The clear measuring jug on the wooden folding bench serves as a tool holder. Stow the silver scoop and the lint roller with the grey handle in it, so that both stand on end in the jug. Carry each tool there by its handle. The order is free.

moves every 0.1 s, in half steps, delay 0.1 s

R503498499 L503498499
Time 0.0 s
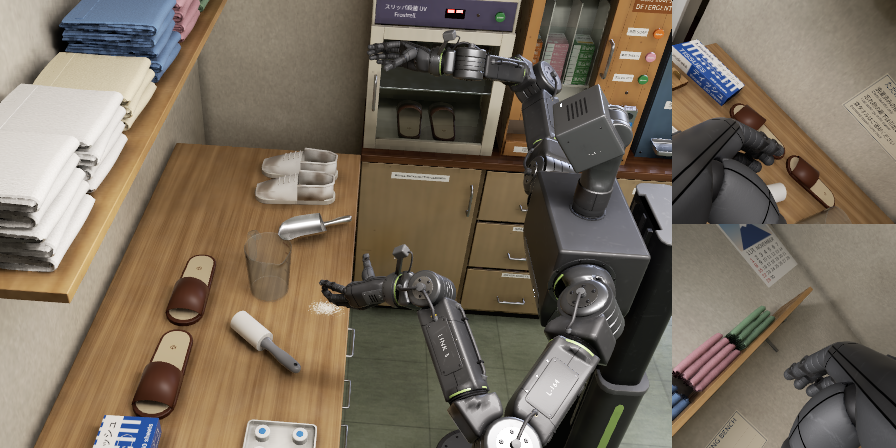C538 R530665622406512468468499595081t513490603i518589604m503590605r489590602l476588586e633694652 L512725507463522590582462543081t513510603i518411604m503411605r489410602l476412586e576735414

R503504499 L503504499
R503516499e500516500 L503516499e500518500
R503534499e500534500 L503534499e500536500
R503550499e500550500 L503550499e500550500
R503560499e497562503 L501560498e503558499
R503560499e497560503 L503560499e502556501
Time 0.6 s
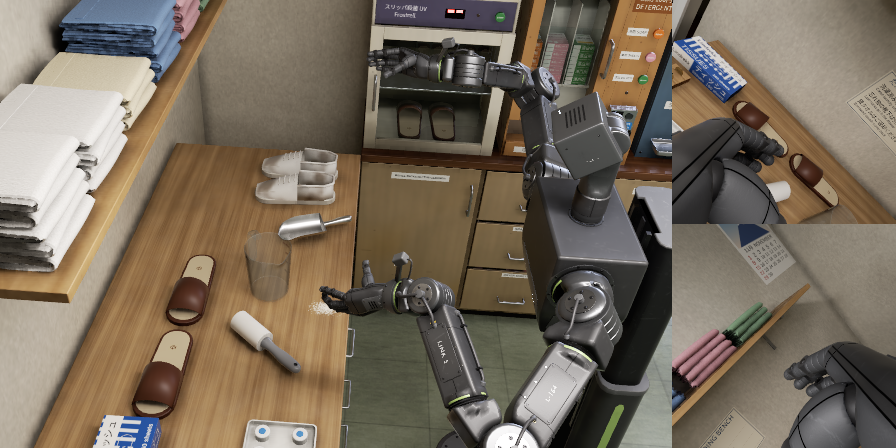C538 R530671622406512468468499595081t513490603i518589604m503590605r489590602l476588586e633700652 L512730507463522590582462543081t513510603i518411604m503411605r489410602l476412586e576740414

R503552499e500552500 L503552499e500552500
R503548497e500548500 L503550499e500550500
R503546497e501546498 L503546499e499550502
R503544499e501542498 L503544499e497548501
R503532499e504530495 L503532499e495542502
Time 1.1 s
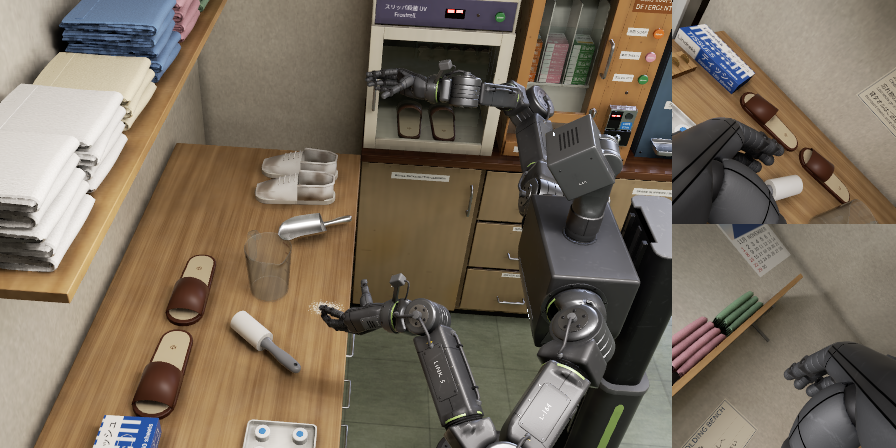C538 R530684621406512468468499595081t513490603i518589604m503590605r489590602l476588586e632712652 L512743507463522590582462543081t513510603i518411604m503411605r489410602l476412586e577752414

hold
hold
hold
hold
hold
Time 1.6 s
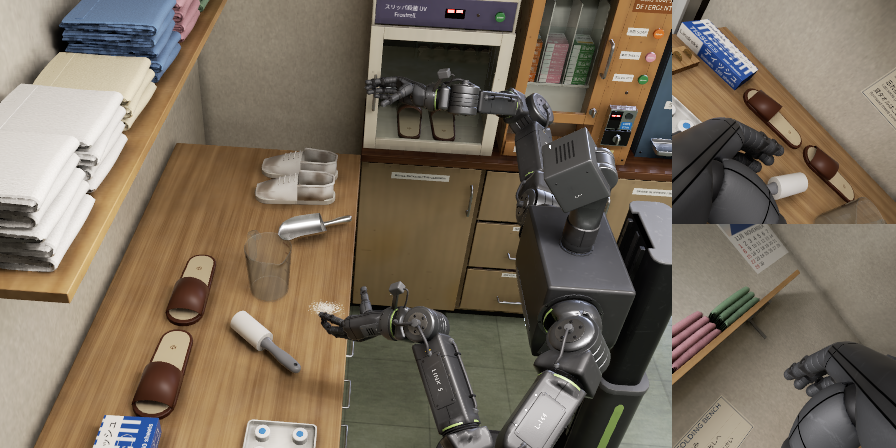C538 R530688621406513468468499595081t513490603i518589604m503590605r489590602l476588586e633716652 L512747507463522590582462543081t513510603i518411604m503411605r489410602l476412586e576757414

R498490510508502492500t500503501i500497501m500497500r500497500l500498501
R494484519513504484500t500509501i500491501m500491500r500491500l500494503
R491500531521506476500t500512501i500488501m500488500r500488500l500492504
R489528537525508471500t500512500i500488500m500488500r500488500
R489566541526508470500t500511500i500490500m500488500r500488500l501494503
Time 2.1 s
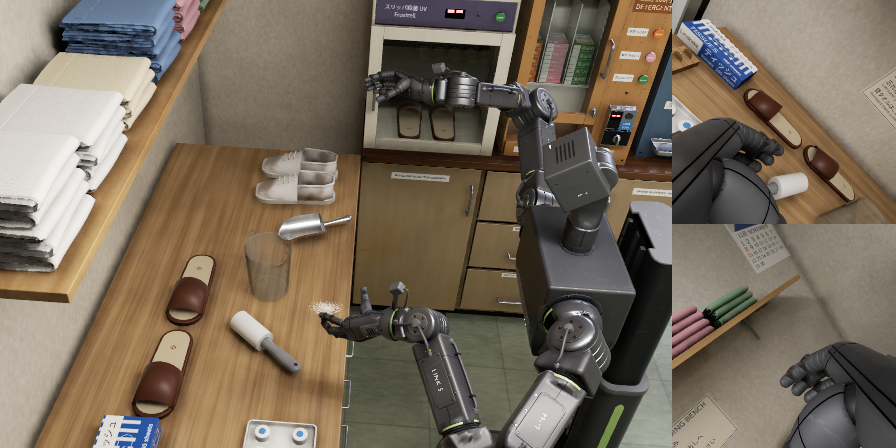C538 R528687625407525472470494595066t513500605i518578606m503579605r490579602l476581589e634711650 L512747507463522590582462543081t513510603i518411604m503411605r489410602l476412586e576757414

R489596543525508471500t500511500i500489500m500488500r500488500l501491502 L500500500
R490612539522508474500t500505500i500499500m500499500r500495500l500491502
R491618533520508478500t501514498i500494499m500497499r500496500l500491500e491554516
R492618529517506479500t500503500i500496500m500496500r500497500l499500499e504528506
R494620526517506481500t500506500i500495500m500496500l499498498e511506500
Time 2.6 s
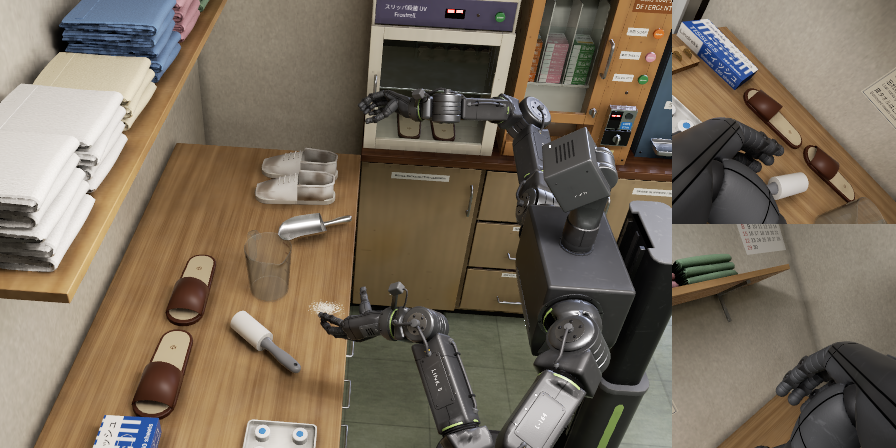C538 R525711635413547485473482595040t513516604i518567605m503569605r490567602l478567593e632720653 L512747507463522590582462543081t513510603i518411604m503411605r489410602l476412586e576757414

R494620526515506480500t501516497i500490499m500493499e511498500
R494622524514506482500t500501500i500498500m500499500
R493622523514504482500t499494500i500503500
R492622520514504482500
R490622520517504481500t500494501i500503500
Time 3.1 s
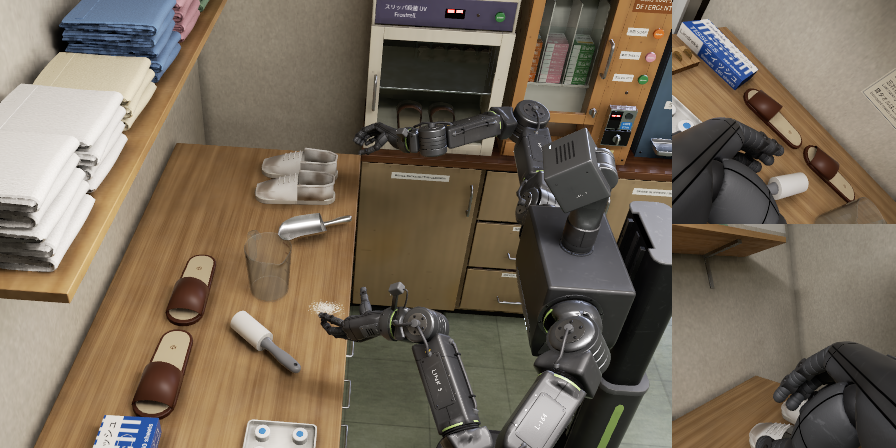C538 R523739641420560494474474593033t513518604i518563605m503564605r490565602l476566591e633722653 L512747507463522590582462543081t513510603i518411604m503411605r489410602l476412586e576757414

R490622520516506483500
R489622517516506483500
R487622516514506482500
R484618513515506480500
R483612510517506481500
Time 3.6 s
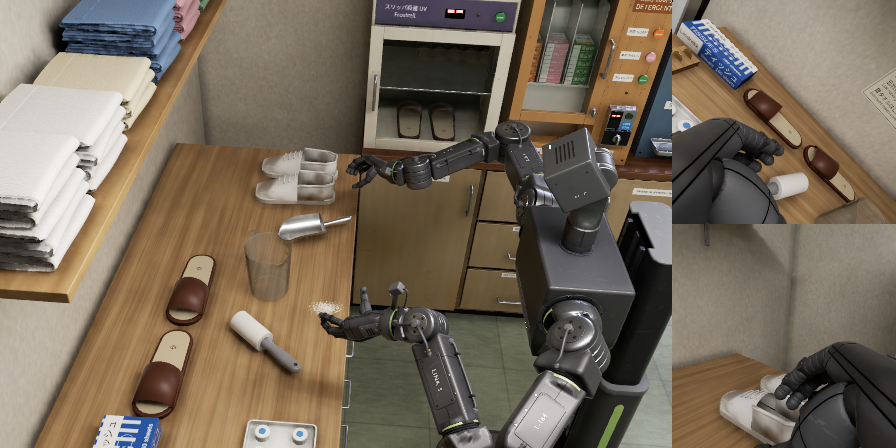C538 R520767646429571505473467590038t513514605i518565605m503565605r490565602l476566591e626739655 L512747507463522590582462543081t513510603i518411604m503411605r489410602l476412586e576757414

R484596506516506483500
R486574503512504486500
R491544501
hold
hold
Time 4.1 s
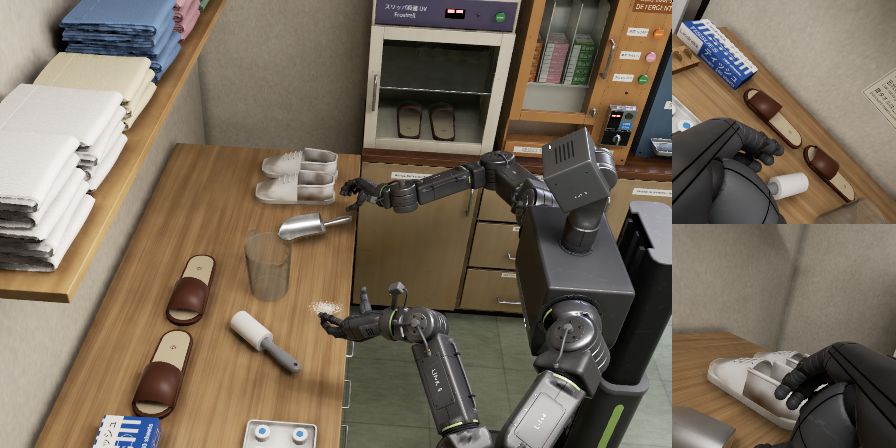C538 R516786647438577514472461588038t513514605i518565605m503565605r490565602l476566591e620759651 L512747507463522590582462543081t513510603i518411604m503411605r489410602l476412586e576757414

hold
R503498499
hold
hold
R504496500
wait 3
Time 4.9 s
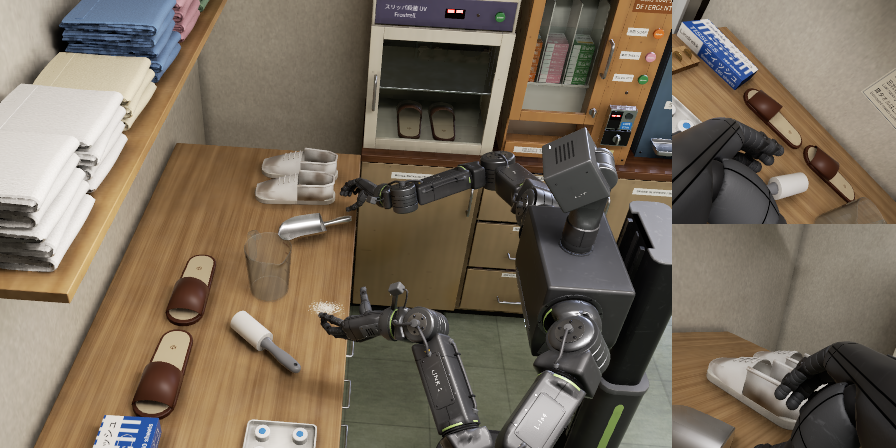C538 R517785647438577514472461588038t513514605i518565605m503565605r490565602l476566591e620759651 L512747507463522590582462543081t513510603i518411604m503411605r489410602l476412586e576757414

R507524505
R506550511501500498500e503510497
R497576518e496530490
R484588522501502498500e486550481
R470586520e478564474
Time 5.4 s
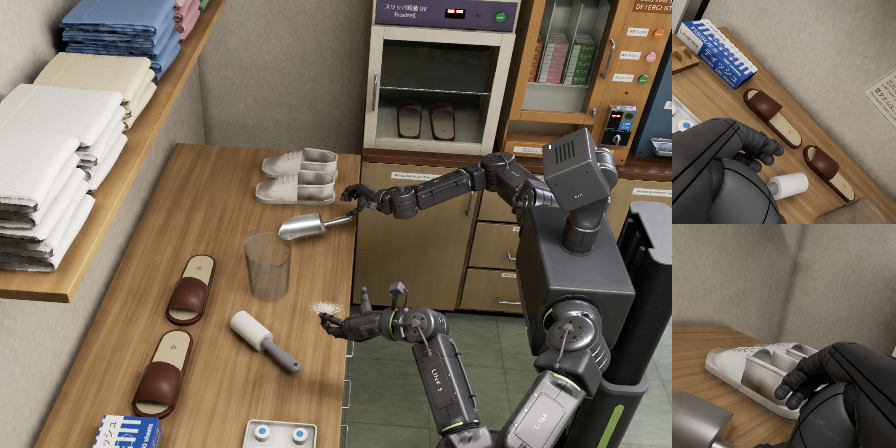C538 R517793649438577514472461588038t513514605i518565605m503565605r490565602l476566591e620761651 L512747507463522590582462543081t513510603i518411604m503411605r489410602l476412586e576757414

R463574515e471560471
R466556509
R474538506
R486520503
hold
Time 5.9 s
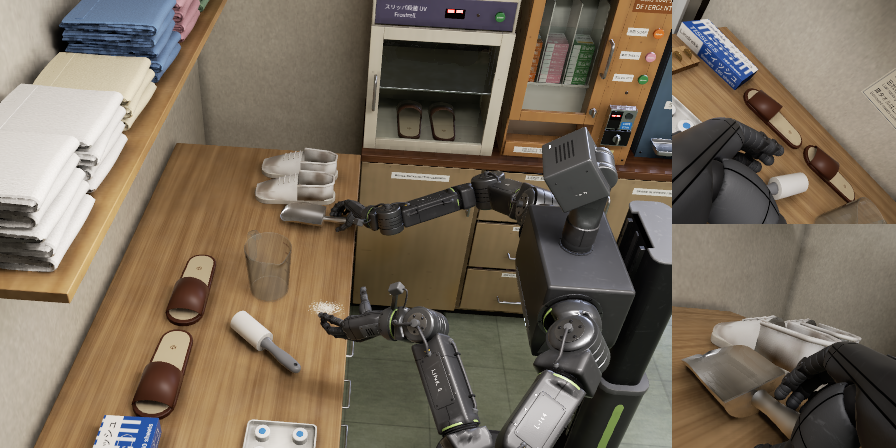C538 R509809653439578515472461588038t513514605i518565605m503565605r490565602l476566591e615772645 L512747507463522590582462543081t513510603i518411604m503411605r489410602l476412586e576757414

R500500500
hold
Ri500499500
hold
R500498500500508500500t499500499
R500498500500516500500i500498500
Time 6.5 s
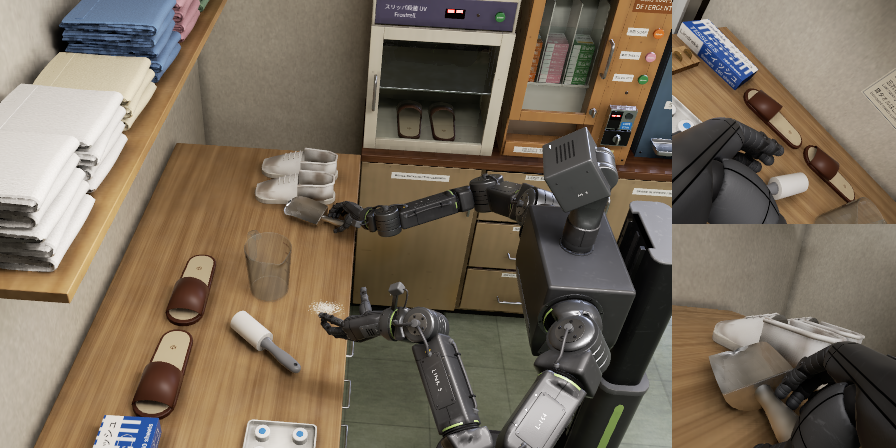C538 R509810653439578515473461588039t513514605i518566605m503565605r490565602l476566591e614774644 L512747507463522590582462543081t513510603i518411604m503411605r489410602l476412586e576757414

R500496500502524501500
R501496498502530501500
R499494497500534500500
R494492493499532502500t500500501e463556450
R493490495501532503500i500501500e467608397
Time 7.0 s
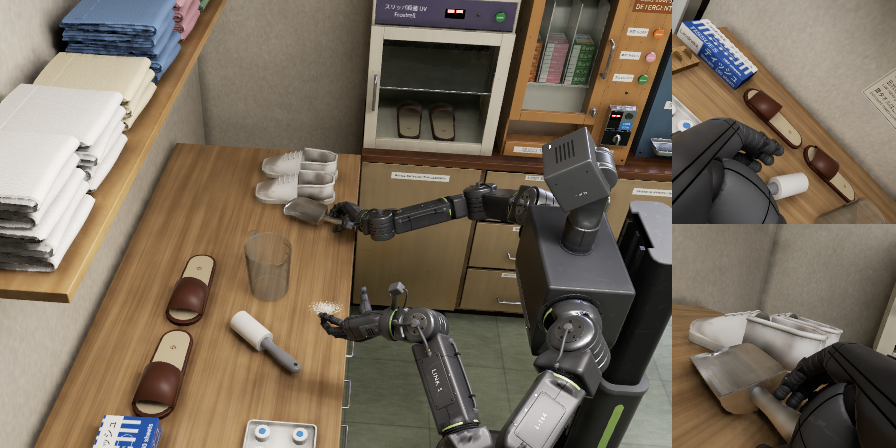C538 R508810654442577526489461591038t512514604i518564605m503565605r490565602l476566591e610779640 L512747507463522590582462543081t513510603i518411604m503411605r489410602l476412586e576757414

R498496499501536503500i500501500e460632351
R507504505500544500500e445614330
R507508505501546498500e431572339
R504508502501546498500e422536361
R501506498503542499500e425510389
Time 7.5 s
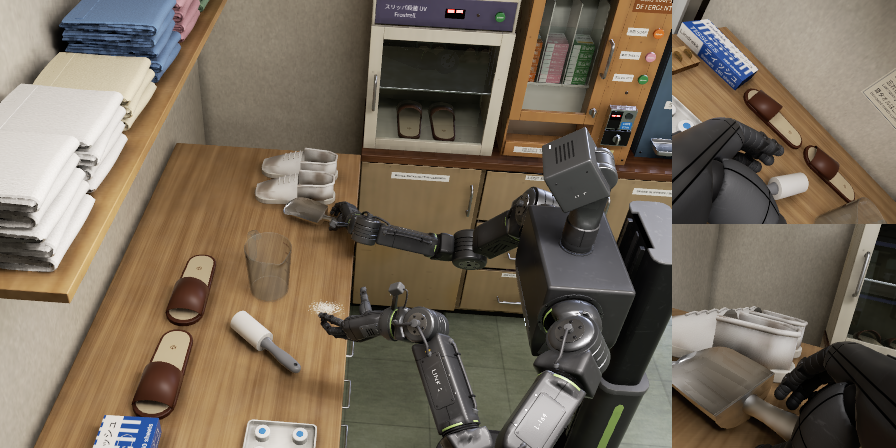C538 R508809654452577541516462591038t512514605i518565605m503565605r490565602l476566591e600801611 L512747507463522590582462543081t513510603i518411604m503411605r489410602l476412586e576757414

R499504497502536501500e432494413
R498502499502528501500e446486436
R500502500502520501500
R500500500502512501500e475488477
hold
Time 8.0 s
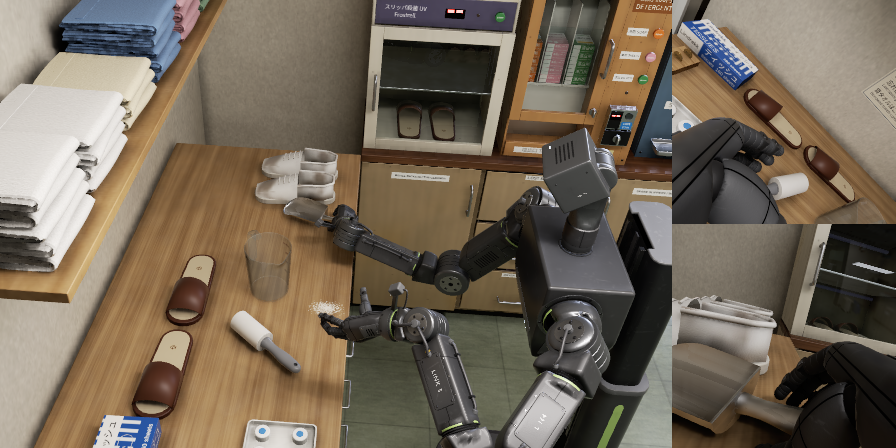C538 R508810654464577552539461584038t512515605i518565605m503565605r490565602l476566591e587801592 L512747506463522590582462543081t513510603i518411604m503411605r489410602l476412586e576757414

R502500501500502500500
Rt500499499
hold
Rt500498499
Rt500499500r500499500l500498500
Rt500505501i500494500m500494500r500494500l500493500
R499500502t500511501i500488500m500488500r500488500l500487500
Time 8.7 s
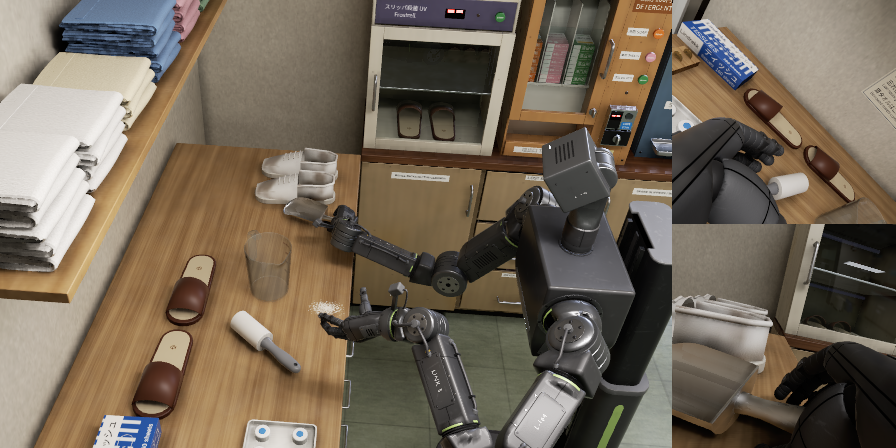C538 R508810654466577554541461582038t513514604i518565605m503565605r490565602l476566591e585800591 L512747506463522590582462543081t513510603i518411604m503411605r489410602l476412586e576757414

R498502504t500511500i500488500m500488500r500488500l501488500e491498490
R498504504t500511500i500494500r500494500l501495500e489498485
Rt500504500i500499500m500495500r500495500l500497500e493498486
Rt500504500m500497500l500498500
Rt500506498i500494499m500498499
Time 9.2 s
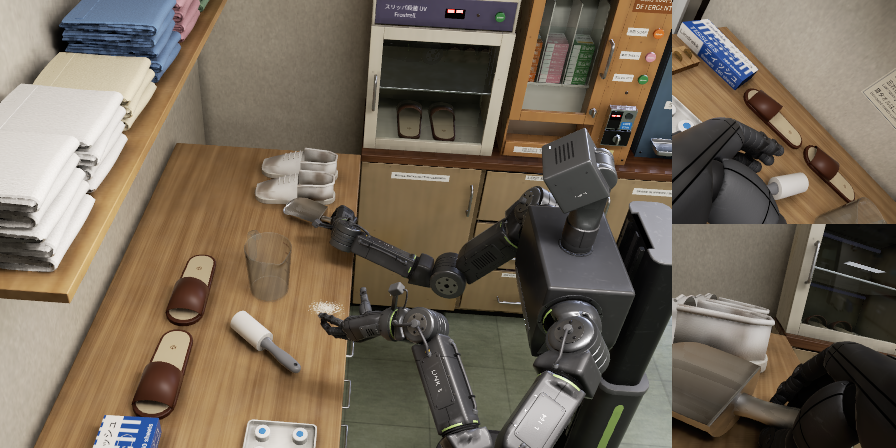C538 R507811655466577554541461583013t513527605i518553606m503552605r490552602l477553592e584800589 L512747506463522590582462543081t513510603i518411604m503411605r489410602l476412586e576757414

Rt502518493i499487496m500495498
Rt500503499i500498499m500499500r500498500l500498500
Rt501511497i500493498m500498500r500496500l500496500
Rt501512495i500494498m500497499
Rt500506498i500498499m500499499
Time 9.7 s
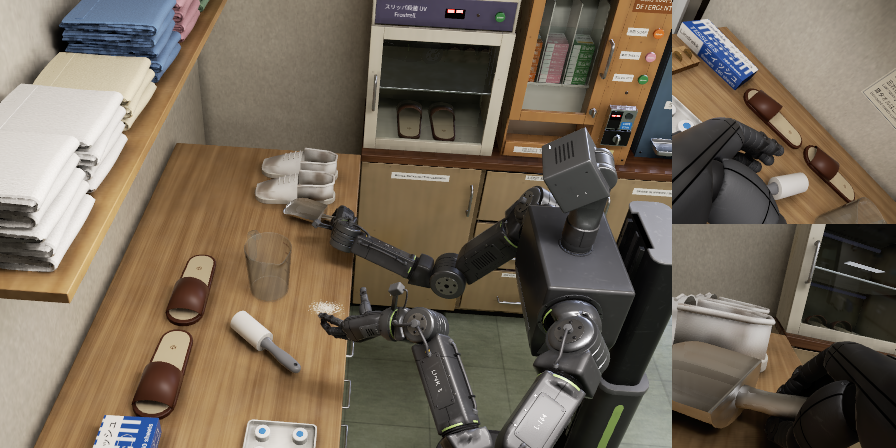C538 R507811655466577554541461582000t513535602i518548604m503548605r490548603l477550592e584800588 L512747506463522590582462543081t513510603i518411604m503411605r489410602l476412586e576757414

Rt500499500r500498500l500498500
Rt500496502i500499500m500501501
Rt500498501i500500501
Rt499497501i500498500m500498500r500501499l501499500
Rt498488503i500494499m501489493r502490495l505491496
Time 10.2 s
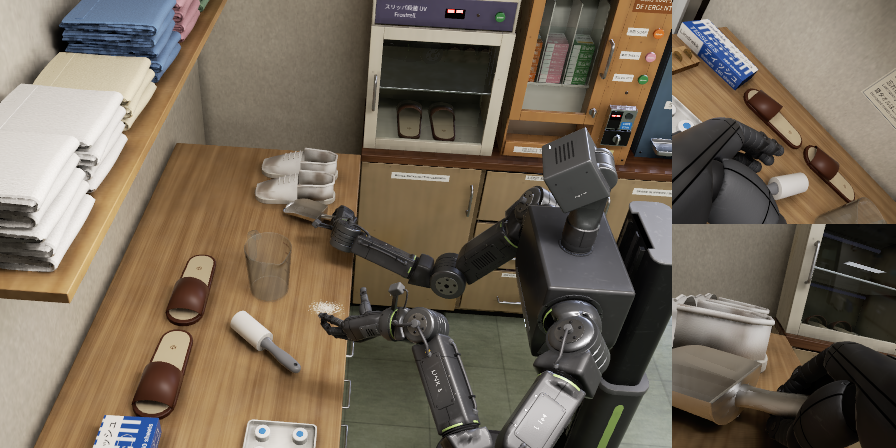C538 R507811655466577554541461582000t513536603i518548604m503547604r489545603l477546592e584800588 L512747506463522590582462543081t513510603i518411604m503411605r489410602l476412586e576757414

Rt497483502i500494499m501489493
Rt498492502i499494499m500489493l504491495
Rm500490492l504492494
R502500501t500502500i499499500m500491491l504492494
Rt500502500i500502501m501491491l504493494
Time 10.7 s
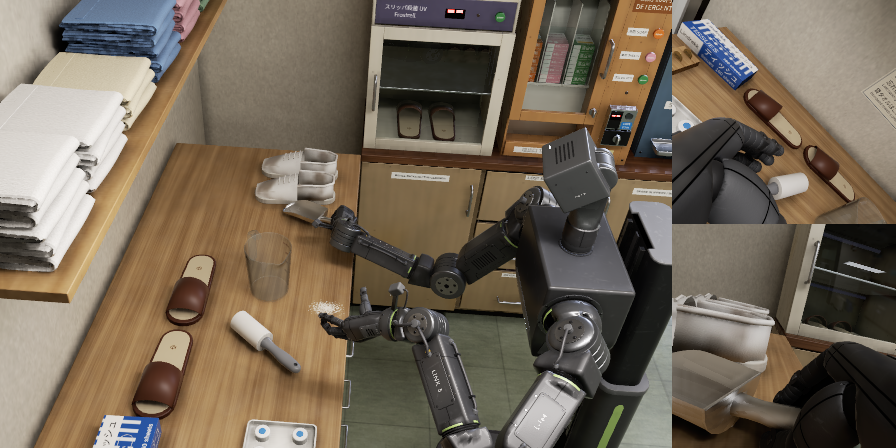C538 R507811655466577554541461582000t511525605i517541604m504533596r491536598l482534586e584800588 L512747506463522590582462543081t513510603i518411604m503411605r489410602l476412586e576757414

Ri501506502m502492491l504494493
Ri501505502m501492491l502495495
Ri501502501m500493491l500497495
Rt498502500l500498496
Rm500495493
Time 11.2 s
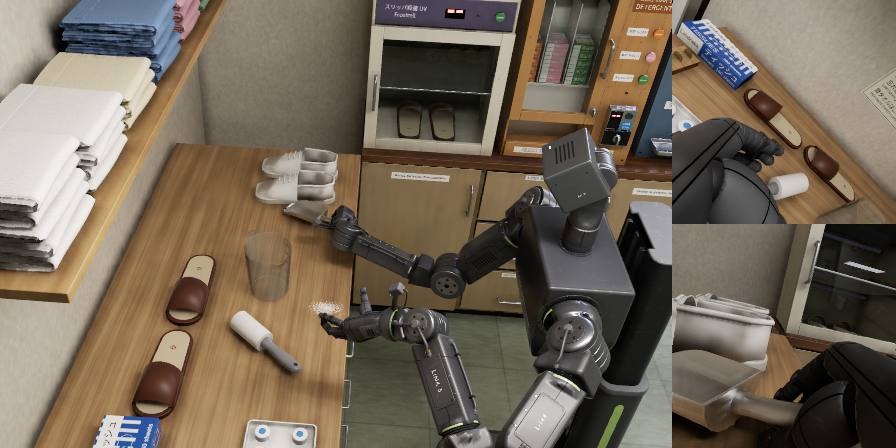C538 R507811655466577554541461582000t513524606i518546606m505527589r491536598l487525576e584800588 L512747506463522590582462543081t513510603i518411604m503411605r489410602l476412586e576757414

Rm500496493l500499497
Rm500496493l500499497
Rm500496493l500499497
Rm500496493l500499497
Rm500496493l500500497
R501500503m500496493l500500497
Rm500496493l500500497
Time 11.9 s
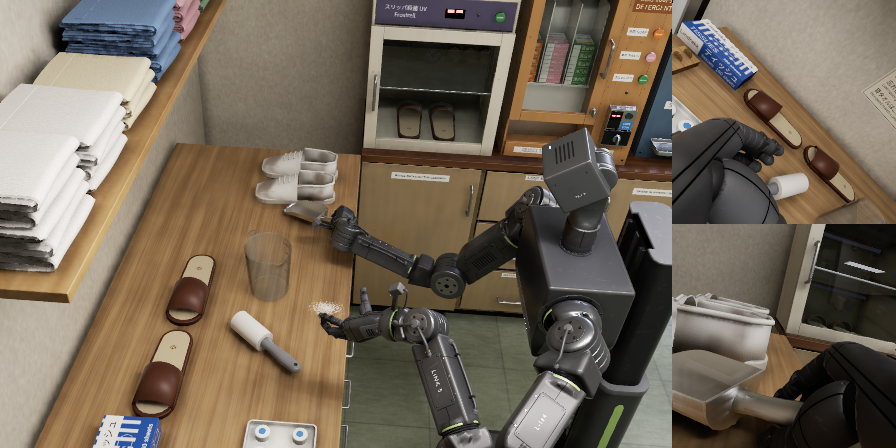C538 R507811655466577554541461582000t513525606i518546606m504525585r491536598l487523569e584800588 L512747506463522590582462543081t513510603i518411604m503411605r489410602l476412586e576757414

Rm500497493l500500497
Rl500500497
Rm500497494l500500497
Rm501497494l500500497
Rm501501498r500499497l499502498
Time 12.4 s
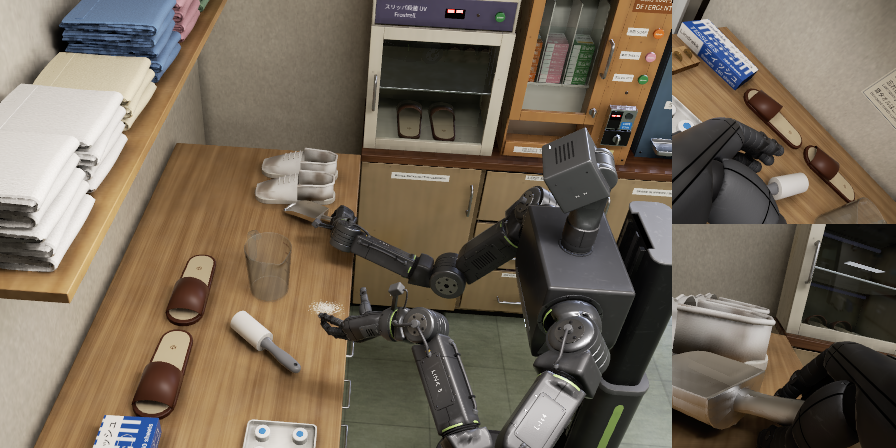C538 R507811655466577554541461582000t513525606i518546606m504524581r491536598l487523563e584800589 L512747506463522590582462543081t513510603i518411604m503411605r489410602l476412586e576757414

Rm500498494r501490492l500500497
R502500501r501490492l500500497
Rm500497493r501491492l500500496
Rm501498494r501492491
Rm501499494r501494492l499501497
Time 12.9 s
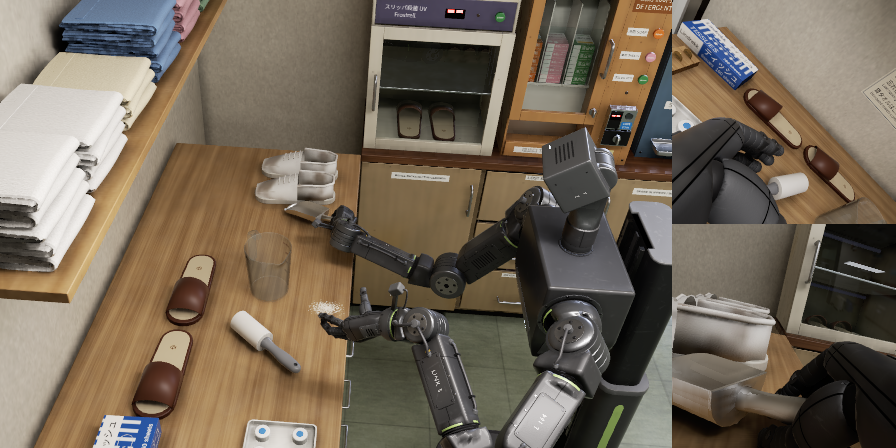C538 R507811655466577554541461582000t513526606i518546606m504524578r492525589l487524559e584800589 L512747506463522590582462543081t513510603i518411604m503411605r489410602l476412586e576757414

Rt498501500m500499494r501496494l499501497
Rm500499494r500498495l499501497
Rm500499494r500499496l499501497
Rm500499494r500500496l500501497
Rr500500496l500502497
Rm500500495r500500496
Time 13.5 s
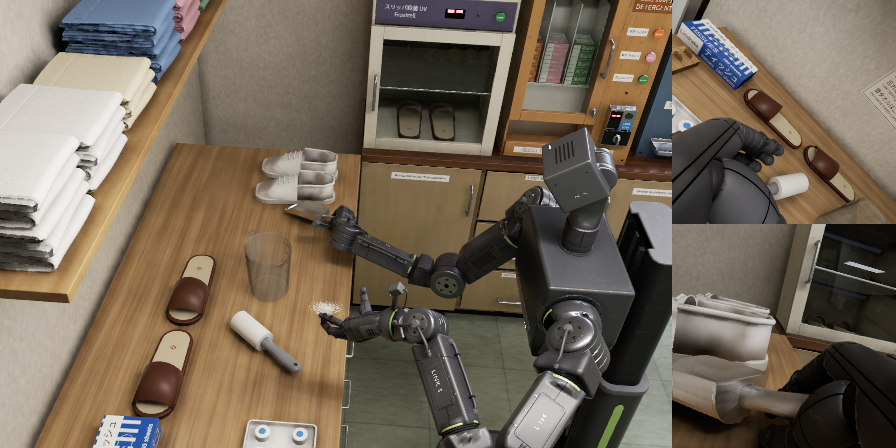C538 R507811655466577554541461582000t513527606i518546606m504524571r493519577l485526553e584800589 L512747506463522590582462543081t513510603i518411604m503411605r489410602l476412586e576757414

Rm501500495r500500496l499502498
Rm501500495r500500496l499502498
Rt499501500m501501496r500503500l499502498
Rm501500495r500501496l499501498
Rm501500494r500500496l498501497
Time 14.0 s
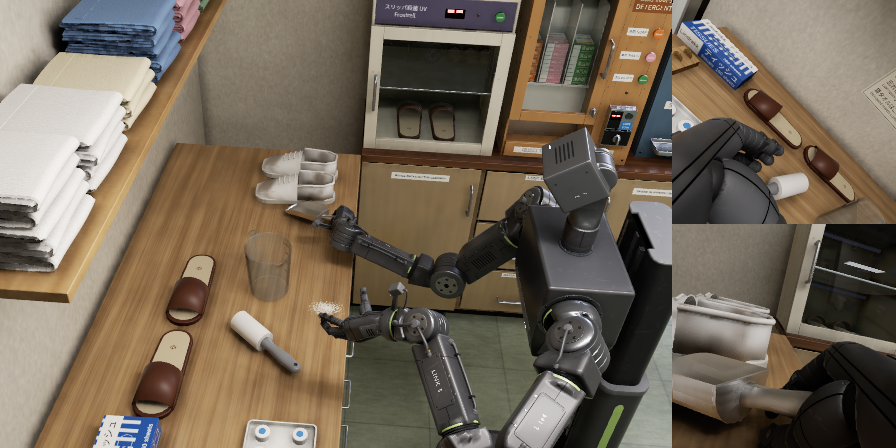C538 R507811655466577554541461582000t513527606i518546606m505525568r493520572l484528550e584800589 L512747506463522590582462543081t513510603i518411604m503411605r489410602l476412586e576757414

Rm501499493r500499495
Rr500500496l499502497
Rr500501496l500502498
Rr500501497l500502499
Rr500501497l500502499
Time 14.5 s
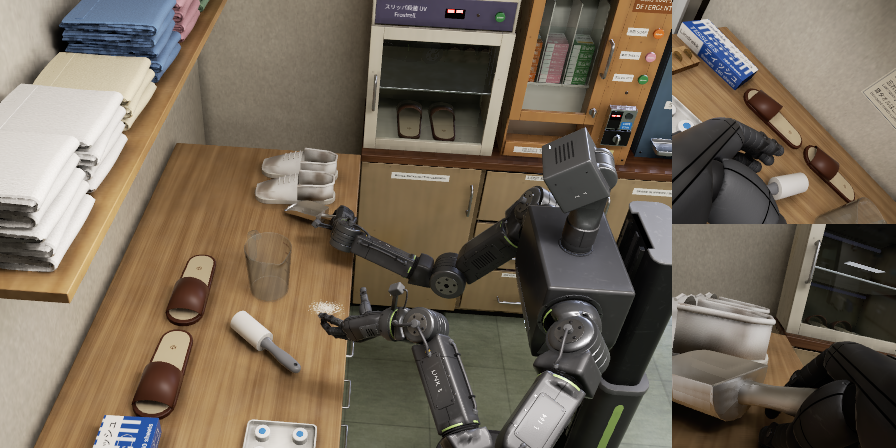C538 R507811655466577554541461582000t513528606i518546606m505525565r493520565l482531546e584800589 L512747506463522590582462543081t513510603i518411604m503411605r489410602l476412586e576757414

Rt499501500r500501497l500502500
Rr500502497l501502500
Rr500502497
Rr500502497l501500500
Rr499502497l500498500
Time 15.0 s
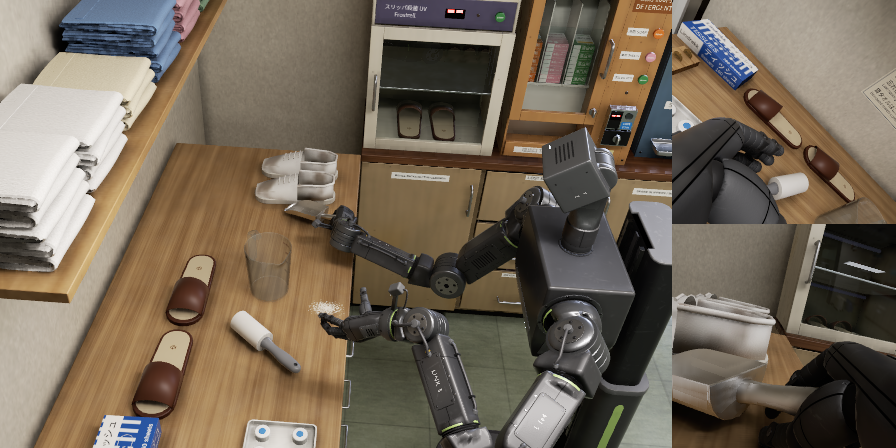C538 R507811655466577554541461582000t513528606i518546606m505525565r493523560l483533546e584800589 L512747506463522590582462543081t513510603i518411604m503411605r489410602l476412586e576757414

Rr499502497l499497500
R503494499r500502497l499497500
R502476496m500499495r500502497l499499500e492496488
R501454492501496498500r500502497l500501500e489494485
R498428484507488494500r500502497
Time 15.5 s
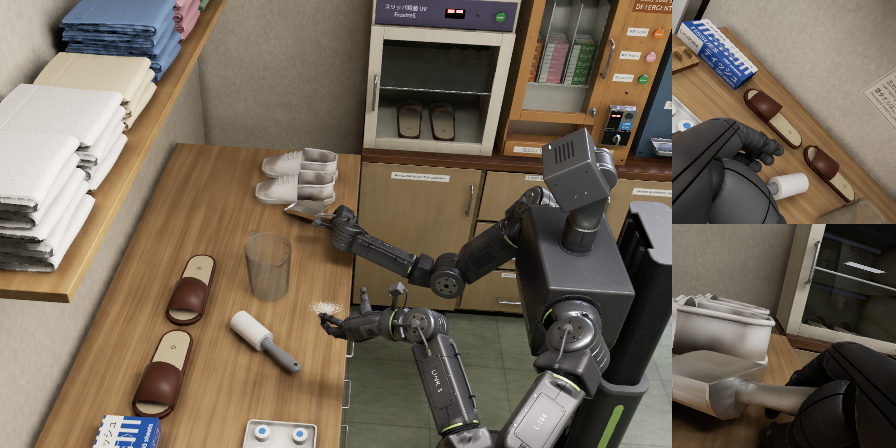C538 R507810655466577554541461583000t513528606i518546606m505525565r493526555l482530546e584800588 L512747507463522590582462543081t513510603i518411604m503411605r489410602l476412586e576757414

R496416479512480488500t499501500r500502497
R494412478517472485500m501499495r499503498
R491416479518466482500r499503498
R488424478521464481500m501499495r499503498
R486428477521464481500
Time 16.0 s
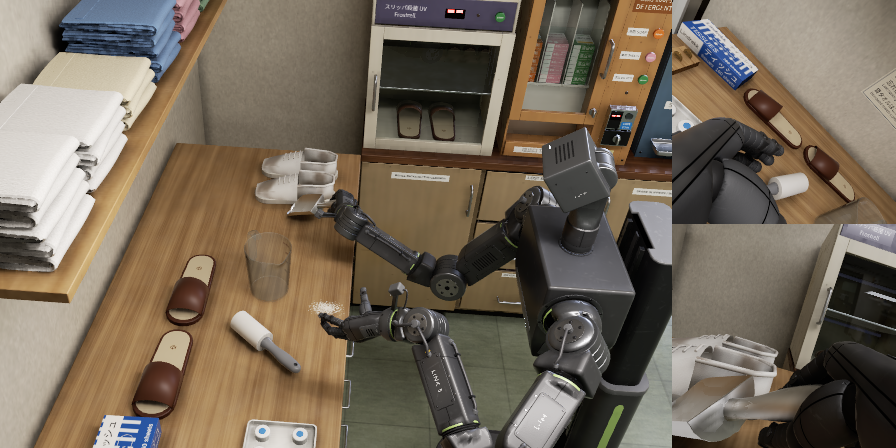C538 R506792651463575555523451584000t513527606i518546606m505525564r492530551l482531546e584800587 L512747506463522590582462543081t513510603i518411604m503411605r489410602l476412586e576757414

R483432478520464482500r500501499
R483434478518464482500
R481436477518464482500
R481438477519464480500m500499495
R480440476521464481500e499490534
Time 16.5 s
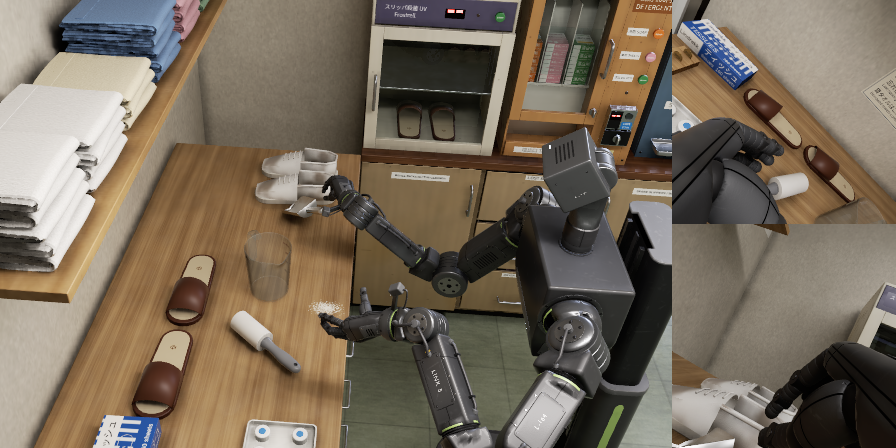C538 R502777645459573555491437577000t513527606i518546606m505525564r492532549l482531546e585800591 L512747506463522590582462543081t513510603i518411604m503411605r489410602l476412586e576757414

R478442474520464482500e497488538
R478444476518464482500m501499495
R476446475518464482500
R477448473519462480500
R475450472519462480500
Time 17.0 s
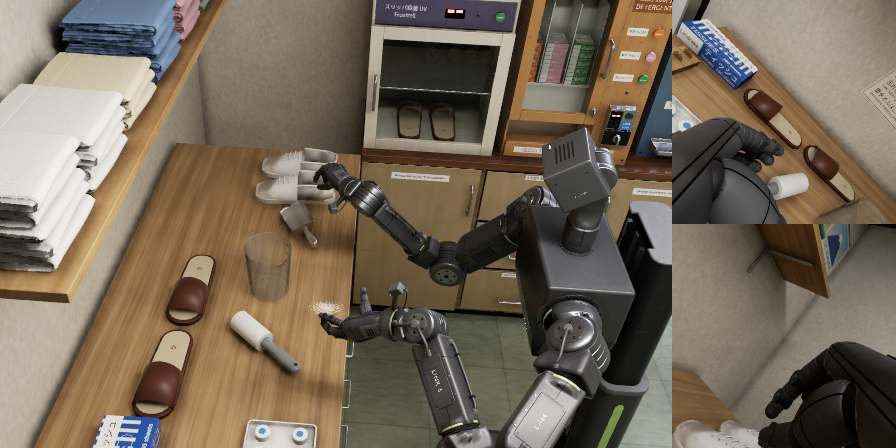C538 R495763639454570554459429557000t513527606i518546606m505525563r492532549l482531546e584796600 L512747506463522590582462543081t513510603i518411604m503411605r489410602l476412586e576757414

R475452472519464480500
R472452473518464482500
R470454472518464482500
R469456470518462482500
R471458471518464482500
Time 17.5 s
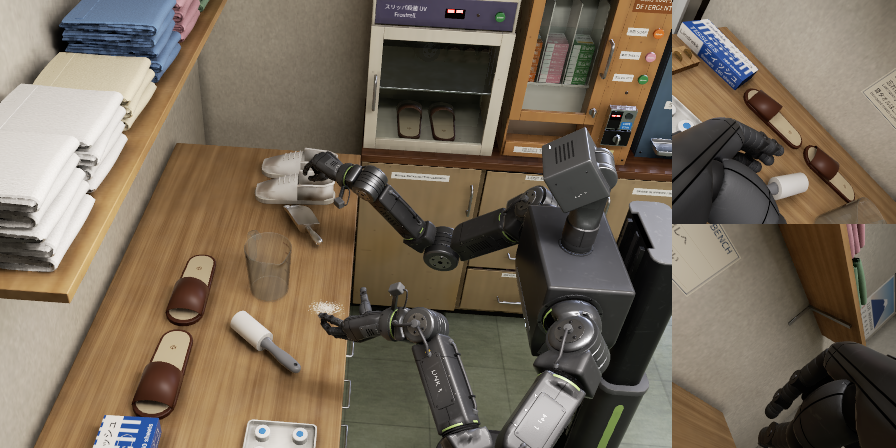C538 R489753632450569552437430533000t513527606i518546606m505525563r492532549l482531546e580791606 L512747506463522590582462543081t513510603i518411604m503411605r489410602l476412586e576757414

R469460470518464482500
R469462470518464482500
R467464469519462480500
R467466469519462480500
R467466469517462479500
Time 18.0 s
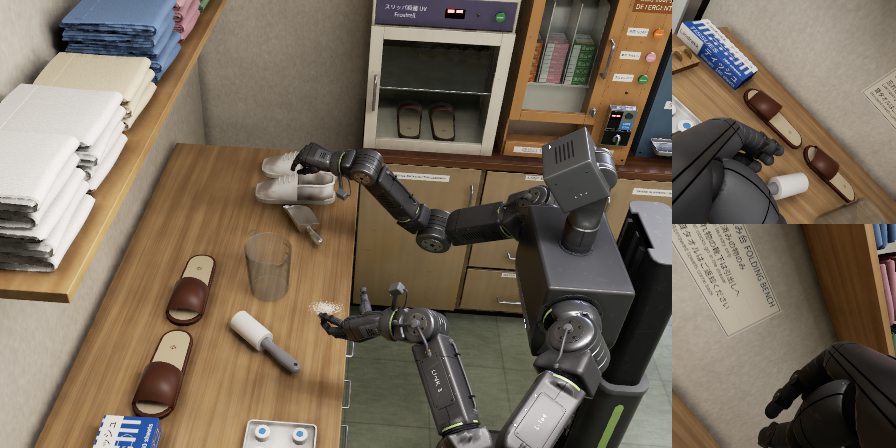C538 R482744625446569548422438502000t513527606i518546606m505525563r492532549l482531546e575781613 L512747506463522590582462543081t513510603i518411604m503411605r489410602l476412586e576757414

R468470467517464481500
R466472466517464481500
R466474466518464482500
R465476466518462482500
R466478466518464482500
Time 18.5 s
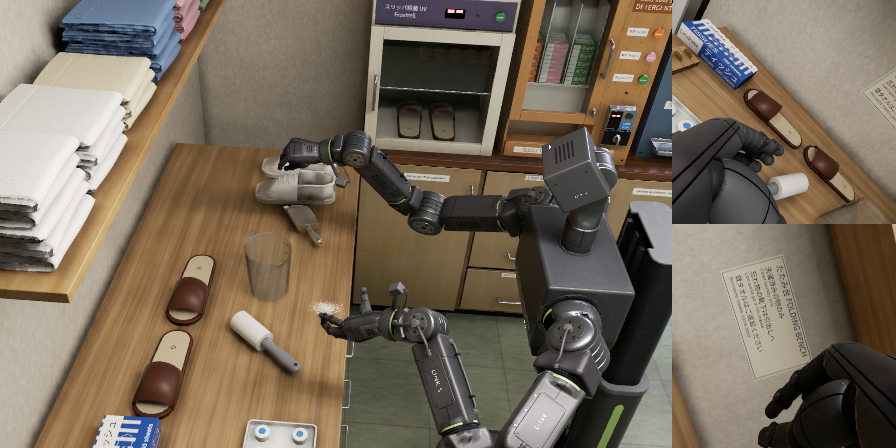C538 R474738617444571544417453471000t513527606i518546606m505525563r492532549l482531546e569769616 L512747507463522590582462543081t513510603i518411604m503411605r489410602l476412586e576757414

R465480466518464482500
R465484466519464480500
R465486464519462480500
R465488464519464480500
R467490465517464481500
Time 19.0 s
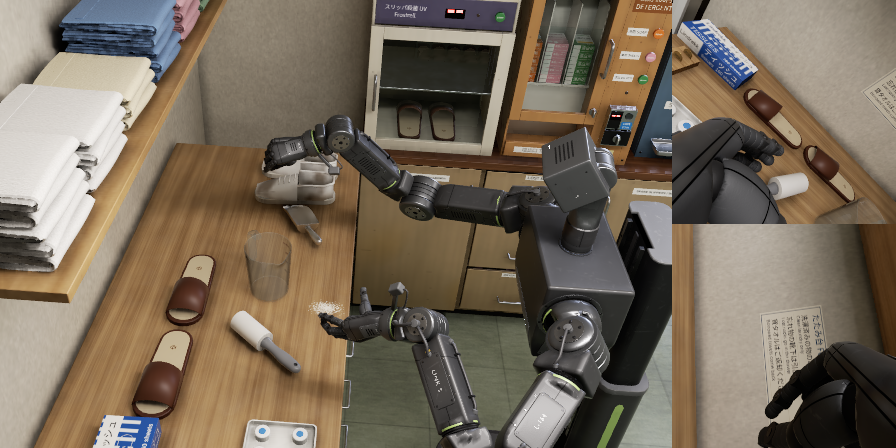C538 R465734609443573539424472442000t513527606i518546606m505525563r492532549l482531546e563756613 L512747507463522590582462543081t513510603i518411604m503411605r489410602l476412586e576757414

R467494465517466481500
R470496468516466483500
R476498470515472485500
R482498475513478490500
R491498485509486495500
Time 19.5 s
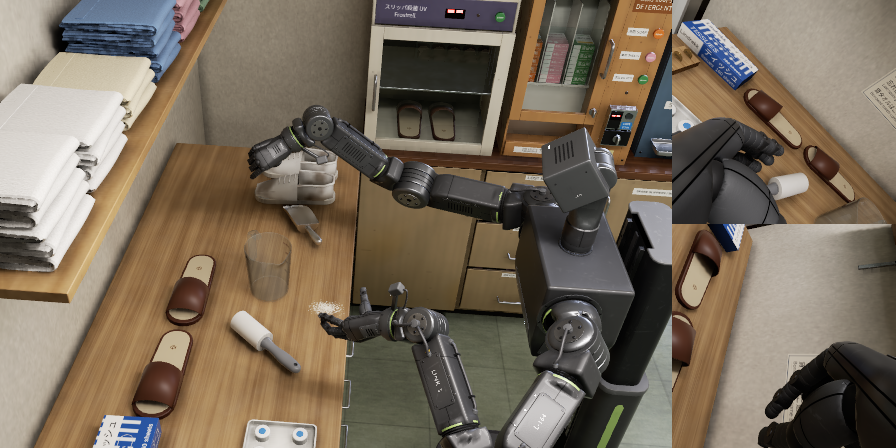C538 R458733601445576534440492421000t513527606i518546606m505525563r492532549l482531546e557740605 L512747506463522590582462543081t513510603i518411604m503411605r489410602l476412586e576757414

hold
hold
hold
R524508516492506499500t500501498i500504499m500501515r500495513l503496511
R544518534486510498500t500496498i500510500m499526540r499507542l500505535e524546556
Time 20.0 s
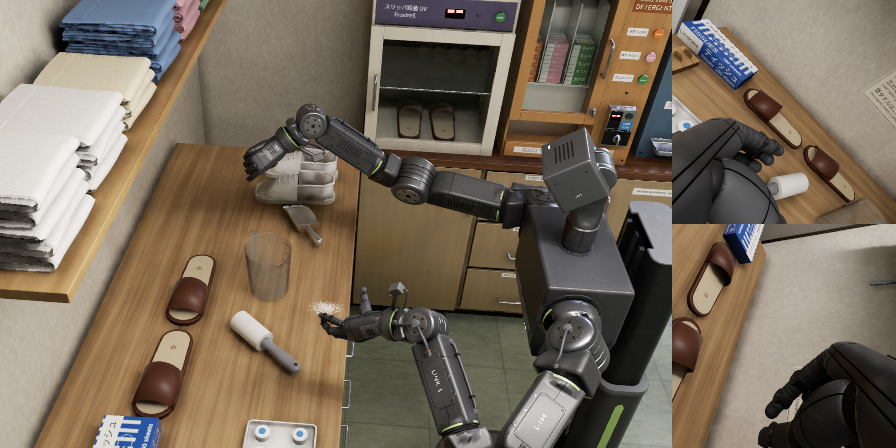C538 R456733599444576534445496417000t513527606i518546606m505525563r492532549l482531546e556736603 L512747506463522590582462543081t513510603i518411604m503411605r489410602l476412586e576757414

R565530551479514498500t499490499i499513500m499531538r497526548l494529544e545560588
R577540560477516499500t498486499i500515500m499532523r497538535l493538532e566558608
R584550563475516498500t499490500i500510500m499518507l494529511e576554608
R587556560476514496500m500512503r500513503l500511501e583550597
R586560560476512496500r500504501l500505499
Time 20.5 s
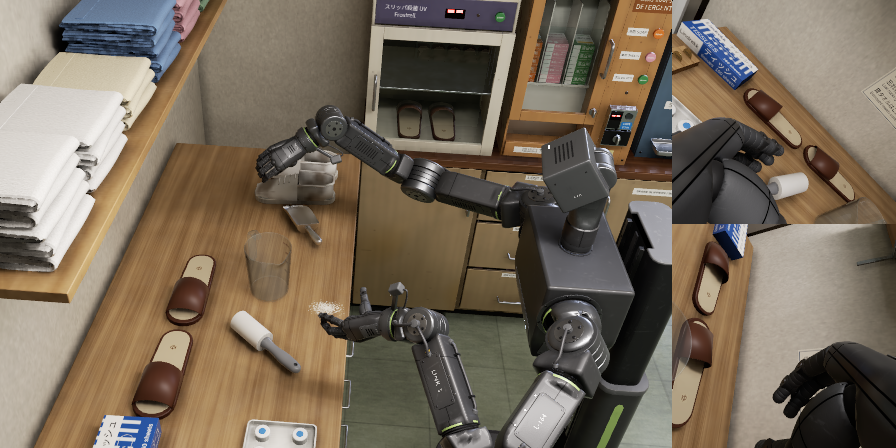C538 R469740610448581528436485425032t512516605i518563605m503558604r489561602l477562592e566748622 L512747507463522590582462543081t513510603i518411604m503411605r489410602l476412586e576757414

R584562559477514497500l500503500
R582564558477514497500m500501500r500501500
R580568557477514497500
R576572556477514497500
R574576557477514497500
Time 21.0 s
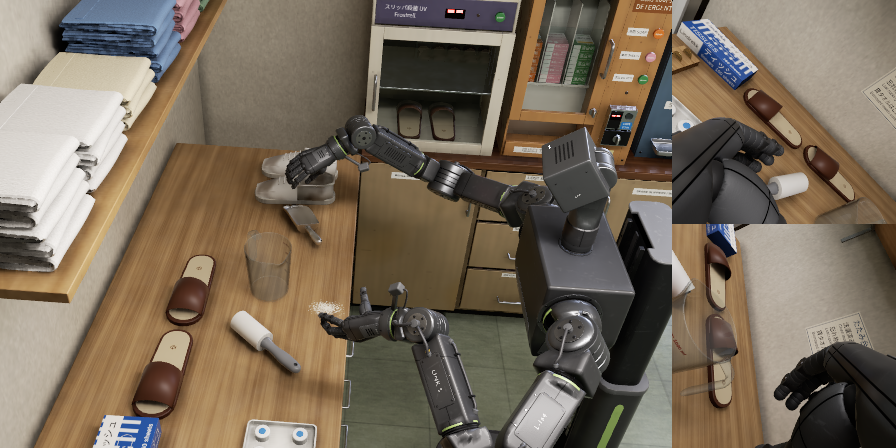C538 R487755623452586518428474435038t512514605i518564605m504564605r489565602l477567592e587760638 L512747507463522590582462543081t513510603i518411604m503411605r489410602l476412586e576757414

R569580553477514497500
R563584550476516496500
R551588543476518496500
R539588536476518496500
R522580524477516497500
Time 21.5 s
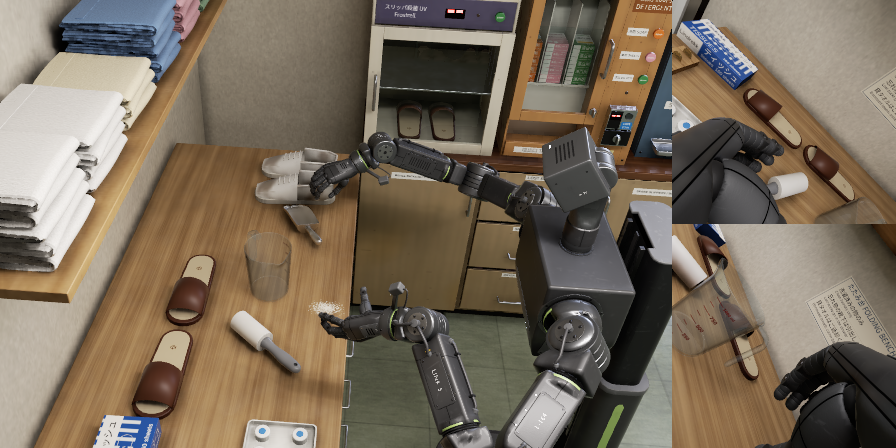C538 R502774635456589508421465450038t512514605i518564605m504564605r489565602l477567592e608766647 L512747507463522590582462543081t513510603i518411604m503411605r489410602l476412586e576757414

R507566514482512497500
R500540504488508497500
hold
R503502499
hold
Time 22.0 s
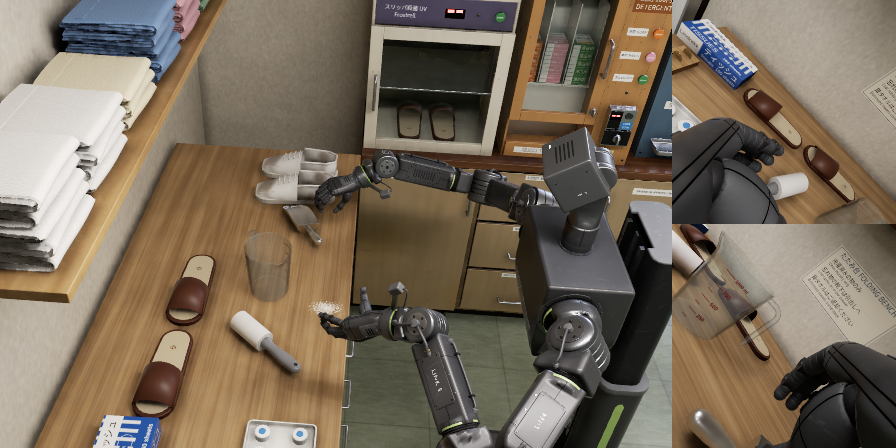C538 R504787638458591500416461462038t512514605i518564605m504564605r489565602l477567592e613770646 L512747507463522590582462543081t513510603i518411604m503411605r489410602l476412586e576757414

hold
hold
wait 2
R502496496
hold
hold
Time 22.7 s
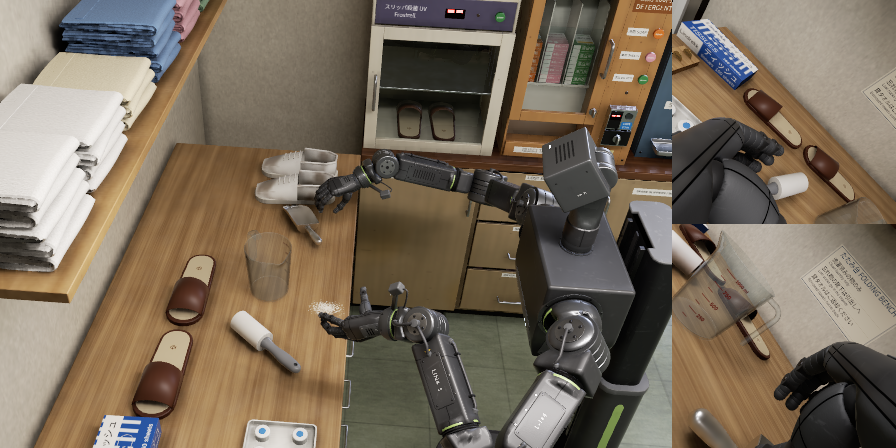C538 R504787638458591500416461462038t512514605i518564605m504564605r489565602l477567592e614770646 L512747507463522590582462543081t513510603i518411604m503411605r489410602l476412586e576757414

hold
R497520486
R491542475
R480568470499498502500
R474580474
R471582481
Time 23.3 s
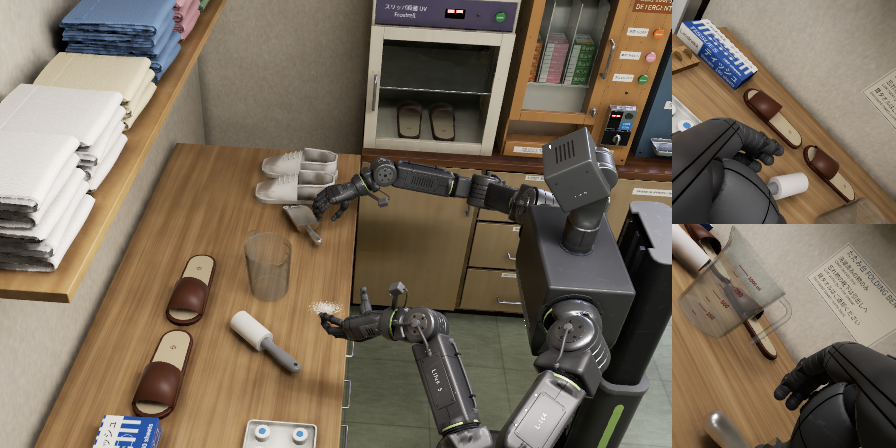C538 R502793635458591500416461462038t512514605i518564605m504564605r489565602l477567592e612774644 L512747507463522590582462543081t513510603i518411604m503411605r489410602l476412586e576757414

R472574488
R477558493
R482540497
R492522499
R498508499
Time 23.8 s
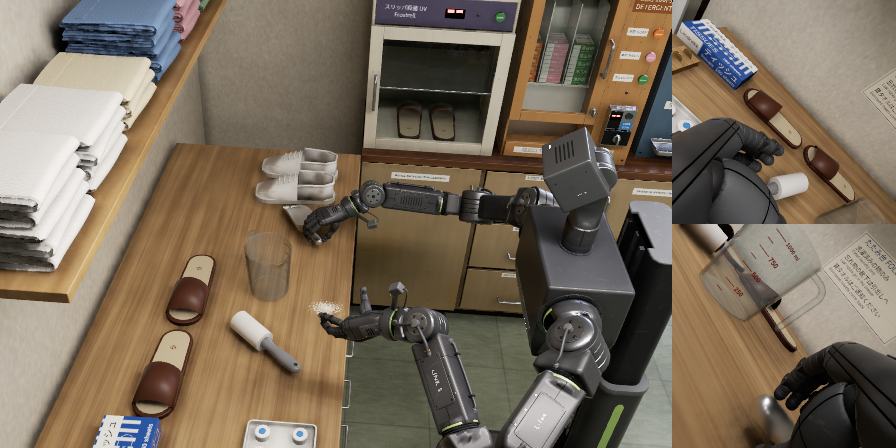C538 R495809632458591499417461462038t512514605i518564605m504564605r489565602l477567592e606782637 L512747507463522590582462543081t513510603i518411604m503411605r489410602l476412586e576757414

hold
hold
Rt501499500
Rt501503500i500497500m500497500r500497500l500498500
R500500500t501509500i500491500m500491500r500492500l500493500
R500502500t501512500i500487500m500488500r500488500l500489500
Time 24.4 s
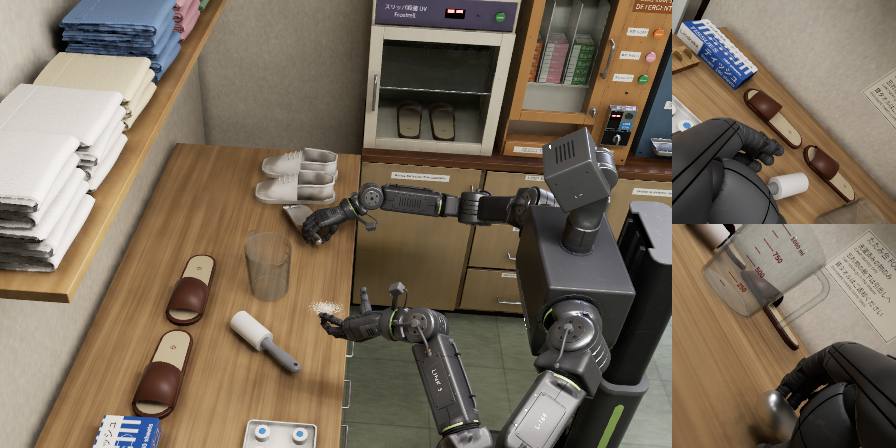C538 R495810632458591499416461462031t512518605i518561606m504561606r489562602l476564592e606782637 L512747507463522590582462543081t513510603i518411604m503411605r489410602l476412586e576757414

R500502500t500512500i500488500m500488500r500488500l500489500
R500502500t500507498i500495499m500498499l501492500
Rt500501500i500497500m500498500r500498500l501498500
Rt501506498i500496499m500497499r500498499l500495500
Rt502517494i499490497m500493498r501497499l500493500
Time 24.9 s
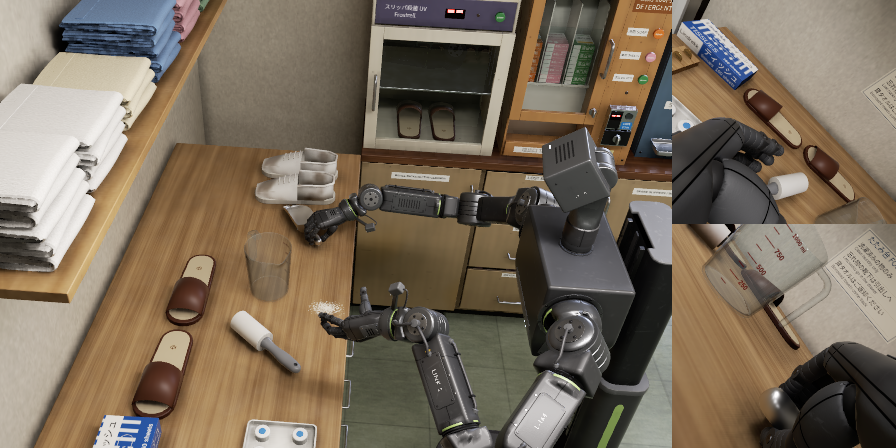C538 R495811632458591499416461462012t513527604i518550605m504552605r489552603l477553592e606782637 L512747507463522590582462543081t513510603i518411604m503411605r489410602l476412586e576757414

Rt503527488i499485494m500492497r501496498
Ri499487494r501495498
Rt502520491i499489495l501496499
Rt501516493i499491496m500498499r500497499l502495498
Rt500514494i499493497
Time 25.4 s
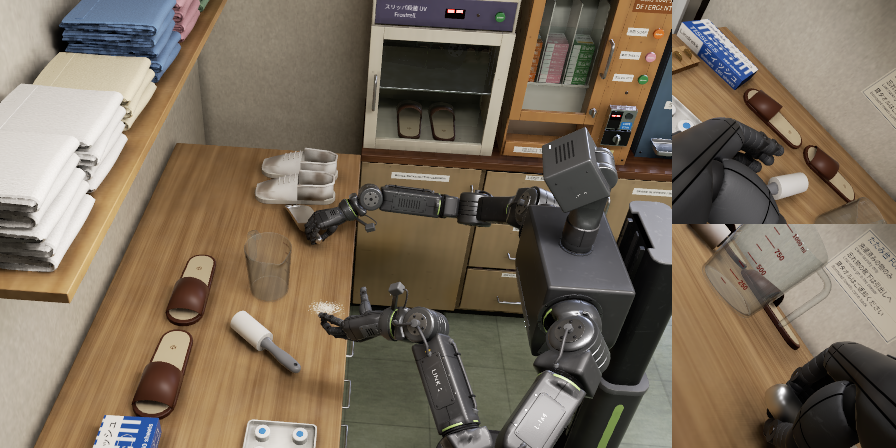C538 R495811632457591499417461461000t514533602i517545604m503546604r490550601l476548592e606782637 L512747507463522590582462543081t513510603i518411604m503411605r489410602l476412586e576757414

Rt500512496i500494499m500499500r500498500l503497499
Rt499510496i500495499m500501500r500499500
Rt499509497l503498499
Rt497501501i500497500m501491494r501491496l504495498
Rt497506501i500494499m501489493r501489495l506491496
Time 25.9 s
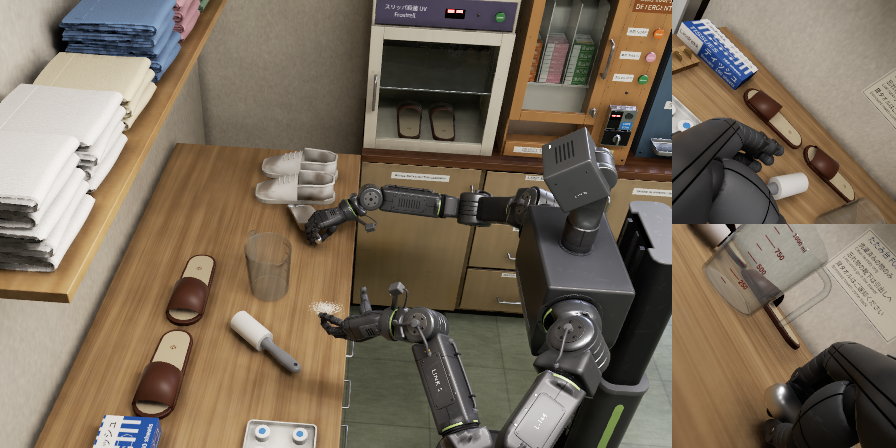C538 R495811632458591499417461461002t514532603i518547605m503547604r490549602l477547592e606782637 L512747507463522590582462543081t513510603i518411604m503411605r489410602l476412586e576757414

Rt497506501r501490495l506491496
Rt497506500i500494499m500495497r500494497l505491495
Rt498513498i499496499r500498498l505492495
Rt498518495m499498499l504493496
R503500499t498521493
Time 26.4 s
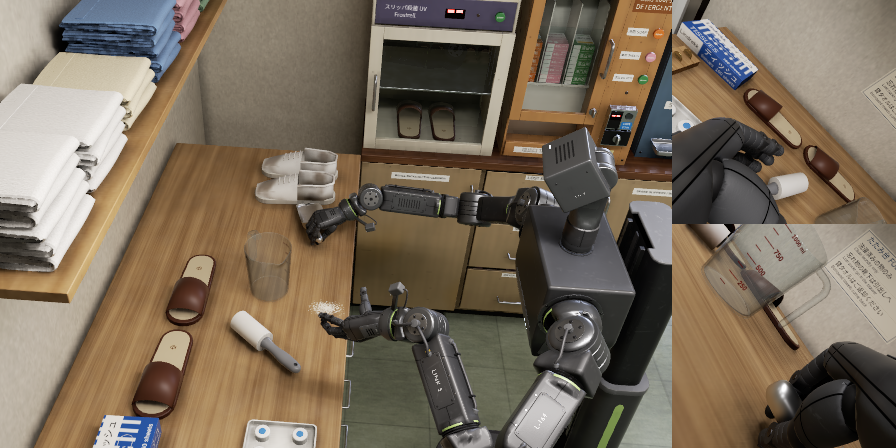C538 R495810632457591499417461462004t513527607i518547606m505539600r490541598l481541589e606782637 L512747507463522590582462543081t513510603i518411604m503411605r489410602l476412586e576757414

Rt496515495l503494497
Rt495512495i500493497m500499499
hold
hold
Rt496506498i501501501
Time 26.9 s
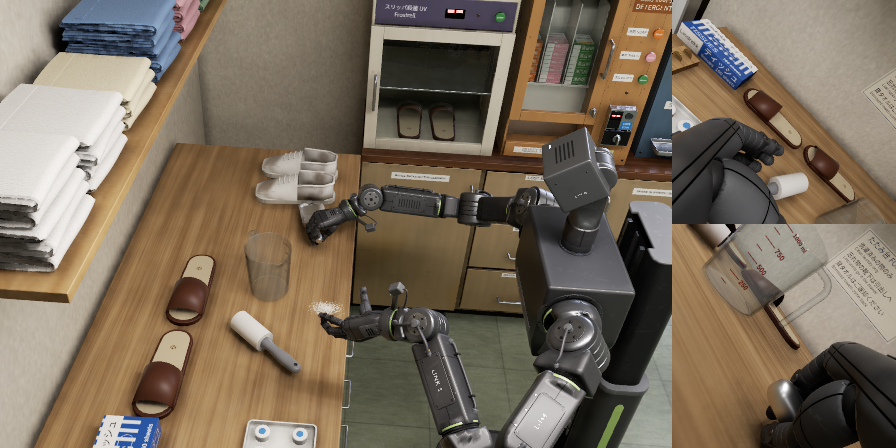C538 R495811632458591499417461462000t513530605i517545605m504539599r490541597l479539588e606782637 L512747507463522590582462543081t513510603i518411604m503411605r489410602l476412586e576757414

Rt497509497i501502501
Rt497512496i501501501
Rt498515495m501495495r501492494l503498498
Rt498517495i500497499m501490492r501490493l504494496
Rt499519494i499493498m501491493
Rt499517495r500496498
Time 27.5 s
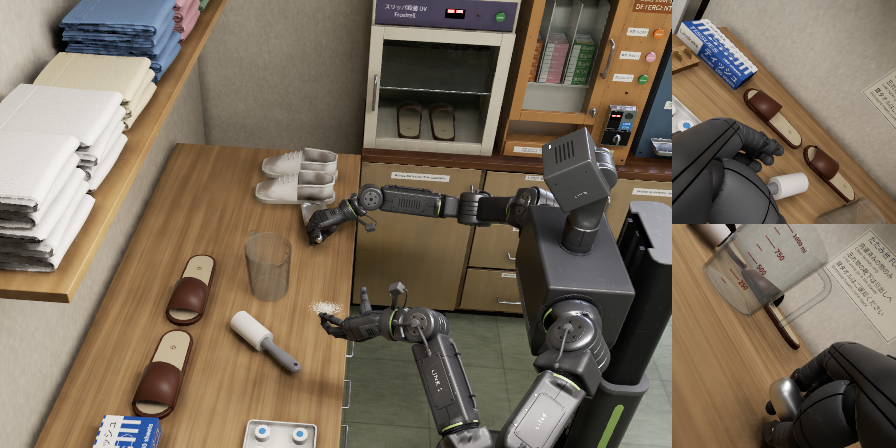C538 R495811632458591499417461461000t513533604i519549606m504535596r492536594l479538587e606782637 L512747507463522590582462543081t513510603i518411604m503411605r489410602l476412586e576757414

Rt498516495i499493498r500499499
Rt497514495l504497497
Rt496513495r500501500
hold
hold
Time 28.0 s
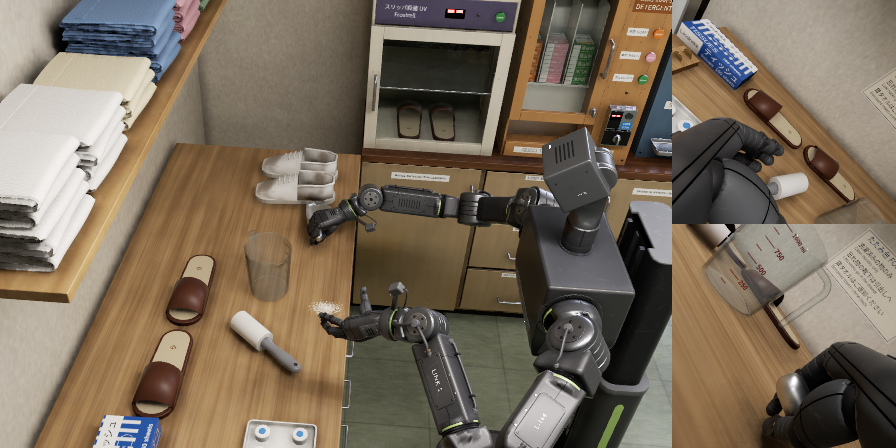C538 R495811632458591499416461462000t514534605i518548606m504532594r492535593l480537586e606782637 L512747507463522590582462543081t513510603i518411604m503411605r489410602l476412586e576757414

Rt494498499r500498498
Rt494497499l504496497
Rt494497498r500497498l504496496
Rt494500499i500498500r500496497l503496496
Rt495503499r500496497l501496497
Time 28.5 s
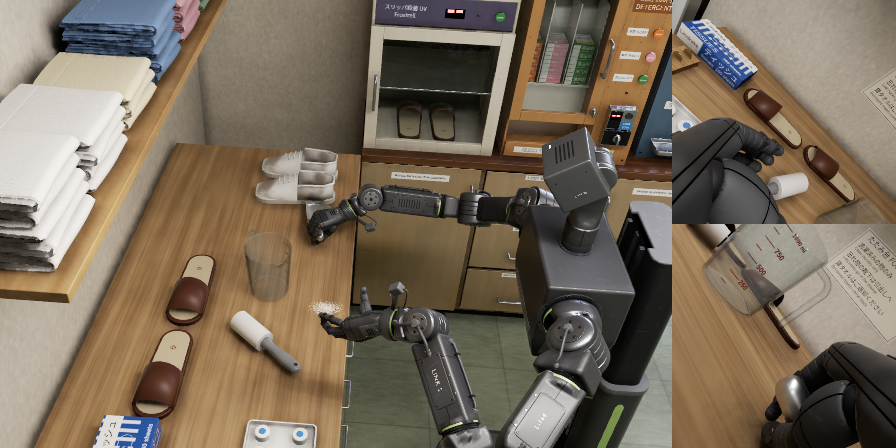C538 R495811632458591499416461462000t513530604i517543605m504530592r491533592l482535585e606782637 L512747507463522590582462543081t513510603i518411604m503411605r489410602l476412586e576757414

Rt495505500i500499499m500500497r501497495l502498497
Rt496508500m500494492r501492491l504493493
Rt495507500m500492491r502493491l503493494
Rt496509499m500492491r502493491
Rt497513497i500497500m500493491r503494491l502498498
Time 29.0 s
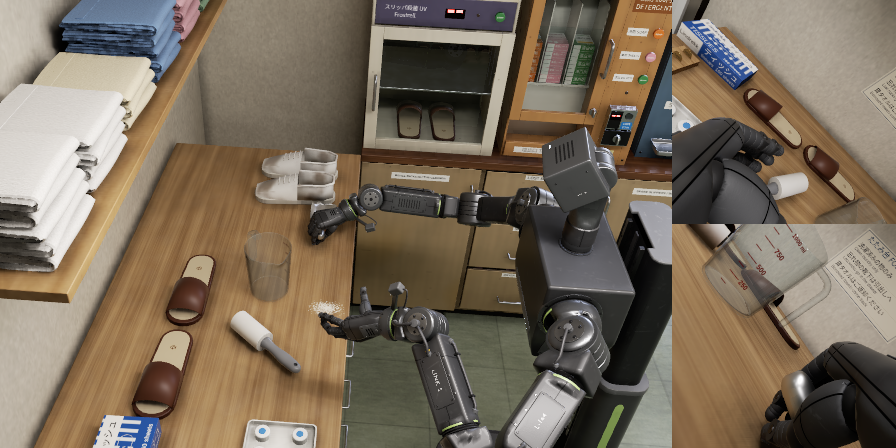C538 R495811632458591499417461462000t513530606i518543604m504528590r492526584l483530580e606782637 L512747507463522590582462543081t513510603i518411604m503411605r489410602l476412586e576757414

Rt497515495i500496499r502494491
Rt495508497r500494490
Rt493502497m500495492l503499499
Rt492498498r499497493l503499498
Rt492497497r500499497l502497496
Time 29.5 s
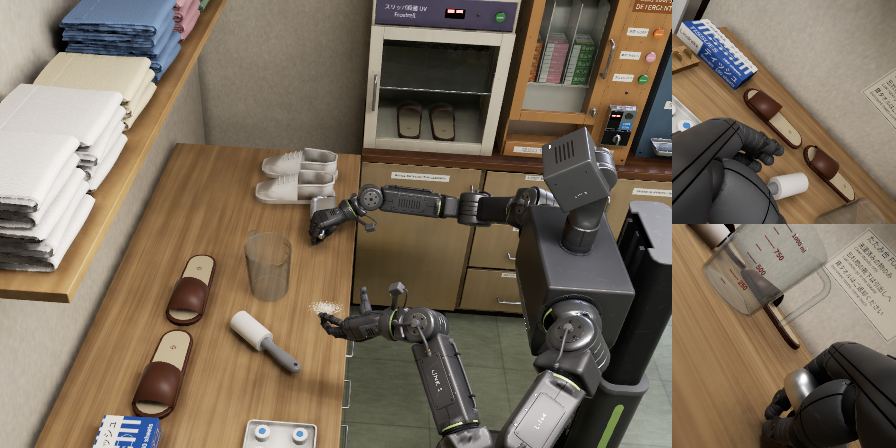C538 R495811632458591499416460462000t513533605i518542604m504525586r494519573l484527577e606782637 L512747507463522590582462543081t513510603i518411604m503411605r489410602l476412586e576757414

Rt493499498i500499500r500498496
Rt495500500
Rt495500501
Rr499499496
Rm501503499r500503499l502503500
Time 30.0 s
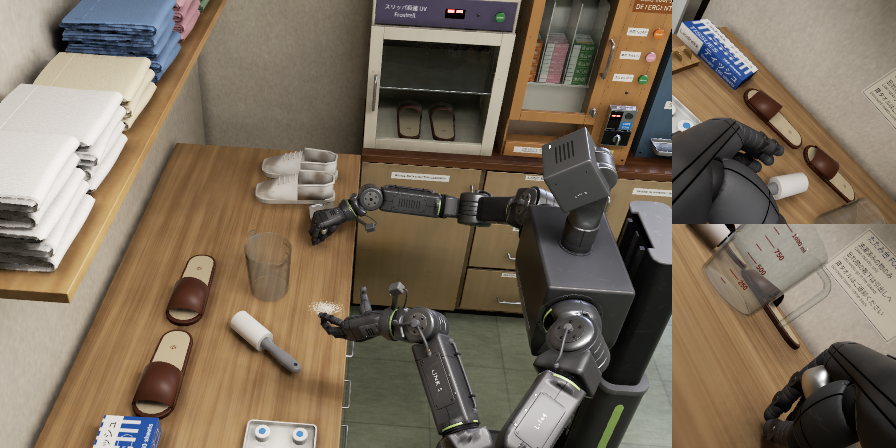C538 R495811632458591499416461462000t513533604i518542605m504525585r494517569l484524574e606782637 L512747507463522590582462543081t513510603i518411604m503411605r489410602l476412586e576757414

Rm501497494r500502499l503499496
Rt495500500m501496493r500504500l503499495
Rm500495492r499504500l503498494
hold
Rr499501497l502499495
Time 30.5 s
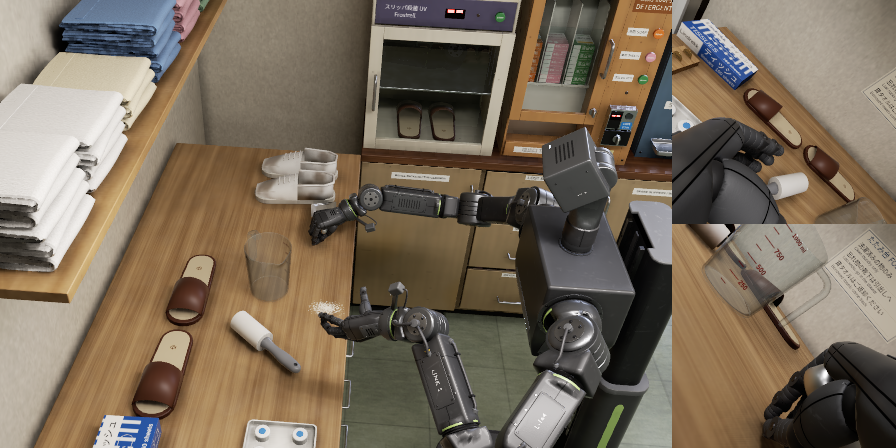C538 R495811632458591499416460462000t513533605i518543605m504526586r493521568l485524570e606782637 L512747507463522590582462543081t513510603i518411604m503411605r489410602l476412586e576757414

Rr500500495
Rr500499494l502499495
Rt494501499r500498492l502500496
Rr500498491l502500496
Rr499498491l502501496
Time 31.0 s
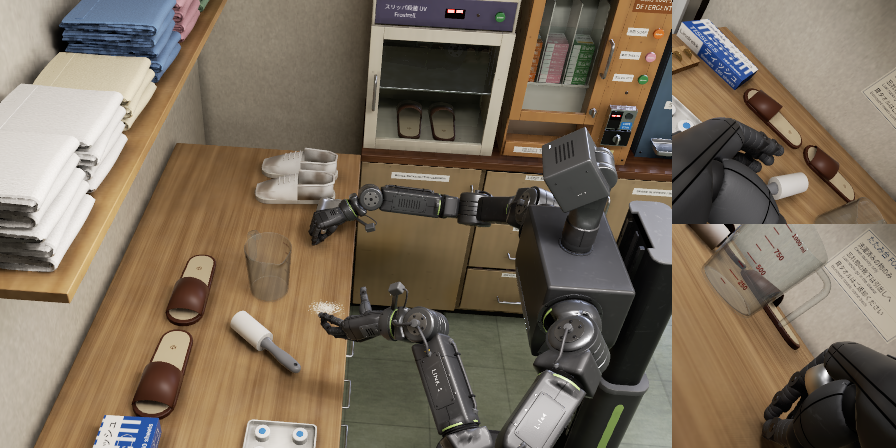C538 R495811632458591499417460462000t513533605i518542605m504525585r493521563l485523564e606782637 L512747507463522590582462543081t513510603i518411604m503411605r489410602l476412586e576757414

Rr499499493l502501496
Rt493501499l502501497
hold
hold
R502494496497498497500
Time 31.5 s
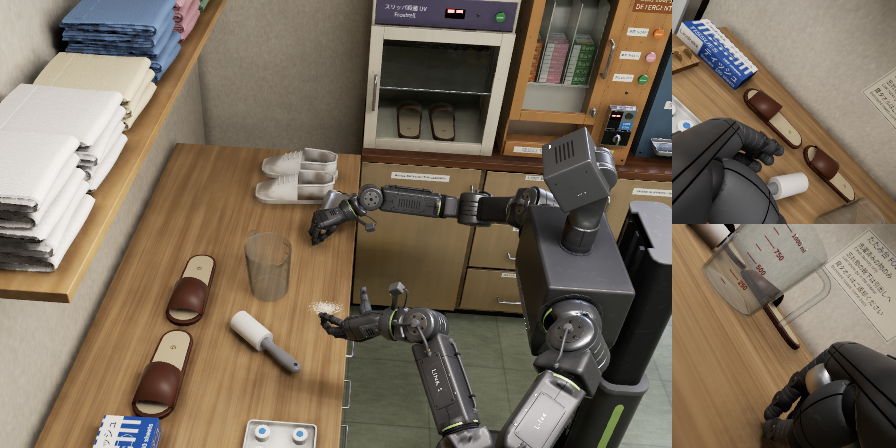C538 R495811632457591499417460462000t513533604i518542605m504525585r493520558l484522560e606782637 L512747507463522590582462543081t513510603i518411604m503411605r489410602l476412586e576757414

R501492492490498492500
R499490487485496485500
R499490482480494481500
R498490480477492477500
R498492478475492477500
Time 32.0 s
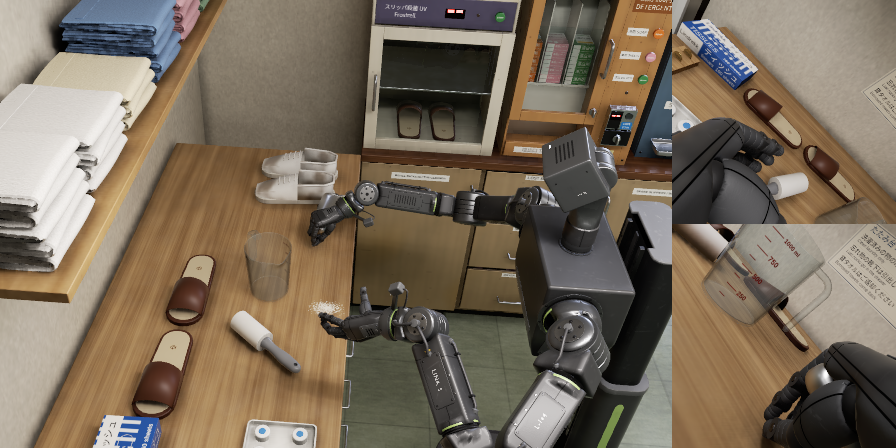C538 R495810630467594488414465463000t513533604i518542605m504525585r493520558l484522560e603781636 L512747507463522590582462543081t513510603i518411604m503411605r489410602l476412586e576757414

R498494480475492477500
R499498482478494480500
R500498485483494484500
R500500489489496489500
R502498494494498493500
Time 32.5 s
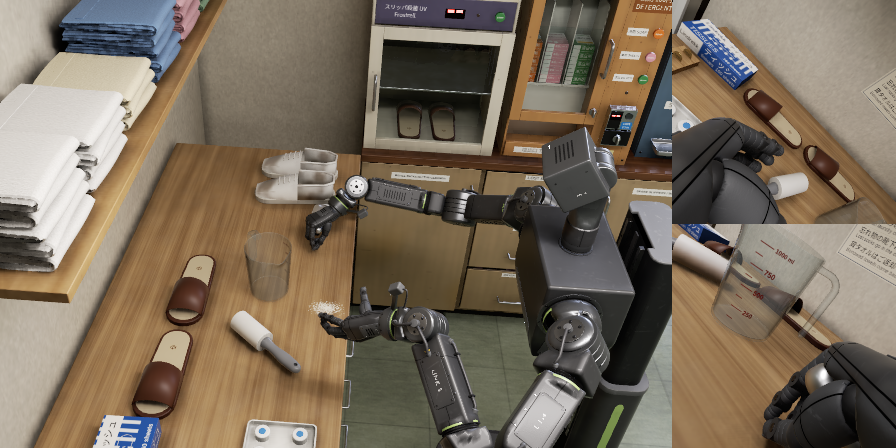C538 R495809625483594471411472464000t513533604i518542605m504525585r493520558l484522560e595779634 L512747507463522590582462543081t513510603i518411604m503411605r489410602l476412586e576757414

R502498496
R503498499501500498500
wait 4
R503498499
hold
hold
R503500499t497500500i500499500m500498497r500500499l501501499
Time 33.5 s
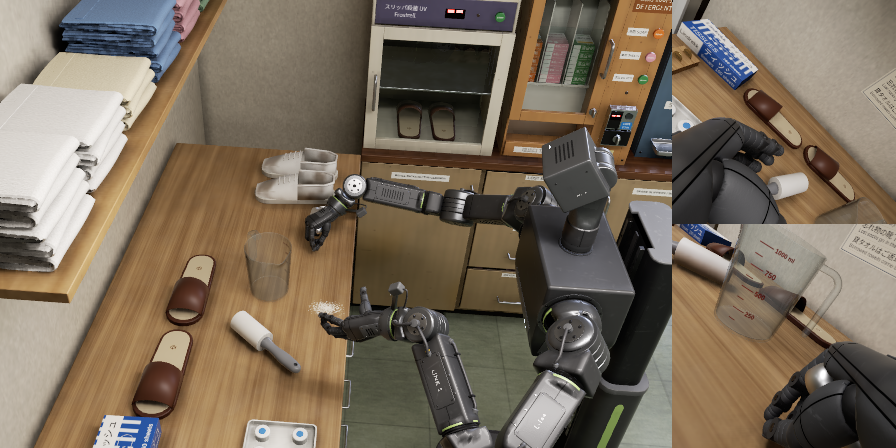C538 R495810625485594469410474464000t513533604i518542605m504525585r493520558l484522560e593778633 L512747507463522590582462543081t513510603i518411604m503411605r489410602l476412586e576757414

Rt500501500i500499500m500499500r500499500l500501500
Rt500499500i500501500m500501500r500501500
Rt500498500i500502500m500502500r500502500l500501501
Rt500497499i500503500m500503501r499502501l499501502
Rt499496500i500504500m500504502r499502503l499501503
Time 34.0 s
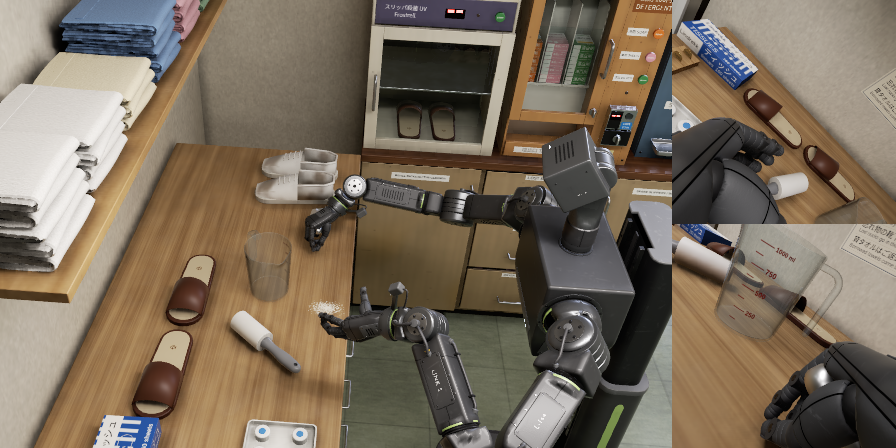C538 R495810625485594469410474464000t515532604i518544605m504527586r493521560l483524561e593779633 L512747507463522590582462543081t513510603i518411604m503411605r489410602l476412586e576757414

Rt498491500i500511500m500515510r499515527l499512520
Rt498486500i500513500m500526515r499532536l498526527
Rt499483500i500516500m500530512r500540532l495535524
Rt500485500i500516500m500521507r499540515l496530512
Rt500491500m500517504r498518506l498521503
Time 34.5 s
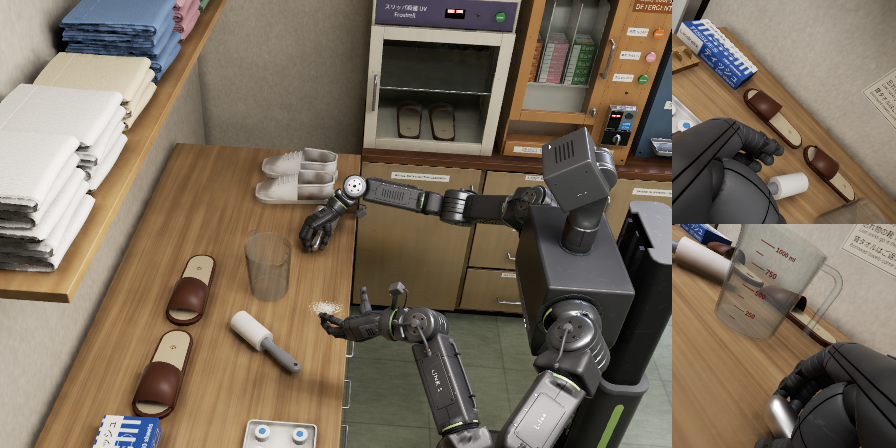C538 R495810625485594469410474464031t513515604i518561605m504556601r491556599l477554591e593779633 L512747507463522590582462543081t513510603i518411604m503411605r489410602l476412586e576757414

Rr499508501l501510500
Rr499500500l501507499
hold
Rl500503500
hold
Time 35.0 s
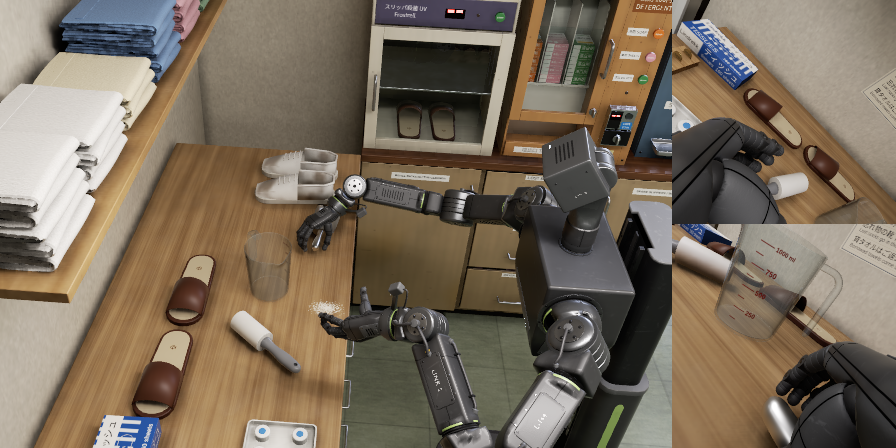C538 R495810625485594469410474464048t513509604i518569605m504569605r489569602l477571592e593779633 L512747507463522590582462543081t513510603i518411604m503411605r489410602l476412586e576757414

Rr500501500
hold
hold
hold
hold
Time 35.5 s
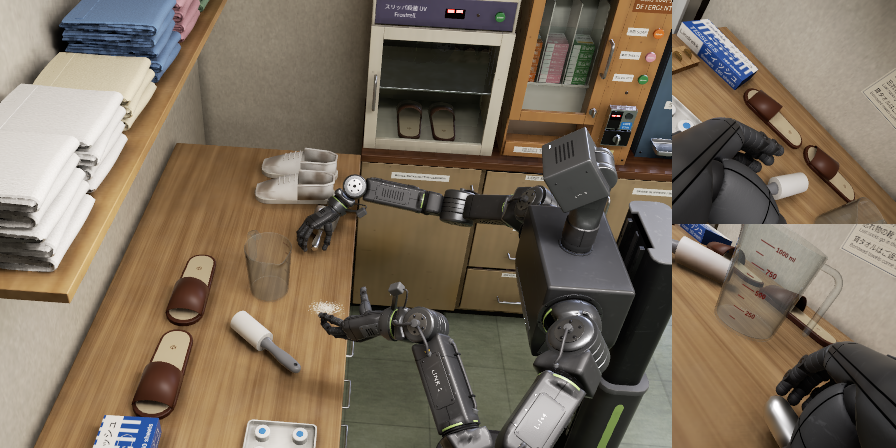C538 R495810625485594469410474464048t513509604i518569605m504569605r489570602l477572592e593779633 L512747507463522590582462543081t513510603i518411604m503411605r489410602l476412586e576757414

hold
R502496501497506501500t500502500i499498500m499499500r500498500
R502496501495514502500i499499500m499500500r500495500l500495500
R503496503493524501500t500510499i500495500m500498500
R505496504490530502500t500502500i500498500r500498500l500500499
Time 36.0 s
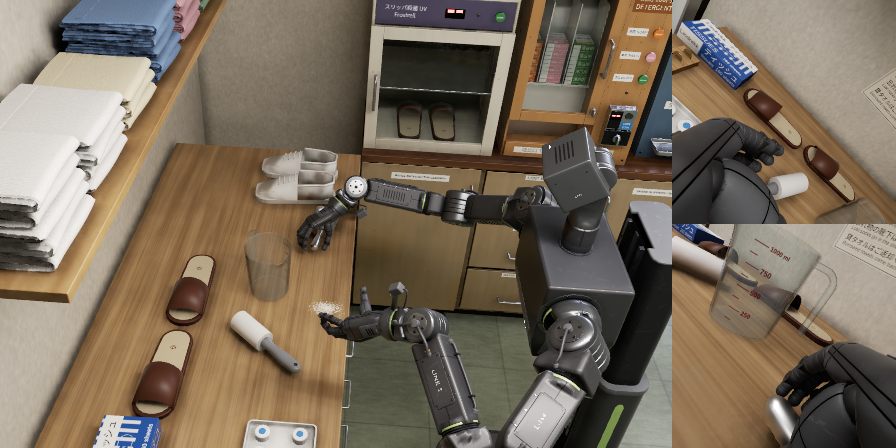C538 R495810625483593468409473469045t513511604i517568605m503569605r489567602l477568592e594779633 L512747507463522590582462543081t513510603i518411604m503411605r489410602l476412586e576757414

R505496504488534502500t500504500i500498500m500499500r500499500l500499500
R505500504487536501500t501514498i500492499m500495500
R505502504487538501500t500501500i500499500m500500501
R505502504486538503500t499496500m500498500
R504500502488534504500t499492501
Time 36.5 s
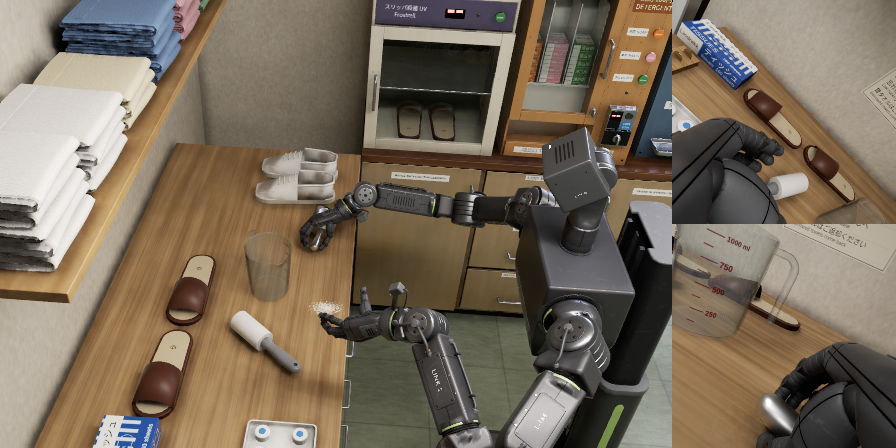C538 R495810626474590466404471498031t513520604i518562605m503566605r489565602l477567592e602781635 L512747507463522590582462543081t513510603i518411604m503411605r489410602l476412586e576757414

R504502502490530502500m500499500
R502502501491524501500e513504501
R502502501493518501500
hold
hold
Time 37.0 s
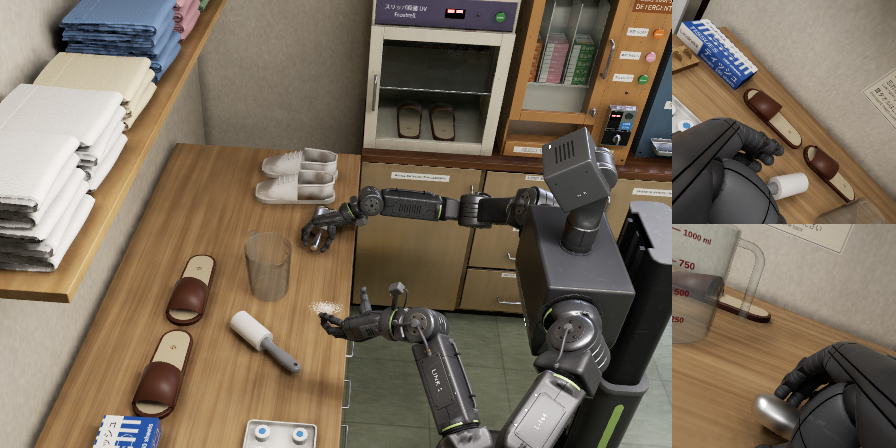C538 R495810627465587465406471519038t512514604i518564605m503565605r489565602l477566592e606783636 L512747507463522590582462543081t513510603i518411604m503411605r489410602l476412586e576757414

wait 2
R503500499t500506500i500495500m500494500r500495500l500496500
R501502498t500511500i500489500m500489500r500489500l500491500
R501504498t500512500i500488500m500488500r500488500l500490500
Rl500492500
R501500498t501507498i500497499m500498499r500494500l500493499
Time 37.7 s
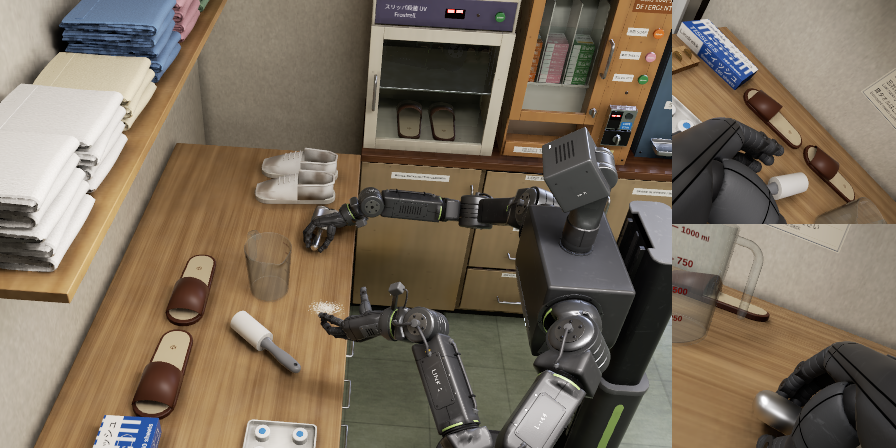C538 R495811627465587465407471520019t512523605i518555605m503555605r489556602l477558592e607784636 L512747507463522590582462543081t513510603i518411604m503411605r489410602l476412586e576757414

Rt500501500i500499500m500498500r500499500l500497499
Rt500501500m500499500r500497500l500497500
Rt501510497i500494499m500496499
Rt503523490i499487495m500493497
Rt503527487i499484494m500492497r500496500l500496500
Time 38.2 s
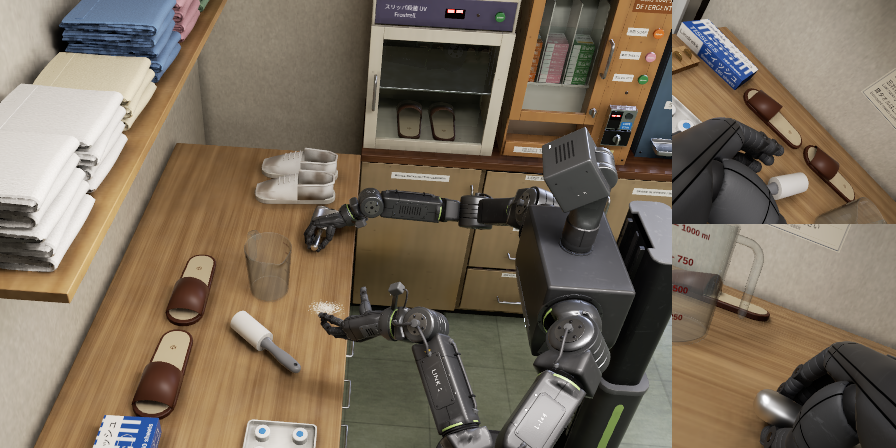C538 R495811627465587465407471520009t513529604i518551605m503551605r489550602l477552592e606784635 L512747507463522590582462543081t513510603i518411604m503411605r489410602l476412586e576757414

Rt502519490
Rt501511495i500487495r500496500l500496500
Rt501507497i500486494
Rt501505499i500488495m500499500r500498500l500498500
Rt500503500i499493498m500500501r500498500l500498500
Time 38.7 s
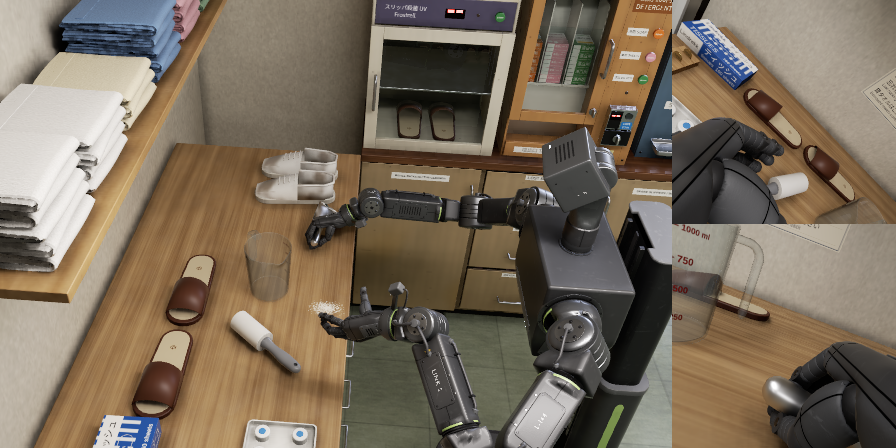C538 R495811627465587465407471520000t513540600i518546604m503544602r489545602l476547592e606784635 L512747507463522590582462543081t513510603i518411604m503411605r489410602l476412586e576757414

Rt498494504i499500500m501493494r501494496l503496498
Rt499496504m501489493r502489494l505491496
Rt499496503i501500499m500490492
Rt499495502m500490492l503495498
Rt498497501m500491492
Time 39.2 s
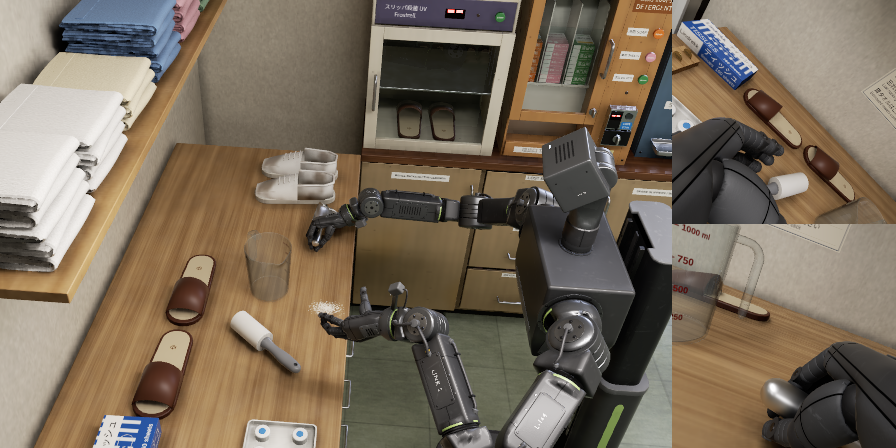C538 R495811627465587465406471520000t513532605i518546604m504536598r491535597l481539589e606784635 L512747507463522590582462543081t513510603i518411604m503411605r489410602l476412586e576757414

Rt498500499m500491491l501498499
Rt498504498m501492491l502496498
Rt498504497m501492491l502496497
Rt499505498i500500501m502492491
Rm501493491l501499499
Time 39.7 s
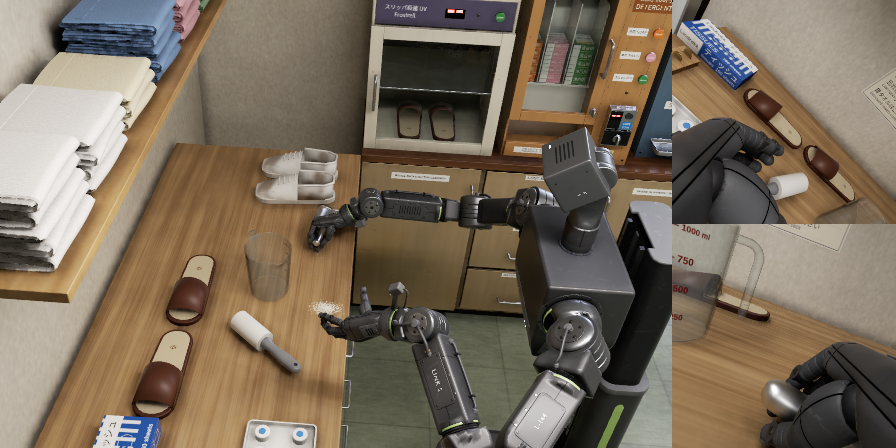C538 R495811627465587465406471520000t513530605i518546603m505528590r491534596l483534587e606784635 L512747507463522590582462543081t513510603i518411604m503411605r489410602l476412586e576757414

Rt498503499m501494491
Rt498503500
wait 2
Rm500498495r500500498l499502500
Rm500496493r501491493l502496496
Rr501491492l503492494
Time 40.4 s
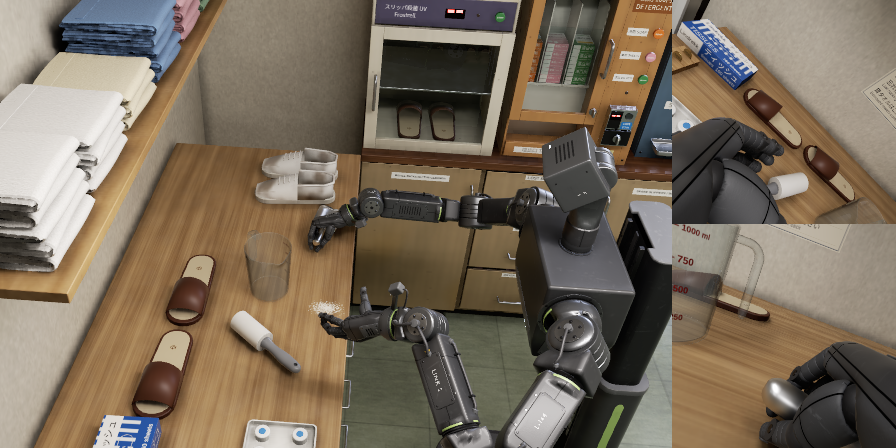C538 R495811627465587465407471520000t514531605i518546604m505527588r491533595l483534585e606784635 L512747507463522590582462543081t513510603i518411604m503411605r489410602l476412586e576757414

Rr501491492l503492493
Rm500496494r501492491l502493493
Rr501494492l502493492
Rr501496494l502494492
Rr500498495
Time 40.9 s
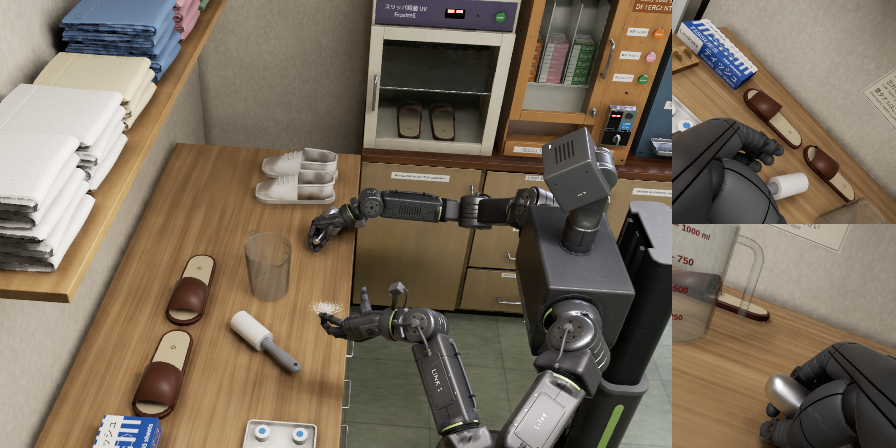C538 R495811627465587465407471520000t514531605i518546604m504527586r493520582l486522574e606784635 L512747507463522590582462543081t513510603i518411604m503411605r489410602l476412586e576757414

Rr500499496l501498496
Rr500500496
Rr500500496l501499497
Rr500500496l501498497
Rr500500496l500498496
Rr500500496l500498496
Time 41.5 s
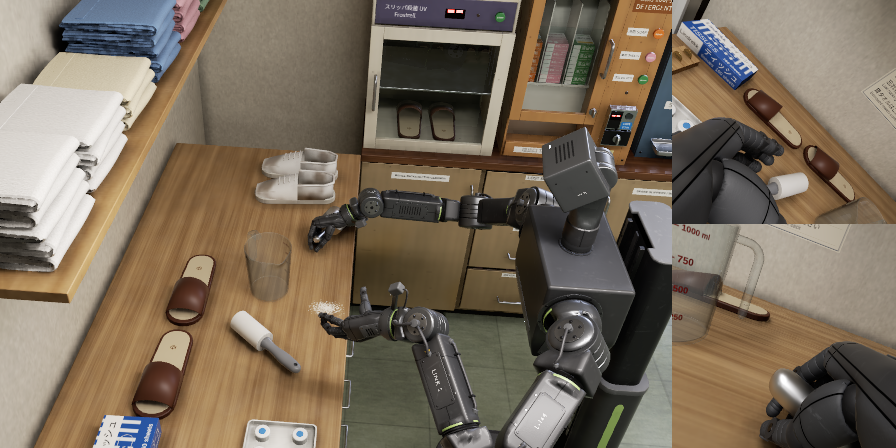C538 R495811627465587465407470520000t514532605i518546604m504526586r493519574l486517567e606784635 L512747507463522590582462543081t513510603i518411604m503411605r489410602l476412586e576757414

Rr500500496l500499496
Rr500500496l501499497
Rr500500496l501499497
Rm500501497r499504500l501504501
Rm500496492r500501496l502505502
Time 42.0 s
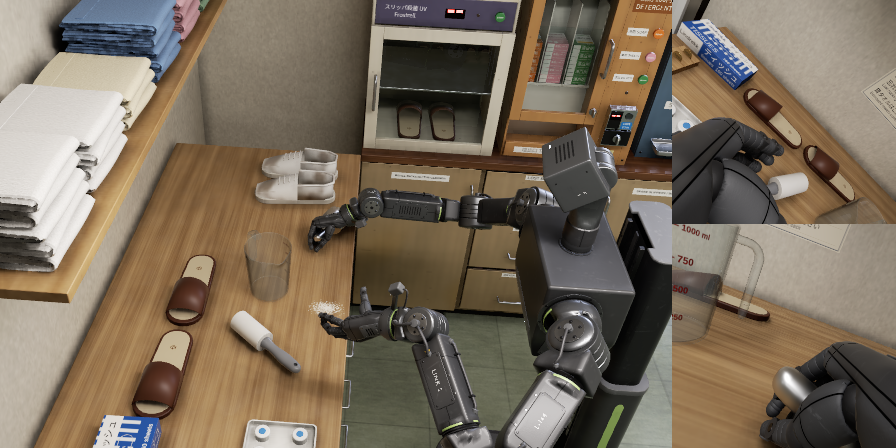C538 R495811627465587465407470520000t514532605i518546604m504526586r493519569l486516562e606784635 L512747507463522590582462543081t513510603i518411604m503411605r489410602l476412586e576757414

Rm500495491r500500495l502505502
Rm500494491r500499494l501505502
Rm500496492r500500494l501504501
Rl501503499
Ri499499499m500498494r500500495l501502498
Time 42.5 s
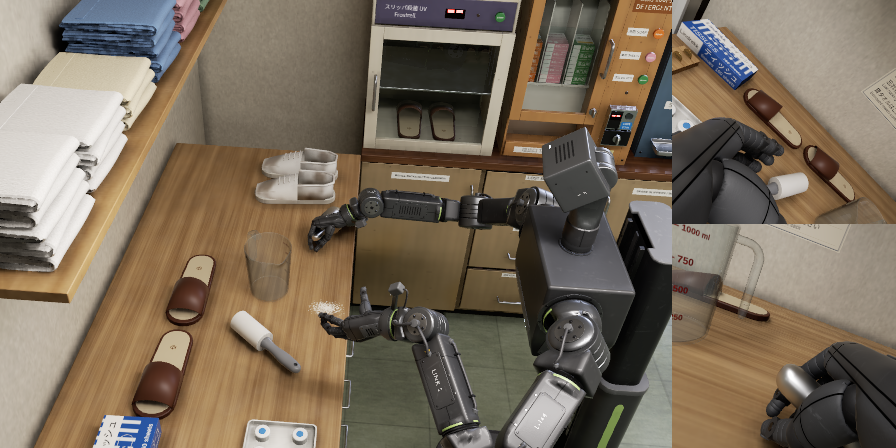C538 R495811627465587465407470520000t514533605i518546604m504523578r493522565l485522562e606784635 L512747507463522590582462543081t513510603i518411604m503411605r489410602l476412586e576757414

Rm500499495r499501495l501501497
Ri499499499m501499495l502501497
Rm501499495r499501496l502501497
Rm501499495r500501496l502501497
Ri501501501r500502496l501502497
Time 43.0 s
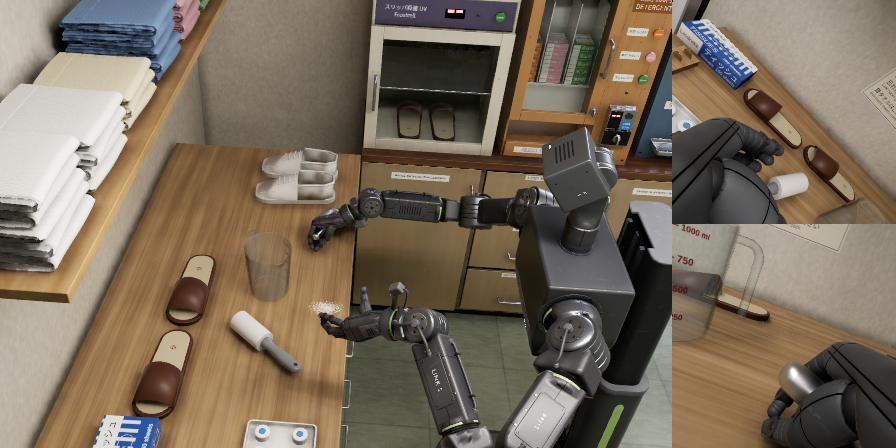C538 R495811627465587465407471520000t514533605i517545603m504523575r493523559l485523557e606784635 L512747507463522590582462543081t513510603i518411604m503411605r489410602l476412586e576757414

Ri502502502m500500495l501502497
Ri502502502m500500495r499502497l501502497
Ri502500501m500500495r499502497l501502497
Ri500498499m500500495r499502497l501502497
Ri499499499m500500495r499502498l500502497
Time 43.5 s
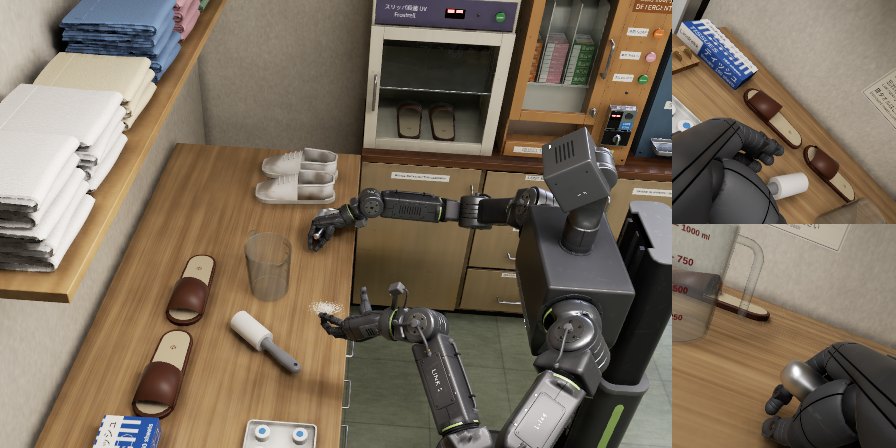C538 R495811627465587465407471520000t514534605i520547605m504524572r493526554l484526553e606784635 L512747507463522590582462543081t513510603i518411604m503411605r489410602l476412586e576757414

Ri498500499m501500495r499503498l500502497
Ri498501499m501500495r499503498l500501497
Ri498500499m501500495r500503498l501501496
Ri498499499r500503498l501501496
Ri500498499m500501495l501502496
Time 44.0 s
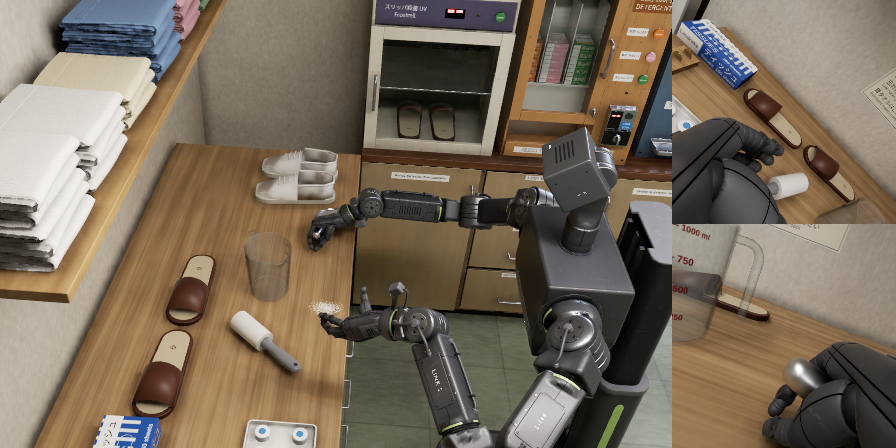C538 R495811627465587465407471520000t513534605i517547603m504525567r492529551l483528549e606784635 L512747507463522590582462543081t513510603i518411604m503411605r489410602l476412586e576757414

Ri501497500r499503499
Rm500501496r498503500l500502498
Ri502497501m500501496r498504500l500502499
Ri502498501m500501496r498504501l499503499
Ri502499500m500501496r499504501
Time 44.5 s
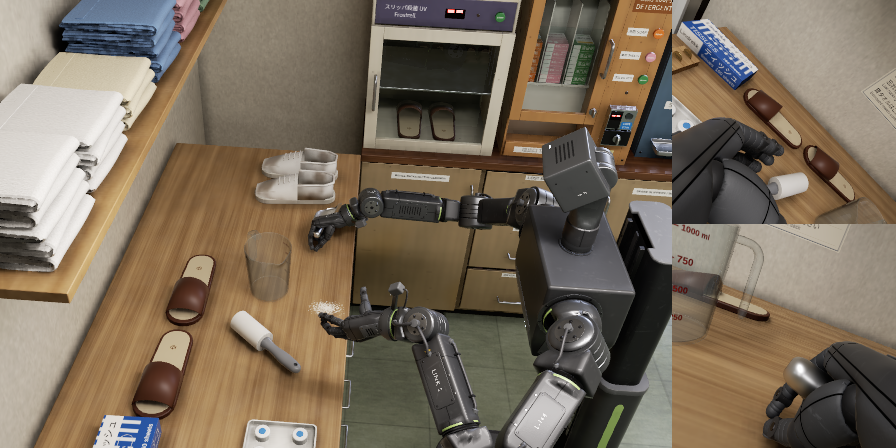C538 R495811627465587465407470520000t513534605i519545605m504527563r491531550l482530547e606784635 L512747507463522590582462543081t513510603i518411604m503411605r489410602l476412586e576757414

Ri500500499m501501496r500504501
Ri498504500m501502496r501504500l501502497
R503490499i498505500r502504500l501502496
R501470498i498504500m500502497r502503499l501502495
R502444496498502499500i498499499m500502497r501503498l501501495
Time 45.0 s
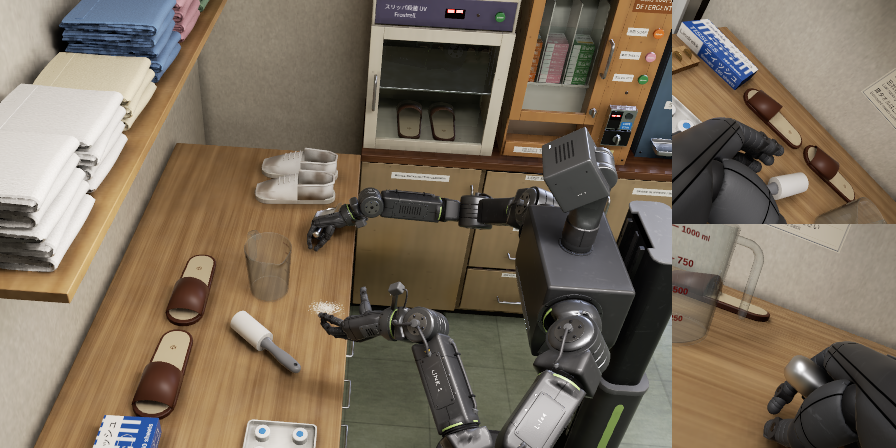C538 R495810627465587465407471520000t512534605i518550605m505529558r493532550l483531546e606784636 L512747507463522590582462543081t513510603i518411604m503411605r489410602l476412586e576757414

R499418493495502502500i499494498m499502497r499503498
R496396490490502504500i500491497m499502496r497502499l499502497
R491382485482502508500i501492499r497503501l498502499
R489376480476502510500i501494500m500502497r497503503l498502501
R485376474473502513500i501495500m501503498l498503502
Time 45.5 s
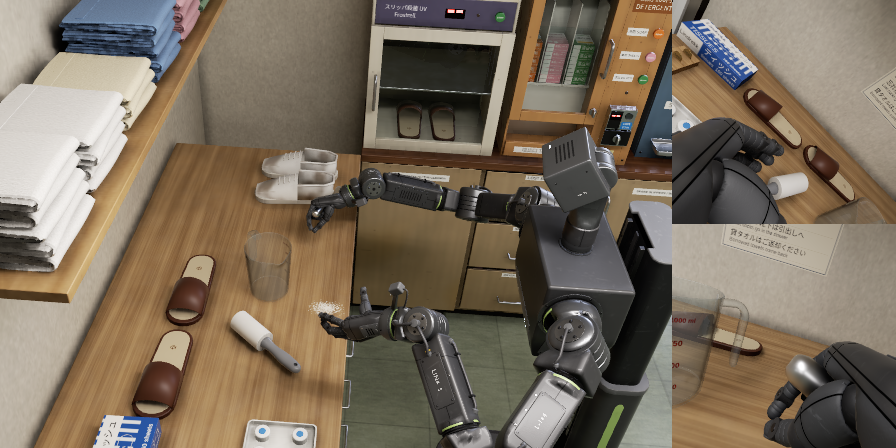C538 R493790624462583459408470524000t512533605i518544603m504532554r491531547l482531544e605779638 L512747507463522590582462543081t513510603i518411604m503411605r489410602l476412586e576757414

R483376467471502512500i501498500m502503499r498504503l499503502
R479380461470502514500i501501500m502504500r500504503l500502501
R475382457469504513500i500504500r501503502l502501499
R471388451468504515500i499506500r502503500l503500497
R469390446466504514500i498505500m500503498r502502498
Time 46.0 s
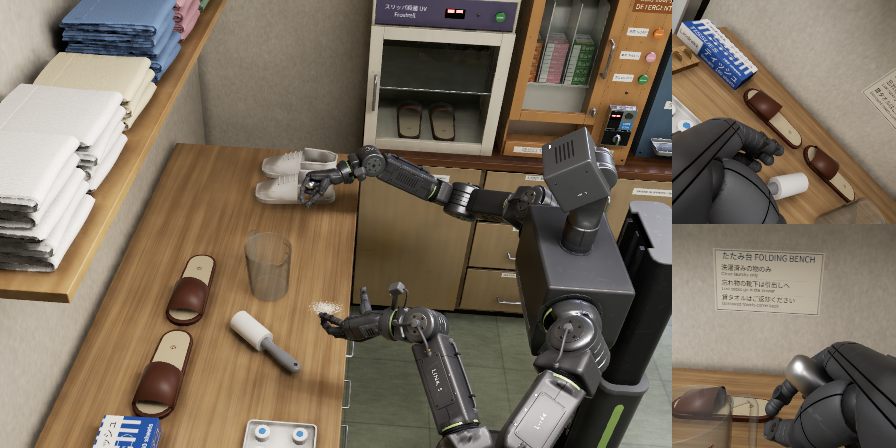C538 R488762616454567442411468534000t512533605i519548604m506533556r491532551l482532548e597776637 L512747507463522590582462543081t513510603i518411604m503411605r489410602l476412586e576757414

R465396440466504514500i498501499m498502497r503501496l502500496
R462400434465504516500i498494499m497502496r501501495l501501496
R458406428465504516500i499492498m497501495l500501496
R456412423463504517500m498502496r497501499l498501498
R452418417461504516500r497502502l497501500
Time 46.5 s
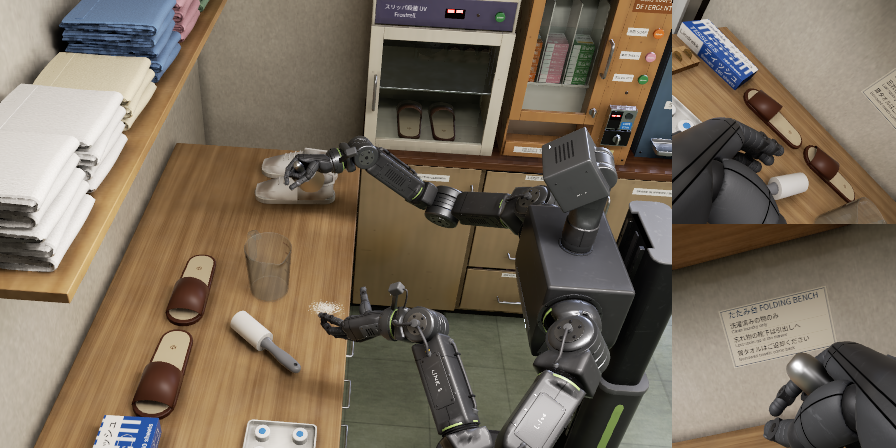C538 R478737599445541427416470546000t512533605i517546603m503532552r493531546l483531543e580774626 L512747507463522590582462543081t513510603i518411604m503411605r489410602l476412586e576757414

R447428413460504518500m501504500r497502504l497502503
R445440408460504518500m502505502r497502504l498502503
R445454408460506518500m503505502r499502504l500502503
R447470409461506516500i500498500m502505502r500502503l502502501
R451482415463506515500m502505501r502502502l502501499
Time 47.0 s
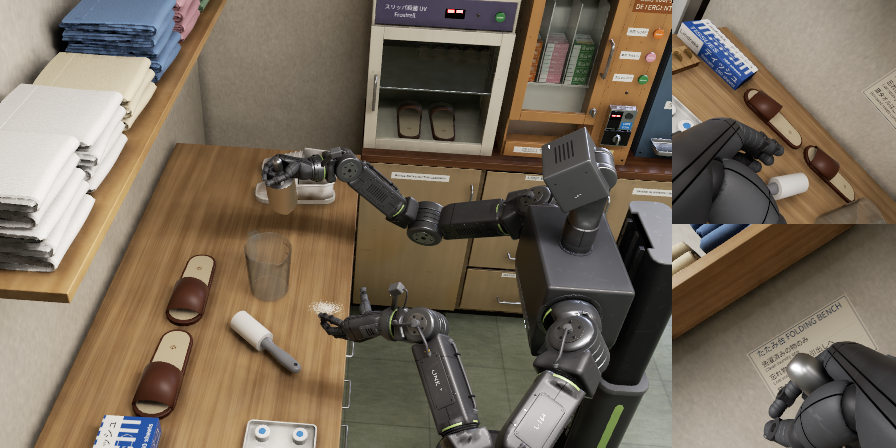C538 R466724581440512421421476556000t512533605i517546603m505534555r490532551l480532548e569774610 L512747507463522590582462543081t513510603i518411604m503411605r489410602l476412586e576757414

R458496428469504513500m501504500r502501499l503500497e474506426
R470502448476504512500m499503498r503500496l503500497e485502453
R485504474m498502496r503500495l503500496
Rm497501496r502500495l501500496
R503500499498500499500m497502496r499501495l499500496
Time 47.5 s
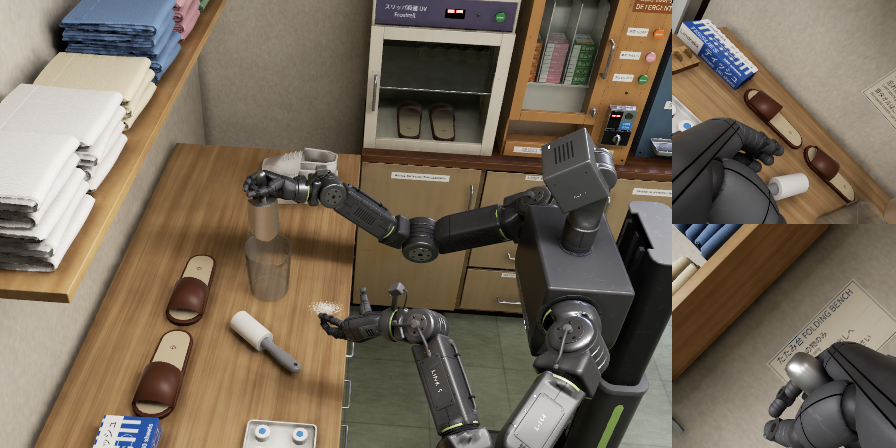C538 R459723568438491422424481562000t512533605i517547604m505533553r494531548l484531545e564776595 L512747506463522590582462543081t513510603i518411604m503411605r489410602l476412586e576757414

Rr497501497l497501498
Rm499504500r497502500l497502501
R506504502m501505502r497503503l498502503
R514522508501496503500r497503503l499502503
R521546511500492504500m502505502r499503503l501502503
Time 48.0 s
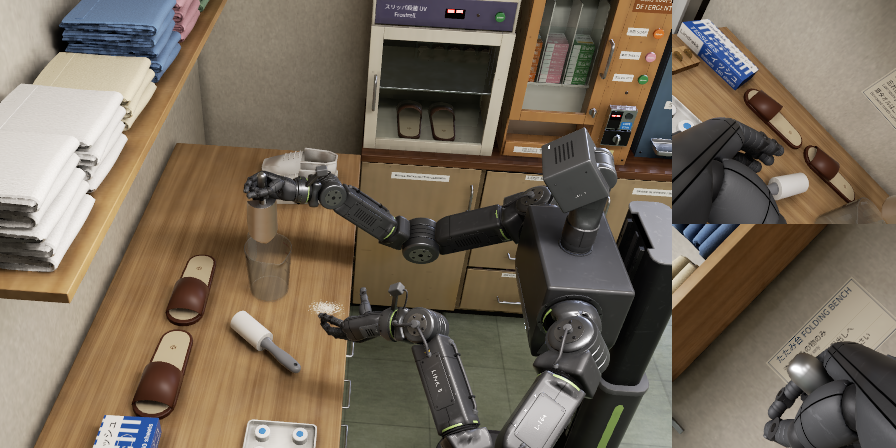C538 R459723567438491422424482562000t512533605i517545603m503533553r490532548l480532546e564776594 L512747506463522590582462543081t513510603i518411604m503411605r489410602l476412586e576757414

R525570508500486506500m502505502r500503503l502501502
R525586502501484509500r502502502l503500501
R527594498501482509500m502504500r502501500l503499498
R526598496501484507500m501503498r503499497l503499497
R521600496500488504500m500502496r503499495l502500496
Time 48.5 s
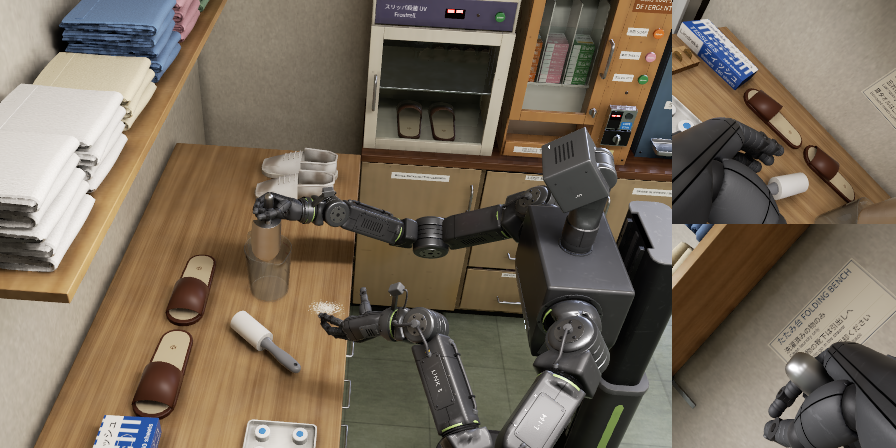C538 R464740568448488415419477553000t512533605i517547604m506534556r492532552l483532548e572782605 L512747506463522590582462543081t513510603i518411604m503411605r489410602l476412586e576757414

R516600498m498501495r501500495l501501495e517446583
R512592503m497501495r499500495l499501496e507460551
R509576499m497502497r497501497l497501498
R505556498m498504499r497502500l497502500
R503538497m499505502r497503503l497503502
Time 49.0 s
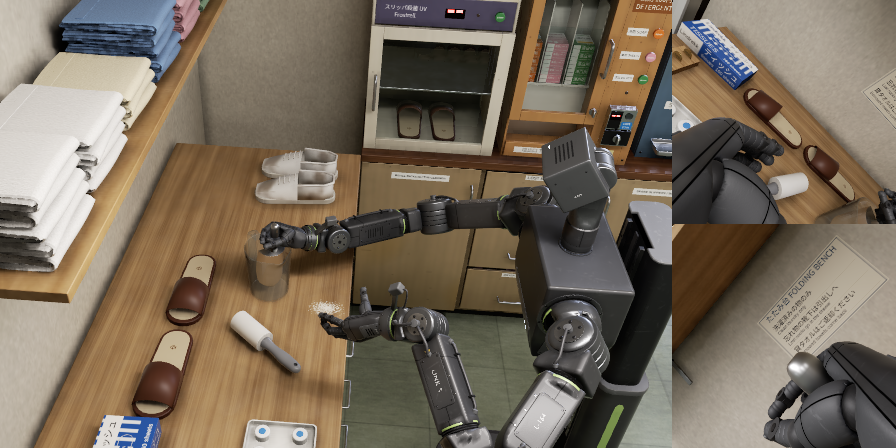C538 R467762567451487414417476550000t512533605i517545603m503532551r492531546l481531544e576775620 L512747507463522590582462543081t513510603i518411604m503411605r489410602l476412586e576757414

Rm500505503l499502503
Rm502505502r499503504l501502503
Rm502505502r500503504l503501503
hold
Rm501500498r503498497l502499497
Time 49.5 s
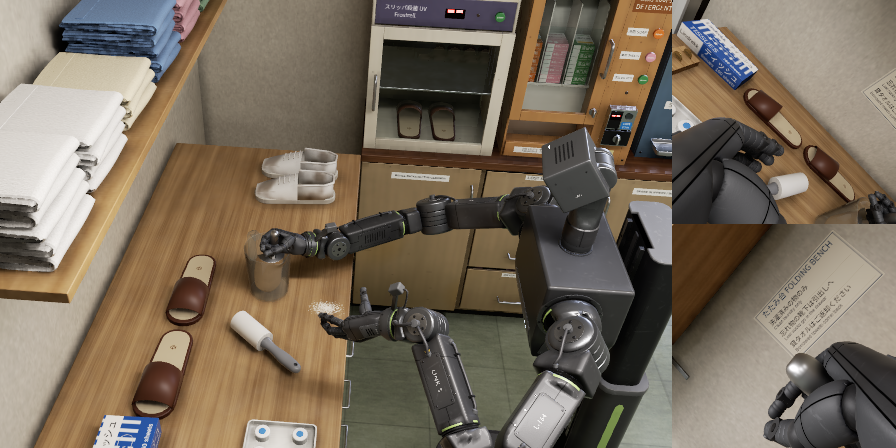C538 R467765567452487413417476550000t512533605i517546603m504534556r490533552l481533549e576775620 L512747507463522590582462543081t513510603i518411604m503411605r489410602l476412586e576757414

Rm501499495r503498496
Rm500500494r503499496l501500496
Rm500501495r502500495l500500496
Rm499502498r500501498l500500498
Ri500499500m500501500r499500500
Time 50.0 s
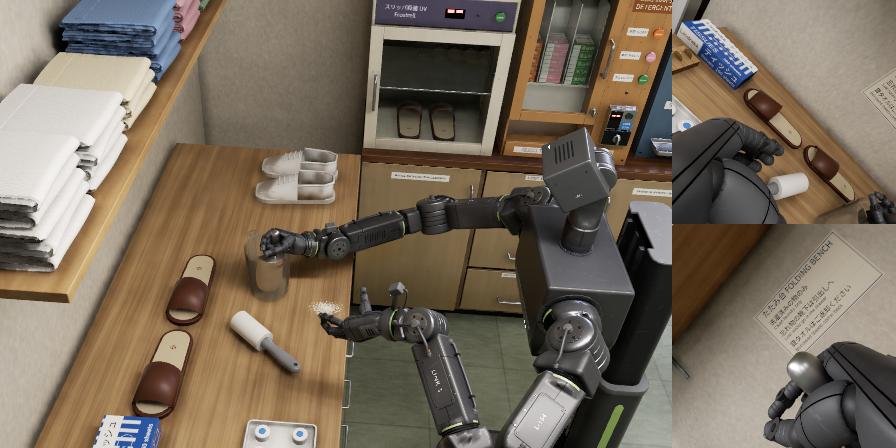C538 R467765567452487413417476550000t512533605i517545603m505532551r494531547l483531544e576775620 L512747506463522590582462543081t513510603i518411604m503411605r489410602l476412586e576757414

Ri500501500m500501502r499500502l500501502
Rt500499500i500502500r499501503
Rt500497500i500503500m500502502l499501502
Rt500496500i500503500r500502502l499501502
Rt500493500i500506501m500501513r499500512l500499510
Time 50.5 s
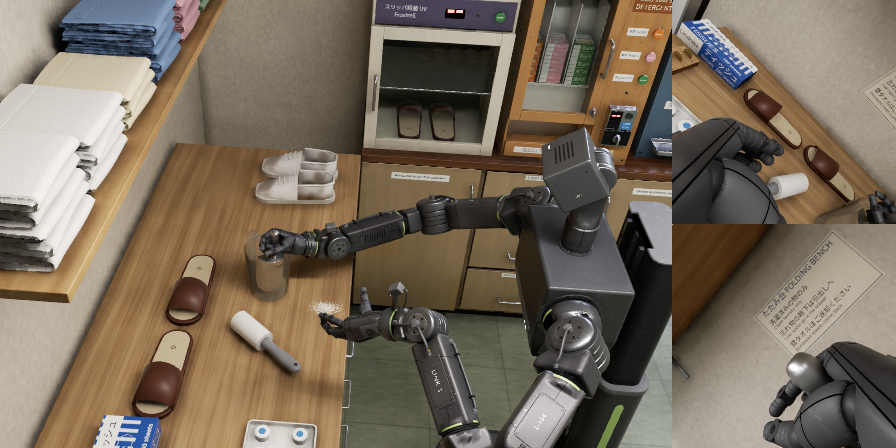C538 R467765567452487413417476550000t512532605i517548603m505532554r493531550l482531547e576775620 L512747506463522590582462543081t513510603i518411604m503411605r489410602l476412586e576757414

Rt500486500i500514502m499512537r498510538l499513537
Rt501483500i501521501m498542547r497542548l496535542
Rt501486500i501516501m499533534r497532534l494537530
Ri501506500m500520511r499520511l497524509
Rm500506502r500506502l499509501
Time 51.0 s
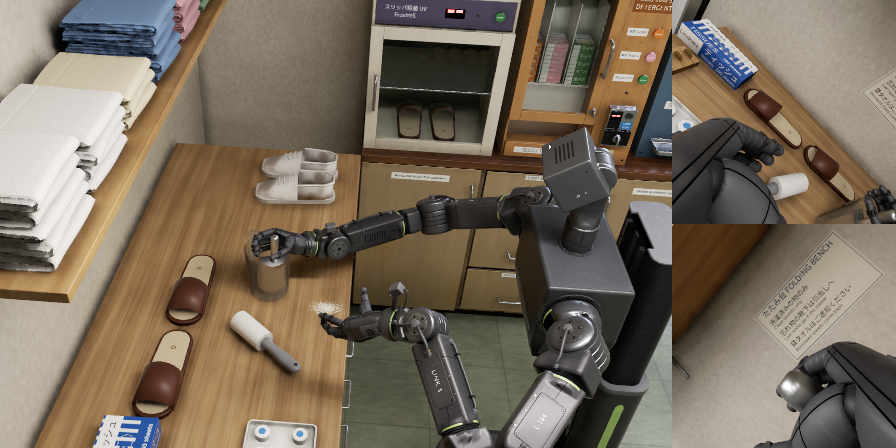C538 R467765567452487413417476550041t513513605i517569605m503564603r489562600l477563592e576775620 L512747506463522590582462543081t513510603i518411604m503411605r489410602l476412586e576757414

Rm500503502r500505502l500504500
Ri500499500m500502502r500505502l500503500
hold
Rl500501500
Rr500501500
Rm500501500
Rl500501500
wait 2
R508484508
R514464519
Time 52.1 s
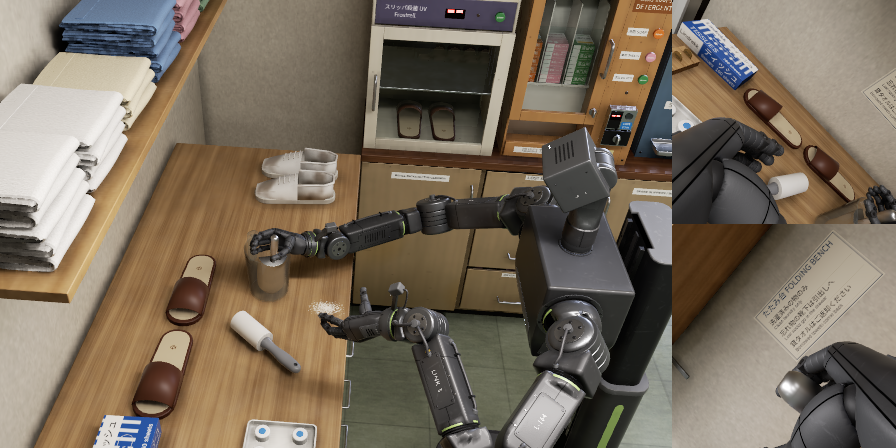C538 R467765567452487413417476550044t513511605i518568605m504568605r489568602l477570592e576775620 L512747506463522590582462543081t513510603i518411604m503411605r489410602l476412586e576757414

R523436533
R528416542
R533398546
R533392544502498501500
R527408529510494502500e507474525
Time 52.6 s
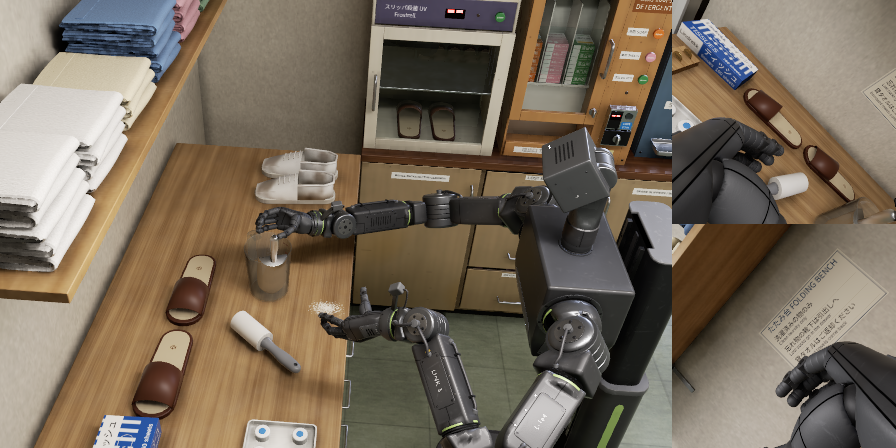C538 R471751574451487413417476550044t513511605i518568605m504568605r489568602l477570592e580775625 L512747507463522590582462543081t513510603i518411604m503411605r489410602l476412586e576757414

R518430510518488503500e494466519
R514450493524484506500
R512468477528480505500
R510482465532478507500
R510500454536476507500
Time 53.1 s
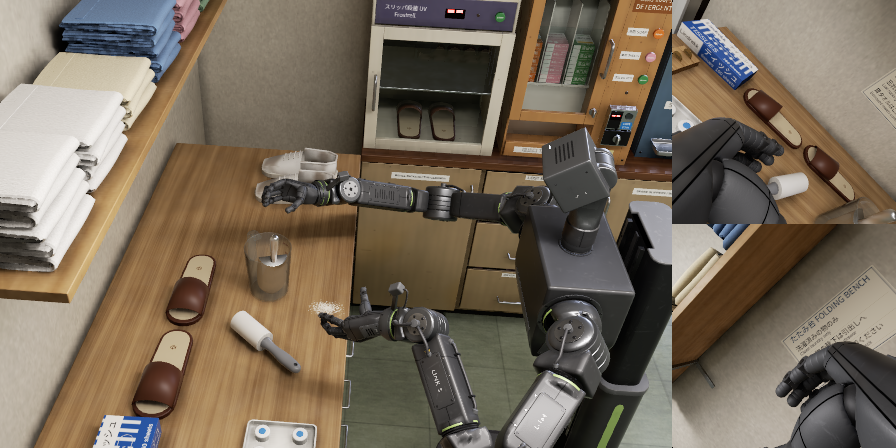C538 R475736577460499408413468539044t513511605i518568605m504568605r489568602l477570592e579771627 L512747507463522590582462543081t513510603i518411604m503411605r489410602l476412586e576757414

R511514448538476507500
R509528443539476505500
R508536440539476505500
R505546435537476505500
R506552433537476505500
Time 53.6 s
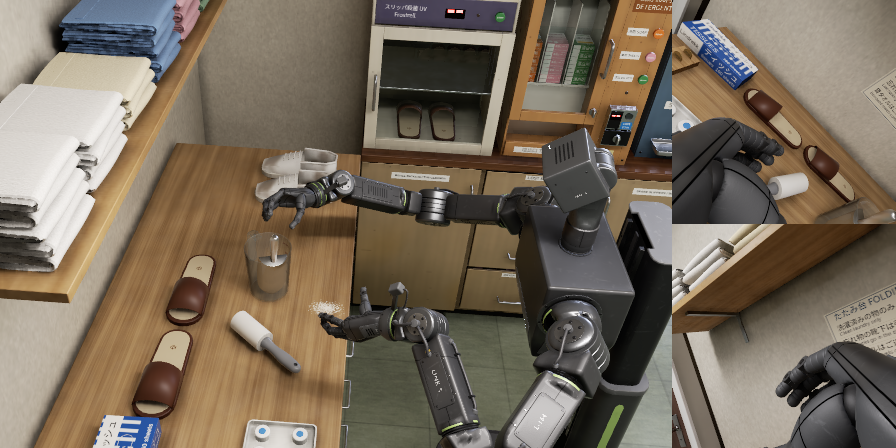C538 R477741565477524406411456511044t513511605i518568605m504568605r489568602l477570592e574770621 L512747507463522590582462543081t513510603i518411604m503411605r489410602l476412586e576757414

R507560431537476505500
R507566431539476505500
R506570433539476505500
R506574433539476505500
R505578435539476505500e472488462
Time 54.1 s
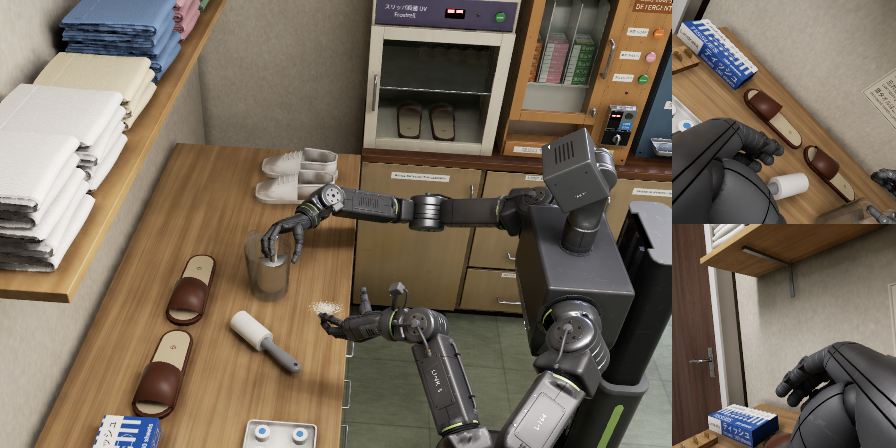C538 R478756550492551414414453480044t513511605i518568605m504568605r489568602l477570592e568770614 L512747506463522590582462543081t513510603i518411604m503411605r489410602l476412586e576757414

R506578440539476505500
R505580446539476505500
R506580450537476505500
R503580456537476505500
R505576463534478506500
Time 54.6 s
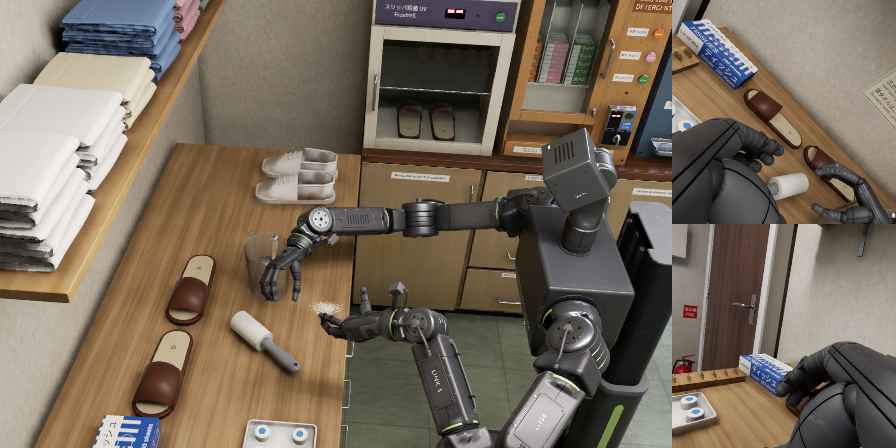C538 R480775537504574433422460451044t513511605i518568605m504568605r489568602l477570592e563768605 L512747506463522590582462543081t513510603i518411604m503411605r489410602l476412586e576757414

R505564472530482506500
R506552481524484504500
R504530491516490502500
hold
hold
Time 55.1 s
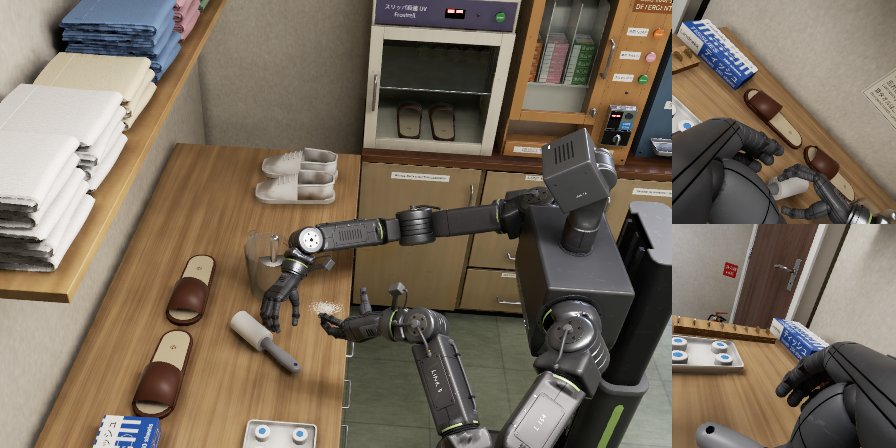C538 R481790531510587451432470433044t513511605i518568605m504568605r489568602l477570592e559767596 L512747506463522590582462543081t513510603i518411604m503411605r489410602l476412586e576757414

hold
hold
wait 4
R510516487
R514536471
R519556456
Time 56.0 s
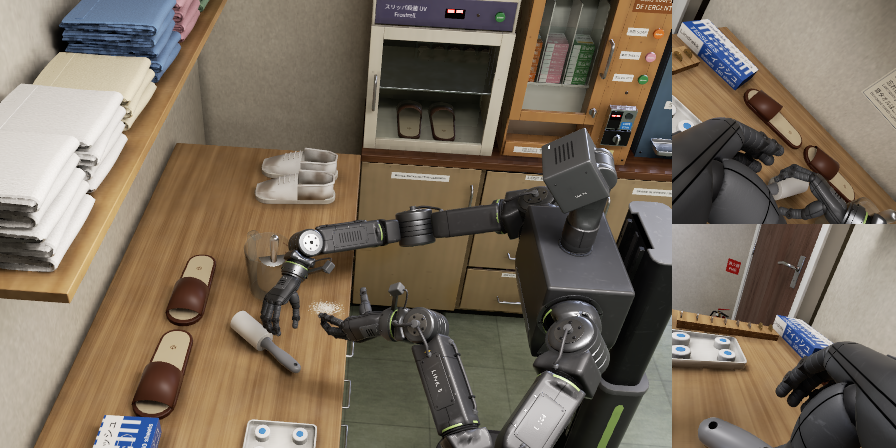C538 R481792530510587452432470432044t513511605i518568605m504568605r489568602l477570592e559767596 L512747506463522590582462543081t513510603i518411604m503411605r489410602l476412586e576757414

R521568450
R517568453
R515564459
R511550470
R507536479
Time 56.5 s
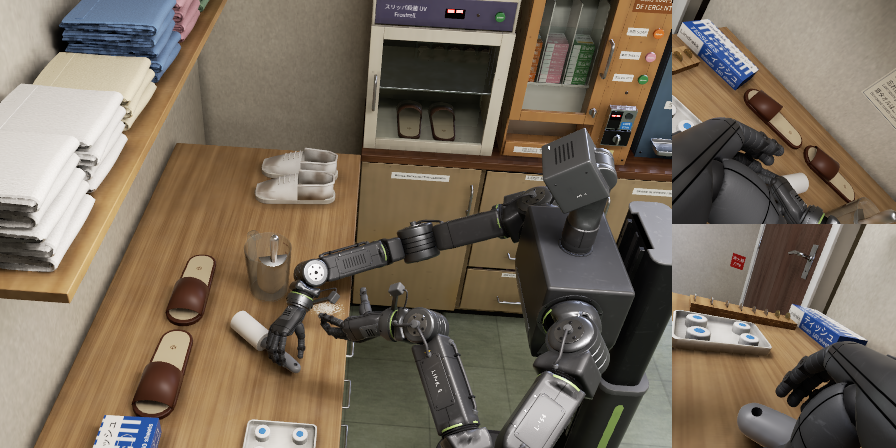C538 R485806519510587452433470432044t513511605i518568605m504568605r489568602l477570592e561774590 L512747506463522590582462543081t513510603i518411604m503411605r489410602l476412586e576757414

R505520489
R503508497
hold
hold
Rt500505500i500494500m500495500r500494500l500496500
R502500501t499511500i500489500m500489500r500489500l500490500
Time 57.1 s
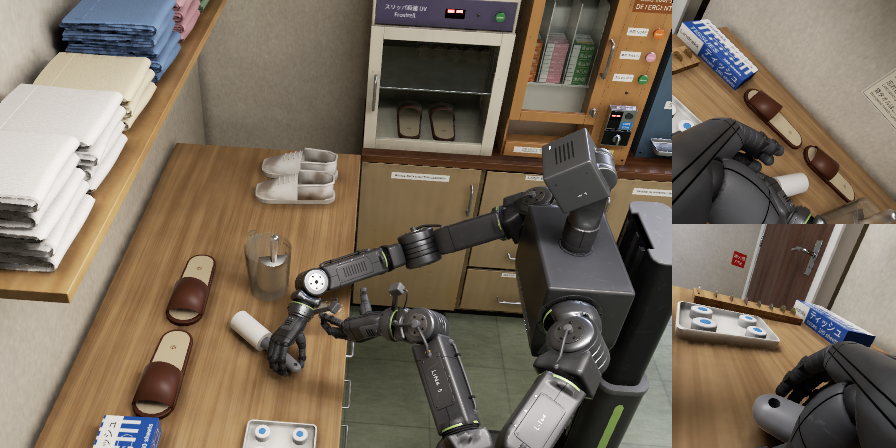C538 R485810517510587452432471432042t513512605i518566605m504567605r489567602l477569592e562776587 L512747506463522590582462543081t513510603i518411604m503411605r489410602l476412586e576757414

Rt499512500i500488500m500489500r500488500l500489500
Rt500512500i500489500m500489500r500489500l500490500
Rt500504499i500498500m500499500r500495500l500493500
Rt501513496i500493498m500497499r500496500l500494500
Rt502522491i499488495m500495498r500497500
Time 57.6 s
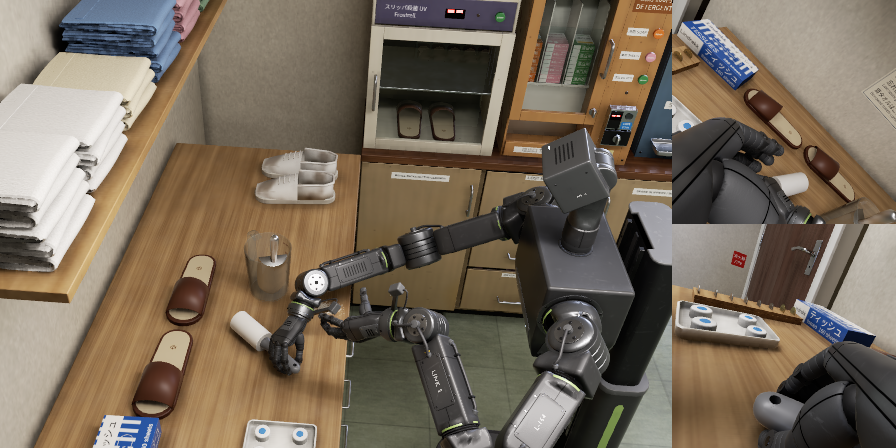C538 R485811517510587452432470432017t513525604i518555606m504555605r489553602l477555592e562776587 L512747506463522590582462543081t513510603i518411604m503411605r489410602l476412586e576757414

Rt503527488i499484494m500492497l500497499
R504498502t502519491i499488496m500495498l501495499
Rt501509496m500497499r500498500l501495499
Rt500500501i500492497m500501501l500499500
Rt501502500i500490497m500499501r500497500
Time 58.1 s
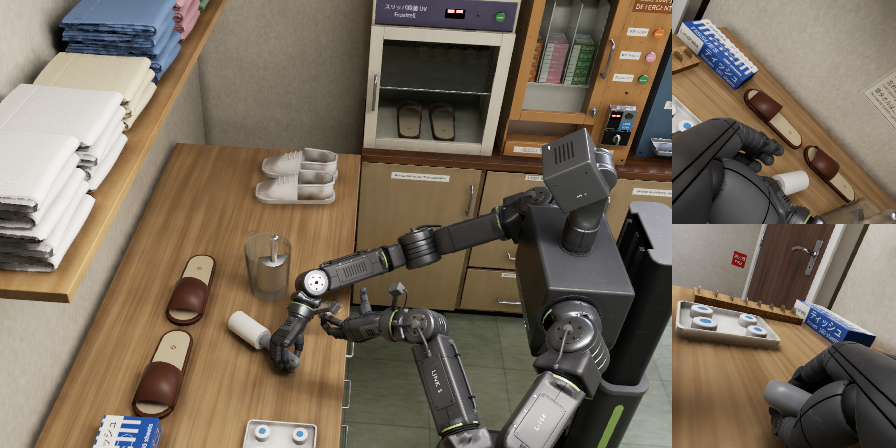C538 R485811517510587452433470432000t513540599i517547603m504548602r489550602l477550591e562776587 L512747506463522590582462543081t513510603i518411604m503411605r489410602l476412586e576757414

Ri500492498r500497500
R502498501t501503500i500495499r500497500
Rt500501501i500497500m500500501
Rt500498501i501498500m500501501r500498500
Rt500497501i500498500
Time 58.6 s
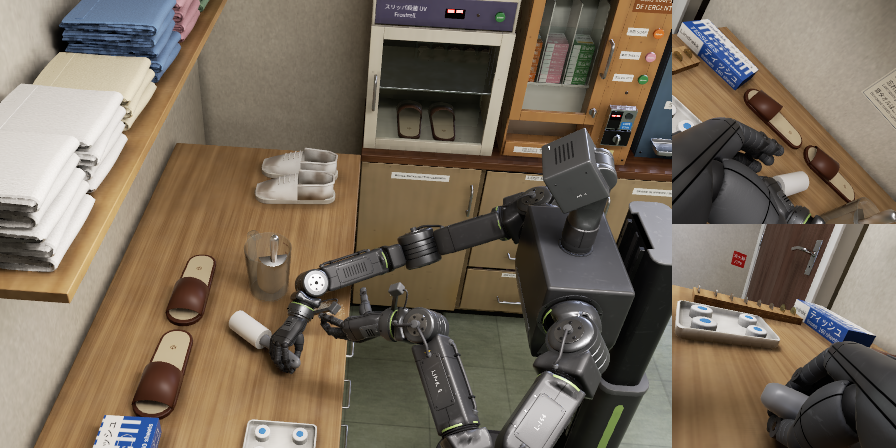C538 R485811517510587452432470432000t512536602i517547605m504548604r489546603l477551591e562776587 L512747506463522590582462543081t513510603i518411604m503411605r489410602l476412586e576757414

Rr500498500
Rt500499501i500499500
Rt500499501i501500500m500501501
Rt500499501i500501500
hold
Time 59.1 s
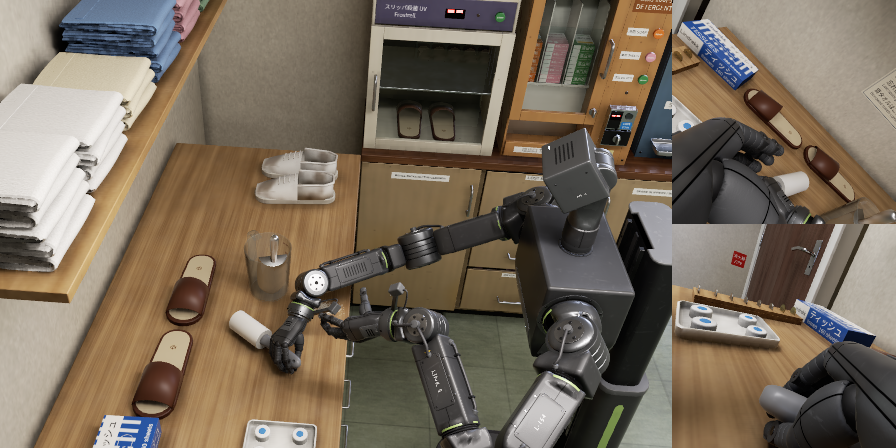C538 R485811517510587452432470432003t512532604i518546605m504549605r489544603l477551591e562776587 L512747506463522590582462543081t513510603i518411604m503411605r489410602l476412586e576757414

Rr500499500
hold
Rt501503500i500494499m500489494r502492495l504490497
Rt501504500i501494499r502489494
Rt501505500i501494499m501489493r502489493l504491496
Rt501506499i500495499m501490492r501490492l504491495
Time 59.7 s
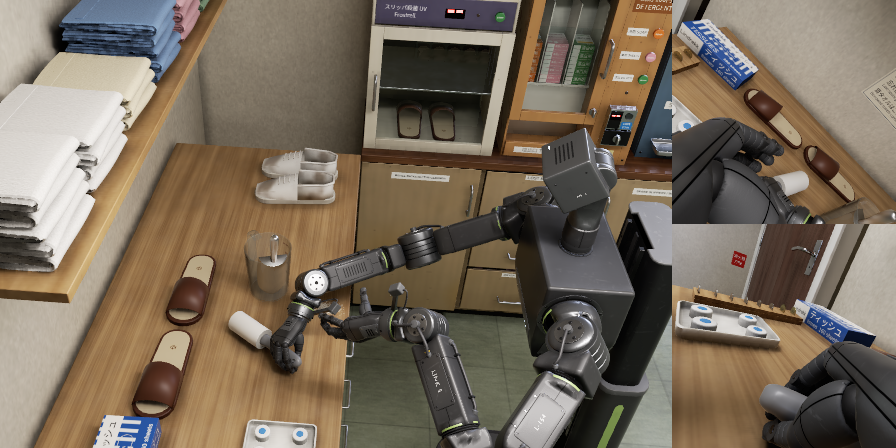C538 R485811517510587452432470432000t513532605i518544605m504539600r491535598l479543589e562776586 L512747506463522590582462543081t513510603i518411604m503411605r489410602l476412586e576757414

Rt500508499i500497500m500490492r501491492l504491495
Rt500510497i499499500m500491491l504492494
Rt499511496i498500500m500492491l504492494
Rt498508496i498502500m501492491l504493493
hold
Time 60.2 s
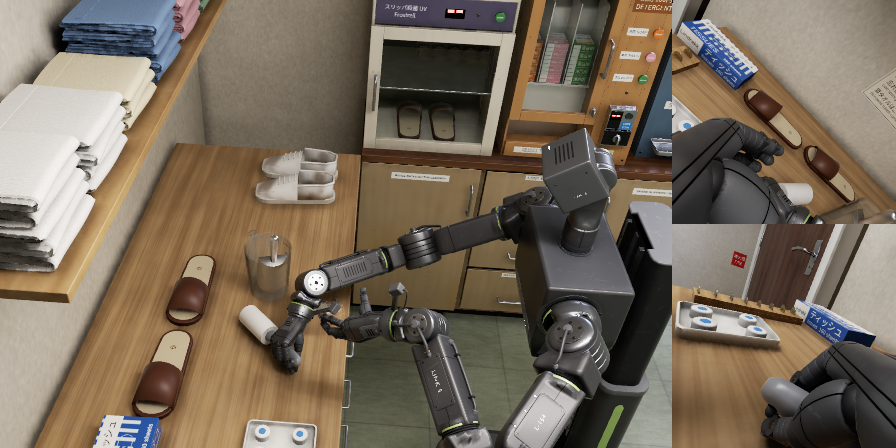C538 R485811517510587452432470432000t514535604i517546606m504528590r492526590l484530581e562776586 L512747506463522590582462543081t513510603i518411604m503411605r489410602l476412586e576757414

Rt497497501i501500500m500493491l502497496
Rt497497501i501499499m500495492l502497497
Rl502497496
Rm500497494l502497496
Rm500497494l501497496
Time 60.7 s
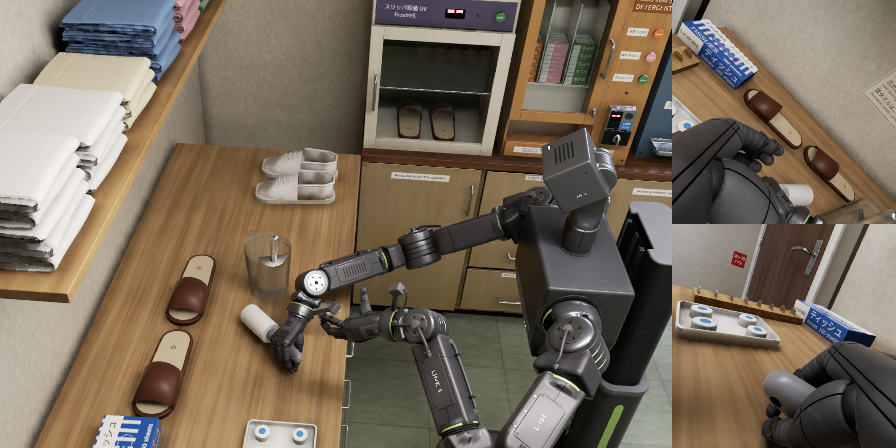C538 R485811517510587452432470432000t514533605i518546605m504525585r492525589l487524574e562776586 L512747506463522590582462543081t513510603i518411604m503411605r489410602l476412586e576757414

Rm500497494l501497496
Rm500497494l501497496
Rt497500500m500499496r501500498l499502500
Rt496499500m500497494r501495493l499501499
Rr501495493
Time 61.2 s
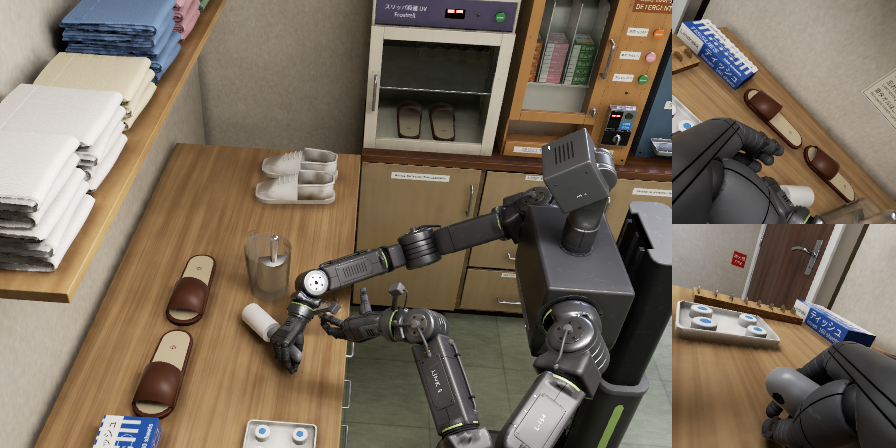C538 R485811517510587452432470432000t514533605i518546605m504525583r492525588l487523571e562776586 L512747506463522590582462543081t513510603i518411604m503411605r489410602l476412586e576757414

Rt497500500m501497493r501496493l500500499
Rr500498495
Rr500499496l500501499
Rt497500500m500498494r500499496
Rr500499496
Rm500498494r500500496l500500499
Rm500499494r500500496
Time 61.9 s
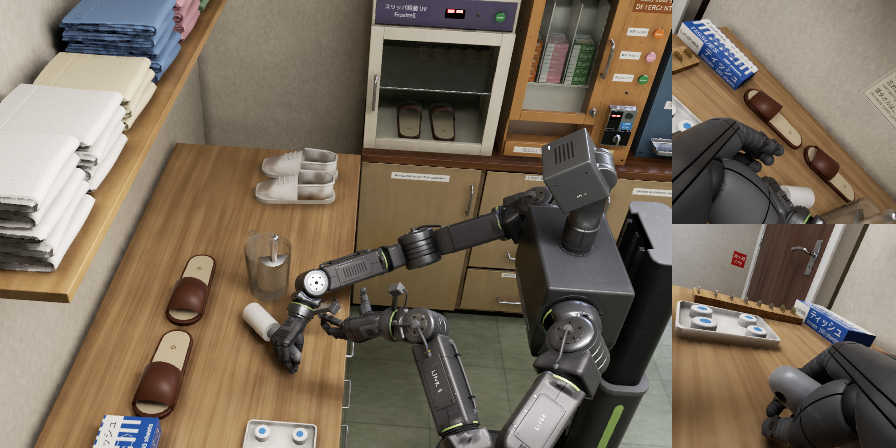C538 R485811517510587452432470432000t514534605i518546605m504523578r493519576l486524569e562776587 L512747506463522590582462543081t513510603i518411604m503411605r489410602l476412586e576757414

Rr500500496
Rm501499495r500500496
Rm501499495r500500495
Rm501499495l500501501
R501488498m500499495r500500495
R498470490m500499495r500500495e488478497
R492446482498502499500m500500495r500500495
R486424477496506500500m501500495r500500495
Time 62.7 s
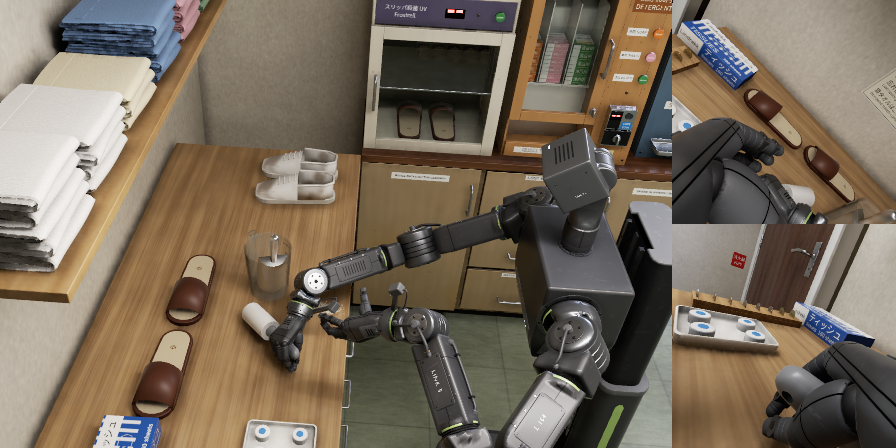C538 R484808516510587452432470433000t514534605i518546605m504523574r493520569l484524568e561775586 L512747506463522590582462543081t513510603i518411604m503411605r489410602l476412586e576757414

R479404478489510500500m501500495r500500496
R472390484481516499500m501500495r500501496
R466384494476520496500r500501496
R464384504473522497500m500500495r499501496
R459384515470524498500m500500495r499501496
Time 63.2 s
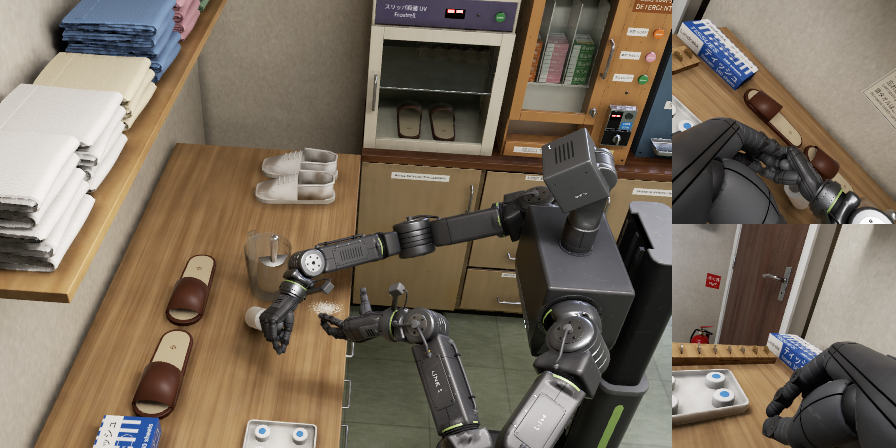C538 R478785512506581441425464444000t514534605i518546605m504524571r494522563l484524568e558767586 L512747506463522590582462543081t513510603i518411604m503411605r489410602l476412586e576757414

R459388526468524498500r499501496
R457390536468526498500m501501495r500501496
R458394543467526497500r500502497e492468514
R458398549466528499500m500501496r500502497
R458402558466528499500m500501496r500502497
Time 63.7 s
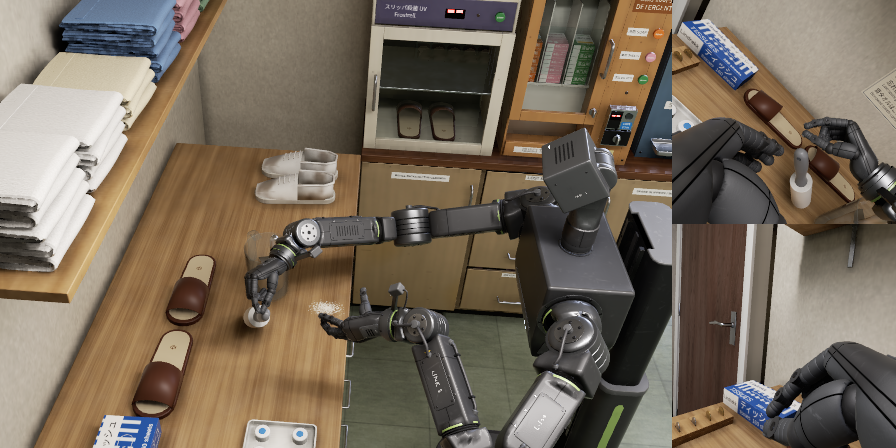C538 R467760517495564423415456470000t513534605i518546605m504526566r493524558l485524568e555760588 L512747506463522590582462543081t513510603i518411604m503411605r489410602l476412586e576757414

R458406565466528499500m500501496r500502497
R460408570467528497500m501501496r499502497
R465416574467528497500m501501496r499502497
R467422579467528497500m500501496r499502497
R472428584466528499500m500501496r500502497
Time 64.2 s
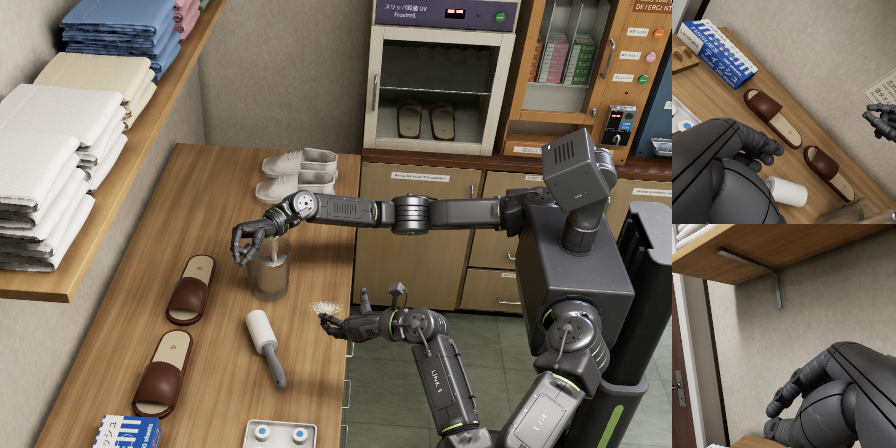C538 R456739532478543412411455501000t512534605i518546605m504528562r492528553l485524569e554754592 L512747506463522590582462543081t513510603i518411604m503411605r489410602l476412586e576757414

R475434585464530498500m500502496r500502497
R482442586464530498500m500502497r500503498e509492536
R488450586466528499500m500502497
R493458588467528497500m500502497r500501499
R501466587467528497500m500502497
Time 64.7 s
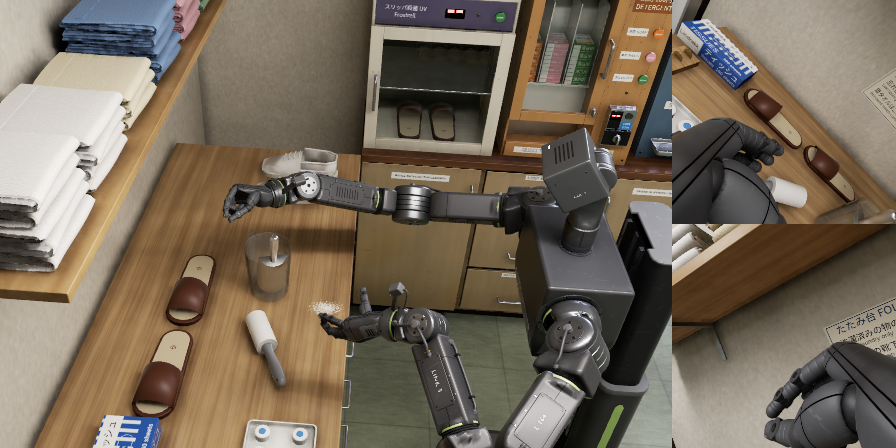C538 R450724551459519411413461532000t512534605i518546605m504531557r492531550l485524569e556752599 L512747506463522590582462543081t513510603i518411604m503411605r489410602l476412586e576757414

R510476584465528496500m500503498
R518484581464528498500
R526494578466526499500m500501499
R531502576466526499500
R534510569468524498500
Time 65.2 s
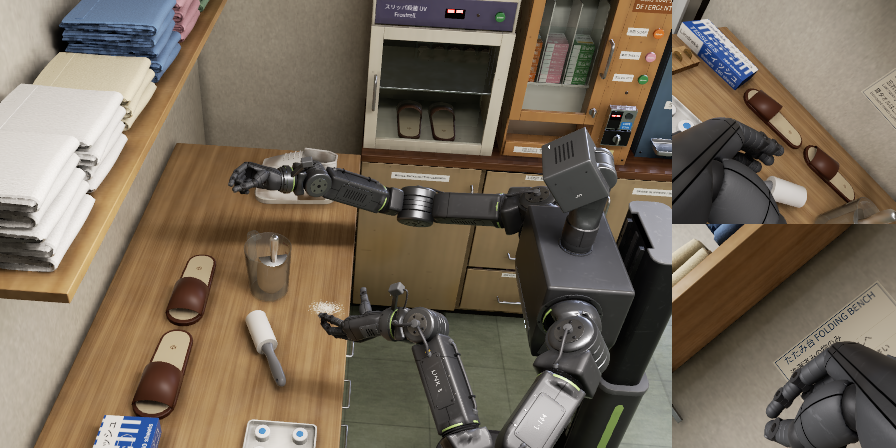C538 R451720570441499419422476558000t512534605i518546605m504534554r492531549l485524569e560759607 L512747506463522590582462543081t513510603i518411604m503411605r489410602l476412586e576757414

R533516555473522497500
R528514538481516499500
R516510520
hold
hold
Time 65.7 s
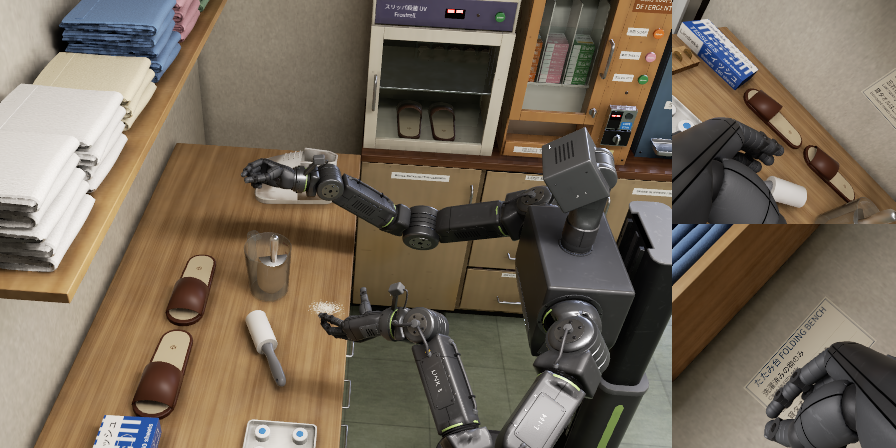C538 R456722581431488429430487570000t512534605i518546605m504534553r492531549l485524569e565773603 L512747506463522590582462543081t513510603i518411604m503411605r489410602l476412586e576757414

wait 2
R504498500
R505498498503500499500t501494500i500505500m500496511r500496511l497511514
R508502486510496498500t501488500i500511500m500508541r499506541l492532523
R512508472519492497500t501484500i500515500m499529549r497531550l492534519
R519518456528486496500t500482500i500517501m499539536r498540537l494530509
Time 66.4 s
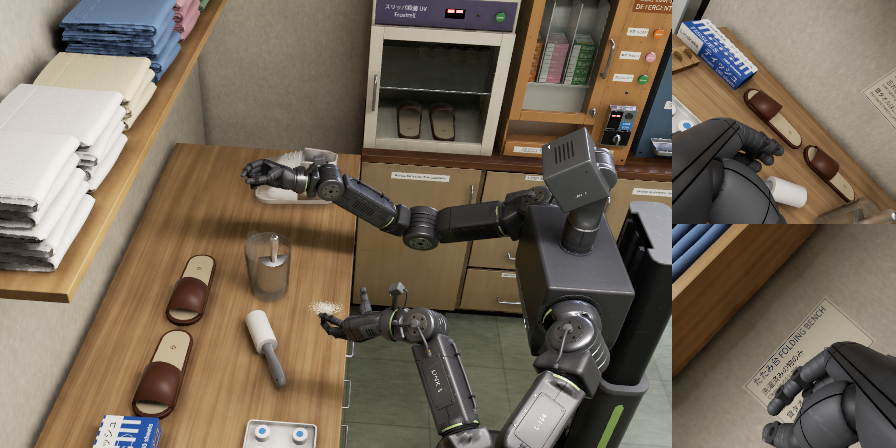C538 R457723579432491427429485569004t512526605i518553605m504532582r491529577l480544588e565773604 L512747506463522590582462543081t513510603i518411604m503411605r489410602l476412586e576757414

R524526443534482497500i500512500l498517501
R528536434536480496500t500493500r500514502l500510500
R530542428539480495500m500503500l501505499
R532548424539480495500e508486527
R532552423539480495500
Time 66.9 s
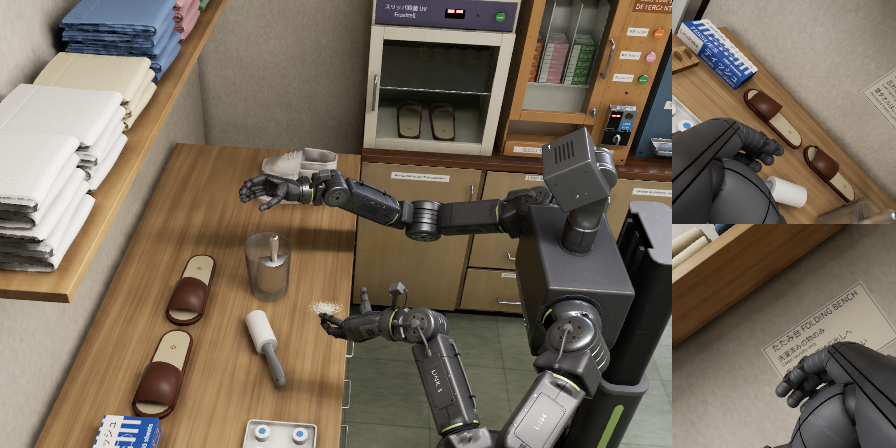C538 R462730567441510420421472555044t512511605i518568605m503568605r490567602l477569592e567772609 L512747506463522590582462543081t513510603i518411604m503411605r489410602l476412586e576757414

R533558421539480495500
R534562419541478495500
R533566421541478495500
R533568421539478495500
R532570423539480495500
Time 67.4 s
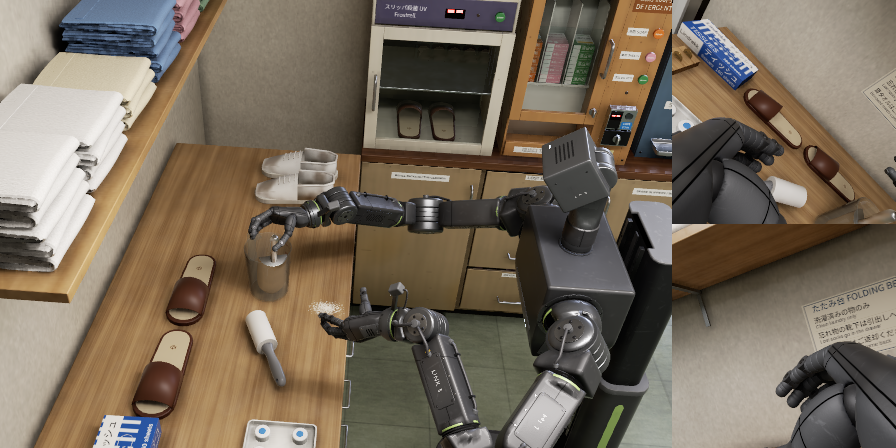C538 R470746547456540420413460529044t512511605i518568605m503567605r490568602l477570592e567770612 L512747506463522590582462543081t513510603i518411604m503411605r489410602l476412586e576757414

R531570422539480495500
R529572425539480495500
R526574428539480495500
R523574434539480495500
R522572438539480495500
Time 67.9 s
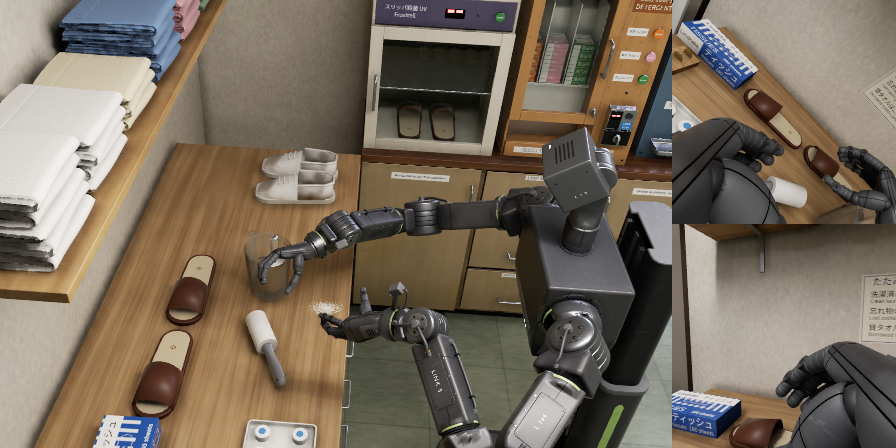C538 R476762532468563429409459505044t512511605i518568605m503567605r490568602l477570592e565769609 L512747506463522590582462543081t513510603i518411604m503411605r489410602l476412586e576757414

R519570443539480495500e476478470
R515568448539480495500
R510562456539482495500
R507558464536482496500
R504546476532484496500
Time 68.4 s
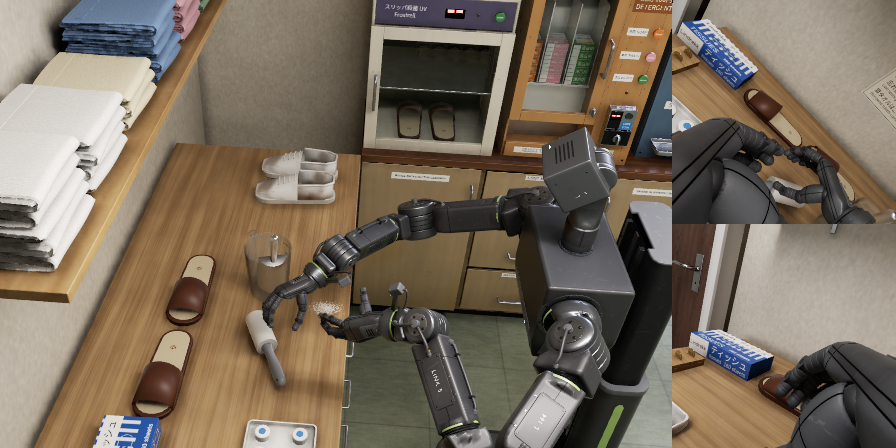C538 R480779519480583448409464479044t512511605i518568605m503567605r490568602l477570592e561765602 L512747506463522590582462543081t513510603i518411604m503411605r489410602l476412586e576757414

R502536484525488497500
R503520493516492498500
hold
hold
hold
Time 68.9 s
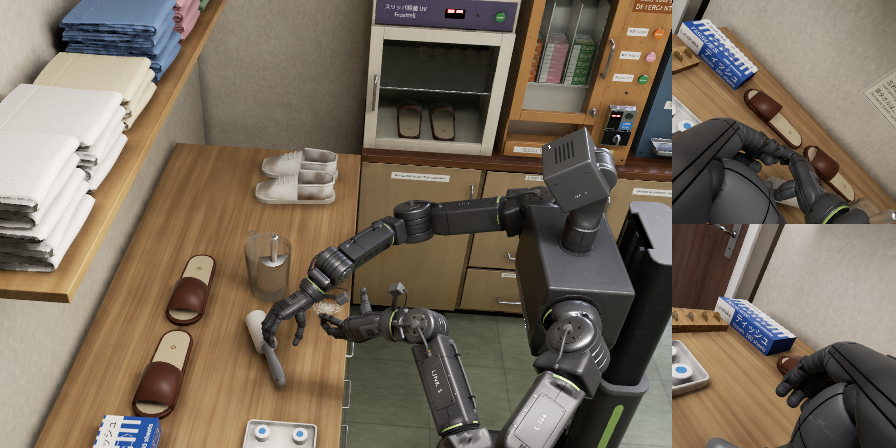C538 R481787516486591462411471465044t512511605i518568605m503567605r490568602l477570592e558763597 L512747506463522590582462543081t513510603i518411604m503411605r489410602l476412586e576757414

R500522496t500504500i500497500m500497500r500497500l500497500
R496546490501502498500t500505500i500498500m500499500r500496500l500496500
R492572482504502495500t501515498i500493500m500496500
R490582478507502494500t500501500i500499500m500499500
R490582476506502496500t501510498i500494499m500496499
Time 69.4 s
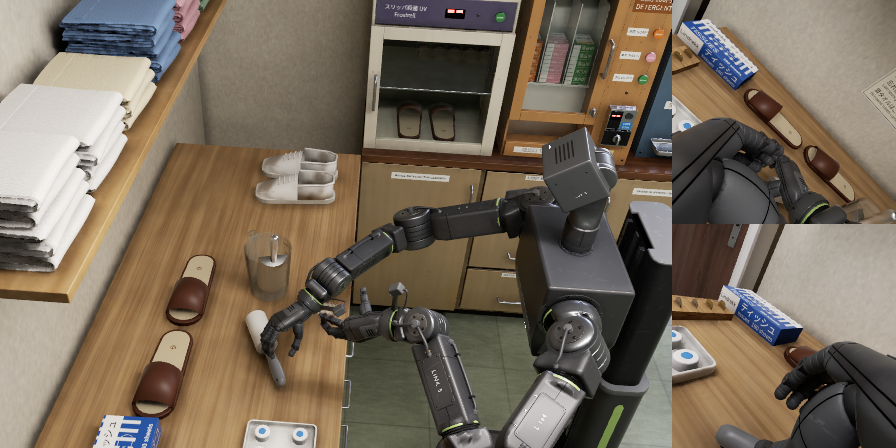C538 R479796513487592463410474465031t513520604i518563605m503565605r490564602l477566592e558765593 L512747506463522590582462543081t513510603i518411604m503411605r489410602l476412586e576757414

R492572477t500494500i500501500m500499500
R495556481
R497540486
R500522494
hold
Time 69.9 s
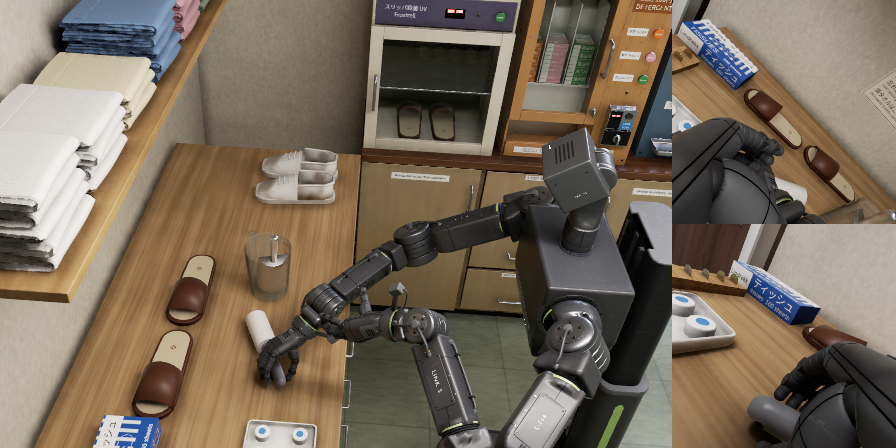C538 R478810509488593465410476465035t513515604i518564605m503563605r490564602l477566592e559770584 L512747506463522590582462543081t513510603i518411604m503411605r489410602l476412586e576757414

hold
hold
R502500501t500502500i500498500m500497500r500498500l500497500
Rt500508500i500492500m500492500r500492500l500491500
R502502501t500511500i500488500m500488500r500488500l500488500
R502502501t500510500i500489500m500489500r500489500l500489500
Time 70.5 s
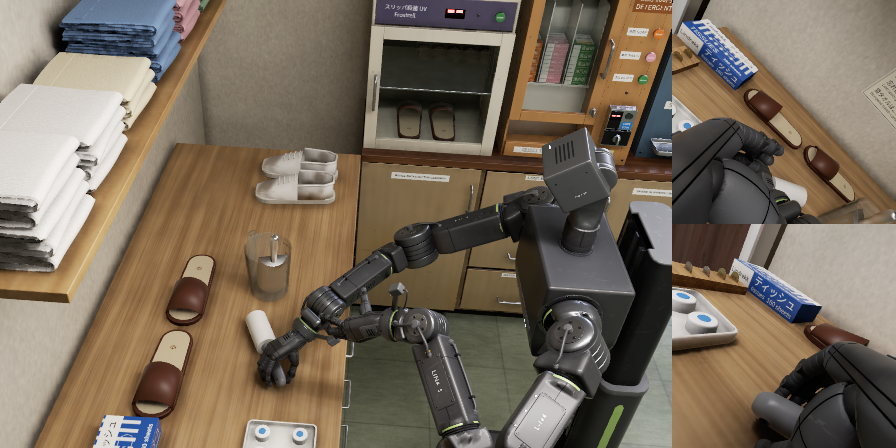C538 R478811508488593465410475465022t513521604i518557605m503556605r490557602l477558592e559771583 L512747506463522590582462543081t513510603i518411604m503411605r489410602l476412586e576757414

Rt500508500i500495500m500495500r500495500l500495500
Rt500502501i500496500m500497500r500497500l500497500
R502498501t500502500l500499500
Rt500504499i500496499m500497499
Rt501516494i499491497m500494498r500497500l500498500
Rt502522490i499488495m500493497r500493500l500493500
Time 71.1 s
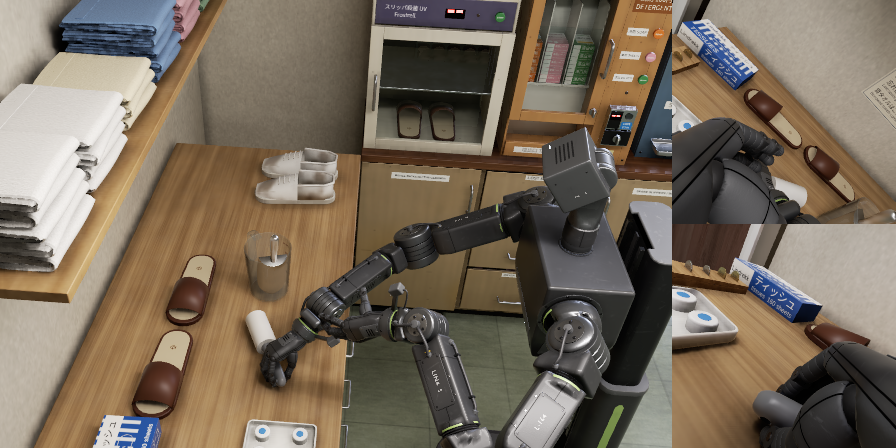C538 R477812508488593465410475465009t513528604i518549605m503549605r490550602l477551592e559771583 L512747506463522590582462543081t513510603i518411604m503411605r489410602l476412586e576757414

R504498502t502516493i499490496m500495498
Rt501509497m500499500l501498499
Rt500506499i500493498l502497499
Rt498498503i501500500m501494495r501496497l504496498
Rt498501503m501489493r502489494l505491496
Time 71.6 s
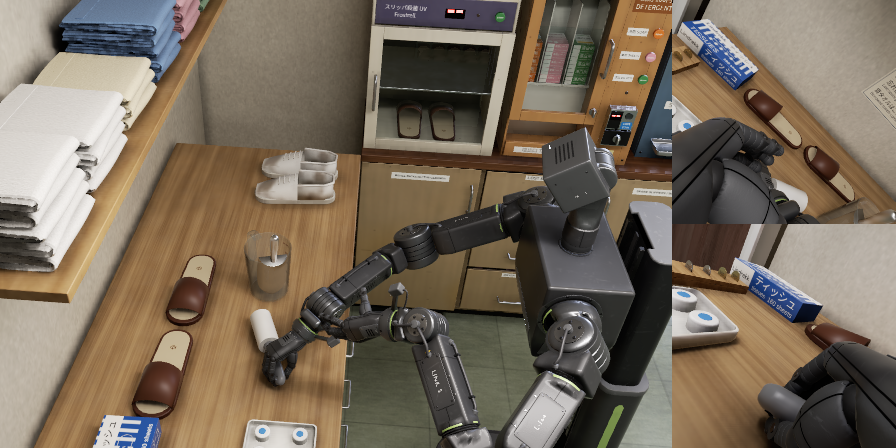C538 R477812508488593465410475465000t514534602i517546604m503543603r490543602l476547592e559771583 L512747506463522590582462543081t513510603i518411604m503411605r489410602l476412586e576757414

Rt498504501i499499499m500489492r501489493l505491496
Rt499504500m500490492r501490493l505491495
Rt498505499i499500500m500490492r500490492l504492495
Rt498506497m500491491r501491492l504492494
Rt497502497m500491491r502492491l503494495
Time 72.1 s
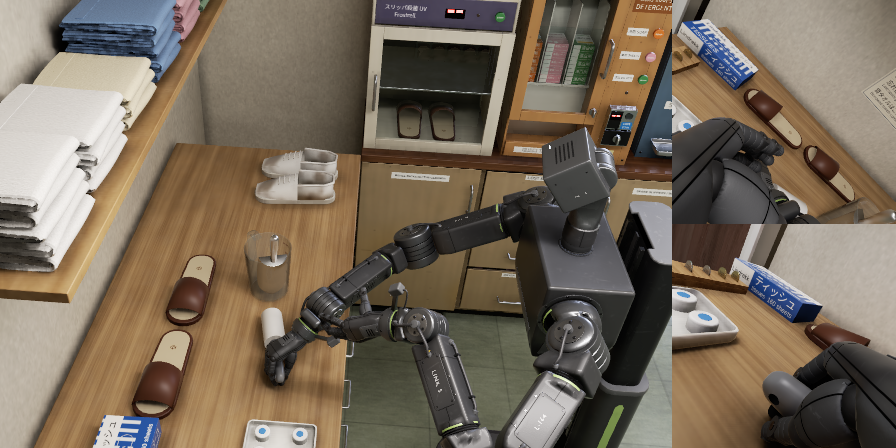C538 R477812508488593465410475465000t513532606i516546604m504531595r492528591l482534585e559771583 L512747506463522590582462543081t513510603i518411604m503411605r489410602l476412586e576757414

Rt495497498m500492491r502492491
Rt497499498m500493491r502493491
Rt498501499r501493490
Rt499502501i501500501r500496493
Ri501499501m500495493r499499496
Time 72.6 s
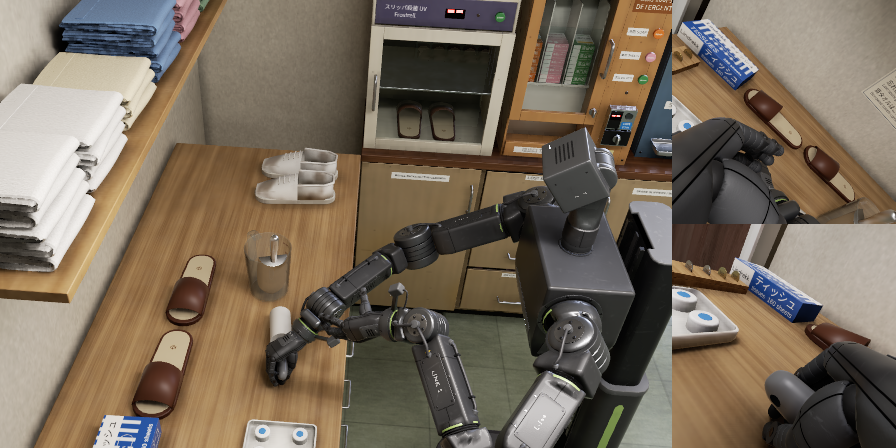C538 R477812508488593465410475465000t513531603i516546604m504526590r494519580l484529581e559771583 L512747506463522590582462543081t513510603i518411604m503411605r489410602l476412586e576757414

Ri501499501r499501498
Rm500496493r500501498
Rt498503499r500501497l502500500
Rm500496493r500500497
Rt498502499m501503499r499504501l502499497
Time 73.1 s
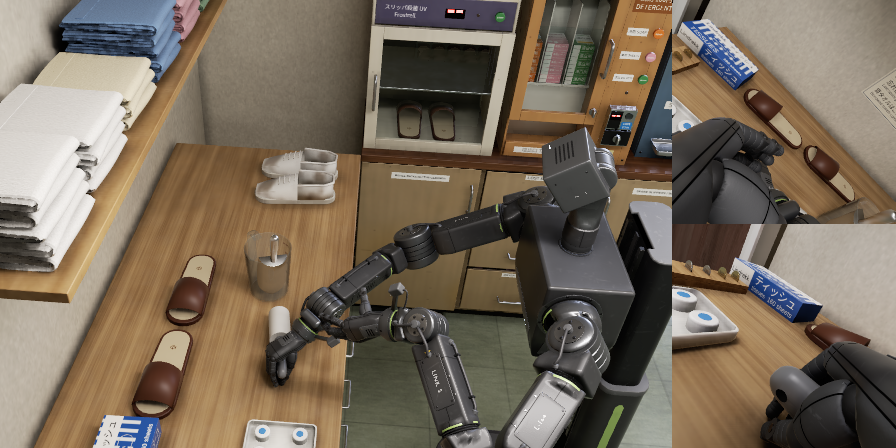C538 R477812508488593465410475465000t514532605i518546605m504525587r493519576l483529581e559771583 L512747506463522590582462543081t513510603i518411604m503411605r489410602l476412586e576757414

Rm500497494r500500496l504496494
Rm500496493r500500495l504495494
Rm500495492r500499494l503496494
Rr500500496l503498495
Rm500497493r500501496
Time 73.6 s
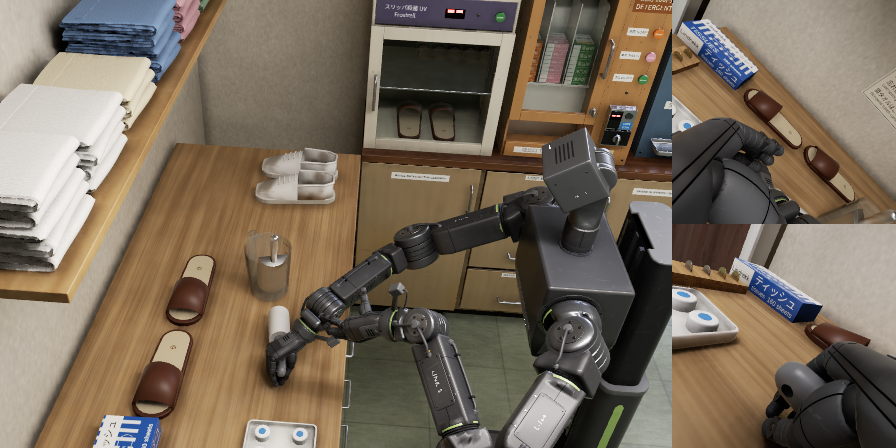C538 R477812508488593465410475465000t514533604i518546605m504525584r493520569l485525576e559771583 L512747506463522590582462543081t513510603i518411604m503411605r489410602l476412586e576757414

Rr500501496l502499496
Rm500497493r500501496l502499496
Rm501498494r499501497l502499496
Rm501498494r499501497l502500496
Rm500498494r499502497l502500496
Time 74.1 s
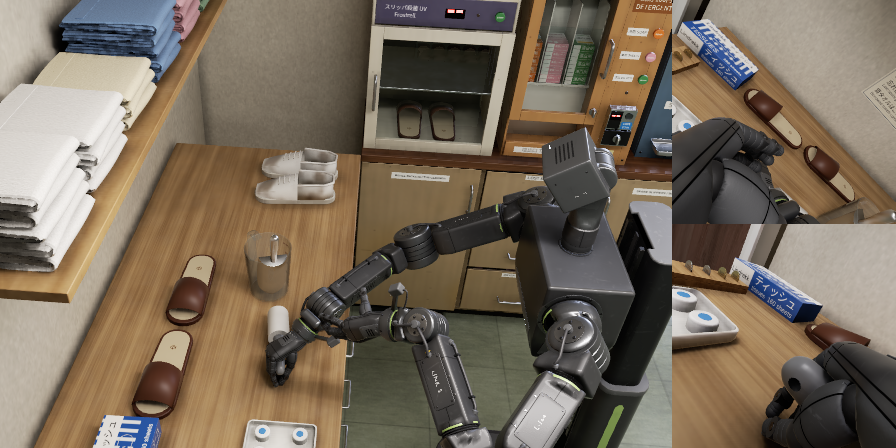C538 R477812508488593465410475465000t514534604i518546605m504524579r493521562l485523570e559771583 L512747506463522590582462543081t513510603i518411604m503411605r489410602l476412586e576757414

Rr500502497l502500496
Rm500499494r500502497l502500496
Rm501499495r500502497l502500496
R504496502m501499495r499502497l502500496
R503486503506500500500m501499495r499502497l502500496e491484501
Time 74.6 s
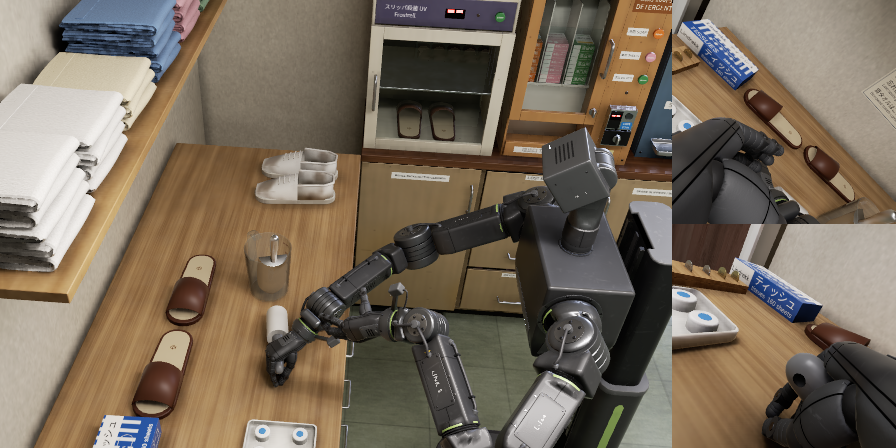C538 R477812508488593465410475465000t514534604i518546605m504523576r493523558l485523565e559771583 L512747506463522590582462543081t513510603i518411604m503411605r489410602l476412586e576757414

R502474505511500500500r499502497
R502464505515500500500i500500501m500500495r499502497l501501496
R502460505517500501500
R502460505519500501500m500500495r500502497l501500496
R502462505518500503500
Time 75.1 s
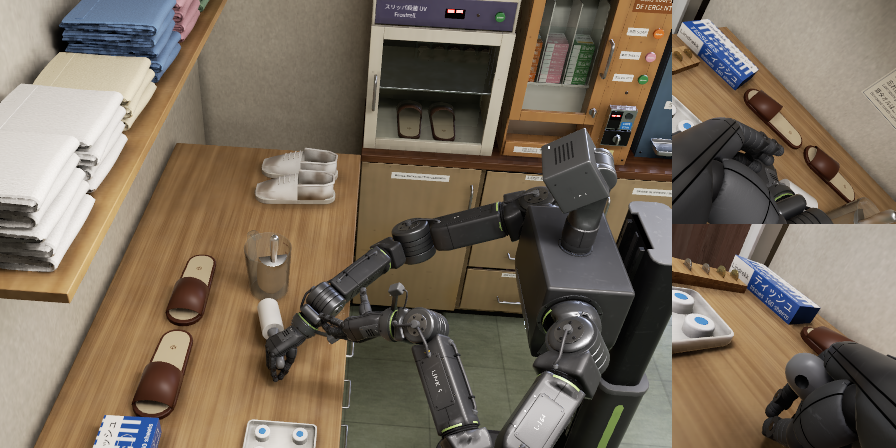C538 R477807509488595472410478464000t514534604i518546606m504524573r492525556l485524561e557767583 L512747506463522590582462543081t513510603i518411604m503411605r489410602l476412586e576757414

R502472505
R503486503506500500500
hold
hold
Rt498499500i500503500m501502497r500502498l501502498
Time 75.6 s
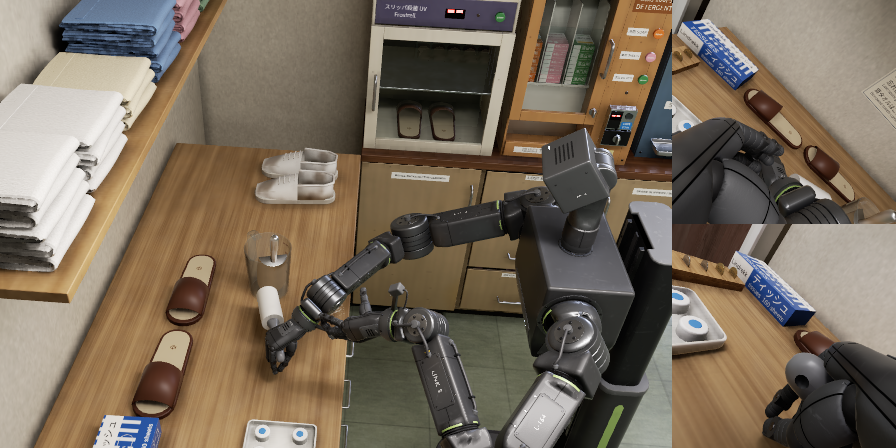C538 R477802510487597480410480462000t514534604i518546606m504524572r492525555l485523559e556763583 L512747506463522590582462543081t513510603i518411604m503411605r489410602l476412586e576757414

Ri500506501m501500495l502501496
Rm500500494
Ri500504500m500500494
Ri500497499
Ri500494498m501501495l502500498
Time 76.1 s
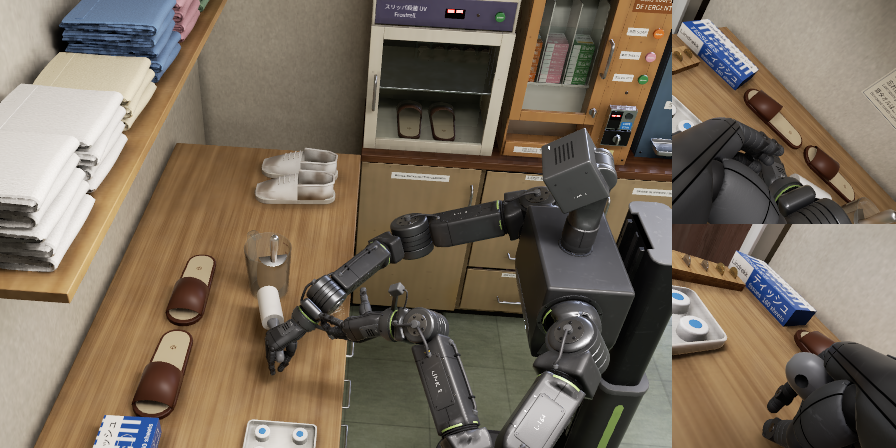C538 R477802510487597480410480462000t513533604i518552607m504526566r493526555l485525558e556763583 L512747506463522590582462543081t513510603i518411604m503411605r489410602l476412586e576757414

hold
hold
hold
R522494505499500502500
R541488506497502501500
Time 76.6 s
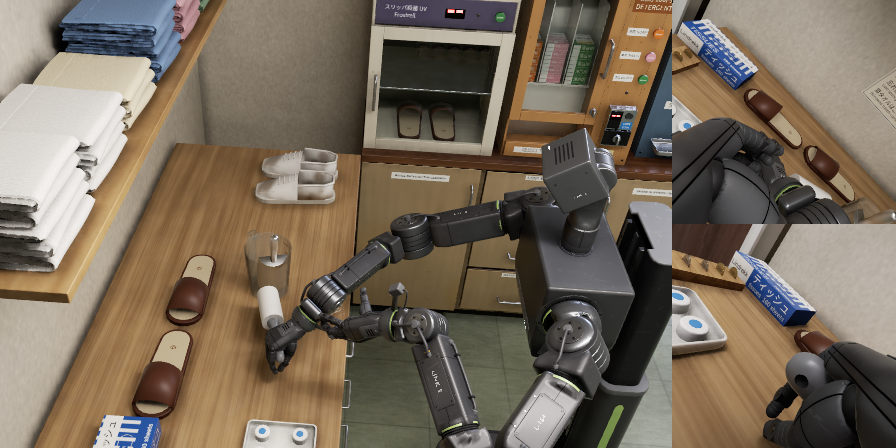C538 R477802510487597480410480462000t513533604i518546605m505527564r493526555l485525558e556763583 L512747506463522590582462543081t513510603i518411604m503411605r489410602l476412586e576757414

R558476518486506503500
R562462528477512503500
R558448542468516504500
R553436550464518504500
R545428558463518506500e541518582
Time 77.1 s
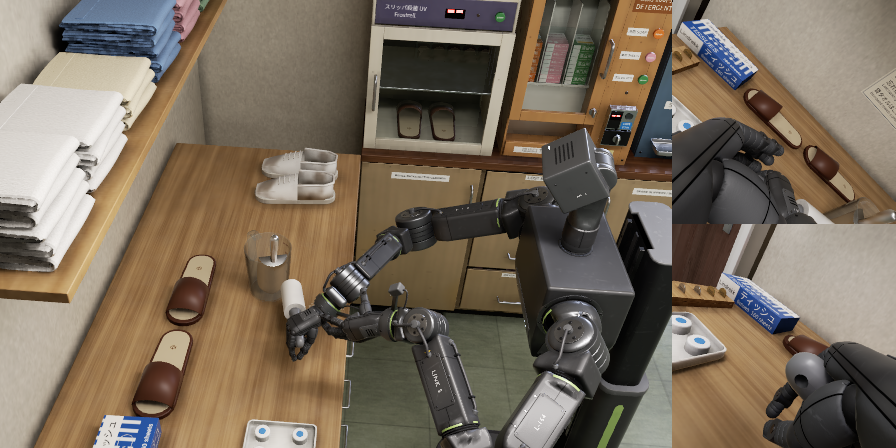C538 R489794515483593466408473473000t513533604i518546605m505527564r493526555l485525558e560768597 L512747506463522590582462543081t513510603i518411604m503411605r489410602l476412586e576757414

R540420565463518506500e543512579
R531414571461518505500e543508574
R525412575461518505500e543506568
R517410579461518505500e541500563
R511406578463518506500e540496556
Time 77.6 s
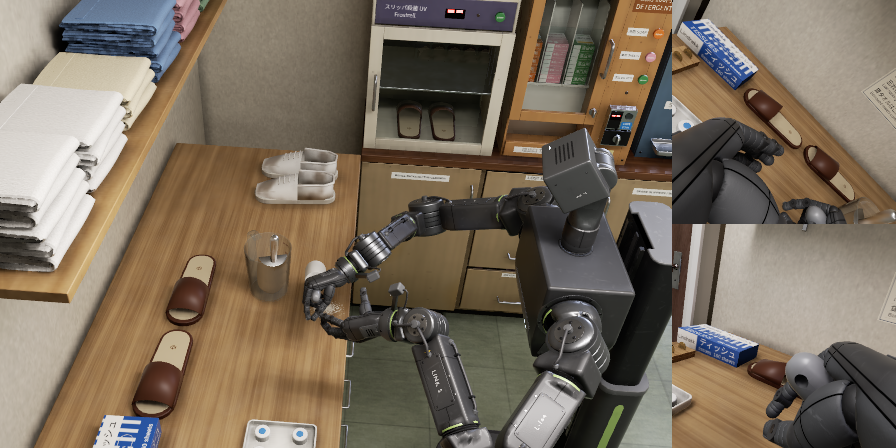C538 R496774531471576442407464499000t513533604i518546605m505527564r493526555l485525558e571772617 L512747506463522590582462543081t513510603i518411604m503411605r489410602l476412586e576757414

R503406581463518506500e536494550
R498406582463518506500e533492544
R490408580463518506500e528490538
R485410578463516506500
R478414580465518507500
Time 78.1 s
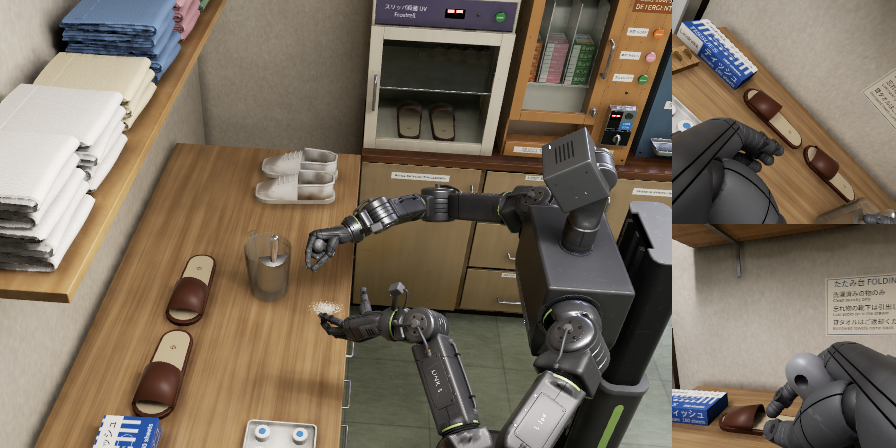C538 R494754547460557428409463520000t513533604i518546605m505527564r493526555l485525558e577770626 L512747506463522590582462543081t513510603i518411604m503411605r489410602l476412586e576757414

R471416581463518506500
R463420578462518508500
R456424575462518508500
R448430572462520508500
R439436568463520506500
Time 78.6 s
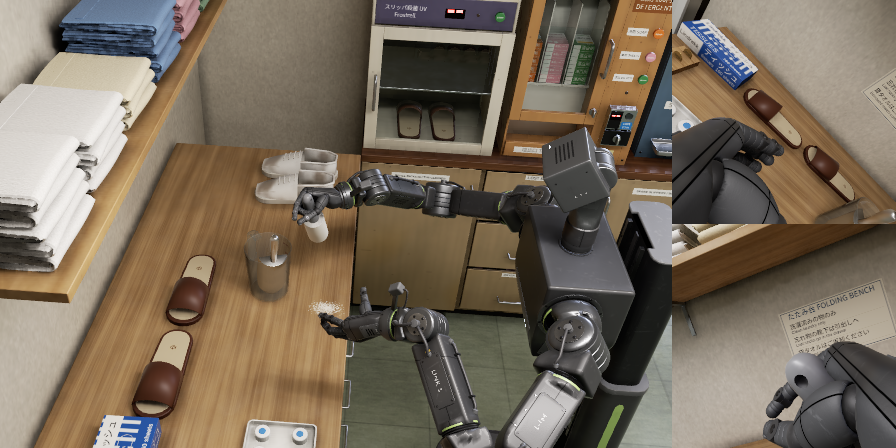C538 R485735565448532421415469543000t513533604i518546605m505527564r493526555l485525558e579769628 L512747507463522590582462543081t513510603i518411604m503411605r489410602l476412586e576757414

R430448564463520506500e466498466
R423456559463520506500e460500455
R418468550463520506500i500499500m500501496e456502445
R415480543465518507500e453500437
R422490530470516505500m500501496e455498438
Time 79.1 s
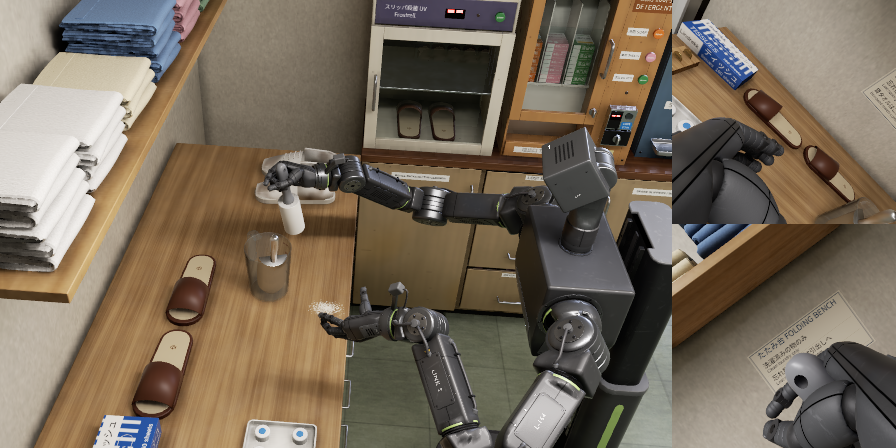C538 R465724579435503424425483563000t512533604i518546605m505528561r493526555l485525558e570768618 L512747507463522590582462543081t513510603i518411604m503411605r489410602l476412586e576757414

R435496521477514503500m500502496e461496443
R459498509486510503500e474496459
Rm500502497
hold
R502500501
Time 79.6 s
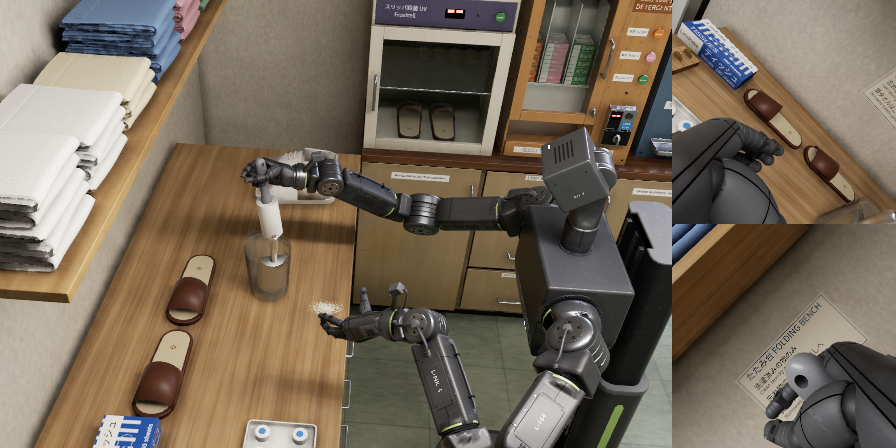C538 R456723582431494428429489569000t512533604i518546605m505529559r493526555l485525558e566768611 L512747506463522590582462543081t513510603i518411604m503411605r489410602l476412586e576757414

hold
hold
hold
R504498500
R502508501498500499500
R495528502
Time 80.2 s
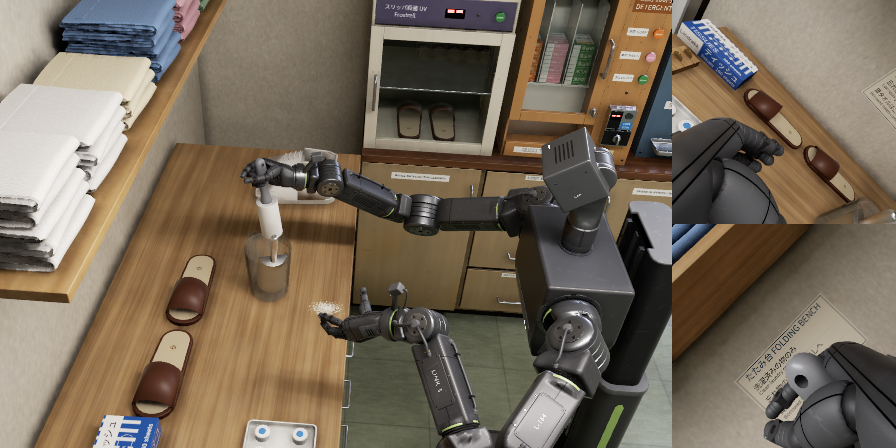C538 R456723582431494428429489570000t512533604i518546605m505529559r493526555l485525558e566768611 L512747506463522590582462543081t513510603i518411604m503411605r489410602l476412586e576757414

R494554504496500500500
R499574508493500501500
R505590509492500503500
R509596510492500503500
R508600506494502504500
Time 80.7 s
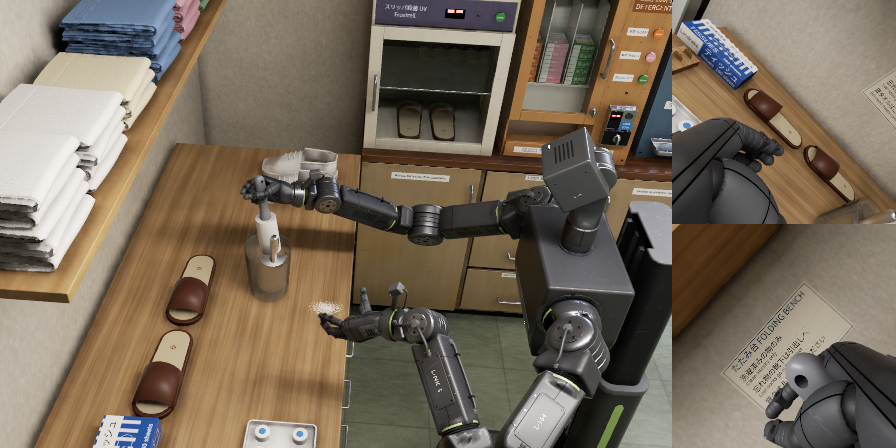C538 R455740583431489429429491570000t512533604i518546605m505529559r493526555l485525558e570777608 L512747506463522590582462543081t513510603i518411604m503411605r489410602l476412586e576757414

R506600502
R505594498
R504582495
R504566495
R503550497
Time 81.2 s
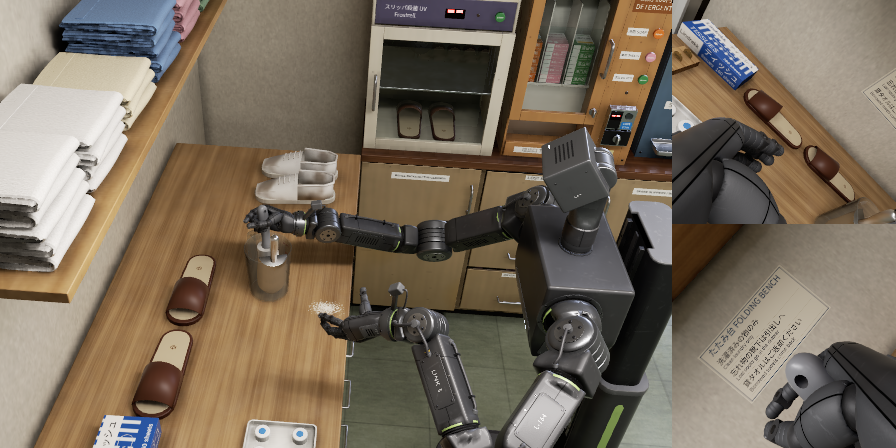C538 R456761583430487430430492571000t512533604i518546605m505529559r493526555l485525558e575786605 L512747506463522590582462543081t513510603i518411604m503411605r489410602l476412586e576757414

R503534499
hold
hold
hold
Rm500502498
Rm500501499r500500499l501500500
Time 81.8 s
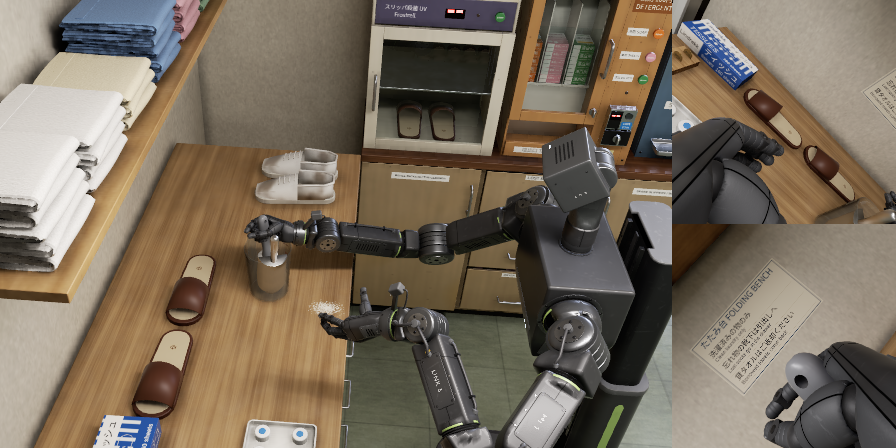C538 R456765583430487430430492571000t512533604i518546605m505529559r493526555l485525558e575787604 L512747506463522590582462543081t513510603i518411604m503411605r489410602l476412586e576757414

Rt500499500i500501500m500500501r500501500l499500500
Rt500498500i500502500m500501501r500501501l499501501
Rt500497500i500503500
Rt500497500i500503500m500502500r499502501l500501501
Rt500492500i500509500m500506517r499505518l499505513
Rt501487500i500513500m499525537r497525539l497521528
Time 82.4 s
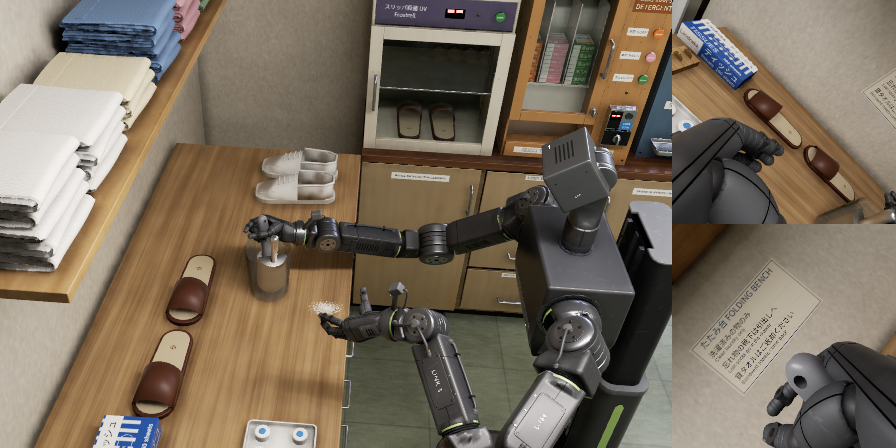C538 R456765583430487430430492571000t512530604i518548605m505530561r492527557l483526560e575787604 L512747506463522590582462543081t513510603i518411604m503411605r489410602l476412586e576757414

Rt501483500i500517500m499545540r496549540l494547528
Rt501486500i500513500m499530523r498531523l495537517
Rm500518507r500514505l498517504
Rt500496500m500504502r501503501l500505500
Rl500503500
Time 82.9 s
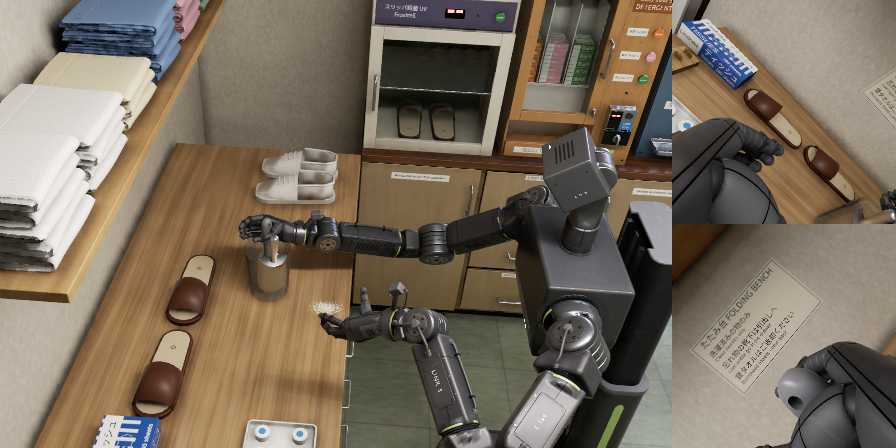C538 R456765583430487430430492571043t513512604i518567605m504567603r489564601l477567592e575787604 L512747506463522590582462543081t513510603i518411604m503411605r489410602l476412586e576757414

Rm500500501r500504501l499504499
hold
Rl500501500
hold
Rr500501500
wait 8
R504496500
R510482506
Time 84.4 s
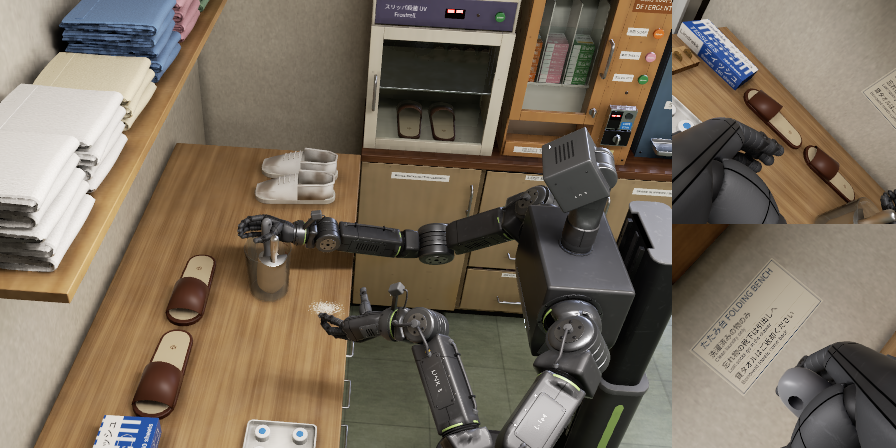C538 R456765583430488430430492571046t513510604i518568605m504569605r490569602l477570592e575787604 L512747506463522590582462543081t513510603i518411604m503411605r489410602l476412586e576757414

R518464514
R527444524
R533428531
R538414538e512476555
R540406539500498500500e511468561
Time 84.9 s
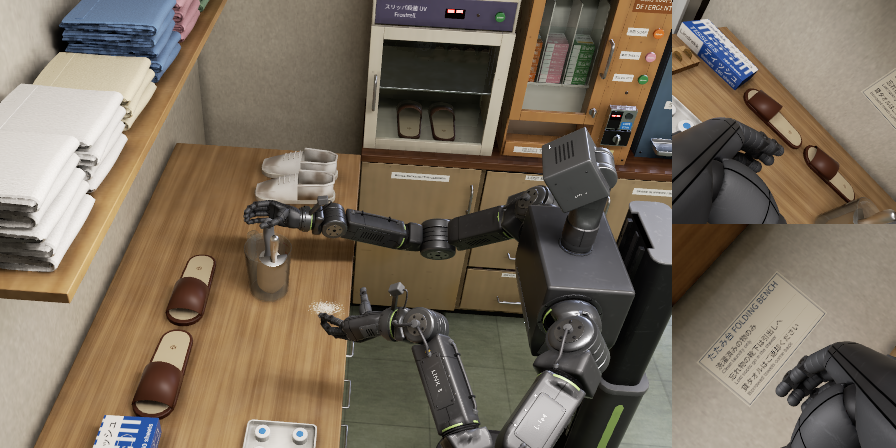C538 R461752589430488430430492571046t513510604i518568605m504569605r490569602l477570592e578785611 L512747506463522590582462543081t513510603i518411604m503411605r489410602l476412586e576757414

R542404535504498500500e511460563
R541410526509496499500
R536436508513496499500
R528462494515496500500
R517484490512498498500
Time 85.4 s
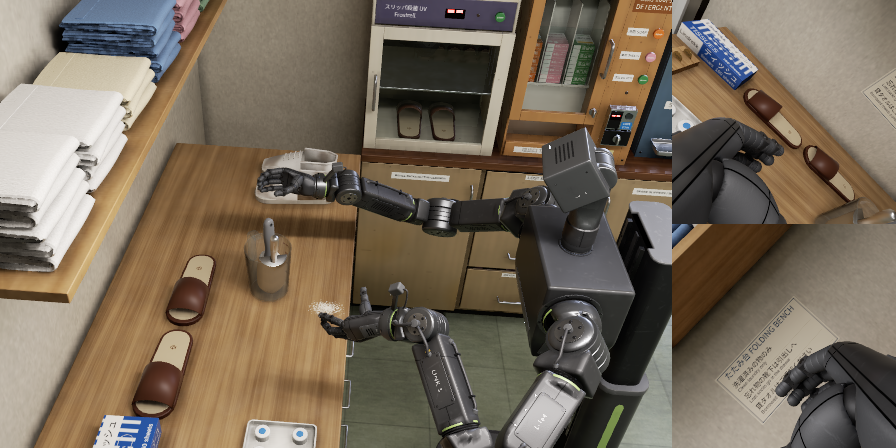C538 R469736593432493427428488569046t513510604i518568605m504569605r490569602l477570592e580778623 L512747507463522590582462543081t513510603i518411604m503411605r489410602l476412586e576757414

R509494495506498500500
R503498497
hold
hold
hold
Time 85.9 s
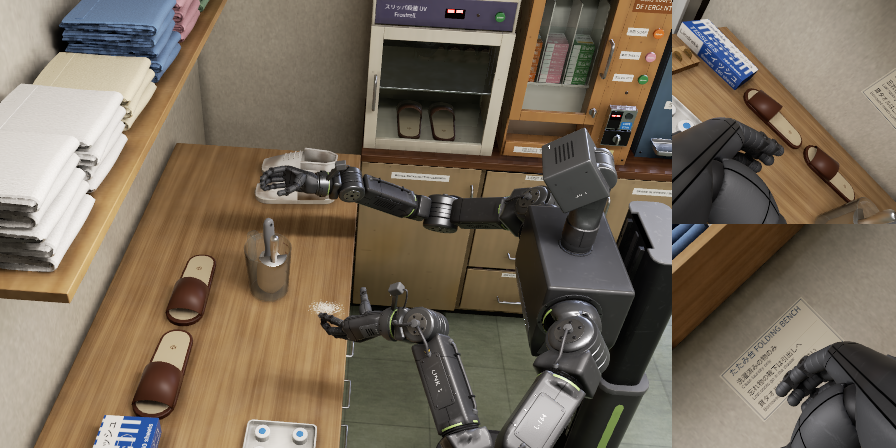C538 R470736592432495427428486568046t513510604i518568605m504569605r490569602l477570592e581777624 L512747507463522590582462543081t513510603i518411604m503411605r489410602l476412586e576757414

hold
hold
hold
hold
hold
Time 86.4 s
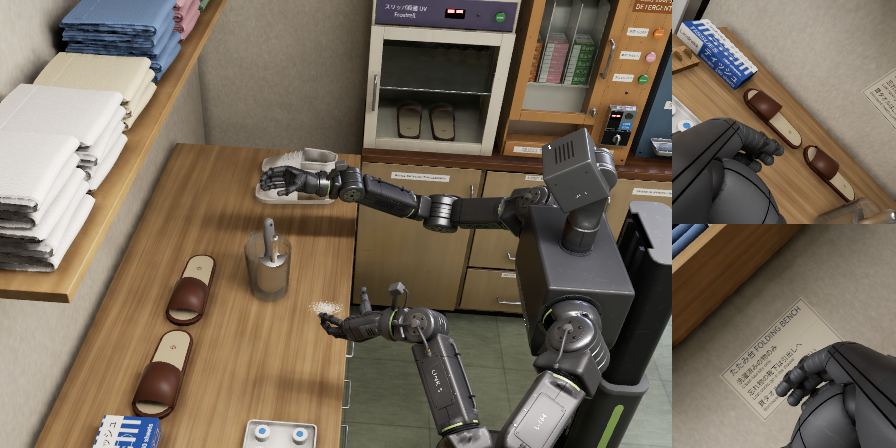C538 R470736592432495427428486568046t513510604i518568605m504569605r490569602l477570592e581777624 L512747507463522590582462543081t513510603i518411604m503411605r489410602l476412586e576757414

hold
hold
hold
hold
hold
hold
hold
R503498499
done
